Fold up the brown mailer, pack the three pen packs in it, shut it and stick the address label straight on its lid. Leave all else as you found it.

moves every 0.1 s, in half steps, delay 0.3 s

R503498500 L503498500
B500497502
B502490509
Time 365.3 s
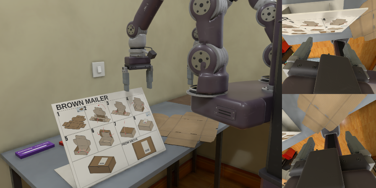C512 R570548523501600500588500548094e610440496 L496544479500600500588500547094e536439448

B504479518
B505469526
B507460534
R507500501 B509452541
B510445547
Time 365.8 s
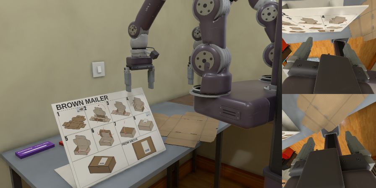C512 R572548527501600500585499552094e614440502 L501544478500600500586500552094e542439449

B511440551
B513436554
B514434556
B513434556
B513436555
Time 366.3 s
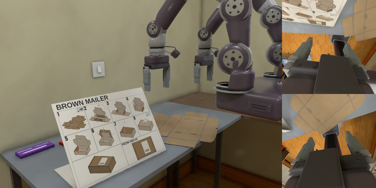C512 R581548540501600500574499567094e626440524 L520544480500600500575500566094e565439459

B512439552
B511444548
B509450543
B508457537
B506466529
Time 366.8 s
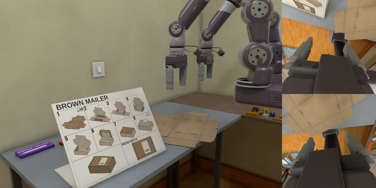C512 R588548558501600500560500580094e634440550 L540544487500600500560500580094e588439475

B504476521
B502486512
hold
hold
hold
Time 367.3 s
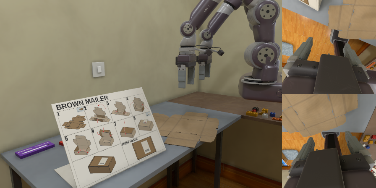C512 R589549567501600500551500586094e637440563 L549544492500600500552500585094e598439484

hold
hold
hold
R503506501e500506500 L503504501e500506500
R502520499e500522500 L502520499e500522500
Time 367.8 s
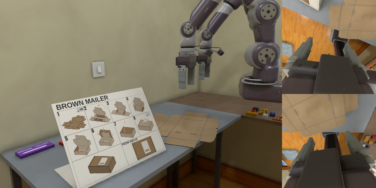C512 R589548566501600500551499586094e637440564 L548544491500600500552500585094e598439484

R502536499e500536500 L502536499e500536500
R502546499e496544501 L502546499e496544501
R503550501e494546500 L503550501e494544500
R503546501e498544501 L503546501e496544501
R502540499e500542500 L503540501e500542500
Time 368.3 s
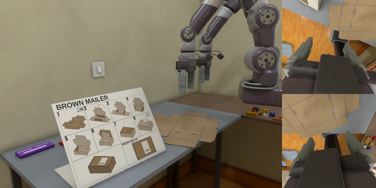C512 R589556567501600500551499586094e636447564 L548552491500600500552500585094e597445484

R502536499e502540499 L504538499e502540499
R502534499e504538501 L504534499e504540499
R503522501e508532499 L502522499e510534499
hold
hold
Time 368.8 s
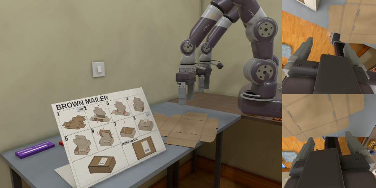C512 R589568567501600500551499586094e636459564 L548564491500600500552500585094e597457484

hold
hold
R502500499
R508506497500508500488 L507504514501492497488
R519520493500526500500 L518520551504470492500
R526534489500540500489 L524534581504452488477
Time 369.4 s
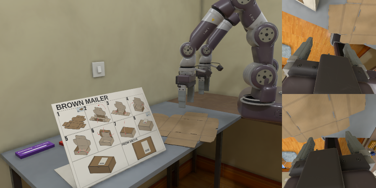C512 R589569567501600500551499586094e637461564 L548565491500600500552500585094e598459484

R530538487500546500500 L526540593504444486500
R530538487499546503488 L527540594505444483488
R530538487499546503500 L526538593507444485500
R531536487500546500489 L526538593507444485488
R531536487500546500500 L527538594507444485500
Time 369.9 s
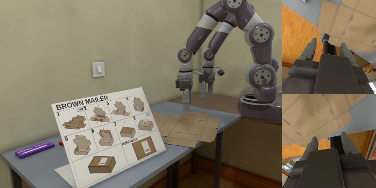C512 R594576564501600500575499566059e634462562 L553572508509600504518495598059e590463492

R531538485498546501488 L525540595508444487488
R531538487498546501500 L524540593508444487500
R530536487501546502488 L524538593508442487488
R531536485500546500500 L523536594510442486500
R531536485498546501488 L523536594509444484489
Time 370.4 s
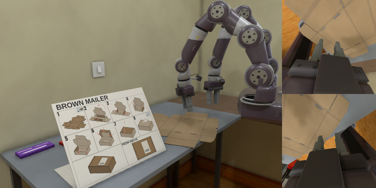C512 R602587560501600500596499528036e630466561 L560584534518597515465492593035e582472505

R530536487498546501500 L523538594507444485500
R530538487501546502489 L521538595508444487488
R529538486501546502500 L521538595508444487500
R525530487500538500500 L517530579507452489500
R513512493500520500500 L510514541504472494500
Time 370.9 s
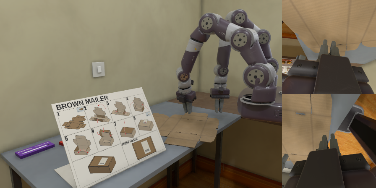C512 R610598557500600500599500484000e622472558 L566595560520593530422496562000e580482520

R504500499 L504502511
hold
hold
hold
hold
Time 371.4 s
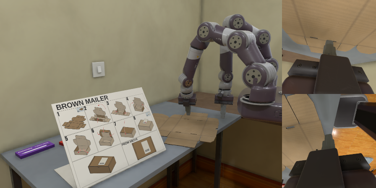C512 R614603555500600500593500462000e621476556 L569600573516591538408501538000e581487525

R503498497e511500500 L502496499
hold
hold
hold
hold
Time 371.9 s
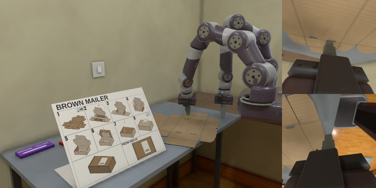C512 R614603555500600500593500462000e623476556 L568600573516591539408500538000e581487525

R499518498 L501518497
R497540499 L501536497
R495548498 L499542498
R495542498 L499538498
R499526498 L501526497
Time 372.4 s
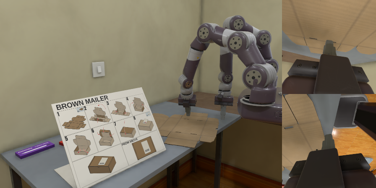C512 R613607555500600500593500462000e619480555 L568604573516591539408500538000e580490526

R502510499 L501512497
R502504499 L504506499
R502504499 L502506499
R500504500 L500506500
R500504500 L502506499
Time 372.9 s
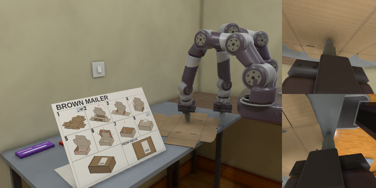C512 R613614555500600500593500462000e615487555 L568611573516591539408500538000e578496528

R500506500 L502508499
R500508500 L502510499
R500510500
hold
hold
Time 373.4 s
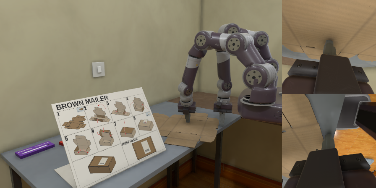C512 R613615555500600500593500462000e614487555 L568611573516591539408500538000e578497528

R500504500 L502512499
R500498500 L502514499
R494498502
R489498504
R489498506
R491498505
R491500503
R489498504
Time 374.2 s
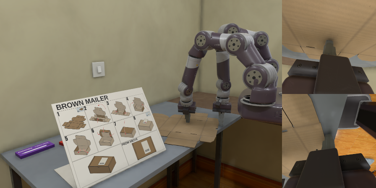C512 R611614555500600500593500462000e614487556 L568611573516591539408500538000e578497528

R487492505
R485484505
R484474503e508476506
R482468504
R480466505e526472508
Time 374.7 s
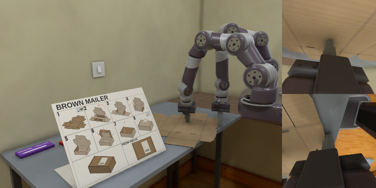C512 R610613556501600500593499463000e615486557 L568611573516591539408499538000e578497528

R479466505
R477466506
R480472505
R501498496
R523526488
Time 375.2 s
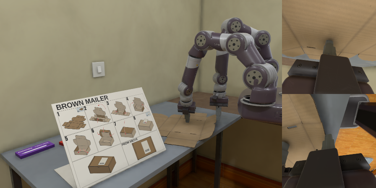C512 R607605557502600500593499463000e620479558 L568611573515591539408499538000e578497528

R533544486
R525546491
R506526500
R489504504
R484496508
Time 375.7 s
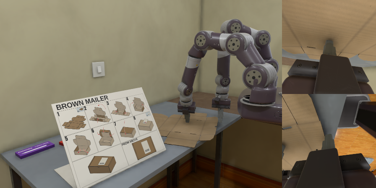C512 R612611555500600500593500462000e617484556 L568611573516591539408499538000e578497528

R484492508
R481474507
R474456509
R463452515500500513500
R454458519500500523500
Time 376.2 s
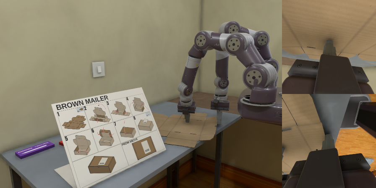C512 R609610556501600500593499463000e617483557 L568611573515591540408499538000e578497528

R448472521501500532500
R442484523500500536500e507494514
R441498525503500539500
R447510523504498537500
R453516523505498532500
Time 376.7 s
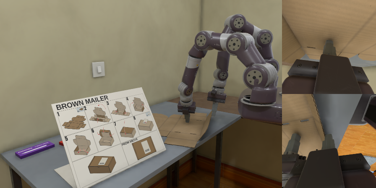C512 R598600560481598499592517464000e624475561 L568611573515591540408498538000e578497528

R454524520506500528500
R456534520505500520500
R465538515501500510500
R482526509501500504500
R492514503
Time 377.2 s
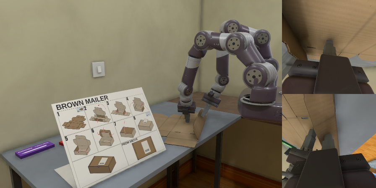C512 R585606566456590503584542466000e617484564 L568611573515591540408499538000e578497528

hold
R494512502
hold
hold
hold
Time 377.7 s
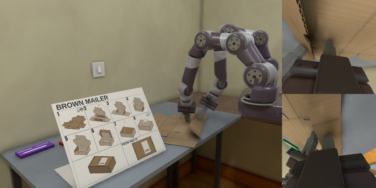C512 R584608567454589504583545467000e615487564 L568611573515591540408499538000e578497528

hold
hold
hold
hold
hold
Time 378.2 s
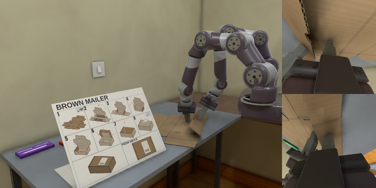C512 R583608567454589504583545467000e615487564 L568611573515591540408499538000e578497528

hold
hold
hold
R518478491496500495500 L508510497
R541452483494500489500 L508508497
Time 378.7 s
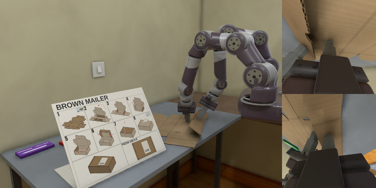C512 R583608567454589504583544467000e615487564 L568611573515591540408499538000e578497528

R548448481495500480500 L508504497
R544456480496502472500 L504496494
R535460485498502469500 L497462480
R528460490497504467510 L488424466
R528464501497510467508 L487410456
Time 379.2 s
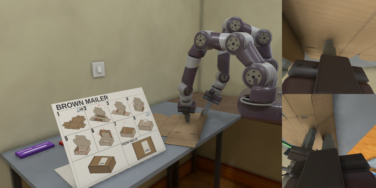C512 R592598563467594501588532464000e625475562 L568611572516591539408500538000e578496528

R531470517498518469519 L489414451497498499510
R539482545496534478500 L498432433492492501509
R546494569497548484531 L508456414484484502517
R551502579497554486500 L517480405477478502500
R548504576498554488500 L523496398475476502509
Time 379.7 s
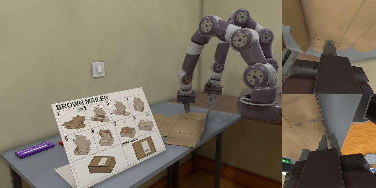C512 R600590567492600500586507450025e631468565 L565591559514591538407500536009e582478514

R531504546500534494500 L526502393474474505500
R514500514 L527504391474474505509
R504498501 L527504391473474503500
L526504393473474503510
L524504407477478502500
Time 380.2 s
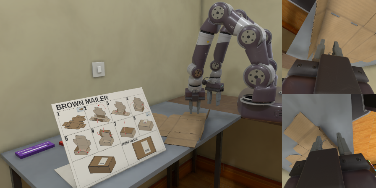C512 R609591582499600499564500423046e633468574 L570588532505598520401502513036e588468504

L523506420480480503500
L521506433482484504500
L514504461490490501500
hold
hold
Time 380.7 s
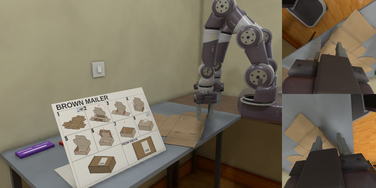C512 R608591582500600500564500423046e633468574 L575589509500600502400500492046e589464499

hold
hold
hold
L503500497
L505500496
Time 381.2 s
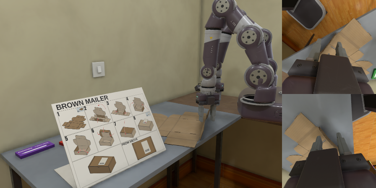C512 R609591582500600500564500424046e633468574 L576589507500600500400500491046e588464499

hold
hold
R501500502500496500494 L500500500500504500494
R492506507500476500500e497502503 L494506502500524500500e499508503
R483514512500454500494 L487514507500544500494
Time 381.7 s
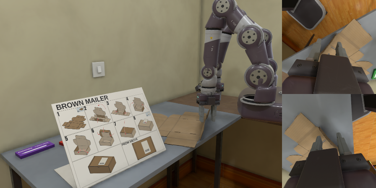C512 R609591582499600500564500423046e633468574 L576590507500600500400500491046e588464499

R480524516502446499500 L484524510500552500500
R480532516502450499493 L486534507500548500493
R487544511500468500500 L491546505500528500500
R495550504 L496548501
R500534500 L500530500501500502500
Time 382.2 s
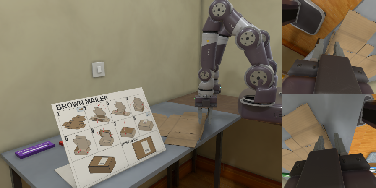C512 R604596585500600500588500453026e627473577 L573595508501600500404501527026e583469502

R502510499501500502488 L504508499501500502488
L502498499
R500498500500500500486 L498498501501500502486
R496498501 Le547508471
R498504501499496498500 L497504503499504498500
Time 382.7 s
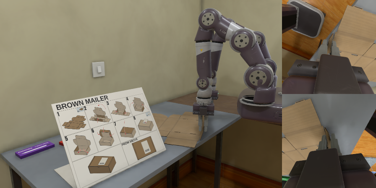C512 R603603586499600500590500457006e622478579 L572602509500600500405500530006e577475506

R484504508500472500500 L479504514499532498500
R472502516500446500500 L463504528500560500500
R468502518500434500500 L460504537500572500500
R469502515501432502500 L472506540500576500500
R473502507501432502500 L477504542502576499500
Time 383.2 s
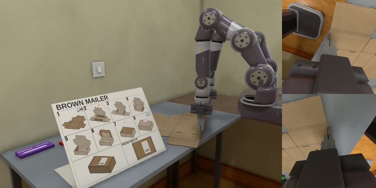C512 R600603588501600499597499477002e621479580 L567601511500600500414500551002e577475506

R478502504501432504500 L478504546503574501500
R478502499501432504500 L485504548501574502500
R480502497501432504500 L490504550500574500500
R483502493501432504500 L493504551503574501500
R483500489501434504500 L499504551503574501500
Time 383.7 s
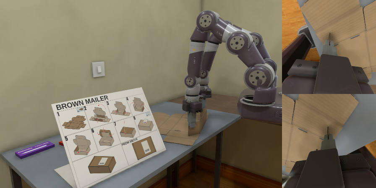C512 R593603590501600499591499541002e618481581 L560601522500600500469501595002e576477512

R486500486501432504500 L505504549501574502500
R488500485501432504500 L508504548501574502500
R491500482501432504500 L512504547503574501500
R495500480501434504500 L516504545502574499500
R498500477501434504500 L521504541500574500500
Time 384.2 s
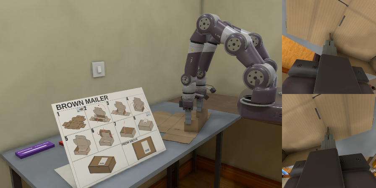C512 R589603587501600500548500588002e617482579 L560601536500600499539500592002e578479519

R500500475501432504500 L525504536501574502500
R503500473501432502500 L531504527502574499500
R507502472501434502500 L533504522502574499500
R511502471501434502500 L535504515500572500500
R513502470501434502500 L536504511500572500500
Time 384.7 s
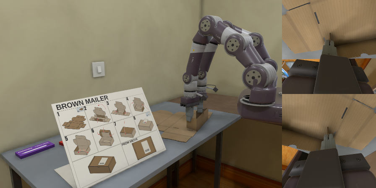C512 R589603581501600500486500599002e616481575 L565601546500600500590500544002e583480525

R514502474500438500500 L536504504500574500500
R514502478500446500500 L535504503500568500500
R508502487502470499500 L522504503500542500500
R504502492502488499500
L506506504500508500500
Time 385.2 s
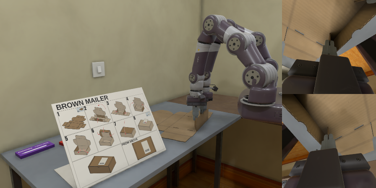C512 R592603575499600499433500574002e617480571 L574601547500600500597500477002e588479527

hold
hold
hold
R492502507500526500500 L491506505500476500500
R485502518498556501500 L477506506500446500500
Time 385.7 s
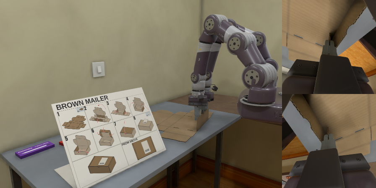C512 R592603574500600500431500572002e617480570 L575601547500600500596500473002e589479527

R482502528499570503500 L467506503500430500500
R483502529501572504510 L466504501501428502510
R490502531501572504507 L470504494501428504507
R496500531499574504508 L471504489501428504515
R502494531501574502500 L473496484503428501500
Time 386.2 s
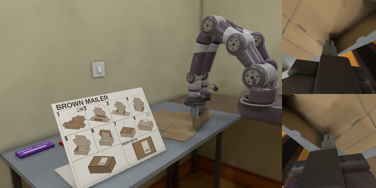C512 R589603580501600500471500596010e616481573 L569601548501600499598499520004e585480526

R506488530501572502518 L476488481501428502512
R508474529501566502500 L479474478501432502500
R512458528500558500495 L481458477501440502495
R516442533500538500500 L479442471500462500500
R522436543500516500490 L472436463498486501490
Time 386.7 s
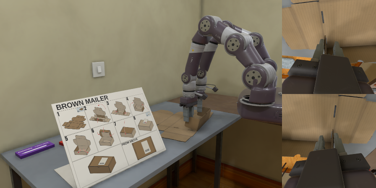C512 R589600588500600500538500592031e619480578 L561599543500600500564500577030e582479521

R528460562 L458460447
R536492583502496499493 L446492430500502500492
R539512592 L437512425500504500500
R539518592501496497494 L437518423498504501495
R539528586 L442528425498504501500
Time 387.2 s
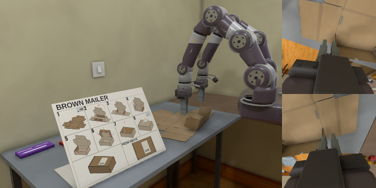C512 R596589603499600499554501584006e629473585 L551588531500600501549499587005e581472509

R539542580502496499500 L447542429498504501500
R535562568 L455560439
R526574556 L465574449
R517574536 L478574468
R510564516 L491564486
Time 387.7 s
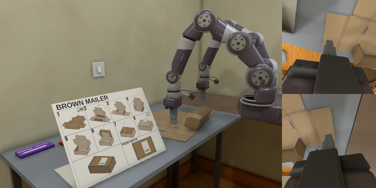C512 R605600625500600499552501585000e630482601 L536598512501600501551499586000e566480500

R505540502 L500540494
R504516499 L503516497
R502506499 L504504499
R502506499 L502504499
L500506500
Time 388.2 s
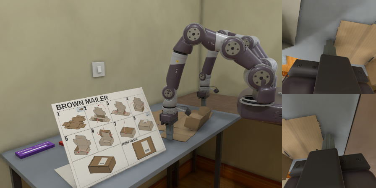C512 R607613630500600499552501586000e628492609 L532612508500600500551500586000e558491499

R500504500 L500506500
R499504498 L502504499
R501504497 L501504497
hold
hold
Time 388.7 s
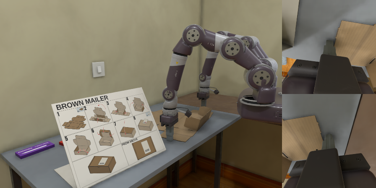C512 R607615630500600500552500586000e627493609 L532614508500600500552500586000e557492500

R502500499 L501500497
R501496497 L502498499
R502496493 L506498500
R502498487 L510500503
R497500484 L512500509
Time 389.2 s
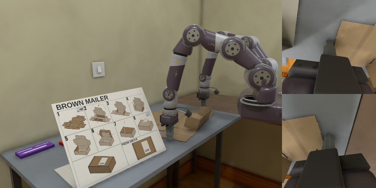C512 R607615630500600500551500586000e627493609 L532614508500600500552500586000e557492500

R494500483 L513500512
L508500510
R499498492
R499492492 L506492506
R499484490 L507484508
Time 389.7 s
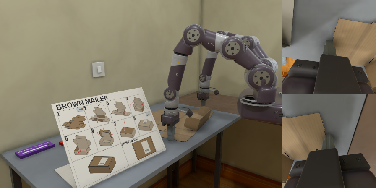C512 R607615628500600501551500586000e626493607 L534614509500600499552501586000e558491501

R495472485 L510472511
R493464481 L514464514
R493464479 L514464516
R490466478 L515466518
R489470474 L516468522
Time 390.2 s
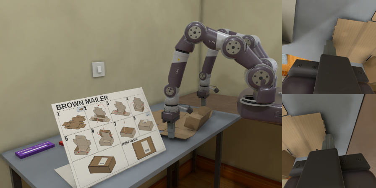C512 R606609627500600501551499586000e627488604 L535608511499600499552501586000e561487502

R487474470 L518472526
R484476467 L519476529
R485482469 L519480529
R490492478 L513492519
hold
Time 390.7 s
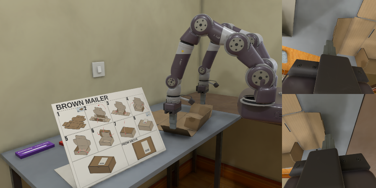C512 R603600621500600501551499586000e628481598 L538599516499600499552501586000e568480503

R501500496
hold
R506502504 L498500494
R520512533 L480510469
R525518559 L461518450
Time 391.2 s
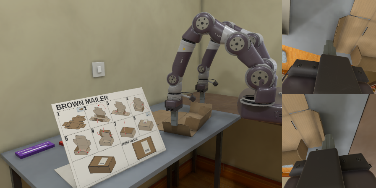C512 R601599619500600500551500586000e628480596 L539598518500600500552500586000e569480504

R484502550 L448504491
R433482526 L445484547
R408486509 L447486578
R404502500 L455504584
R412528491 L467528582
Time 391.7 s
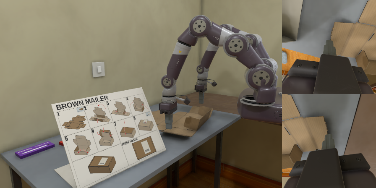C512 R597600629500600499551500586000e627484602 L529599517500600500552500586000e564484503

R425548486 L477548574
R453560487 L489560546
R478560493 L496560518
R495538498 L501538504
R502514499 L502516499
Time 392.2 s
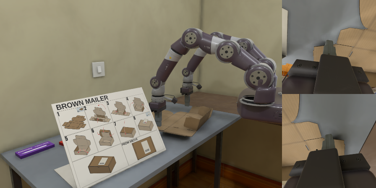C512 R576609627501600500551500586000e613498601 L520608537501600499552500586000e559497515

R504504499 L502504499
R501504497 L502502499
L502502499
R502504499 L502504499
R502504499 L502506499
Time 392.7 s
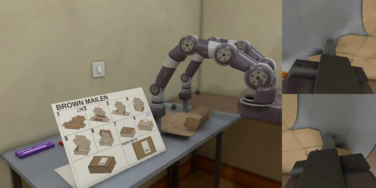C512 R575614627500600500551500586000e612502602 L520614537500600500552500586000e558501516

R500502500 L502508499
R500504500
hold
hold
R500500500 L502504499
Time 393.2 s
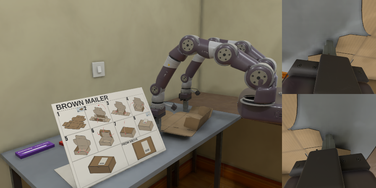C512 R576615627500600500551500586000e611503602 L520614537500600500552500586000e558502516

R500496500 L502500499
R498496494 L503498503
R497498486 L505500507
R496498482 L507500508
R494498483 L510500509
L511500513
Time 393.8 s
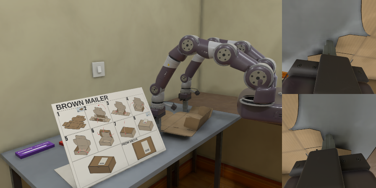C512 R575615625500600500551500586000e611502601 L520614538500600500552500586000e558501516

R499498496 L511500513
R499492498 L508500510
R498482494
R496472489 L505492507
R495466485 L507484508
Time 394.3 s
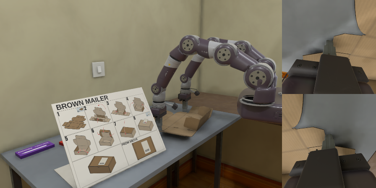C512 R574614624500600500551500586000e611502600 L522613541500600499552501586000e559501518

R491464482 L508472510
R490466478 L511464513
R487468475 L512464517
R486474473 L514466521
R491488482 L517470524
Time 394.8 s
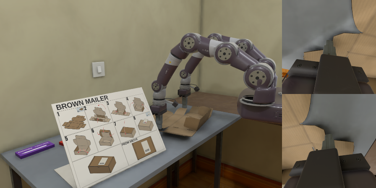C512 R572605621501600501552499586000e612495597 L523608542499600499552501586000e561498518

R500502494497500503500 L514476523
R512512515489500506500 L500494500511502494500
R522522532482500510500 L487514475518502490500
R522532537486500509500 L480532462514500491500
R521536529491500505500 L482538466511498494500
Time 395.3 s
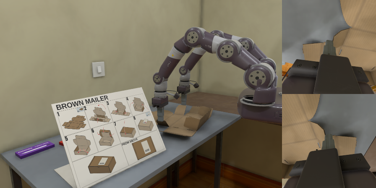C512 R572602620499600498552503586000e613493596 L525601545501600502552498585000e563493518

R514532514486500509500 L493532479516498492500
R505524502479500514500 L500522494523500488500
R501520497474500516500 L503518501526500484500
R499516496474500518500 L503516503524500485500
R493508487485500512500 L508510512516500492500
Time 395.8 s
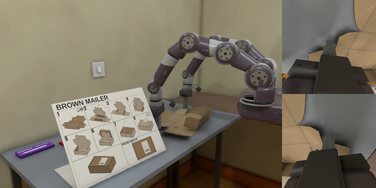C512 R575611626490598482551520584000e616501607 L521610539511598517551480584000e555500510

R490502478 L516502520508500497500
R491498482 L514498514
R497494491 L506494506
R493478487 L508478510
R488464479 L514464521
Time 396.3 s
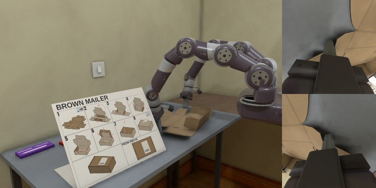C512 R573613623482594471548534581000e617505610 L523612542518594529549466580000e553504508

R484462466 L524464532
R478472455 L529472541
R473478454 L528476543
R473482454498500501500 L529482545
R475492454 L529492545
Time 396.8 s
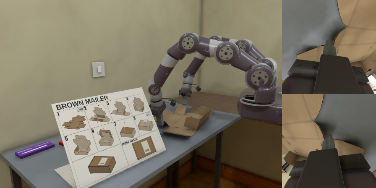C512 R569606615482594471549534581000e616499604 L528604550518594529549466580000e557498511

R475502454 L529504545
R473514454 L528516543
R475524458 L527526539
R482536466 L521534531
R487538475 L516538522
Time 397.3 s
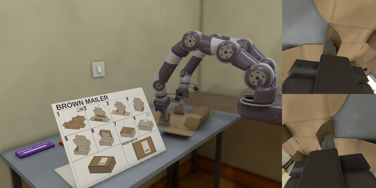C512 R562606604482594471549534580000e611498597 L534605561518594529549466580000e562498519

R495526485 L510526511
hold
hold
hold
hold
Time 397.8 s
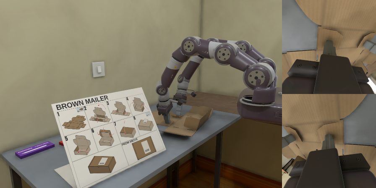C512 R558612599482594471548534581000e607503595 L537611566517594529549466580000e562503523

R506486504512500492500 L501486497486500507500
R508470512524500483500 L499468496474500516500
R508460516530500483500 L494456496471500519500
R511454519530500483500 L492452490471500519500
R516446528526500484500 L485442476474500516500
R524438538521500488500 L484432467481494511500
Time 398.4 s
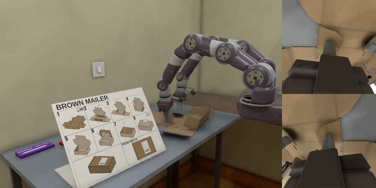C512 R560608601491598485551518584000e607498590 L537606566509599515551483584000e567498526

R544442546516500498500 L508440474492472501500
R566454549512500511500 L538458489502448493500
R581468548513500519500 L558472503507434489500
R589482547516502522500 L566482513509430488500
R589496547521502522500 L565494515507430485500
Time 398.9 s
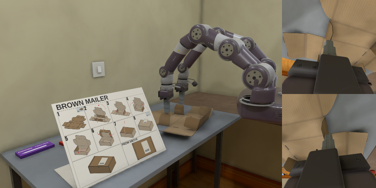C512 R569594611494600502551501586000e615485588 L538592560503600503533496594000e574487524

R588508550524502521500 L560504515508432480500
R584520553527504522500 L557516516507432478500
R583528554529506522500 L557528518508432476500
R586528559532508518500 L555534519510432473500
R581526554533510516500 L553536517509434471500
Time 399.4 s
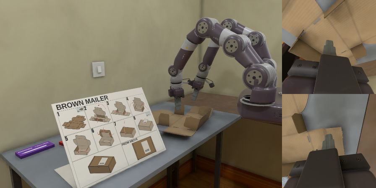C512 R591595624473594522553496585000e631477592 L555592565512598515468489594000e579483524

R552514533522506509500 L553538517509434471500
L548536515510438473500
L528520507507462485500
L509506501502486495500
hold
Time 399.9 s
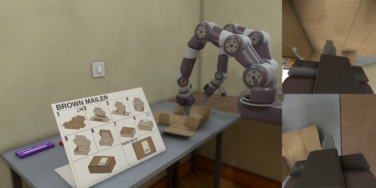C512 R607600635464584541558486580000e637483600 L569603570522592533418499557000e578488527

hold
hold
hold
R497516497486496509500 L501522496
R492534494474492516500 L501546496
R492540494467490516500 L499540498
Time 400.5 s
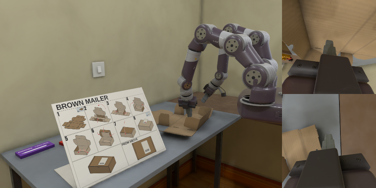C512 R606600635464584541558486580000e637483600 L570603571522591536415500552000e578489527

R491538493466490516500 L499520498
R493530486470492517500 L501512497
R491522480474494516500 L501510497
R490512478481496511500
R491502482487498507500
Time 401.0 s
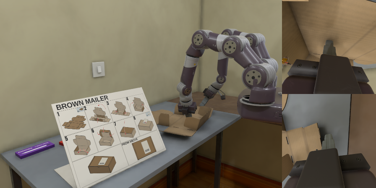C512 R604610633450585515552516584000e639492614 L570611571522591536415500552000e576495529

R491492486488500508500
R491482486486500509500
R488474479481500511500
R484468472476500515500
R479476465479498514500
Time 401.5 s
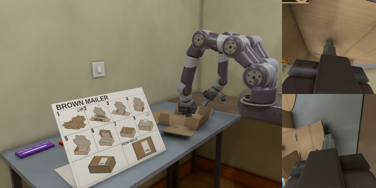C512 R601610629442582501549533581000e640494618 L570611571522591536415500552000e576496529

R476482462486498509500
R478470463491500505500
R482456466
R478448463
R477448459
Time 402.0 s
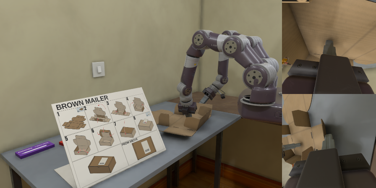C512 R597602621435575489545549574000e640490617 L570611571522591536415500552000e575496529

R473456454
R469462447
R467470442
R472480451
R503502501506498498500
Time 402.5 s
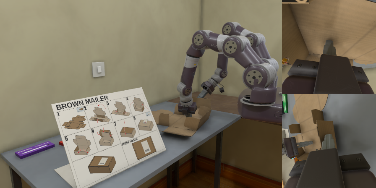C512 R590590610435575489545550574000e637479604 L570611571522591536415500552000e575496529

R535520558513498493500
R549528578521502486500
R545528573532504482500
R534522554543506478500
R525514540548508474500
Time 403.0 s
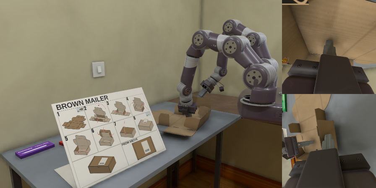C512 R593591614439579496547541578000e639478603 L570611571522591536415500552000e575496529

R516500534547508471500
R504486535540506469500
R473464525515502469500
R443448512489498474500e484468478 Le501508502
R425458503480496479500
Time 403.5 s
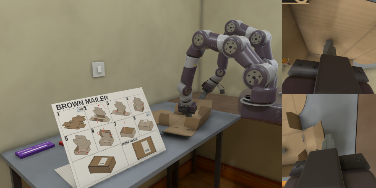C512 R599594626459585531555496583000e638478593 L570611571522591536415500552000e576496529

R421480498481496481500
R414494490481498481500
R405500483481498481500
R403506477481498483500
R403514473486498484500
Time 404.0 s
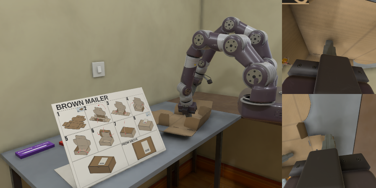C512 R579586627477596517552497585000e628477591 L570611571522591536415500552000e576496529

R408526469489500487500
R413536463493500492500
R437530471495500498500
R472514487498500501500
hold
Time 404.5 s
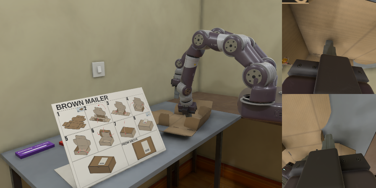C512 R554592619492600505551500586000e609494591 L570611571522591536415500552000e576496529

hold
hold
hold
hold
R498500501
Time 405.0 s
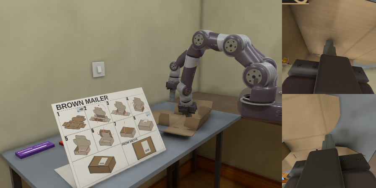C512 R550594617492600504551501586000e607497591 L570611571522591536415500552000e576496529

hold
hold
R501502497
R501520496
R502540493
R502548493
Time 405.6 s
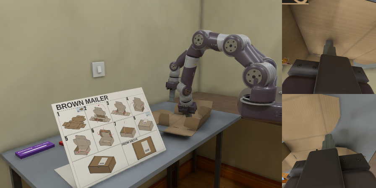C512 R550594618492600504551501586000e607497591 L570611571522591536415500552000e576496529

R502546493
R511526490
R521502486501500502500
R524480485502500506500
R526468482502500506500
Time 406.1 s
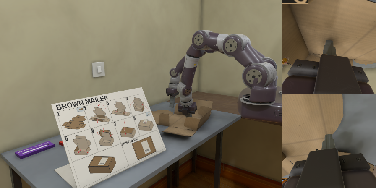C512 R552605616492600504551501586000e604503591 L570611571522591536415500552000e576496529

R531468480502500506500
R537474478502500506500 L502510499500500500500
R540478475502500506500
R544486474501500504500
R546494473501500502500
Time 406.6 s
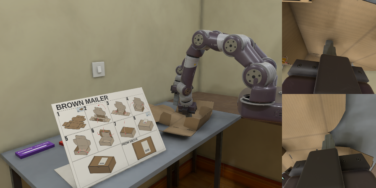C512 R557597612484599507551502586000e611491588 L570611570522591536415500552000e576496529

R547500471501500502500 L501510502
R549506470501500502500
R549514472501500504500
R548522473501500504500
R543528476499500503500
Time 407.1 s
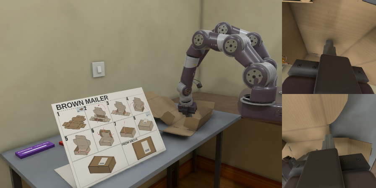C512 R567593606477597510551503586000e619481583 L570611570522591536415500552000e576496529

R530532483498500501500
R518532491500500500500
R509530497
R507526495500500500500
R502526499 L501504502
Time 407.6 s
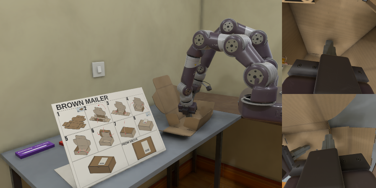C512 R577595600473596511550504586000e623479581 L570611570522591536415500552000e576496529

L501492497498500501520
L496460482489500506500
L491426463479500512526
L488414447474500516500
L481422439472500516519
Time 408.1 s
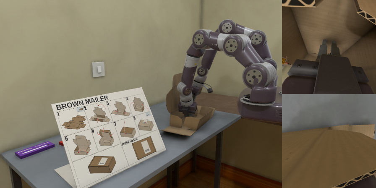C512 R577597600473596511550504586000e622480581 L569608569520592533415500552020e577492528

L473444423470500517500
L465470413470500517511
L463494424476500515500
L464512445481500511500
L471518472487500507500
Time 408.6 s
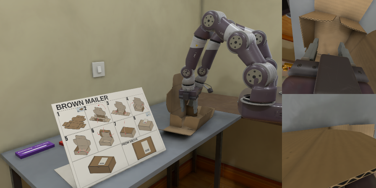C512 R577597600473595511550504586000e622480581 L562591548504600508415499552071e584474519

R500512500 L478518497
L480516509
L482514510
L490510508
hold
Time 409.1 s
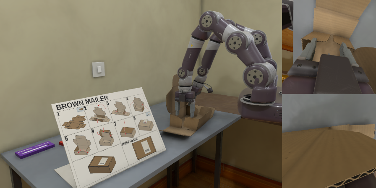C512 R577597600473595511550504586000e622480581 L556595544500600501415500552071e580477519

L502502499
hold
R500510500500500500500
R495498498
R493482498
R519458510501504502500 L502502499500500500500
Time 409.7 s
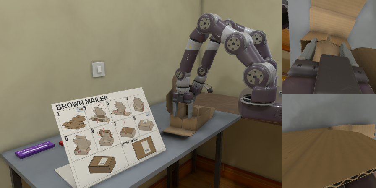C512 R577597600472595511550504586000e622480581 L554596545500600500415500552071e579479520

R553440524504508505500
R575452545508508504500
R583478566511504502500e540468528 Le499504503
R582494577513504502500e530484538
R580504582516506503500e532498542
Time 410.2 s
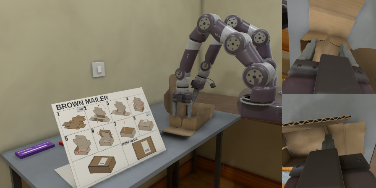C512 R586587605471594515554503584000e633471580 L554596545500600500415500552072e579478520

R574522582522510509500e521520548
R558538575525512517500e506538559
R529540545504506524500e505542568
R504534511478496529500e511536579 Le499502503
R491530493462492530500
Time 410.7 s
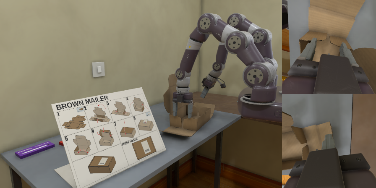C512 R604591625464588532559495580000e639473593 L554596545500600500415499552071e580479520

R486530484454490531500
R490524482460492525500
R497512491479496512500
hold
R501498496 L502504495
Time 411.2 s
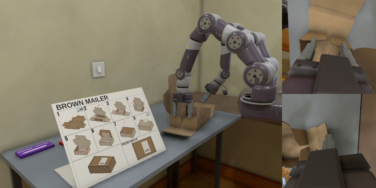C512 R603599625441581502551535578000e642484614 L554596545500600500415499552071e580478520

R501498496
hold
hold
R502500499500500500520 L506492504
R502498499500500500540 L510480511501500497472
R503498501 L523472524510502492500
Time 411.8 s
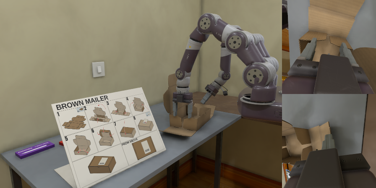C512 R603600624440580500550538578000e642484615 L554596545500600500415499552071e580478520

R503500501500500500503 L538476535521504486460
R501506497502500499500 L550500557531506480469
R497512492504500499504 L553528572538504476470
R495518491506500498500 L549554578536502477500
R495518491505500496504e493510498 L538570571529500481500e469572545
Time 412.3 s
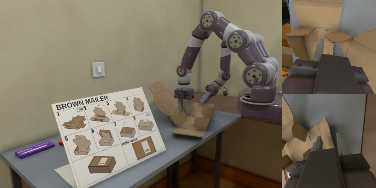C512 R603600625440580500550538578044e643485615 L560591552507599511416500554016e582476519

R497516491503500497500e487516500 L525572546519500489500
R499516490504500499504 L511564519511500494500
R499516490506500498500 L506542504
R497514491 L501520497
R499510492501500497500 L501512496
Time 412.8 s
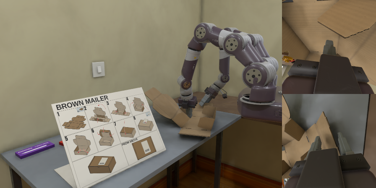C512 R602605623442582503551534579056e639489615 L571607569523591533417501555000e576493529

R499502496 L499510498
R494498489 L499510498
R486496479499500503474
R482488474495500504500
R483482476493500505460
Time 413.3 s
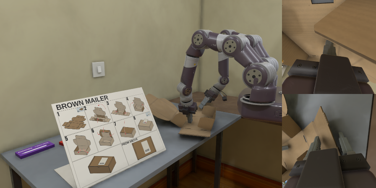C512 R601608621444582504552531580056e636491615 L571611570523591535417500555000e575496529

R484486474493500505485
R484490478495502504492
hold
R494502494499500503494
R497506497498502501494
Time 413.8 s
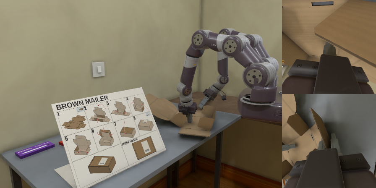C512 R597605615441581501551536578013e634489611 L571611570523591535417500555000e575496529

R497504499498502501494 L504510501
hold
hold
R499502496499498498500
R499502496500490500500 L504508501
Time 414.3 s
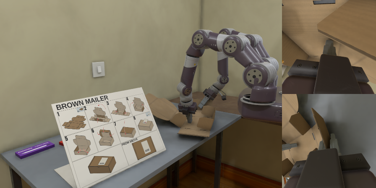C512 R597605615440580499548537579012e634489612 L570611570523591535417500555000e575495529

R498500494497488499500 L503498501
R500500494497486499500 L503484503501498497500
R501498496500486500500 L503474503502496499500
R502498495502488499500 L503470501502496499500
R502500495502498499500 L502480499
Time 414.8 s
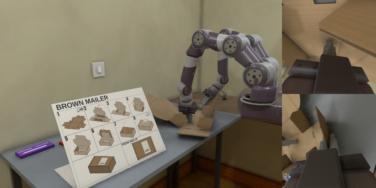C512 R597605614440580493540538584008e636489614 L571611570523591535416500555000e576494529

R501504496501510497500 L499492498500498500500
R498508494503516497500
R498510494503516497500
R500508494503516497500 L501500497
R501506496501514497500 L501502497
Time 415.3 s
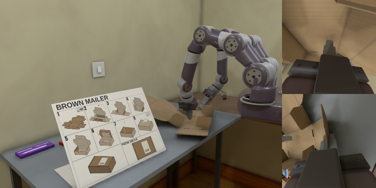C512 R597606614441580492539537585007e635490613 L571606570522591536415500552000e577491528

R501504496502508499500 L501514497
L501526497
L502522499
R502500499499500498500 L502514499
L501512497
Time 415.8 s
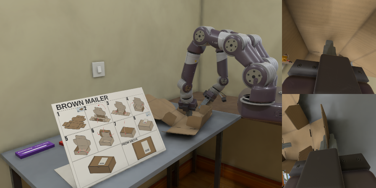C512 R597607613441581501549535580007e632491611 L571609570522591536415500552000e576494529

L501516497
hold
hold
R500498500501500496507
R500494500501498496500
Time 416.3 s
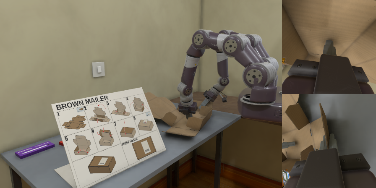C512 R597607613440580500548535581007e633492612 L571611571522590536415500553000e576496529

R501492497499496496500
R501492496499496498486
hold
hold
hold
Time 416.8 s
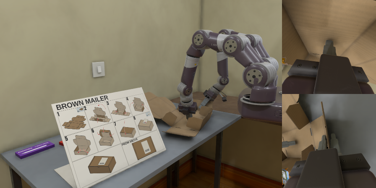C512 R597606613442581499546535582014e633490611 L571611571522591536415500553000e576496529

R500498500
L501510496
R499496498504500499500
R495484493514500493500
R491472486525500487500
R489466481527500486500
R488466479527500486500
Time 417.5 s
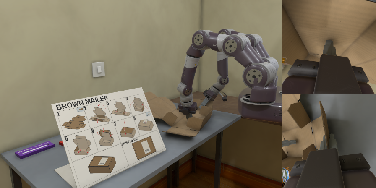C512 R597606612443582500546532582007e632488608 L571611571522590536415500553000e576496529

R488468477523500488500
R485470476518500491500
R484472474513500493500
R484472472511500494500
R482474468509498495500
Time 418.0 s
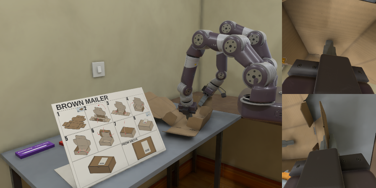C512 R594597607454586520549506587007e628478589 L571611571522590537415500553000e576496529

R484472466506500498500
R481476464504500499500
R483482470
R499492498491500505500
R514504529481502513510
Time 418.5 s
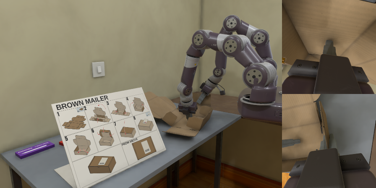C512 R590591599458587528550496587007e627473577 L571611571522590537415500553000e576495529

R521508541471502519509e523510577
R502498499500500500500 L502498499500500500510
R493492479 L500498500500500500505
hold
hold
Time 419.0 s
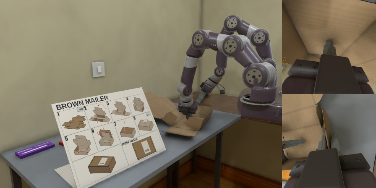C512 R591593603452586517550511586016e630474582 L571611570522591536415500552000e575495529

hold
R503500501496500501507 L503500501
R506500511482500510500 L502502499
R514496521467502520505 L502506499
R521482529464502519500 L502510499
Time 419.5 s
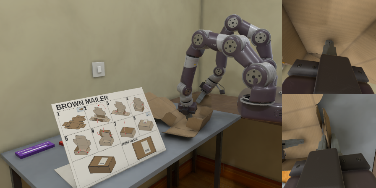C512 R590591600455586522550504587016e630474580 L570611570522590536415500553000e576495529

R520464533471500514500 L502512499
R516448533484498510500
R510440528495498504489
R499448526516502497500
R487462524533504492484
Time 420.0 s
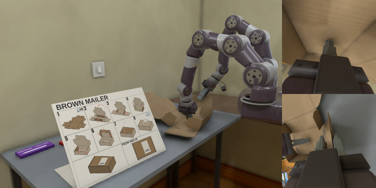C512 R594586607443582501548532581028e640470594 L570611570522590537415500553000e575496529

R483478517536504489500
R481488511532504489500
R482492509528504488500
R474496511521502488500
R447502517505498485500
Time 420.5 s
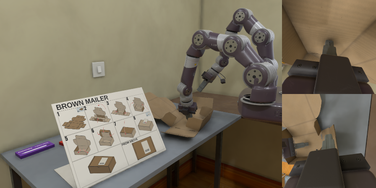C512 R592576614447582520551513585000e645465582 L570611570522590537415500553000e575496529

R419506524493496481500
R409510526486498477500
R409516517481498475500
R411526500477498470500
R421536479479498469500
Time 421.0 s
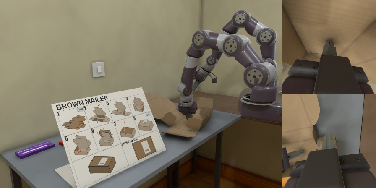C512 R578576619459588525551499586000e635471583 L570611570522590537415500553000e575496529

R439546458482500474500
R459546449488500483500
R480528469
R497508491497500499500
hold
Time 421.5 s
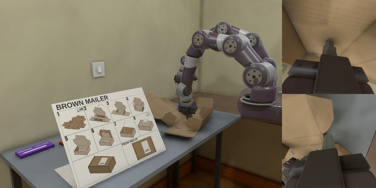C512 R558586614484598508550501586000e614486586 L570611570522590536415500552000e575496529

hold
hold
R505514496
R512528492
R514534491
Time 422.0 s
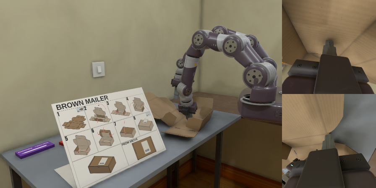C512 R556588611486599506550502586000e613487586 L570611570522590537415500553000e575496529

R514530491501500502500
R518522490
R521510488
R526498484501500504500
R533490480502500506500
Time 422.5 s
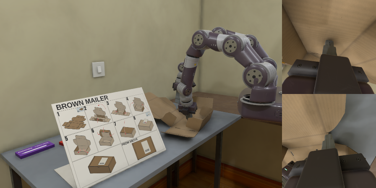C512 R559596609486599506550502586000e613489586 L570611570522590537415500553000e575496529

R539488478503500508500
R539494478502500506500
R538500476502500506500
R538504476502500506500
R536508475502500506500
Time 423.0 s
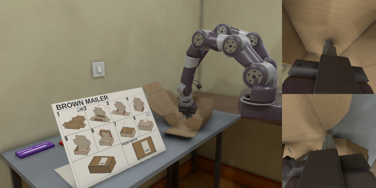C512 R567594605480598508550503587000e619482583 L570611570522590537415500553000e575496529

R533512473502500506500
R522512479501500504500
R512512487501500502500
R509514490e506510494 Le498510505
R508514493503500501500
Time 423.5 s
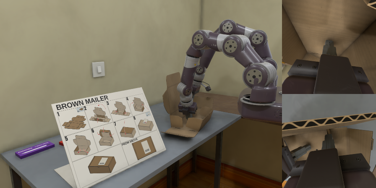C512 R577596598474596510550504587000e623480580 L570611570522590537415500553000e575496529

L502504499
R506514494 L502492495498500501520
L500460475489500506500
L496428453479500514540
L491418438474500518521
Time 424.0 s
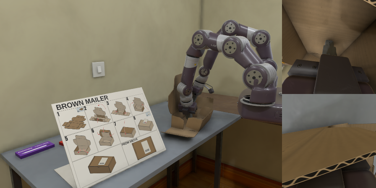C512 R578597597471595512550504587000e626481578 L570611570522591536415500553000e576495529

L485424429472498516520
R506514494 L477444417470498517500
L467468408470500517511
L464492417475500513500
L464510441481500511500
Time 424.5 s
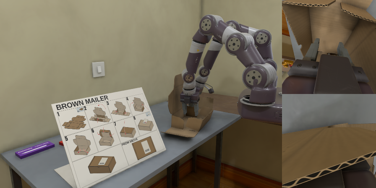C512 R578597597472595512550504587000e626481578 L568593555510598518414500552060e585475520

L471518472487500507500
L479518495
L481516507
L486516507
L492512503
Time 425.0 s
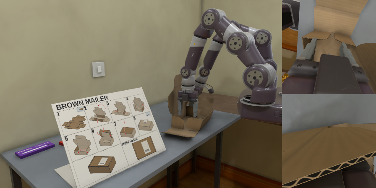C512 R578597597472595512550504587000e626481578 L559594540501600501414500552071e582475518

L499508498
hold
hold
R497502492497500499500e477492508 Le497502503
R495486491496500499500e485482505
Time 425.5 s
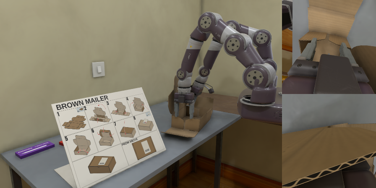C512 R578597597472595512550504587000e626481578 L556596542501600500414500551071e580477519

R507452502498500501500
R532422512503500503500
R554428532508500504500
R568452554510502503500
R572474572512504504500
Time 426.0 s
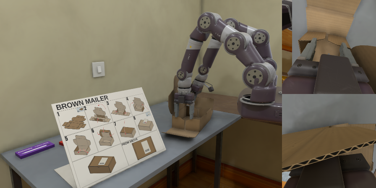C512 R579590597472595511550505587000e631473577 L556596542500600501414500552071e580477519

R573492580517506505500e533486527 Le501502502
R565516581521508512500e510504541
R553536577522510520500e496526554
R531536551505506521500e492526562 Le500504500
R509526518484500521500e490518567 Le500504500
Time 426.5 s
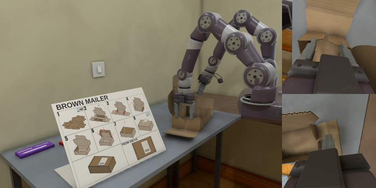C512 R596582612467592523552498585000e642468582 L556596542500600501414500551071e580477519

R496522499472496523500e494518572 Le500504500
R491524493464494523500
R489526487458492525500
R494518489466494518500
R500506494
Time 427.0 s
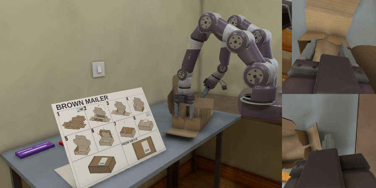C512 R600590621449585515553517583000e640475601 L556596542500600501414499551071e580478519

hold
hold
hold
hold
hold
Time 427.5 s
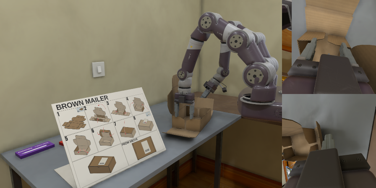C512 R599593619441581497547537580000e641479608 L556596542500600501414499551071e580478519

R501498497
R503498497
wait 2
R486494471491498505500
R472490444482498510500
R467488435482498510500
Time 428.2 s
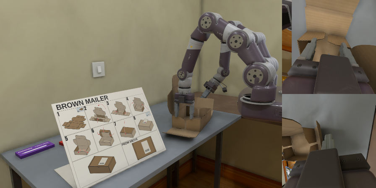C512 R599593619441581498547537580000e641479608 L556596542500600501414499552071e580478519

R467490435486498509533
R465500438
R468508439497500503540
R469512441498500501540
R472512444498500501517
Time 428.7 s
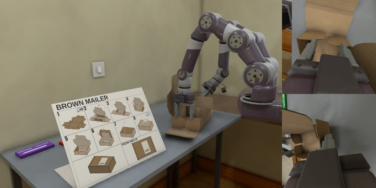C512 R591592604435575488543550575033e635479604 L556596542500600501414499551071e580478519

R475506454
R480502461504498499481
R484510474521498488500
R493524487539500478500
R498530494544500474500
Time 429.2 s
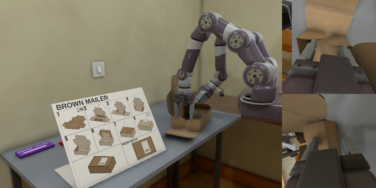C512 R584594592435575487543550575056e625481595 L556596542500600501414499552071e580477519

R501532497542500475494
R505528502538500476500
R508522506531500480490
R512516509519502487500
R510510511509502495490
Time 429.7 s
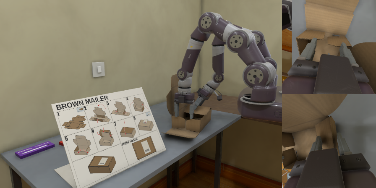C512 R582601589450585514549514586047e617482577 L556596542500600501414499552071e580477519

R509508514502500499487
R509508514500500500485
hold
R506506504 L504504499
hold
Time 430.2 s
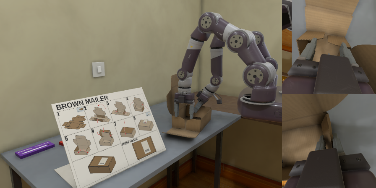C512 R584604592456586524550501587020e615485577 L556596542500600501414499552071e580477519

hold
hold
hold
hold
hold
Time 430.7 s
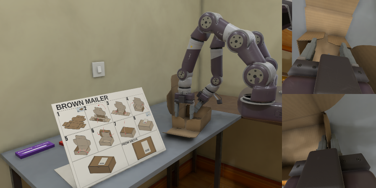C512 R584604592456586524550501587015e615485577 L556596542500600501414499552071e580477519

hold
hold
hold
hold
hold
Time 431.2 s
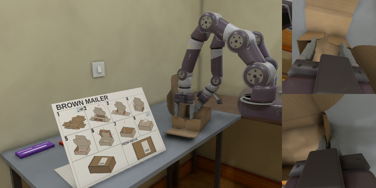C512 R584604592456586524550501587015e615485577 L556596542500600501414499552071e580477519

hold
hold
R503510503
R503516503
R505522502501500497496
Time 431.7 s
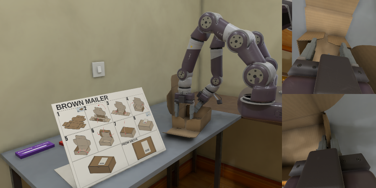C512 R584604592456586524550501587014e615485577 L556596542500600501414499552071e580477519

R505526502501500497508
R503534503
R503540503500500500508
R503534503500500500508
R501528502
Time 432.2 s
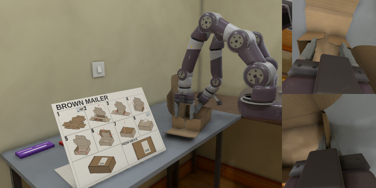C512 R584607592456587525550500587016e613489577 L556596542500600501414499552071e580477519

R500524500
R499526503
R499524503
hold
hold
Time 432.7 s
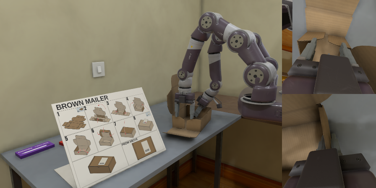C512 R585612593459588524550500587016e611492578 L556596542500600501414499552071e580478519

hold
hold
R498500501500500500500
hold
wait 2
R500498500500500500500
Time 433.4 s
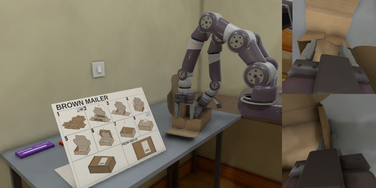C512 R585612593460589523550500586015e611491578 L556596542500600501414499551071e580477518

hold
hold
R499500498501500502508
hold
R502498499500500500500
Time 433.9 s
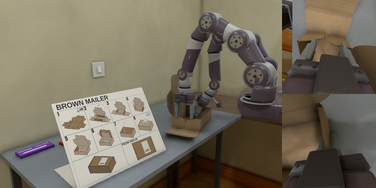C512 R585611593460589523550500587015e611490578 L556596542500600501414499551071e580477519

hold
hold
hold
R500500500500500500510
hold
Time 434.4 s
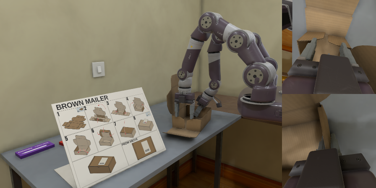C512 R585611593461589523550500587014e611490578 L556596542500600501414499552071e580477519

hold
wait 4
R499500498501500502495
hold
R502500499
R501502502
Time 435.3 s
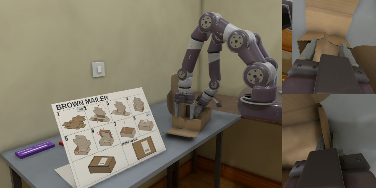C512 R585611593460589522550500587019e611490578 L556596542500600501414499552071e580477519

R499508503504500505500
R499510503505500509500
R501502502
R503498501
R503498501503500503500
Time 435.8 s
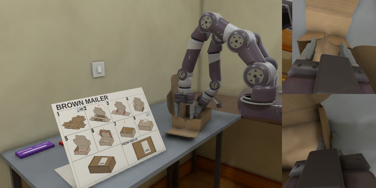C512 R584611593458587524550500587019e611491579 L556596542500600501414499552071e580477519

hold
hold
R502502499501500502494 L507498508
R504500499500500500490 L511488513498504501495
L505472502501518502500
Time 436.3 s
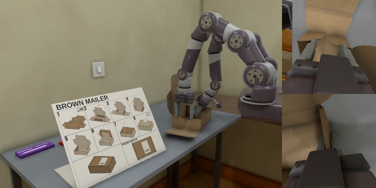C512 R584611593457587525550500587019e611491578 L556596542500600501414499552071e580477519

L497458484504534505494
R502504499 L487460470506550511500
R502506499500500500496 L482468462507562514495
R502508499500500500504 L478480461507566519500
L477492464504566522496
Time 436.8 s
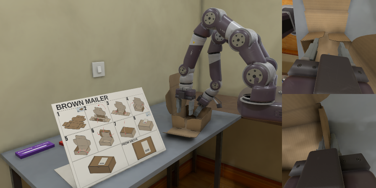C512 R585611593457587524550500587013e611491578 L556588540496600504429494571060e585472514

L475498466500564525500
L475500466499562528496
L479504469497556527500
L479506471496548525500
L481506471493540524500
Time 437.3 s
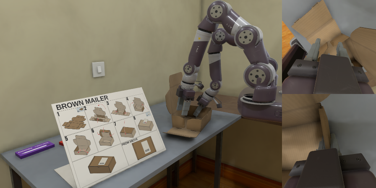C512 R585611593457587524550500587013e611491578 L549586530480597514486483597047e585468505

L485506476494528519500
L487508481494516513500
L490508484495512510500
L490508484495514510500
L493508486497514510500
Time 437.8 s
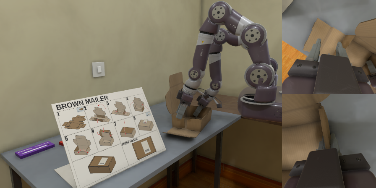C512 R585611593457587524549500587013e611491578 L545589524467593519521488597047e584470501

L490510484497514510500
L480524467494518519500
L467540450490524527500
L473534459502522516500
L485518482518514498500
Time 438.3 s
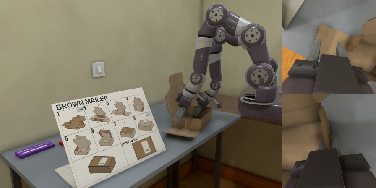C512 R585611593457587524550500587013e611491578 L541593518459589521537495593047e580474499

L494508496527508486500
L497508499528506484503
L502518506528506484500
L507530513526504484505
L510538518514502491500
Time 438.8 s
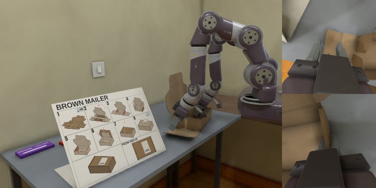C512 R585611593457587524549500587013e611491578 L536599513464585539548482586050e568481489

L512538517
L510522511
hold
hold
hold
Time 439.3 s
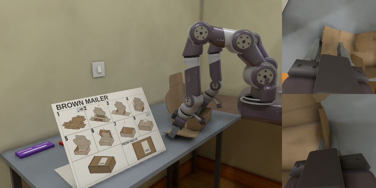C512 R585611593457587525550500587013e611491578 L538608516471582549548469582055e559491487

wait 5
L499498503
hold
L501498502
L501498502
hold
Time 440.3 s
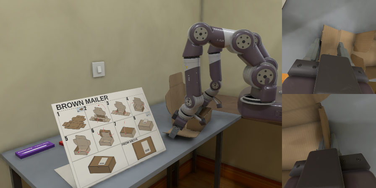C512 R585611593457587525550500587013e611491578 L538607517471582549548469582055e560491487

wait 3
L503498501500500500493
L508494510502500499500
L516488520503500497479
L519480525505500496500
L524482532507502495486
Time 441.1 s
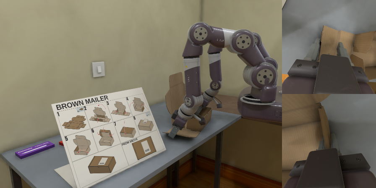C512 R585611593457587525550500587013e611491578 L538607517471582549548469582048e560491488

L525490536503502497500
L518492534500500500500
L513496519
L506498506500500500495
L502500499
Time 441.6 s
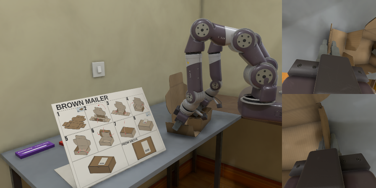C512 R585611593458587525550500587013e611491578 L542603524472581551548466581014e564487494

L501502497502500499495
L499502496502500499495
L502502499
hold
hold
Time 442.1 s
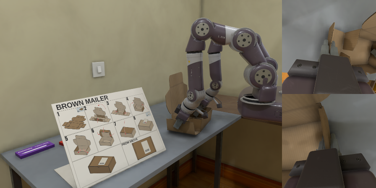C512 R585611593458587525550500587013e611491578 L543602524472581551547466581007e564487494

L505482509495502504500
L509466514487502507500
L513460519484500510500
L514462523484500510500
L516466526482502510500
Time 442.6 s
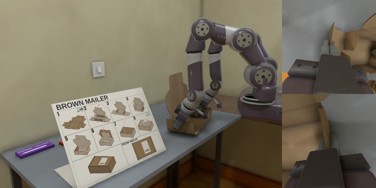C512 R585611593458587525550500587013e611491578 L543600525470582548548470582007e568482496

L516470528482502510500
L519474529482502510500
L520476531485502512500
L520480533486502509500
L518484534488502508500
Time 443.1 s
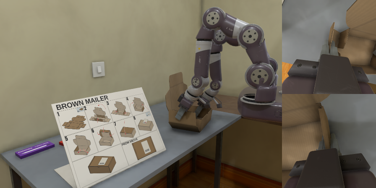C512 R585611593458587525550500587013e611491578 L547591531462586534550488586007e584473504

L521488535490502508500
L520490533492502507500
L512494521495502504500
L505498509
L501498504
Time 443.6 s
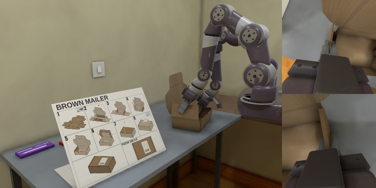C512 R585611593458587525550500587013e611491578 L552586540456587522550504586007e592470513

hold
L497500499504502499500
L488504485515500495500
L478508468525500487507
L476514462532500482500
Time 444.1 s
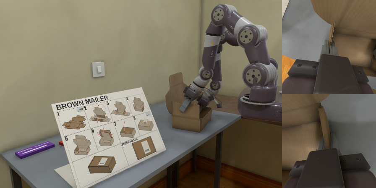C512 R585611593458587524550500587013e611491578 L553586542455587521550505586007e593470513

L479514465534500482508
L485496469532502482500
L485470469526502484500
L485452469519500489500
L483446470512500492491
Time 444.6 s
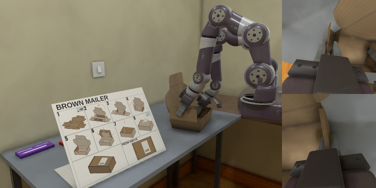C512 R585611593458587524550500587013e611491578 L547589533466584542549478584022e582473499

L480462467507502495500
L475490460504502499487
L471510455502500499500
L471520453
L480516467
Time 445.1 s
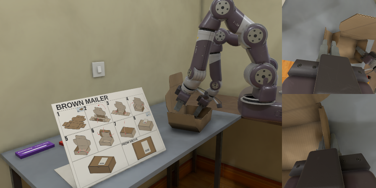C512 R585611593458587524550500587013e611491578 L542578523473580553547463580000e580467487

L493508487
hold
hold
L506528511
L514554523502500499500
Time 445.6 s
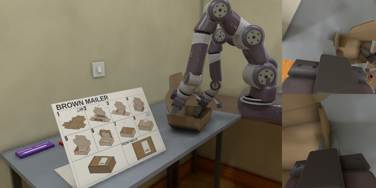C512 R585611593458587524550500587013e611491578 L537582515474580554547462580000e575470482

L524544538507500495500
L533518552513500493500
L538498559516500492500
L538492561514500493525
L539500563509500495500
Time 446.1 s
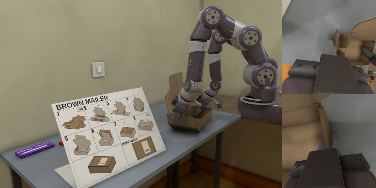C512 R585611593458587524550500587013e611491578 L540590521476579556546458578000e569478487

L536508559503500497540
L535512556502500499540
L534512554502502499516
L531506546
L524502538497500503482
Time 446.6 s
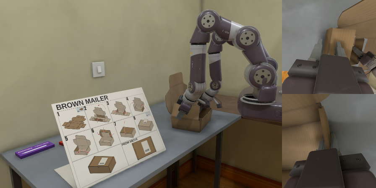C512 R585611593458587524550500587013e611491578 L551591539479575563543450575065e571480499

L515512524479500514500
L506524511461502522500
L503532501456502524500
L501532497457500524494
L498528494461500522500
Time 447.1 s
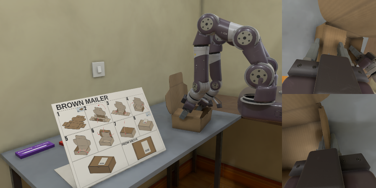C512 R585611593458587524550500587013e611491578 L556594547474579555547460579052e579480512

L497522491467500520490
L495514487479500512500
L495510487491500503488
L493508486
L493510486500498500490
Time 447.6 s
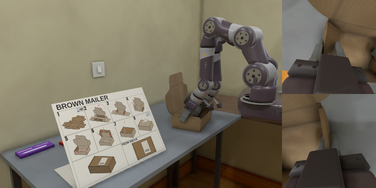C512 R585611593458587524550500587013e611491578 L556601547458586528551498586037e587483523

L493508487498498501490
L497506491498498501490
L497504492
hold
hold
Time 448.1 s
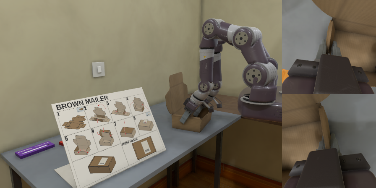C512 R585611593458587524550500587013e611491578 L555602545458587527551499586017e585484522

hold
L498502494496500501507
hold
hold
L499502496
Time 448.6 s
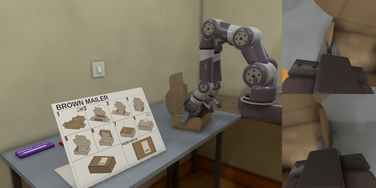C512 R585611593458587524550500587013e611491578 L555603545458587527551498586014e585484522

hold
hold
hold
hold
hold
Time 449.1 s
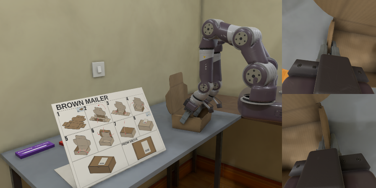C512 R585611593458587524550500587013e611491578 L555603544458587526551499586014e585484522

R500500500501500502510 L499508496
R500494500501500502509 L499516496
R500490500 L498522494498500501508
R500488500 L498526494
R500490500500500500500 L499532496500500500508
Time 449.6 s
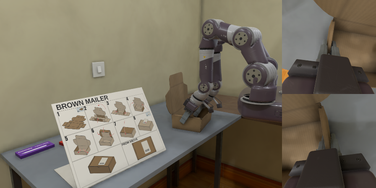C512 R585611593458587524550500587023e612490578 L554603544457587526551499586015e585485523

L499536496
L501532496498500501508
L501524497
L502522499
L500522500
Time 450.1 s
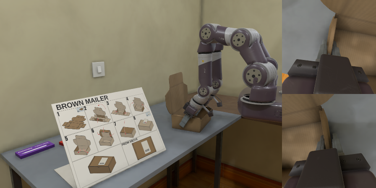C512 R585609593457587524550500587022e612489578 L554609544457587526551499586015e582491525

L500520500
L498518501503502503500
hold
hold
hold
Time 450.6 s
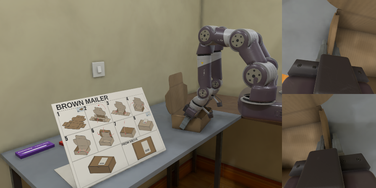C512 R585609593457587524550500587022e612489578 L554611544459588524550500587015e582491526

hold
hold
hold
hold
L498516501
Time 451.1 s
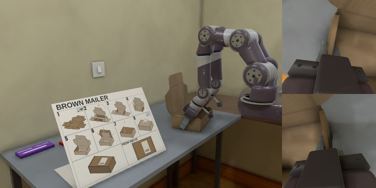C512 R585609593457587524550500587022e612489578 L554611544459588524550500587015e582491526

L500500500500500500500
hold
R500498500
L500502500501500502508
hold
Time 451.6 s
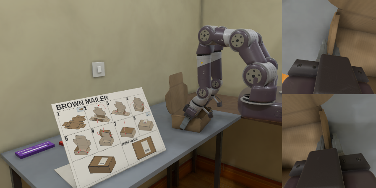C512 R585609593457587524550500587022e613489578 L555611544460589524550500587014e582491525

L502498499500500500500
hold
hold
hold
L501498497501500502510
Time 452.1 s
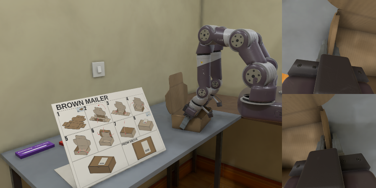C512 R585609593457587524550500587022e613489578 L555611544460589523550500586014e582490525

hold
hold
hold
hold
hold
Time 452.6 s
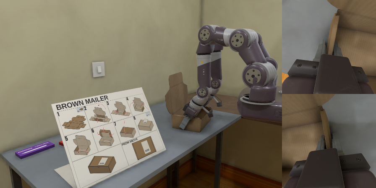C512 R585609593457587524550500587022e613489578 L555610544460588524550500586024e582490525

hold
L499502498500500500495
hold
hold
L499500498501500502500
L497498499504500505500
L497498499505502507500
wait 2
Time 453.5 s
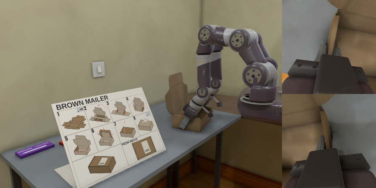C512 R585609593457587524550500587022e613489578 L554610544459588524550500587019e582490525

hold
L499500498501500502497
hold
hold
hold
hold
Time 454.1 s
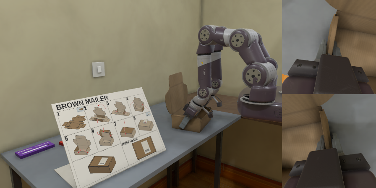C512 R585609593457587524550500587022e613489578 L554610544458587525551500586016e582491525

L501500497501500502497
hold
hold
L500500500503500501497
hold
L500500500501502502496
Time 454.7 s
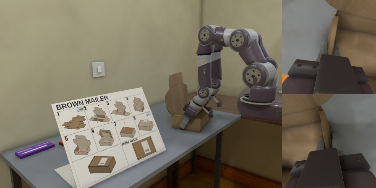C512 R585609593457587524550500587022e613489578 L554610544458587525550500586014e582491525

L499506498501502502508
L499512498
L499518498
L499522498501500502508
L499522498
hold
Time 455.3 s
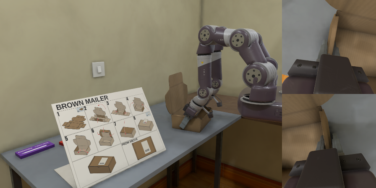C512 R585609593457587524550500587022e612489578 L554610544458587525551500586014e582491525

hold
hold
hold
hold
hold
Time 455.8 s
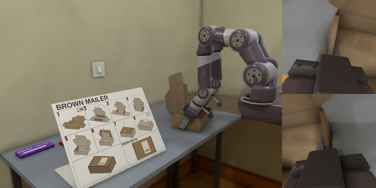C512 R585609593457587524550500587022e612489578 L554611544459588525551500586014e582491526

hold
hold
L498520501
L498524501
hold
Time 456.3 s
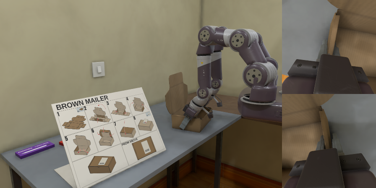C512 R585609593457587524550500587022e612489578 L554611544459588524550500586014e582491526

L497522499502502506508
hold
hold
hold
hold
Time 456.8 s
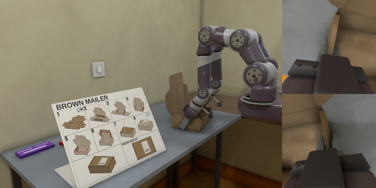C512 R585609593457587524550500587022e612489578 L554611544459588524550500586014e581492526

hold
hold
hold
hold
hold
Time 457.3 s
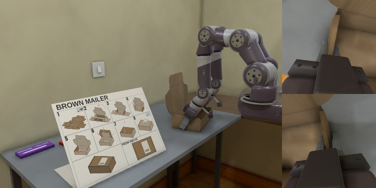C512 R585609593457587524550500587022e612489578 L554611544459588524551500586014e581492526

hold
L500500500500500500500
hold
hold
hold
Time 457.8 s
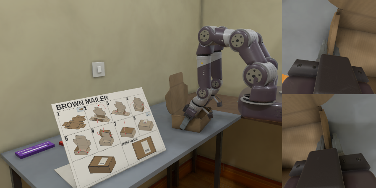C512 R585609593457587524550500587022e613489578 L555611544460589523550500586014e582491526

L502498499500500500500
hold
hold
hold
hold
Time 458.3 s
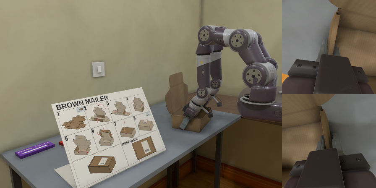C512 R585609593457587524550500587022e613489578 L555611544461589523551500586014e582491525

L501498497501500502510
hold
L502500499501500502505
hold
hold
hold
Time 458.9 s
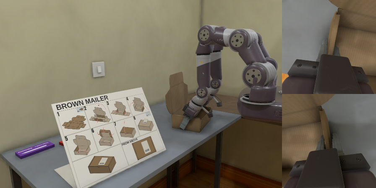C512 R585609593457587524550500587022e613489578 L555611544461589523551500586014e582491525

L499504498501500504500
L497508499505500507500
L497508499505500509500
L499502498
L499500498
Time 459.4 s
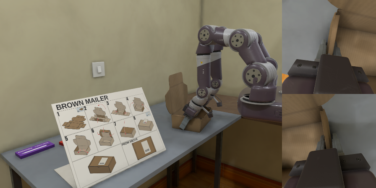C512 R585609593457587524550500587022e613489578 L554611544459588525551499586019e582491525

hold
hold
L501502497
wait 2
R502504499 L499498498
R504508499500500500495 L499492498501500502497
hold
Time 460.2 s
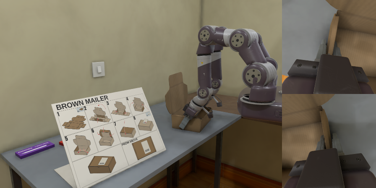C512 R585609593457587524550500587022e613489578 L554610544458587525551500586019e582491525

hold
R502500499500500500495 L500498500500500500496
hold
R503500501
R503498501500500500496 L501498497500500500496
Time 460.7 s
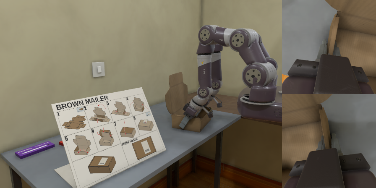C512 R585610593457587524550500587014e612490578 L554609544457587526551500586014e583490525

R503498501500500500496 L501498497500500500496
R503500501500500500505 L501500496500500500505
hold
hold
hold
R503504501 L501504497
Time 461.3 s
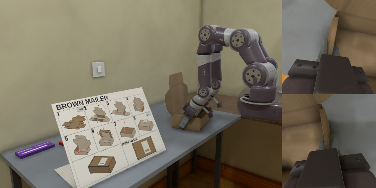C512 R585610593458587525550500587013e612490578 L554609544457587525551500586013e583490525

R502510499 L501512497
R502516499 L499516498
R502522499 L501520497500500500500
L501522497
R502520499
hold
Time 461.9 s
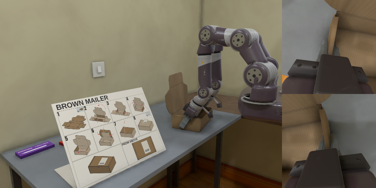C512 R585611593457587525550500587014e611491578 L554610544457587526551500586014e582491526

hold
R502518499500498500508 L499520498501500502508
hold
R500520500 L499520498501500502508
R500520500501498502508 L499520498
R500522500 L499522498
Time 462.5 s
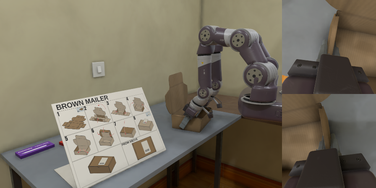C512 R585611593458587525550500587014e611491578 L554610544458587525551500586014e582492526

R500522500 L498524501
hold
hold
hold
hold
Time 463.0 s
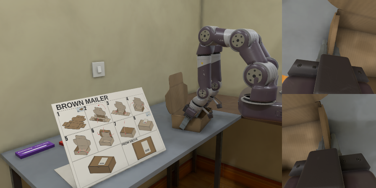C512 R585612593459588524550500587014e611492578 L554611544459588525550500586014e581492526

hold
hold
hold
hold
L497520499
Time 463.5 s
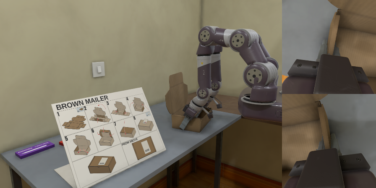C512 R585612593459588524550500587014e611492578 L554611544459588524550500586014e582492526

hold
R497518503503498508500 L496520501505502507500
R493518505507498514500 L492518503507502514500
R491518505510498518500 L491516503509500518500
R493518505510498516509 L492518503508500516509
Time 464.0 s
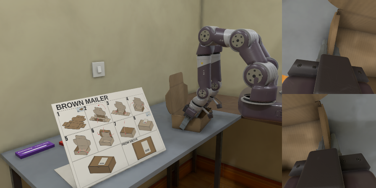C512 R585612593459588524550500587014e611492578 L554611544459588524550499586014e581492526

hold
L494520502
hold
hold
hold
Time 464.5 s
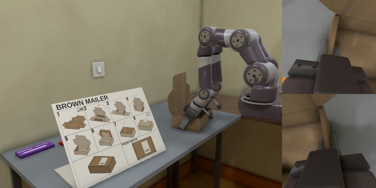C512 R585612593456586526550500587015e610492578 L554611545456586526551500586014e582492526

R497524503 L494524502
R497526503 L494526502
L494528500
hold
hold
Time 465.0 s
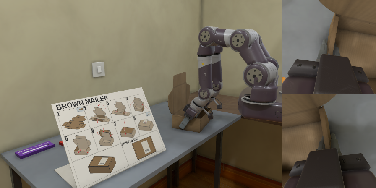C512 R585611593456586526550500587014e610493578 L554611545455586526551500586014e582493526

hold
R497528503505500509500
hold
hold
hold
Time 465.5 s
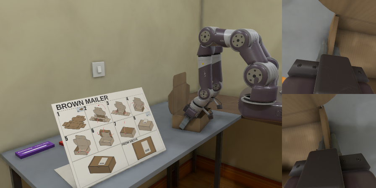C512 R585611593456586526550500587014e610493578 L554611545455586526551500586014e582493526

R497526503506500511504 L494526502506500511504
hold
R497524503
hold
hold
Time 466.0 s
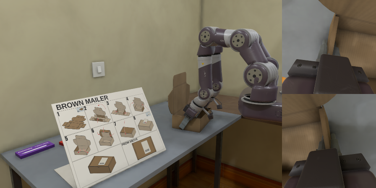C512 R585612593456586525550500587014e610493578 L554611545455586526551500586014e582493526

hold
hold
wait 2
R497524503505498509510 L494526502505500509510
hold
hold
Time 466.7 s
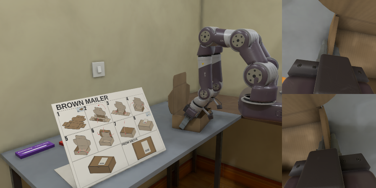C512 R585611593456586526550500587014e611493578 L554611545455585526551500586014e582493526

hold
R497522503505500509500 L496522499
R499516503505500507500 L496514499503500508500
R499508503504500505500 L497508499
R501502502504500505500 L498500501504500505500
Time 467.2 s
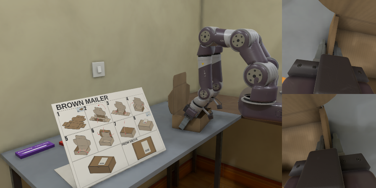C512 R584611593456586525550500587024e611492578 L554611545456585527551499586024e582493526

R501494502502500506500 L501494502501500504500
R502490499501500504500 L501490502501500504500
R502490499501500502500 L502488499501500502500
hold
hold
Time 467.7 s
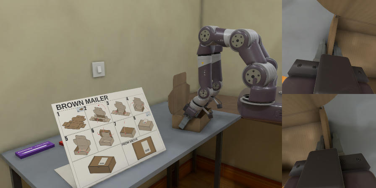C512 R585610593456586525550500587024e612491578 L554609545456586526551500586024e583491525

hold
hold
R502500499
L502502499
L502504499
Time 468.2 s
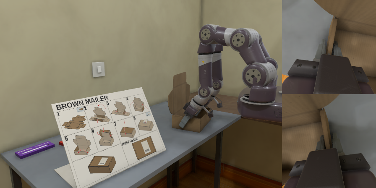C512 R585609593456586525550500587024e612490578 L554608545455586526551500586024e583490525

R502502499
hold
hold
hold
R507466495500500500504 L506472494499500498503
R511430494499500498507 L511444490499500498506
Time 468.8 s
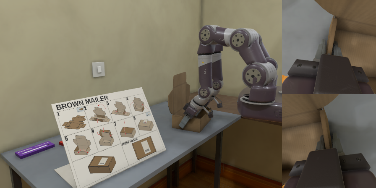C512 R585610593456586525550500587024e612490578 L554609545455585526551500586024e583490525

R516410492494498496500 L511428490499500498500
R523408494488498491513 L509426490498500494504
R544424499481498475500 L516430484500504483500
R561444506475498460517e581442501 L522440473501508472513
R553462507481498464500e554466502 L517458471495506474500
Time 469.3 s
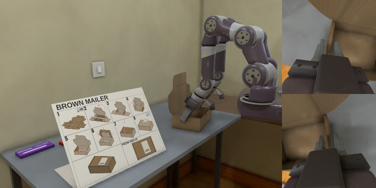C512 R588592592458588521549503587044e626473575 L556595543457587526551499586034e589477517

R537476504489500474500e524482502 L512476473490502482500
R530484506493502479500e505494502 L507486478488500485500e495480493
R528486507493502479500 L505488479487498488500
R527484505493500479500 L502484476488498489500
R527476503494500483500 L510484475488498485514
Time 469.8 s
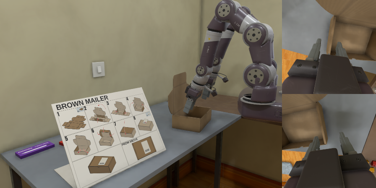C512 R600582593483598507549502587061e639464575 L560584536476594523553493584047e594466505

R520454497497500491500 L517478464483500476500
R513432489 L519468453475498473500
R510422486 L516454456481498481500
R511422488 L513446470
R507448491 L509460484
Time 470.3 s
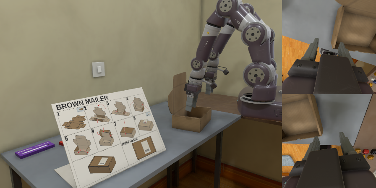C512 R605572593495600503550500587061e647459573 L563579527493599507551497586061e595462501

R502480495
hold
hold
hold
hold
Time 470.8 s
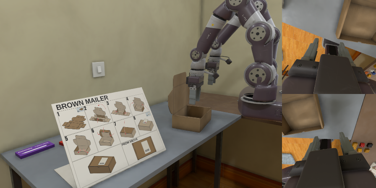C512 R607561591495600503550500587061e655455568 L564571523496600504551499586061e600458496

R504498499 L503498497
R502498499 L503496497
hold
hold
R502498499
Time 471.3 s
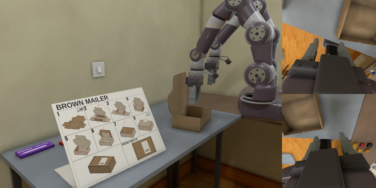C512 R607561591495600503550500587061e655455568 L564571523496600504551499586061e600458496

hold
R502496499 L500496500
R501488497e498488501 L500488500e499488503
R501474497e498474501 L502474499e499474503
R502460499e498462501 L502460499e500462500
R502450499e504458499 L502450499e504456499
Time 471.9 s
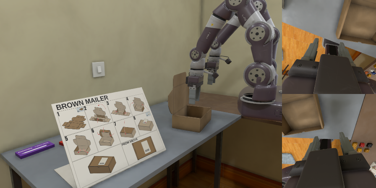C512 R606559591495600503550500587061e655454568 L564569523496600504551499586061e601457496

R502448499e504456499 L502448499e505454496
R502450499e502456499 L502452499e504456499
R502456499e498458501 L502456499e500458500
R500456500e500458500 L502456499e500458500
R500458500e498460501 L500458500e498458501
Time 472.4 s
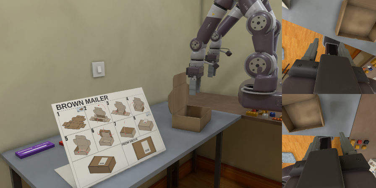C512 R607547591495600503550500587061e656443568 L564557523496600504551499586061e602445495

R502458499e500458500 L499456498e498458501
R502458499e498458501 L501458497e498458501
R501456497e500458500 L502456499e500458500
R501458497e500458500 L502458499e500460500
R502466499e494460502 L502464499e495462504
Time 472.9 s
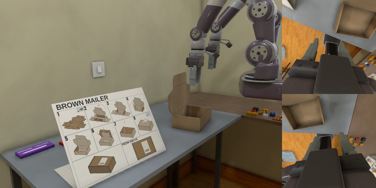C512 R606535592495600503550500587061e656431568 L564545523496600504551499586061e601434495

R502478499e491468505 L502478499e490470508
hold
hold
hold
hold
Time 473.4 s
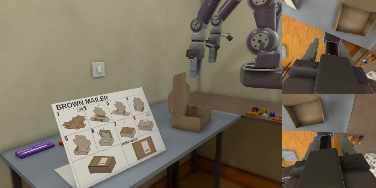C512 R606528591495600503550500587061e655422568 L564538523496600504551499586061e600425496

hold
B501501500
B503504500
B507510501
B512516502
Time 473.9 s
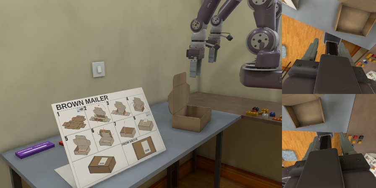C512 R606528591495600503550500587061e655423568 L564538523496600504551499586061e600425496

R494498496 B517523502
B521529502
B525534503
B528539503
B531544504
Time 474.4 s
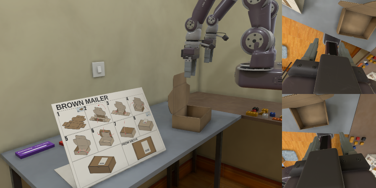C512 R595528586495600503549500587061e643423563 L553538518495600504550499586061e589425491

B534548504
B537551504
B539554504
B540556505
B541557505
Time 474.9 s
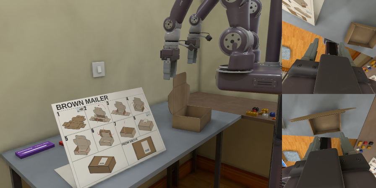C512 R566528574495600502548500588061e615423551 L525538505495600504549499587061e561425478

B542557505
B541557505
L502498499 B540556505
B539554504
B538552504
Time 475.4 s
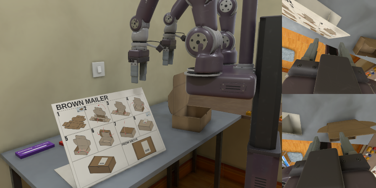C512 R525528555495600502546500589061e579423535 L486538485496600504547499588061e527425461

B536549504
B533546504
B530541504
B526536503
B522531503
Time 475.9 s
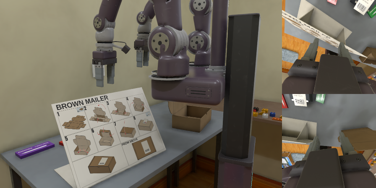C512 R497528541495600502545500589061e547423520 L458538470496600504546499589061e496425445

B518526502
B514519501
B509513501
B505506501
hold
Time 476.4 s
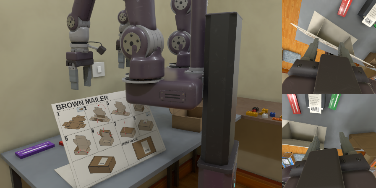C512 R478528531495600503544500590061e529423512 L440538460496600504545499589061e479425436

hold
hold
hold
hold
hold
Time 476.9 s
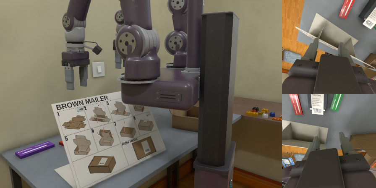C512 R477528531495600502544500590061e527423511 L440538460495600503545499589061e477425435

hold
hold
R492534517500508500503 L469510521499482502511
R482570532499518498504 L435524541499464504515
R474586541498520499500 L424540546499458504500
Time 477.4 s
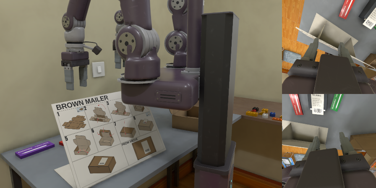C512 R477528531495600502544500590061e527423511 L439538460496600503545499589061e477425435

R474584541498520499500 L426550546499458504500
R477582538500520500500 L434558539499458504500
R481582536500520500505 L441562533500458506500
R481582536500520500500 L444564530500458506500
R479582537500520500500 L443564533502460506500
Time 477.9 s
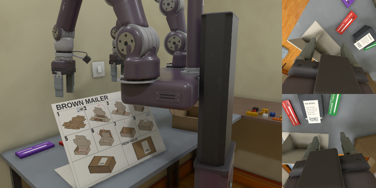C512 R470550541498600501559501581065e507433523 L421549472492600499509502600076e460437448

R479582537500520500500 L441566533500460506500
R477584538500520500504 L439566534500458506500
R478582539500520500500 L441566533500458506500
R479582537500520500503 L443566533500458506500
R479582537500520500500 L443566533500456508500
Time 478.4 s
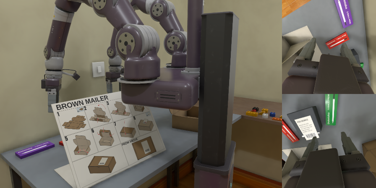C512 R464573551499600500573501568074e491452536 L404567481490599494471502596076e446456459

R481576535500520500500 L443566535500454508500
R489546520502512501500 L441564535500452506500
R498514507502504501500 L445560534500456506500
L468538519502472506500
R501498498 L491512505
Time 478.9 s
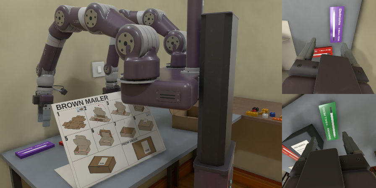C512 R459593560500600499583500555077e483471544 L386587491490599487430502572076e436482467

hold
hold
R493524519 L492526488
R486550537500498500500 L482552474
R484560540 L480564474
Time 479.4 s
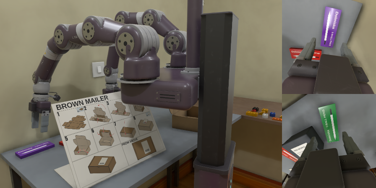C512 R459593561500600500584500555077e483471544 L384591493488599487425500566076e435491468

R488560530501498502500 L486560479
R495558518 L494556487
R500552506 L500550492
R502536499 L503536495
R501518498 L501518498
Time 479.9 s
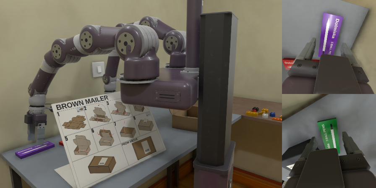C512 R456610569500600499583500556077e481487551 L379608488489599487425500566076e432507465

R499506498 L502506499
hold
R502498499
R502498499500500500491 L501498498500500500492
hold
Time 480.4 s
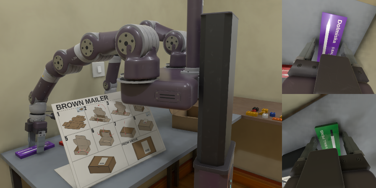C512 R456614569500600500583500556077e480493551 L380612488489599487425500566076e433514464

hold
hold
R501498498500500500492 L502496499500500500492
hold
L503498497
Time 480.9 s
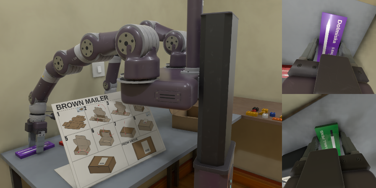C512 R456614569500600499583500556068e480493551 L379612488489599487425500566068e433514464

hold
R502498499502500499492 L501498498500500500492
hold
hold
hold
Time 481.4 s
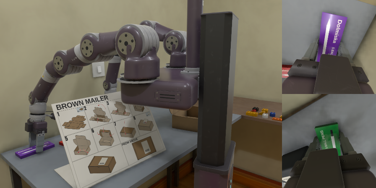C512 R456614569500600500583500556057e480493551 L379612488489599487425500566057e433515464

R502478499 L503478497
R502442499 L503446497
R508418498 L503422497
R516410498498504501500 L503416497500500500500
R534412501498510501500 L504434499
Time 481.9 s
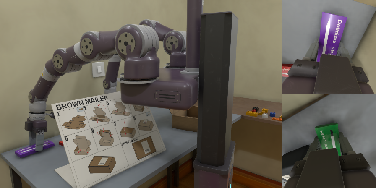C512 R456608569500600500583500556057e481487550 L379607488489599487425500566056e432508465

R557420503499518498500 L504466499
R574428504499524498500
R580430503499526498500
R581430498497524497500
R580428496497522497500
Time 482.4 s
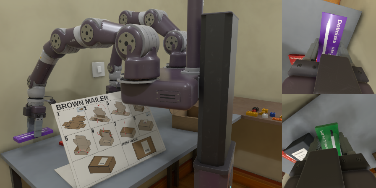C512 R469584570499600501590501543057e491465550 L380594488489599487425500566056e432495465

R580428496499522498500
R582430496499524498500
R582432496499524498500
R582432496499524498500
R582432496499524496500
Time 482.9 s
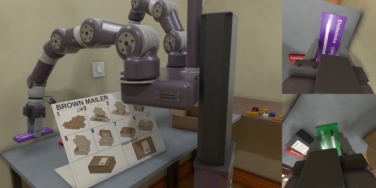C512 R488567570499600500597501525057e508446547 L380594488489599487425500566056e432495465

R584434497499524496500
R588438496499524498500
R592442493499522498500
R593446490499522498500
R594450488499522496500
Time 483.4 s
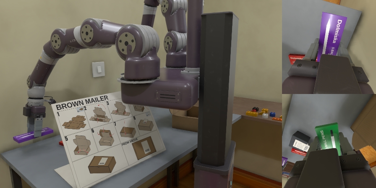C512 R510549570499600501600501503057e526432537 L380594488489599487425500566056e432496465

R595454484497520497500
R597460483499518496500 L499498498
R601470482499518496500
R605478481499518496500
R605494483499518496500
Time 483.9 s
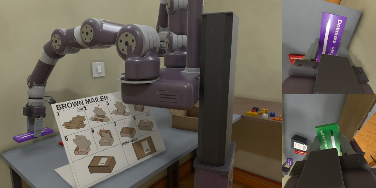C512 R535537567499600500599501484057e540424523 L380594488489599487425500566056e432496465

R602512486499518496500
R595536492499516496500
R584558497499516498500
R571574503499516498500
R558584507499514496500
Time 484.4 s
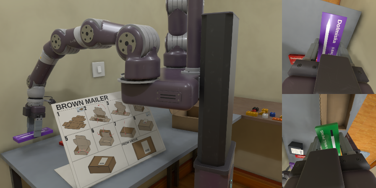C512 R561538563499600500595501469057e548425523 L379594488489599487425500566056e432496465

R544592508501512498500
R536596511501510498500
R530596512501510498500
R526596511501510498500
R524598512502510499500
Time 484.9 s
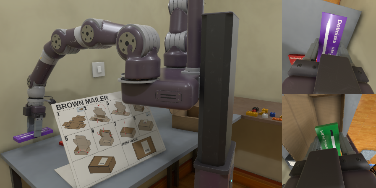C512 R575562566499600499590500457057e564439544 L380594488489598487425500566056e432496465

R520600513502510499500
R515576508502508499500
R507534502
R501506496
hold
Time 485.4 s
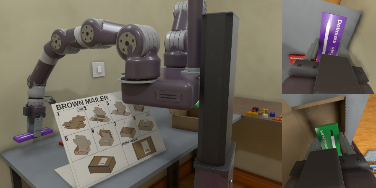C512 R581587570500600499586500450057e574461558 L380594488489598487425500566056e432496465

hold
hold
R497534505 L516466477
R492568508 L529434455
R493576506 L537420446
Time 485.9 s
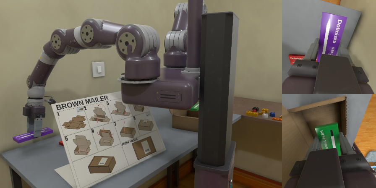C512 R581588570500600500586500449057e575462558 L380594488489599487425500566056e432496465

R496570501 L536420444
R498564501e516564535 L536422442e508448483
R497558497 L534424445
R499540496 L537422446
R501520498500500500510 L536420444
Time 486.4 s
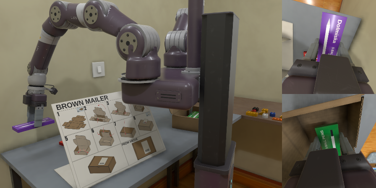C512 R579609571500600499586500449057e577480567 L389574473488598487425500566056e437470457

R499506496500500500506 L534422443
R499500498502500499512 L534424443
L534424445
R501490498500500500500 L535422447
R505454495 L535422447
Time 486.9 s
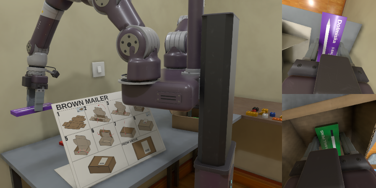C512 R579613571500600500586500449063e578486569 L397555460488598488425499566056e448449446

R510414491 L531428448
R509394489 L519456465
R509392487500498500500 L506486486
R505394482498496501503
R499396475498494501500
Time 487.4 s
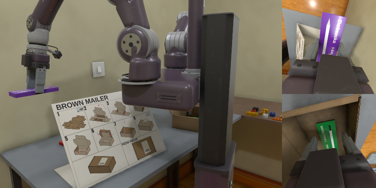C512 R581598570500600500586500449074e577471564 L405537448488598487425499566056e460435436

R494398471498492501500
R491396469498492501500
R486396471498492501500 L501498496
R478398473499490502500
R469400478499488502500
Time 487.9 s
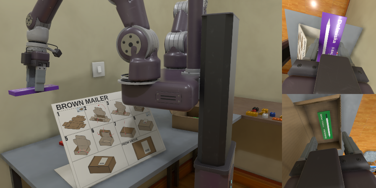C512 R581570564501600500589500454077e570445548 L405537448489598487425500566056e460435436

R458402483498488501500e438436426
R446410486498486501500
R435418489499484502500
R421434491499482502500
R408450491499482502500
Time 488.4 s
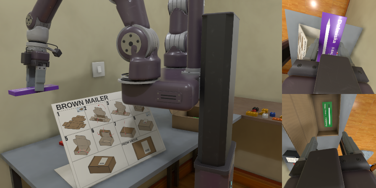C512 R571543559501600501593499464077e554426527 L405537448489598487425500566056e460435436

R401470488499480502500
R397486488499480502500
R394500486499480504500e490500488 Le490490503
R394510484499482504500
R395518480499482504500
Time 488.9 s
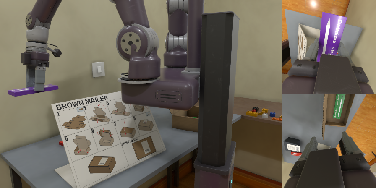C512 R546532557502600500598498481077e542421512 L405537448489598487425500566056e460435436

R396524477499482504500
R400528476499482504500
R401532472497482505500
R402534469500482506500
R405536464499482504500
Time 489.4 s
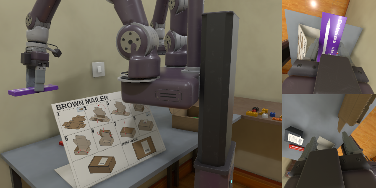C512 R518537552502600500600498498077e536422516 L405537448488598487425500566056e459433437

R408538460499482504500
R411542457499482504500
R414544452497482505500
R417544449497482505500
R419544448499480504500
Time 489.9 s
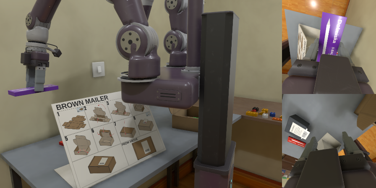C512 R493548543502600501599498515077e518428523 L405537448489598487425500566056e459433437

R420546446499480502500
R422548445499478502500
R422550445499476502500
R422550445497476503500
R424548444497474503500
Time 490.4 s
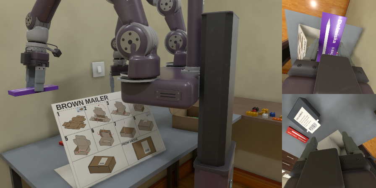C512 R471561529501600501594499533077e497439520 L405537448489598487425500566056e459433437

R424548443499472502500
R425550442499472502500
R426550442499472502500
R427550441499470504500
R432550436499470502500
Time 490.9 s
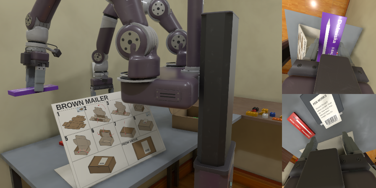C512 R450575514501600500583499555077e480454511 L405537448489598487425500566056e459433437

R433550434499470502500
R440550428499468502500
R450546427499470502500
R472526454499482502500
R491508484
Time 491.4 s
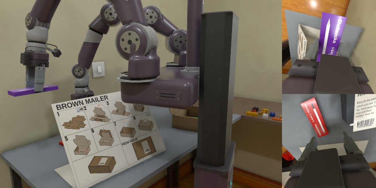C512 R431589497501600500564499576077e469473500 L405537448489598487425500566056e459433437

R499500498499498502500
hold
hold
hold
R490524515 L523476479
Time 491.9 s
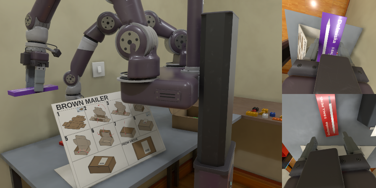C512 R427593491500600500558500582077e468478496 L405537448489599487425500566056e459433437

R477550529 L546454458
R476560532 L554446449
R480558526 L553452452
R490558515 L533470470
R496554507 L512488490
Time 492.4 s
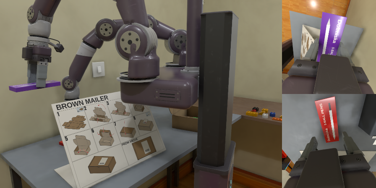C512 R422603496501600500558500582077e465488499 L413528439488598488425499566056e469427431

R499540504
R501522502
hold
hold
hold
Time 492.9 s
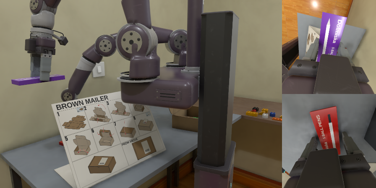C512 R421614497501600500558500582077e464501500 L415526437489599487425500566056e473425429

R502498501501500502491
L502498501
hold
hold
R502498499500500500492
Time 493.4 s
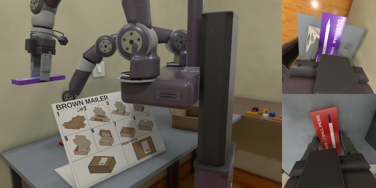C512 R421614497500600500558500582068e464501500 L416526436489599487425500566056e474425429

hold
hold
hold
R502498501500500500492
hold
hold
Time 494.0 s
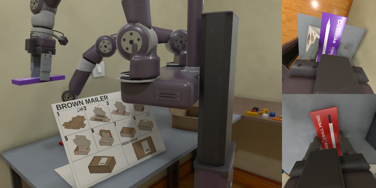C512 R421614497500600500558500582060e464501500 L416526436489599487425500566056e474425429

hold
R504480501
R504446501
R507420502
R514414506
R526414511
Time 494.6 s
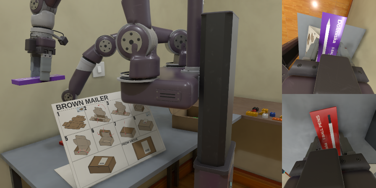C512 R421611497500600500558500582057e464495500 L416526436489599487425500566056e474425429

R540414518
R553416525
R558418527
R560418529
R562420528
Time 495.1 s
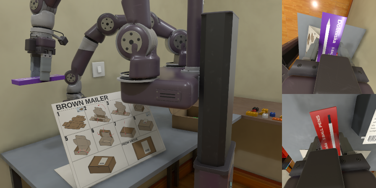C512 R427588500499600500558501582057e470471503 L416526436489599487425500566056e474425429

R560420529
R560420529
R560420527
R561420526
R562420528
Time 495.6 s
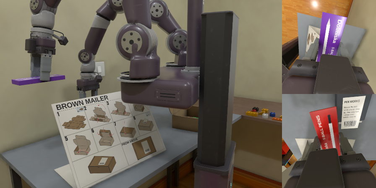C512 R442566508499600500558501582057e484449507 L416526436489599487425500566056e473425429

R560420529
R560420529
R561420526
R561420526
R560420529
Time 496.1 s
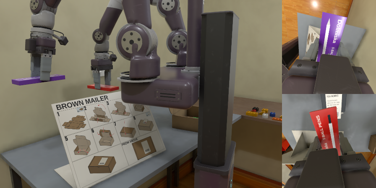C512 R458545515499600500558501582057e505431510 L416526437489599487425500566056e473425429

R548438522
R524470510
hold
hold
hold
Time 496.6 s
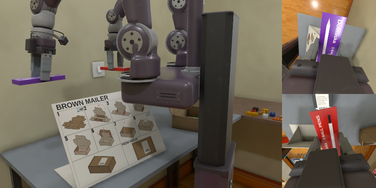C512 R472526522499600500558501581057e523423510 L416526437489599487425500566056e473425429

hold
hold
R506496500
L504496499
hold
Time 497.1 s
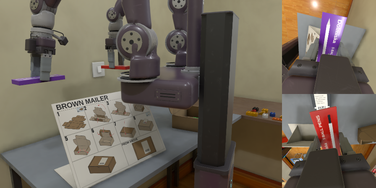C512 R471526522500600500558500582057e523423510 L416526437489599487425500566056e473425429

hold
hold
B499499500
B496495500
B491488499
R507498502 B487482499
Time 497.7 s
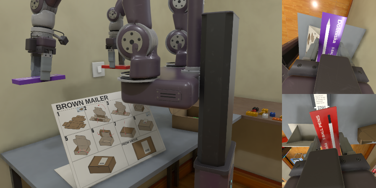C512 R472526522500600500558500582057e524423510 L416526437489599487425500566056e474425429

B482476499
B478471498
B474466498
B470461498
B467456498
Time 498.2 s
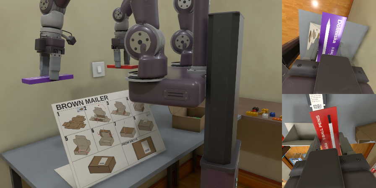C512 R482526527500600500558500581057e536423515 L426526442489599487425500566056e486425435

B465453497
B462450497
B460447497
B458445497
B457444497
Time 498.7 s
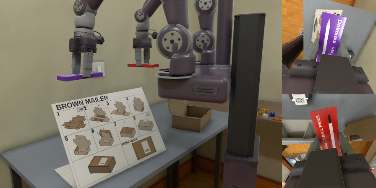C512 R509526540500600500559500581057e564423528 L452526455489599487426500567056e513425448

B457443497
B457443497
B458444496
B459446496
B460448497
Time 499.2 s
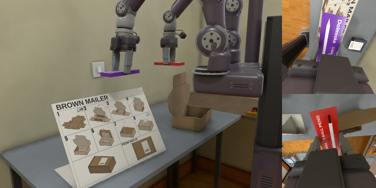C512 R545526556500600500560500580057e600423544 L487526472488599487427500568056e548425465

B462450498
B465454498
B469458497
B472462497
B475467498
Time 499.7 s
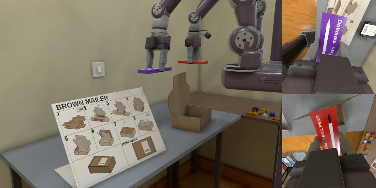C512 R579526572500600500561500579057e632423559 L520526488488598487427500569056e580425480

B479472499
B484478499
B488484499
B492490499
hold
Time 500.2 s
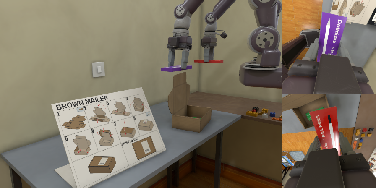C512 R601526582500600500561500579057e652423567 L541525499488598487428500569056e599425489

hold
hold
R499502498 L499502498
R504510501e500512500 L504510501e500512500
R504522501e502526499 L504522501e502526499
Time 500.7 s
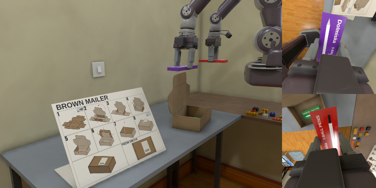C512 R605526583500600500562500579057e655423568 L545526500488598488428500569056e602425490

R504534501e502538499 L504534501e502538499
R502544499e498542501 L502544499e498542501
R500552500e494544502 L502550499e494544502
R500548500e494544502 L502548499e496544501
R502542499e500542500 L502542499e500542500
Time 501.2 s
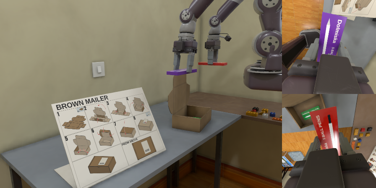C512 R605533583500600500561500579057e655431569 L545532500488598488428500569056e602432490

R504538499e502542499 L502538499e500542500
R504538499e502542499 L504538499e500542500
R504540499e502542499 L502538499e502542499
R502542499e500542500 L502540499e500542500
R502540499e500540500 L502540499e500542500
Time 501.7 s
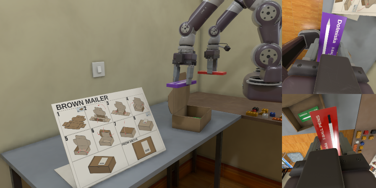C512 R604545583500600500562500579057e654442569 L545545500488599488428500569056e601444490

R502538499e500540500 L502538499e500540500
R502536499e502540499 L503536501e502540499
R502538499e500542500 L503540501e500542500
R502538499e502542499 L502538499e502542499
R502528499e508540497 L502528499e508538497
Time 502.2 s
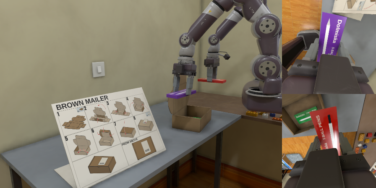C512 R604557583500600500562500579057e654454569 L545556500488599488428500569056e601456490

R502514499e508524497 L502514499e508524497
hold
hold
hold
hold
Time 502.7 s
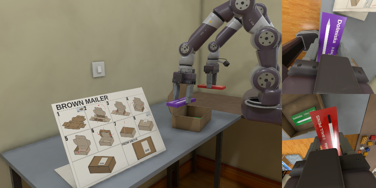C512 R604564583500600500562500579057e656462568 L545564500488599488428500569056e602463490

hold
R491510490500476500500
R477522482500452500500
R472528478500446500500
R471526476501446502500
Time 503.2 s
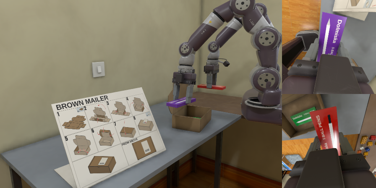C512 R603565582500600500556500583057e654462569 L545564500488598488428500569056e602463490

R473526477501444502500
R473526477501444502500
R473526477498444501500
R472524478498444501500
R473524477501446502500
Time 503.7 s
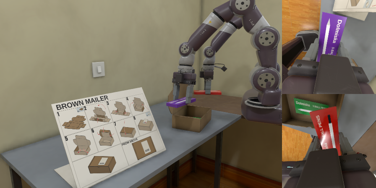C512 R595573576500600501506499600057e644466568 L545564500488598488428500569056e602463490

R473524477501446502500
R473526477501444502500
R473526477500444500500
R473524477500446500500
R472524478499446503500
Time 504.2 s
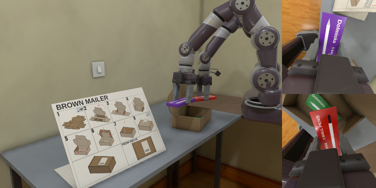C512 R587580570500600500454500589057e634471566 L545564500488598488428500569056e602463490

R473526477499444503500
R477524480501448502500
R485512488501470502500
hold
R502498499
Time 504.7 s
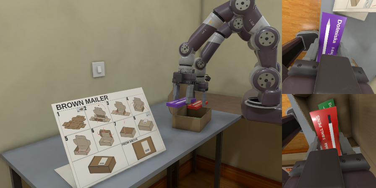C512 R580588564500600500416500554057e625477564 L545564500488598488428500569056e602463490

R504498501500500500500
R501504502 L505498503500504500500
R492528507 L511504520500524500500
R485554511 L518512536500546500500
R486560509 L521516546500558500500
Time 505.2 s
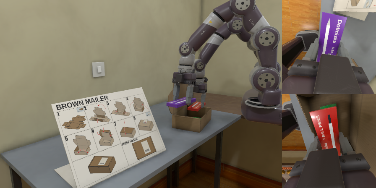C512 R578590564500600500414500551057e624478563 L545564501488599488431500572056e602463490

R494558506 L524516547502560499500
R501556502 L526514546502558499500
R502550499 L525514544502558499500
R502534499 L523514545502560499500
R500518500501500502510 L524516547500560500500
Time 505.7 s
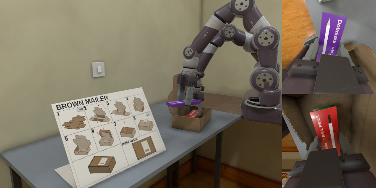C512 R576604565501600500414500551057e615489564 L550568512483598495472500596056e604463493

R503506501500500500506 L526516546500558500500
R504500501498500501507 L526514546502558499500
L526514546502558499500
R502492499 L526516546502560499500
R505456496 L526516546502560499500
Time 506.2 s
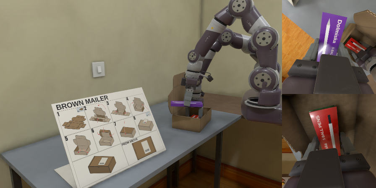C512 R576610565500600500414500551074e612492565 L556573525483598504527501596056e604464497

R513418496500500500489 L525514544500558500500
R522404501 L525514544500558500500
R528410516502500499473 L526514546502560499500
R538440544 L526516546502560499500
R547470571 L525516544502558499500
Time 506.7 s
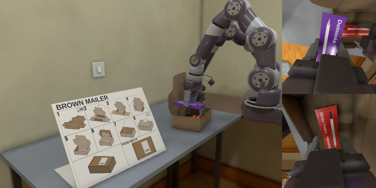C512 R578596565499600500414500551063e620482564 L562578537488599512574501567056e602467502

R552484586 L525516544500558500500
R551482591503500501500 L525514544500560500500
R547480590503500503500 L527514544501560497500
R541478592506500504500 L527514544502558499500
R531476595506500504500 L526516542502558499500
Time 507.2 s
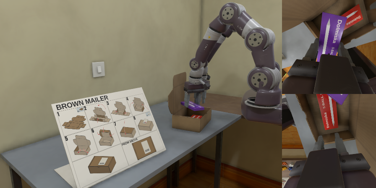C512 R589586583498600500414499551035e633473573 L569582550496599516598501518056e600471509

R519474595505500503500 L526516542502560499500
R497472592504500501500 L525514542502560499500
R471470585 L523514539502554499500
R445470569503500501500 L514508523500532500500
R430474549 L506502506500512500500
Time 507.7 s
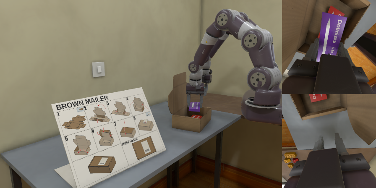C512 R595579608494600502414494551035e639471583 L576587562506599516593500462056e598476518

R451484525
R483492506
R499496498
hold
L499502498
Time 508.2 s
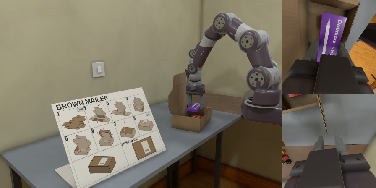C512 R582574620494600503414494551035e633475588 L577588565509599514586500449056e598478520

L490526501
L484552501500498500500
L487564500
L496560499
L501540497
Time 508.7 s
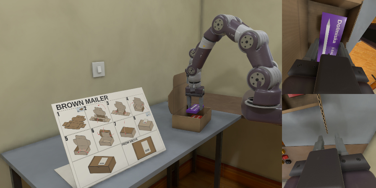C512 R582574620494600503414493551035e634475588 L575594565509599514586500449056e595482523

L503520497503500501510
L501506497502500499506
L501500497500500500500
hold
L502498499500500500511
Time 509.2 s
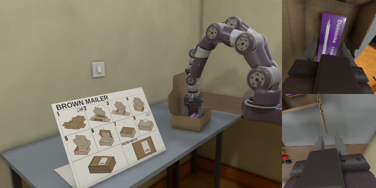C512 R583574620494600503414493551035e634475588 L575604565509598515586500450062e592489527

hold
L501498497
hold
L503492497
L508454493
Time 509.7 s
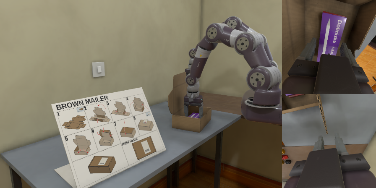C512 R582574620494600503414493551035e634475588 L575604565509599515586500450073e592488527

L510418486500500500465
L496420461
L477442436500500500463
L458466419
L448480412
L444484409
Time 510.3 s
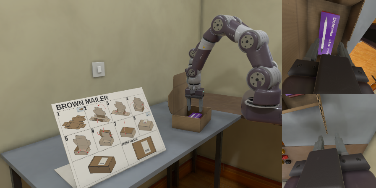C512 R583574620494600503414493551035e634475588 L574589559508598515586501450035e596477516

L441480412
L436476420496500501500
L426472430495500504500
L413468455490500509500
L404466483488500515500
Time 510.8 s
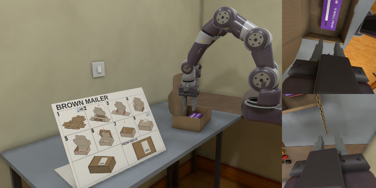C512 R582574620494600503414493551035e634475588 L559583536509598516586500450035e591473502

L401464514485500518500
L411464531484500520500
L447476524490500514500
L482490508
hold
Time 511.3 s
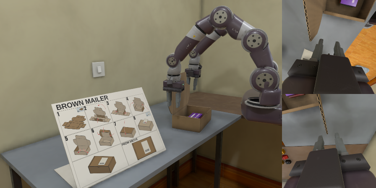C512 R582574620494600503414493551035e634475588 L535574531498600506586505449035e585476503

hold
R489498478500500500495 L512500517501500502495
R475498458500500500490 L523500539501500502490
R473498450 L528498546
R476496453500500500490 L526498540500500500490
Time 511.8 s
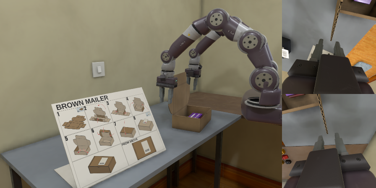C512 R582574619494600503414493551033e633475587 L531573534494600504586507449035e584476505

R486498471 L516498524
R496498489500500500493 L507498508500500500493
hold
R503498497499504503500 L504498499502494499500
R511498490495532504500 L513498496506468498500
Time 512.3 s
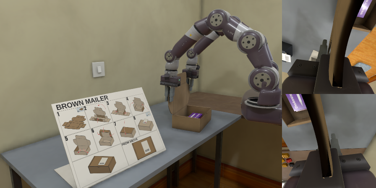C512 R576574609494600504414493551008e631475583 L536573543494600503586507449007e587476509

R520498483492562507500 L525498492508440497500
R520496477492574507500 L531496492509426497500
R518496473492578507500 L532496496511422496500
R514498472492578509500 L532496500511422496500
R511498471492578509500 L531498504512422498500
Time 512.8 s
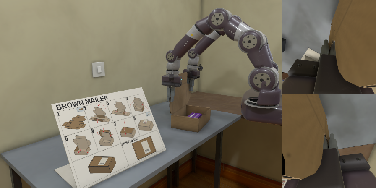C512 R579574607492600502434493574008e634473582 L539573542494600505597507477007e590474507

R507498470492578509500 L528498510510422499500
R503498470492576509500 L527496512510422499500
R499498471494576508500 L527498516511422501500
R494498470495578510500 L523498520511422501500
R491498472495578510500 L520498521509422501500
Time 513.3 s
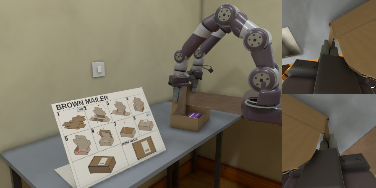C512 R581574599487599504501496600008e638470577 L547573543490599509587504549007e596471505

R487498473496578508500 L516498524507422502500
R482498477498578507500 L513498527507422502500
R482498478498572507500 L509498527507428502500
R489498487498546507500 L506498517505456503500
hold
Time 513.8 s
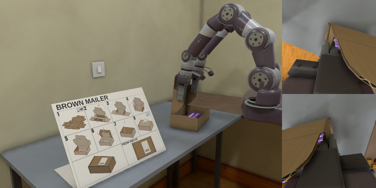C512 R578574592485598513568501574008e636470572 L552572549482598506532500595007e600471509

R501498497
L504498499500500500500
hold
hold
R507498508501468497497 L496498489499532498500
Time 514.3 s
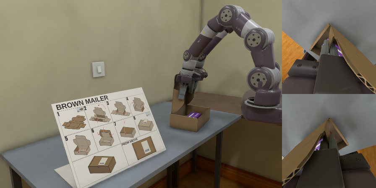C512 R576574590486598516585504552008e635471570 L553572552479598504505497600007e600472511

R515498518501436496504 L491498478499564496504
R516498524498424494500 L487496475497574497500
R517498526500424494509 L487498473495574497509
R521498527504426492500 L486498471491574499500
R532498525510426491507 L491498465488570502500
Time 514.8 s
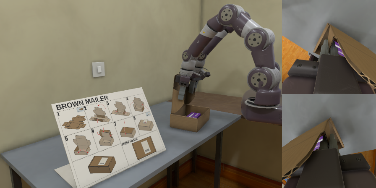C512 R578574592484598511565502576012e637470574 L552572550483598509535497594011e599471507

R558492521513432494500 L510500442488556502500
R581482515514440497510 L531506422489534499492
R568462501516446505500 L546516441491496492500
R540446489520446510510 L549528471494462487494
R513440483521446514500 L546538493493446485500
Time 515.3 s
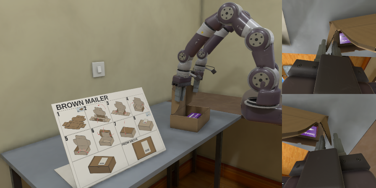C512 R588573599485599506503495600038e646466575 L550573538489599509582504558020e599469501

R493438479522446516508e560474470 L543544503494446487495e492512513
R470438472525448517500e542476475 L542558513495462491500
R449440468525448519507 L540566520496478495500
R429442464523448520500 L524544515499490498500
R416444463521450520506e501502496 Le492502513
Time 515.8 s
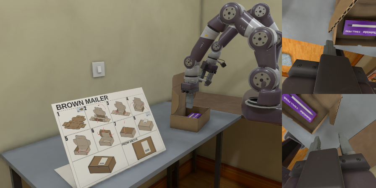C512 R592556594466593514452470583056e663459567 L564585534499600500555500584000e597473506

R409444461521452520500 L502498499
R413448461523458520500
R447466473515474514500
R484486489
R499496496499498503500
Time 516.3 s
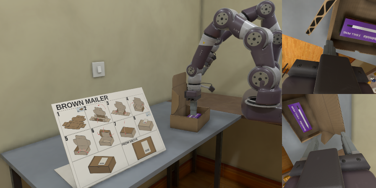C512 R573543586446583513431448549069e662459566 L567590536500600500551500586000e595475510

hold
hold
R485520507 L494508502
R470540516500502500500 L489518504500502500500
R463548521500504500500 L491518503
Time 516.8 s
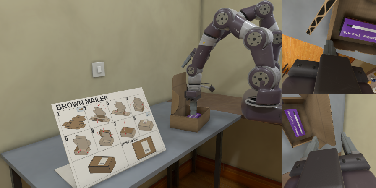C512 R568541584442580512429443541069e661459566 L567590536500600500551500586000e595475510

R468546519500504500479 L497514499
R486530509501502504500 L501510497
R504514499502500506475 L504508499
R511506494502498506500 L504508499
R509512495501498504490
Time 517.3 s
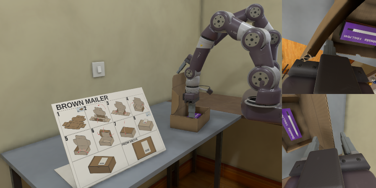C512 R560551588442581513430443543048e649463569 L565595536500600500552500585000e592478512

R506514498501500504490
R505516496502498506491
R498516501506496517500
R489512506511496528496
R488510508515496533500
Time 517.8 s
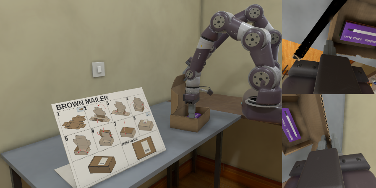C512 R562553587438577513432439541018e650463568 L565595536499600500552500585000e591478512

R489510510515496533500
R489510510515496533497
R489510510515496533500
R487510511516496535500
R487510513517496532500
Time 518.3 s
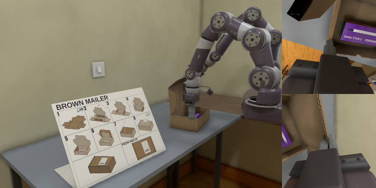C512 R560556588420558518449420531007e646468569 L565595536500600501552500585000e591478512

R487512513517496532500
R487512513517498532500
R487512513516498530500
R487514513516498530500
R489514510516498530500
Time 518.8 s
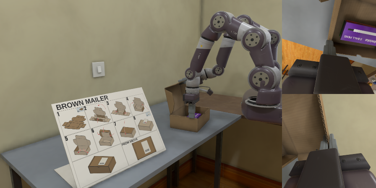C512 R556559590406527523476404514007e633480572 L565595536500600501552500585000e591478512

R489514510516500530500
R492512509516500530500
R496510508518502528500
R499506504510502518500
R501504504
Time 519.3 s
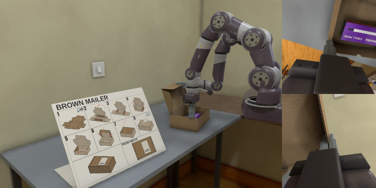C512 R552562592403495524504400497007e620499576 L565595536500600501552500585000e592478512

R501502504
hold
R503500503497500497503
R509492497487498481500
R518484492477496463508
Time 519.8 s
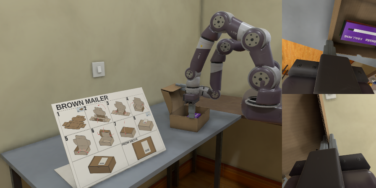C512 R552563593404483524515402491007e618505577 L565595537500600501552500585000e591478512

R525480485473498456500
R528476484472500454514
R530474482472500454500
R535472478472500454510
R547462478474502454500
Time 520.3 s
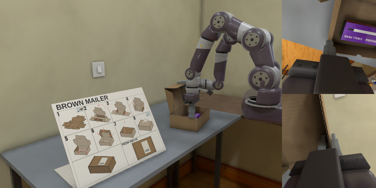C512 R556560591403512523489401507030e631483573 L565595537500600500552500585000e591478512

R561454480474506454500
R571450491474512460500
R572454508473520469503
R559474531464536474500
R544498549454552475503 L500502494497498499511
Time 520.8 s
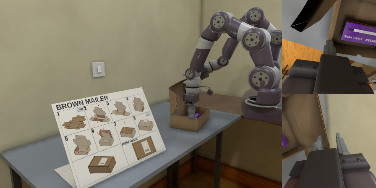C512 R569550586418554518452418531041e661462566 L565595537500600500552500585000e591478512

R536510558452560476500 L486474477497486499500
R536512558455562477503 L468444460500470500519
R536514558457564478500 L456426456503464503500
R535516554458568480504 L447426461504464505520
R529522549461570483500 L430430475505466509500
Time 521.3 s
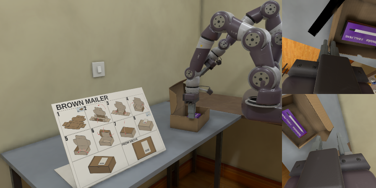C512 R582547596442579521459450576050e668459565 L562591534500600500545500589024e592474508

R521526546464572487505 L415436490506466513521
R515532539467574490500 L406442502507466515500
R509534535470574493505 L405450512508466512514
R504536532473574496500 L408466535511460507500
R501538529476574497506 L415484556513456500508
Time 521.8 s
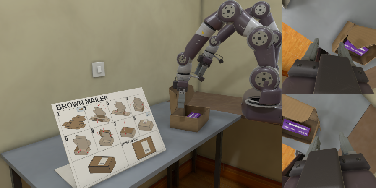C512 R589553609467593517513487598059e657460572 L544572527492600505514496599066e593469499

R492538528478574497500 L434500575520458491500
R480534528478574499510 L456510588529464486500
R459528528481572500500 L495520592525476487500
R437524527482568502508 L528524585515486493500
R418518514474556511500 L528514554508494497500
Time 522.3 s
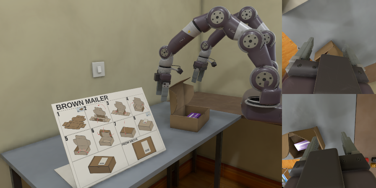C512 R588563618482598511574506567080e645466582 L522567541491599514477484596088e580478505

R406514497468542519500 L515504520
R413518461476526516500
R434524433487512511500
R462514447494504506500
R489502478
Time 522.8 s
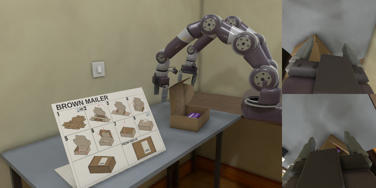C512 R568570621479598497596521517088e629477590 L525571556494597523467476591088e580481510

hold
hold
hold
R501498497
R501498496
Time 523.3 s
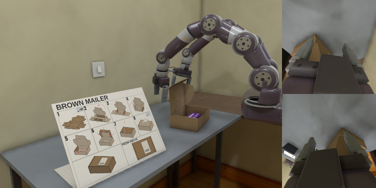C512 R561573613476597494596524513088e627478589 L525571555494597523467476591088e580481510

hold
hold
hold
R504498482 L518498504
R507500464 L535498510
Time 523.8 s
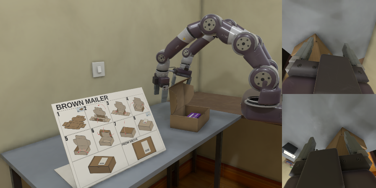C512 R561573612476597494596525513088e627478588 L525571555494597523467476591088e580481510

R509498457 L542498511
R507498458 L542498513
R507498458 L540500514
R506502460 L538502513
R506508473 L526506508
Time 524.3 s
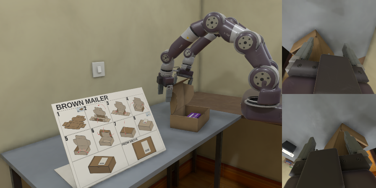C512 R562573604476597494596525513088e628476584 L533571558494597523467476591088e584478511

R502514487500500500500 L514514504
R500518494 L507518502
R500520494 L504520501
R500520494 L504520501
R504520492 L506520500
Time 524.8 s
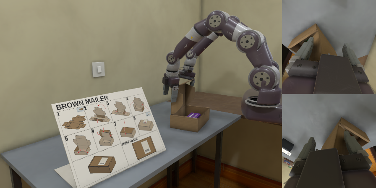C512 R563575598476597494596524513088e628475581 L539574560494597523467476591088e586477512

R516516486 L519514494
R529510480 L532510483
R537506477 L539508479
R539508477 L541510476
R537510477 L537512479
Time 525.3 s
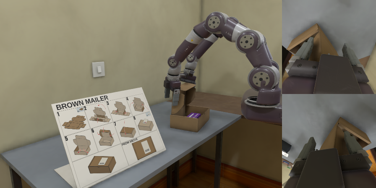C512 R567580595476597494596525513088e628475581 L543578558494597523467476591088e587477512

R535512478 L535514480
R535516478 L535516480
R535518478 L537518477
R534520480 L535520478
R528518482 L530518482
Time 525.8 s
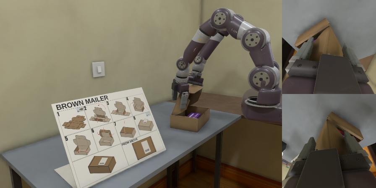C512 R576582590476597494596525513088e632473578 L552581553494597524467476591088e592474509

R521512487 L520510489
R511506494 L509504495
L501500497500500500497
L500500500498500501509
hold
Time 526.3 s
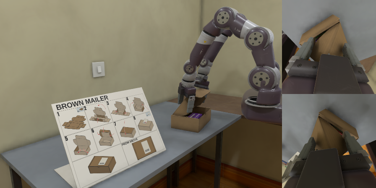C512 R582586586475597494596525513088e634473577 L558585549494597524467475591089e594474508

L502498499500500500500
hold
hold
R506464525
R511430547499504498500
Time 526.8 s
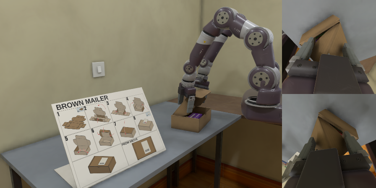C512 R582586586476597494596525513088e634473577 L558585549494597523467476591088e594474508

R518422541501518496500
R520432521499534492500
R522442501498546488500
R523450488497552486500
R525456481497554486500
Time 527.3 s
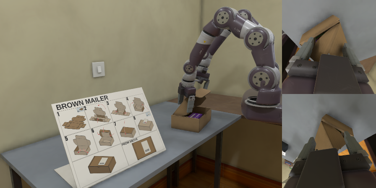C512 R585571593478597496598522500088e643466576 L558584549494597523467476591088e594474508

R520460472497554486500
R501474451497544491500
R479490431496532493500
R466508423496516495500
R463524428
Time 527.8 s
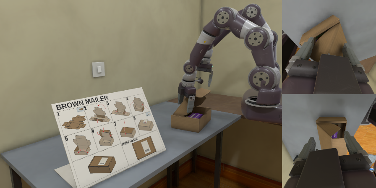C512 R589561586489599502589511455088e649462570 L558584549494597523467476591088e594474508

R478534453497500497500
R496536480496500495500 L497498497
R503524495 L468482487
L437468481502498499500
L424476494502488493500
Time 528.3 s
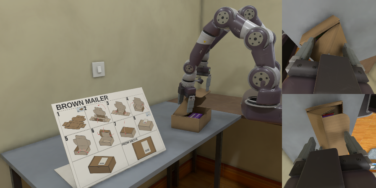C512 R583569572495600501585505448088e640465566 L557584548494597523467476591088e594474508

L423496515504476486500
L438512535504466480500
L457520548505460477500
L467522553507458477500
L472522556509456476500
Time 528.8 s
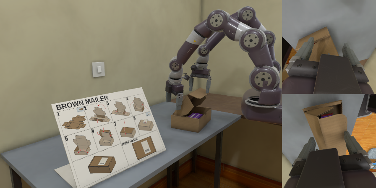C512 R583569572494600500586505448088e639466567 L539581550500597525450479584088e582479509

L475526559509456476500
L482528565507460477500
L506532574505470484500
L531534580506480492500
L552534582503490497500
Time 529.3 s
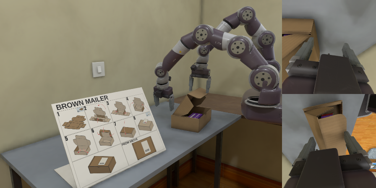C512 R583569572494600500586505448088e639466566 L531589566512594532418491557088e571494517

L558532573
L539518546
L516506516
hold
L502498499
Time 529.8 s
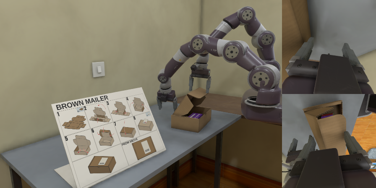C512 R583569572494600500586505448088e639466566 L541597585513593535413494549088e574501528

R502500499501500497488
R509510495500500487500 L508500497
R516522491497502478500 L511502496500502500500
R517532488 L511502496
R514536491500500500507 L511502496500502500500
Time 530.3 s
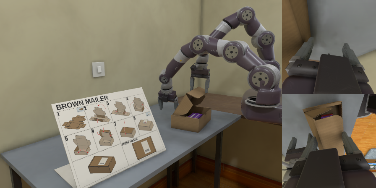C512 R584570572498600500586502449076e637467566 L542597584513593535413494549088e574501528

R513536494501500508500 L509500497
R508532497501500508512
R497530503
R489528506500500500497 L502500499
R486528509499500504500
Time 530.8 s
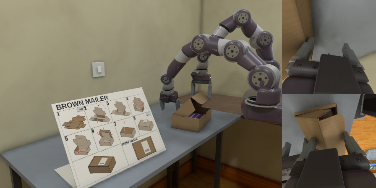C512 R587578570501600500585499448088e633469566 L544598584514593535414494550088e575500528

R488530508501500515492
R491528505503500522500
R497526503502500527495
R504522499502498525500
R511516494502498520494
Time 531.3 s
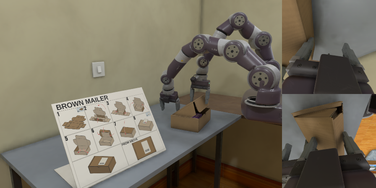C512 R583586572491600501585508448078e630472567 L544598584514593535414494551087e575500528

R513514494503500516500
R514512491500500513500
R512508492498500507500
hold
R505502496499500498500
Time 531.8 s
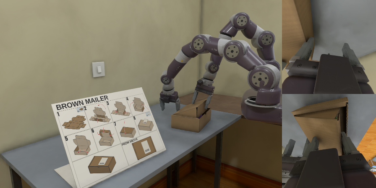C512 R585590571472596503582526450069e633473566 L544598584514593535414494551088e575500528

R505502496
hold
R506502494499500498510
R519504487499500490500
R529506480499502484510
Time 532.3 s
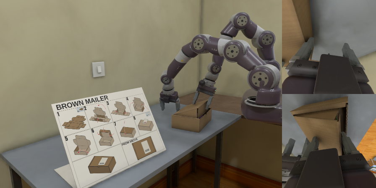C512 R585591571471596503582527450069e633472567 L544598584514593535414494551088e575500528

R536510475498502480500
R534510476497500478500
R526516483496500470500
R513520489497502465500
R506516494498500473500
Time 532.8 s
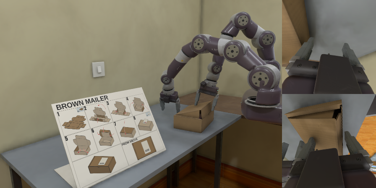C512 R592592567484599502584515449090e632472565 L544598584514593535414494551088e575500528

R503510497497500484500
R501506497496500489500
R502506499499500490500
R502506499499500492500
hold
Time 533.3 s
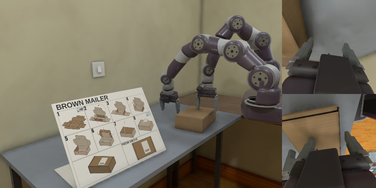C512 R594596565505600500585496448090e625477564 L544598584514593535414494551088e575500528

hold
R513468513497494499497 L504474473500504500500
R522432528497484499485 L505450444500508500500
R532432538500468500500 L499442427499510503500
R537454542501450502486 L492448418497516505494
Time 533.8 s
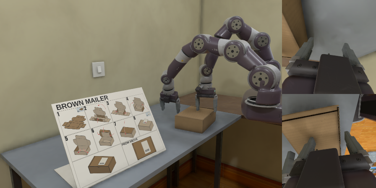C512 R594593567507600499586494449086e626476565 L544596582514593535415494552088e575498526

R533470544499442503500 L505460412492530509500
R532478544499440503487 L525470410489544512495
R532480546499438503500 L537474410486550515500
R534480546501438502486 L543476408484552516495
R535480543501440502500 L543474408486554515500
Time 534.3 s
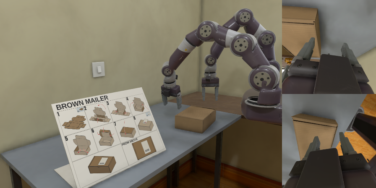C512 R602582578504600500599496491047e640467570 L545584560515595528429490570076e579484514

R533480544501440502487 L541476408486554515494
R532480544499438504500 L539476409484554516500
R530480541499442503500 L542476410484554516495
R521486525501464502500 L542474410486554515500
L537476416485550513500
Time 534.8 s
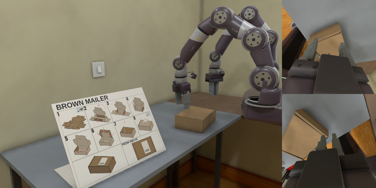C512 R611577590500600500588500547020e649463574 L556578535508599510473492596065e592472503

L522486446490532509500
R500498500 L508494480
hold
hold
hold
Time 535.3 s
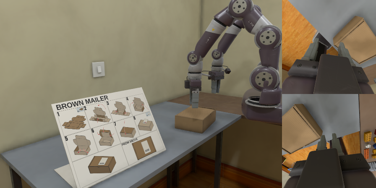C512 R614575593500600500580501560020e652462574 L563574519499600501507499600060e603465495

hold
B499503500
B499512501
B498526502
B497540503
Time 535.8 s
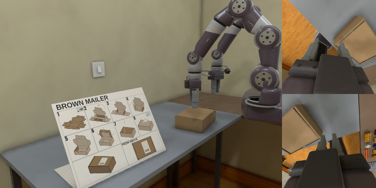C512 R614575593500600499580501560020e652462574 L563574519500600500507500600060e603465495

B497550503
L499500490 B496557504
B496560504
B496559504
B496554504
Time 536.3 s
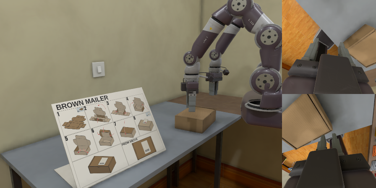C512 R603575572500600500579500561020e641462553 L553574497500600500505500600060e593465474

B496547503
B497536502
L504498505498500501500 B499524502
hold
hold
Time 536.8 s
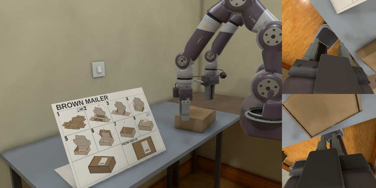C512 R590575546500600500579500562020e629462529 L541574470500600501504499600060e582465448

hold
hold
hold
hold
hold
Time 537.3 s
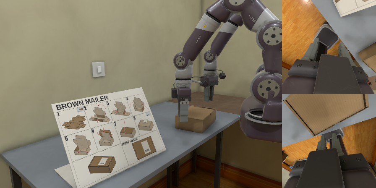C512 R589575545500600499579501562020e628462526 L540574470500600499504501600060e581465446

hold
hold
R469502495503476503515
R438504488504452507500
R424504485508446512500
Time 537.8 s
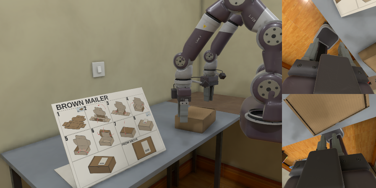C512 R589575544500600500579501562020e628462526 L540574469500600500504500600060e581465446

R421504486510446518500
R423504486511448524500
R425502487515452529500
R426500489518454532500
R425500487519456534500
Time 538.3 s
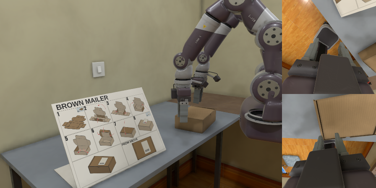C512 R569577541486599504541502591035e619466526 L540574469500600500504500600060e581465446

R425500487521458535500
R427498487524460537500
R429496486526462538500
R429496486528464537500
R428496489530466537500
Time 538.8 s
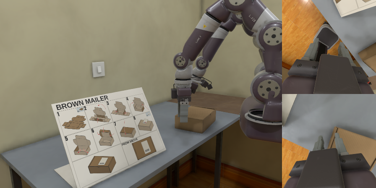C512 R549578538455589510503490599035e614469524 L540574469500600500504500600060e581465446

R429496486531466539500
R429494486532468538500
R426494485534470538500
R426494485538472536500
R426494485540474534500
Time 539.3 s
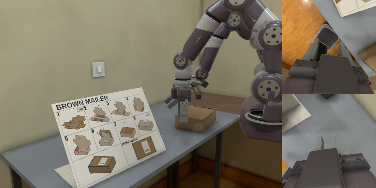C512 R529578535425565512479460589035e604478523 L540574469500600500504500600060e581465446

R422496484541476531500
R417496481544476528500
R413498481546476522500
R410500479548476515500
R408502478550472508500
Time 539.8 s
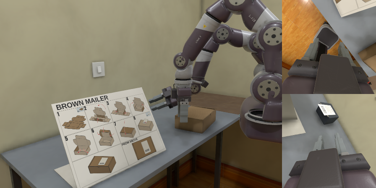C512 R506577530407536509477425561035e590494522 L540574469500600500504500600060e581465446

R404504479551470503500
R402504480551472501500
R409504482549476502500
R447502489532484501500
hold
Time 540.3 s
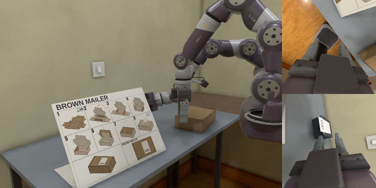C512 R480579524404528499472405514035e579509522 L540574469500600500504500600060e581465446

R502494501
hold
R500502500501500502495
R494530500
R485558500500500500495
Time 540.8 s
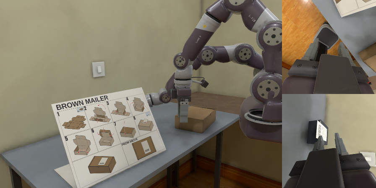C512 R472579523404528496472404499035e577514522 L540574469500600500504500600060e581465446

R481570499
R481566499
R477548499
R472526498
R470510499
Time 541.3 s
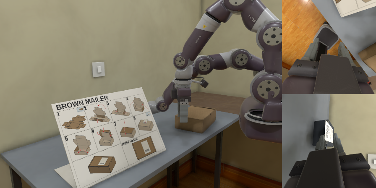C512 R468594522404528495472404499026e573529522 L540574469500600500504500600060e581465446

R470502499500500500497
R468498499
R470496499500500500493
R483494499
R498492499499500502493
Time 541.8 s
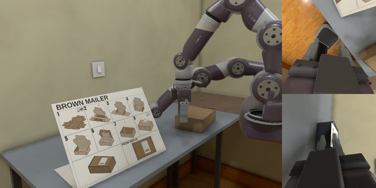C512 R459598522404528495472404499023e571542521 L540574469500600500504500600060e581465446

hold
R502494499500500500492
R502494499
R502496499
hold
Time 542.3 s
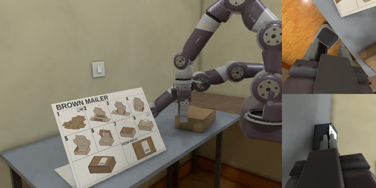C512 R457597522404527495473404499004e571544521 L540574469500600500504500600060e581465446

hold
R504486501
R506474500
R508460500
R515446502
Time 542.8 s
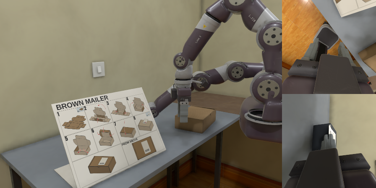C512 R457595522404526495474404500000e571543521 L540574469500600500504500600060e581465446

R526436503
R539432503
R560444511500498500500
R584462521499496498500
R598480527501496498500
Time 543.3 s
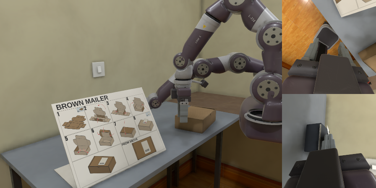C512 R462582522404527495473404499000e573523521 L540574469500600500504500600060e581465446

R603490529501496498500
R604496531499496498500
R604498531499496498500 L504498507501502502497
R606500533499494498500 L515498537502508506500
R606498533499494498500 L526496572503516510497
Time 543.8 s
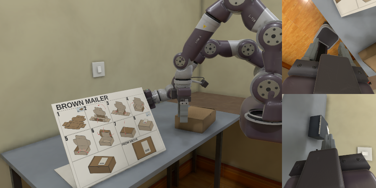C512 R491576530405529492471404498000e584503527 L540574469500600500504500600058e581465446

R606498533499496498500 L531496589503520511500
R606498533501496498500 L534496592505520511500
R605498531501494498500 L534496590505522511500
R605498531499494498500 L534496590505522511495
R605500531499496498500 L532498591505520511500
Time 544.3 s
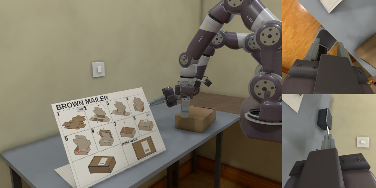C512 R517576538406532489469405496000e596493536 L546574487492600502518499598054e585466452

R605498531499496498500 L532498591507520510497
R605498531499494498500 L532496593507522510500
R605498529 L534496592505522511497
R603498529501496498500 L534496590505522511500
R605498531501494498500 L532496591505522511497
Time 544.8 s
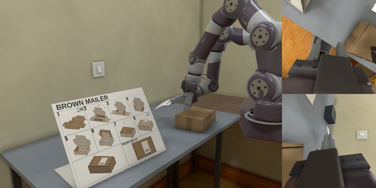C512 R545576546407534485467406495000e610488547 L555573512482598508537499593046e588469463

R605498531499494498500 L532496591507520510500
R605498529499496498500 L532498584507520508500
R605498529501496498500 L519498551504512505500
R605498529501496496500 L507498517
R604498527499494496500
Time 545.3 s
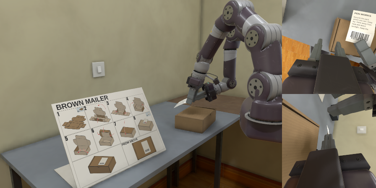C512 R574575555408535482465406493000e631486560 L563572537475596516554500584040e593474475

R597500525499494498500
R562500517
R522500504499498498500
hold
hold
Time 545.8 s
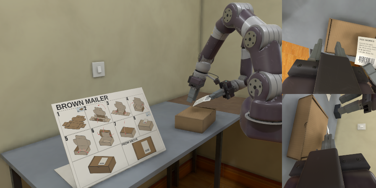C512 R599575562409536479464407492000e652486565 L564572539474595517555500583040e593475477

R500498500
hold
L499498496
hold
hold
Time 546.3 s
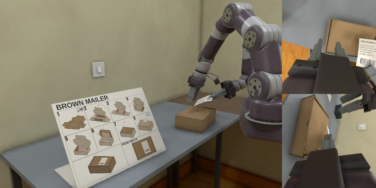C512 R599575562410537478464407492000e652485565 L564572539474595517555500583040e593475477

hold
hold
R479508498 L501506525
R456518499 L502512549
R452526500500502500500 L502518560
R464530498 L502518562
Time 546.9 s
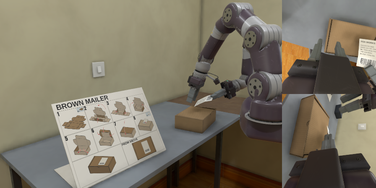C512 R599575562410537478464407492000e650486566 L564572539474595517555500583040e593476478

R486532494 L503516560
R502532493 L505514559
R510530491 L505514559
R510528493 L502514556
R508524491 L502510533
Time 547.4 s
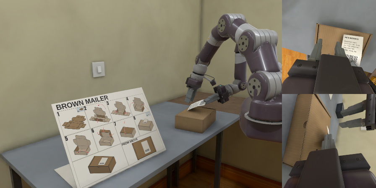C512 R590584562410537478464407492000e644494570 L565577556475595516555500583040e592486491

R508522491 L503504511
R506512492 L511514515502500501500
R501502498 L521530529
L526538536
L522538531
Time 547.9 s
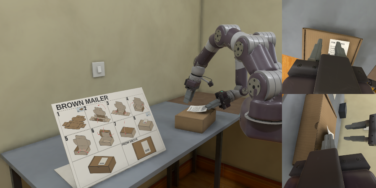C512 R592591561410537479464407492000e645501573 L566580567475595517555500583040e592494497

R499498498 L513534517
L506530505
R499498496 L502526499
R499498498 L501520498
L501518496
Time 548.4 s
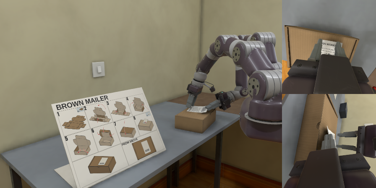C512 R592591561410537479464407492000e645500573 L571591574474595516555501584040e594504504

hold
hold
R499494498502500499511 L499516496
R499488498502500499522 L499514496
R499486498
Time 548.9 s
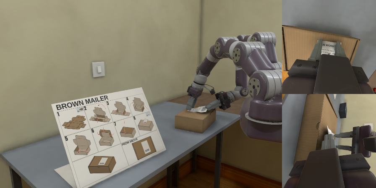C512 R592591561409537479464407493000e645501574 L571592575474595518555499583040e594505504

R504486499
R521490502
R542494506
R552496507
R555496508 L499502496
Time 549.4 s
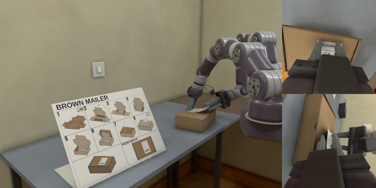C512 R593588561409537479464407492022e647498572 L571593574474595517555500583040e594506504

R562492512 L499492496
R567488513 L504482493
R544490508 L530482476
R516496499 L553494461
L541508469
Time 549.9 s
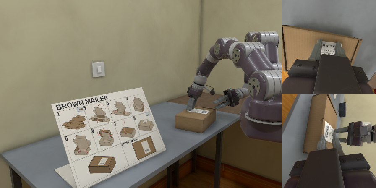C512 R608587564409537480464407492022e662496571 L571593574474595517555500583040e594504504

L515518487
L501516498
hold
L499492496
L504482493
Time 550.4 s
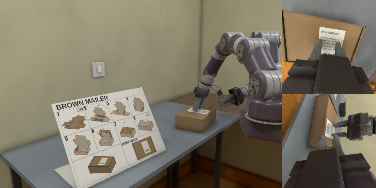C512 R612586565409537479464407492022e664496571 L579594569474595517555500583040e599501501

L531484478
L554496463
L541508471
L515516487
L501516496
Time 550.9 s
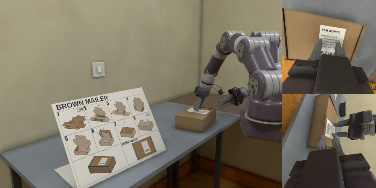C512 R612586565409537479464407492022e664496571 L583592566474595517555500583040e602496499

L498506499
L499492498
L499482498
L499482498
L499492498
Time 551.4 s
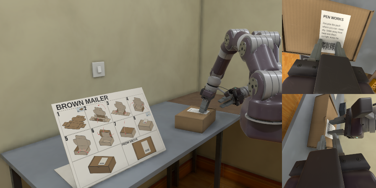C512 R612586565409537479464407492022e664496571 L587594564474595517555500583040e603497499

hold
L499498498500500500480
hold
hold
hold
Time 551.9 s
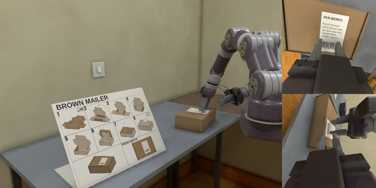C512 R612586565409537479464407492022e664496571 L587592564474595517555500583040e603496498

L499498498500500500480
hold
L499500498
L501510498
L501518498
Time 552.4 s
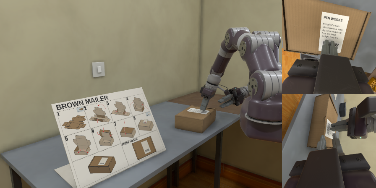C512 R612586565409537479464407492022e664496571 L587592564474595517555500583000e603496498

L499514498
hold
L499492496
L494482500
L470482519
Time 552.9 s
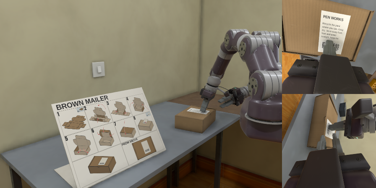C512 R612586565409537479464407492022e664496571 L587594564474595517555500583000e603497499

L447492533
L459506525
L484516509
L499514498
hold
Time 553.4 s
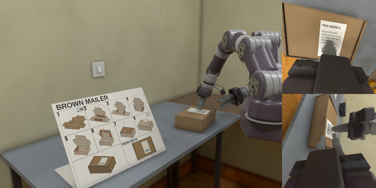C512 R612586565409537479464407492022e664496571 L579592568474595516555500584000e599500501

L501492498
L496482501
L470482519
L447492533
L459506525
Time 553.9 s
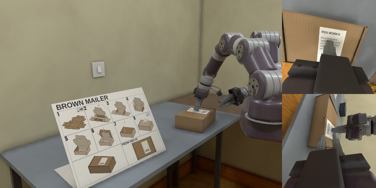C512 R612586565409537479464407492022e664496571 L579593569474595517555500583000e598500501

L485516507
L499512498
L501504498
hold
hold
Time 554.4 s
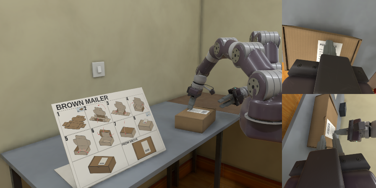C512 R612586565409537479464407492022e664496571 L571593574474595516555500583000e594506504

hold
hold
R498498499
R496498499
hold
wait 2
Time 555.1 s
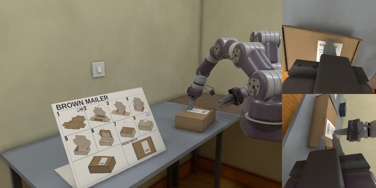C512 R612586565409537479464407492022e663496571 L571593574474595517555500583000e594506504

R501488498502500499509 L501480496
R501478498502500499519 L502454493500500500510
R501474498500500500500 L504436478
R503476497500500500509 L506438458500500500530
R503476495 L510444436
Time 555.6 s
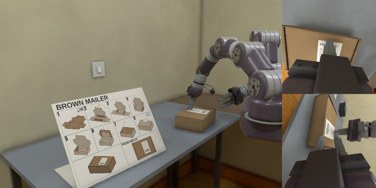C512 R611584565410537479464407492041e663493570 L571589574474595517555500583000e594503503

R501476498 L511448419500500500520
R501484498 L513450412
L513452411498500499520
L513454411
L512458417
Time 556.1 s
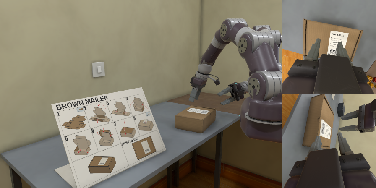C512 R612579565410538479463407492050e662488567 L573574557474595518555499583050e596483488

L507474448
L502490479
hold
hold
hold
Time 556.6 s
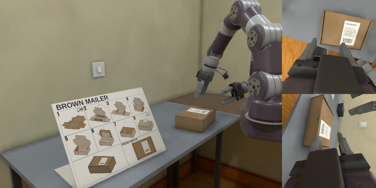C512 R612578565410537479464407492050e663489567 L575566541474595518556500583070e598472474

hold
hold
hold
hold
R510498512 L511520522500500500492
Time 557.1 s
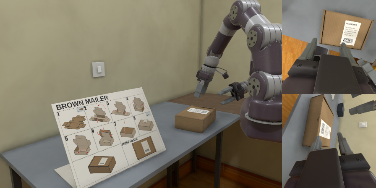C512 R612579565410537479464407492050e663489567 L575566541474595517555500583070e598473475

R520498523 L524538545500500500484
R522498531 L529546556
R522498531 L530546558502500501492
R513498517 L529546556
L528546552502500499494
L525548547
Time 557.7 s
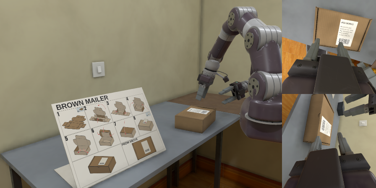C512 R616579571410537479464407492050e665489568 L580574551474595516555501583046e600481486

L520548540
L513548523
L507544508
L502536501
L501526498
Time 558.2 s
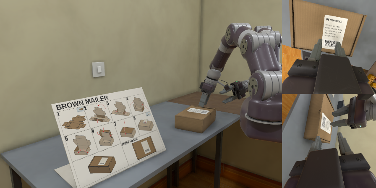C512 R617578572410537479464407492050e665489568 L587587564474595516555501584040e603495498

L501516498
L499510498
hold
hold
hold
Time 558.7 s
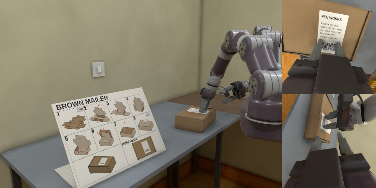C512 R617578572410537479464407491050e665489568 L587594565474595517555500583040e603498499

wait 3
R498500501
hold
R498498501
R498498501
hold
L499508498
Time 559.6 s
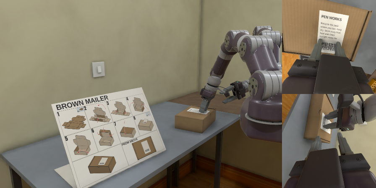C512 R617578572410537479464407492050e665490568 L587594565474595517555500583040e603498499

L499496498
L494482502
L470480518
L447490531
L459510523
L484522509
L498518501
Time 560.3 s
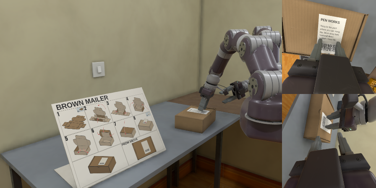C512 R617578573410537479464407492050e665490568 L583592568474595517555500583040e600499501

L503508495
L501496496
L499484498500500500480
L485480507
L471488515500500500475
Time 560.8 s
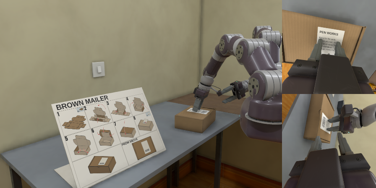C512 R617578572410537479464407492050e665490568 L579594570474595517555500583040e599502502

L465496521
L467500521
L478512511
L492522502
L499516498
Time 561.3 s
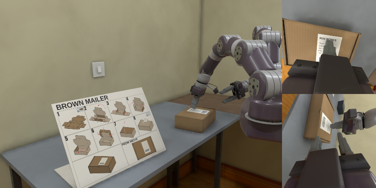C512 R617578573410537479464407492050e665490568 L573591574474595517555500583000e595505504

hold
L503496495
L508484491
L531482478
L554492463
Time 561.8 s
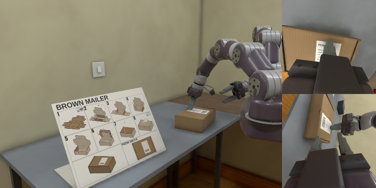C512 R617578572410537479464407492050e665490568 L571593575474595517555500583000e594507504

L541510471
L517522487
L501520496
hold
L499496498
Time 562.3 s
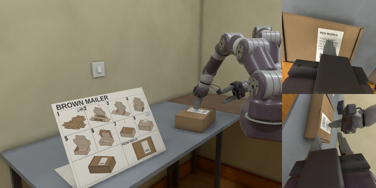C512 R617578572410537479464407492050e665490568 L579593570474595517555500583000e599502502

L505484494
L529482479
L554494463
L541510471
L515522487
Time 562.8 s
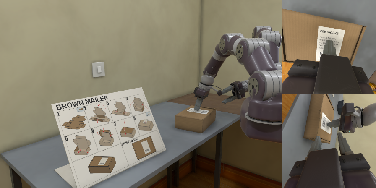C512 R617579573410537479464407492050e665490568 L580592569474595517555500583000e600499500

L499520498
hold
L499512496
hold
hold
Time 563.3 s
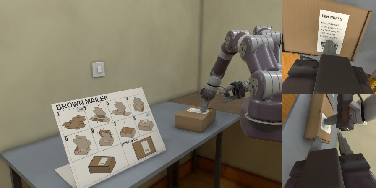C512 R617578572410537479464407492050e665490568 L587594565474595518555500583000e603498499

L499488496
L499464496498500501510
L494444494500500500508
L489440478500500500527
L480440460
L471442444500498500537
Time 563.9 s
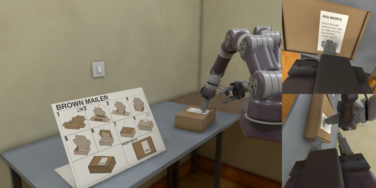C512 R617579573410537479464407492050e665490568 L587588564474595517555500583008e603494497

L468444436
L465446433500500500522
L465448431
L468452436
L479470458
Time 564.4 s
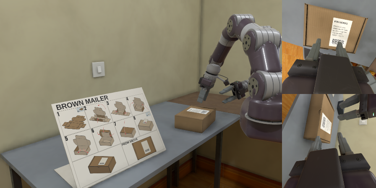C512 R617579573410537479464407492050e665490568 L580574552474595518555499584062e600479483

L493488483
hold
hold
hold
hold
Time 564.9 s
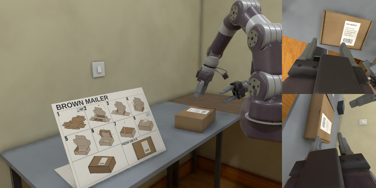C512 R617578572410537479464407492050e665490568 L575566542474595518555499583070e598473474

hold
hold
hold
hold
hold
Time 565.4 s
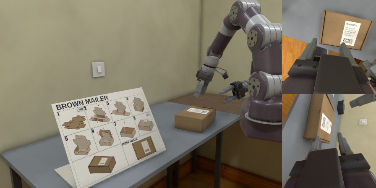C512 R617579572410537479464407492050e665490568 L575566542474595517555500583070e598473475

hold
hold
hold
hold
hold
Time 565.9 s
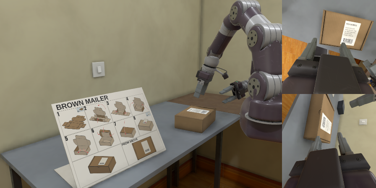C512 R617579573410537479464407492050e665490568 L575566542474595517555500583070e598473475

hold
hold
hold
hold
hold
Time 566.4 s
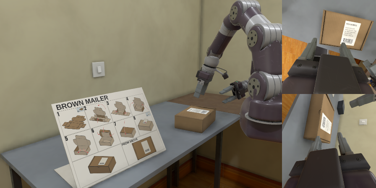C512 R617579573410537479464407492050e665490568 L575566542474595517555500583070e598473475

done
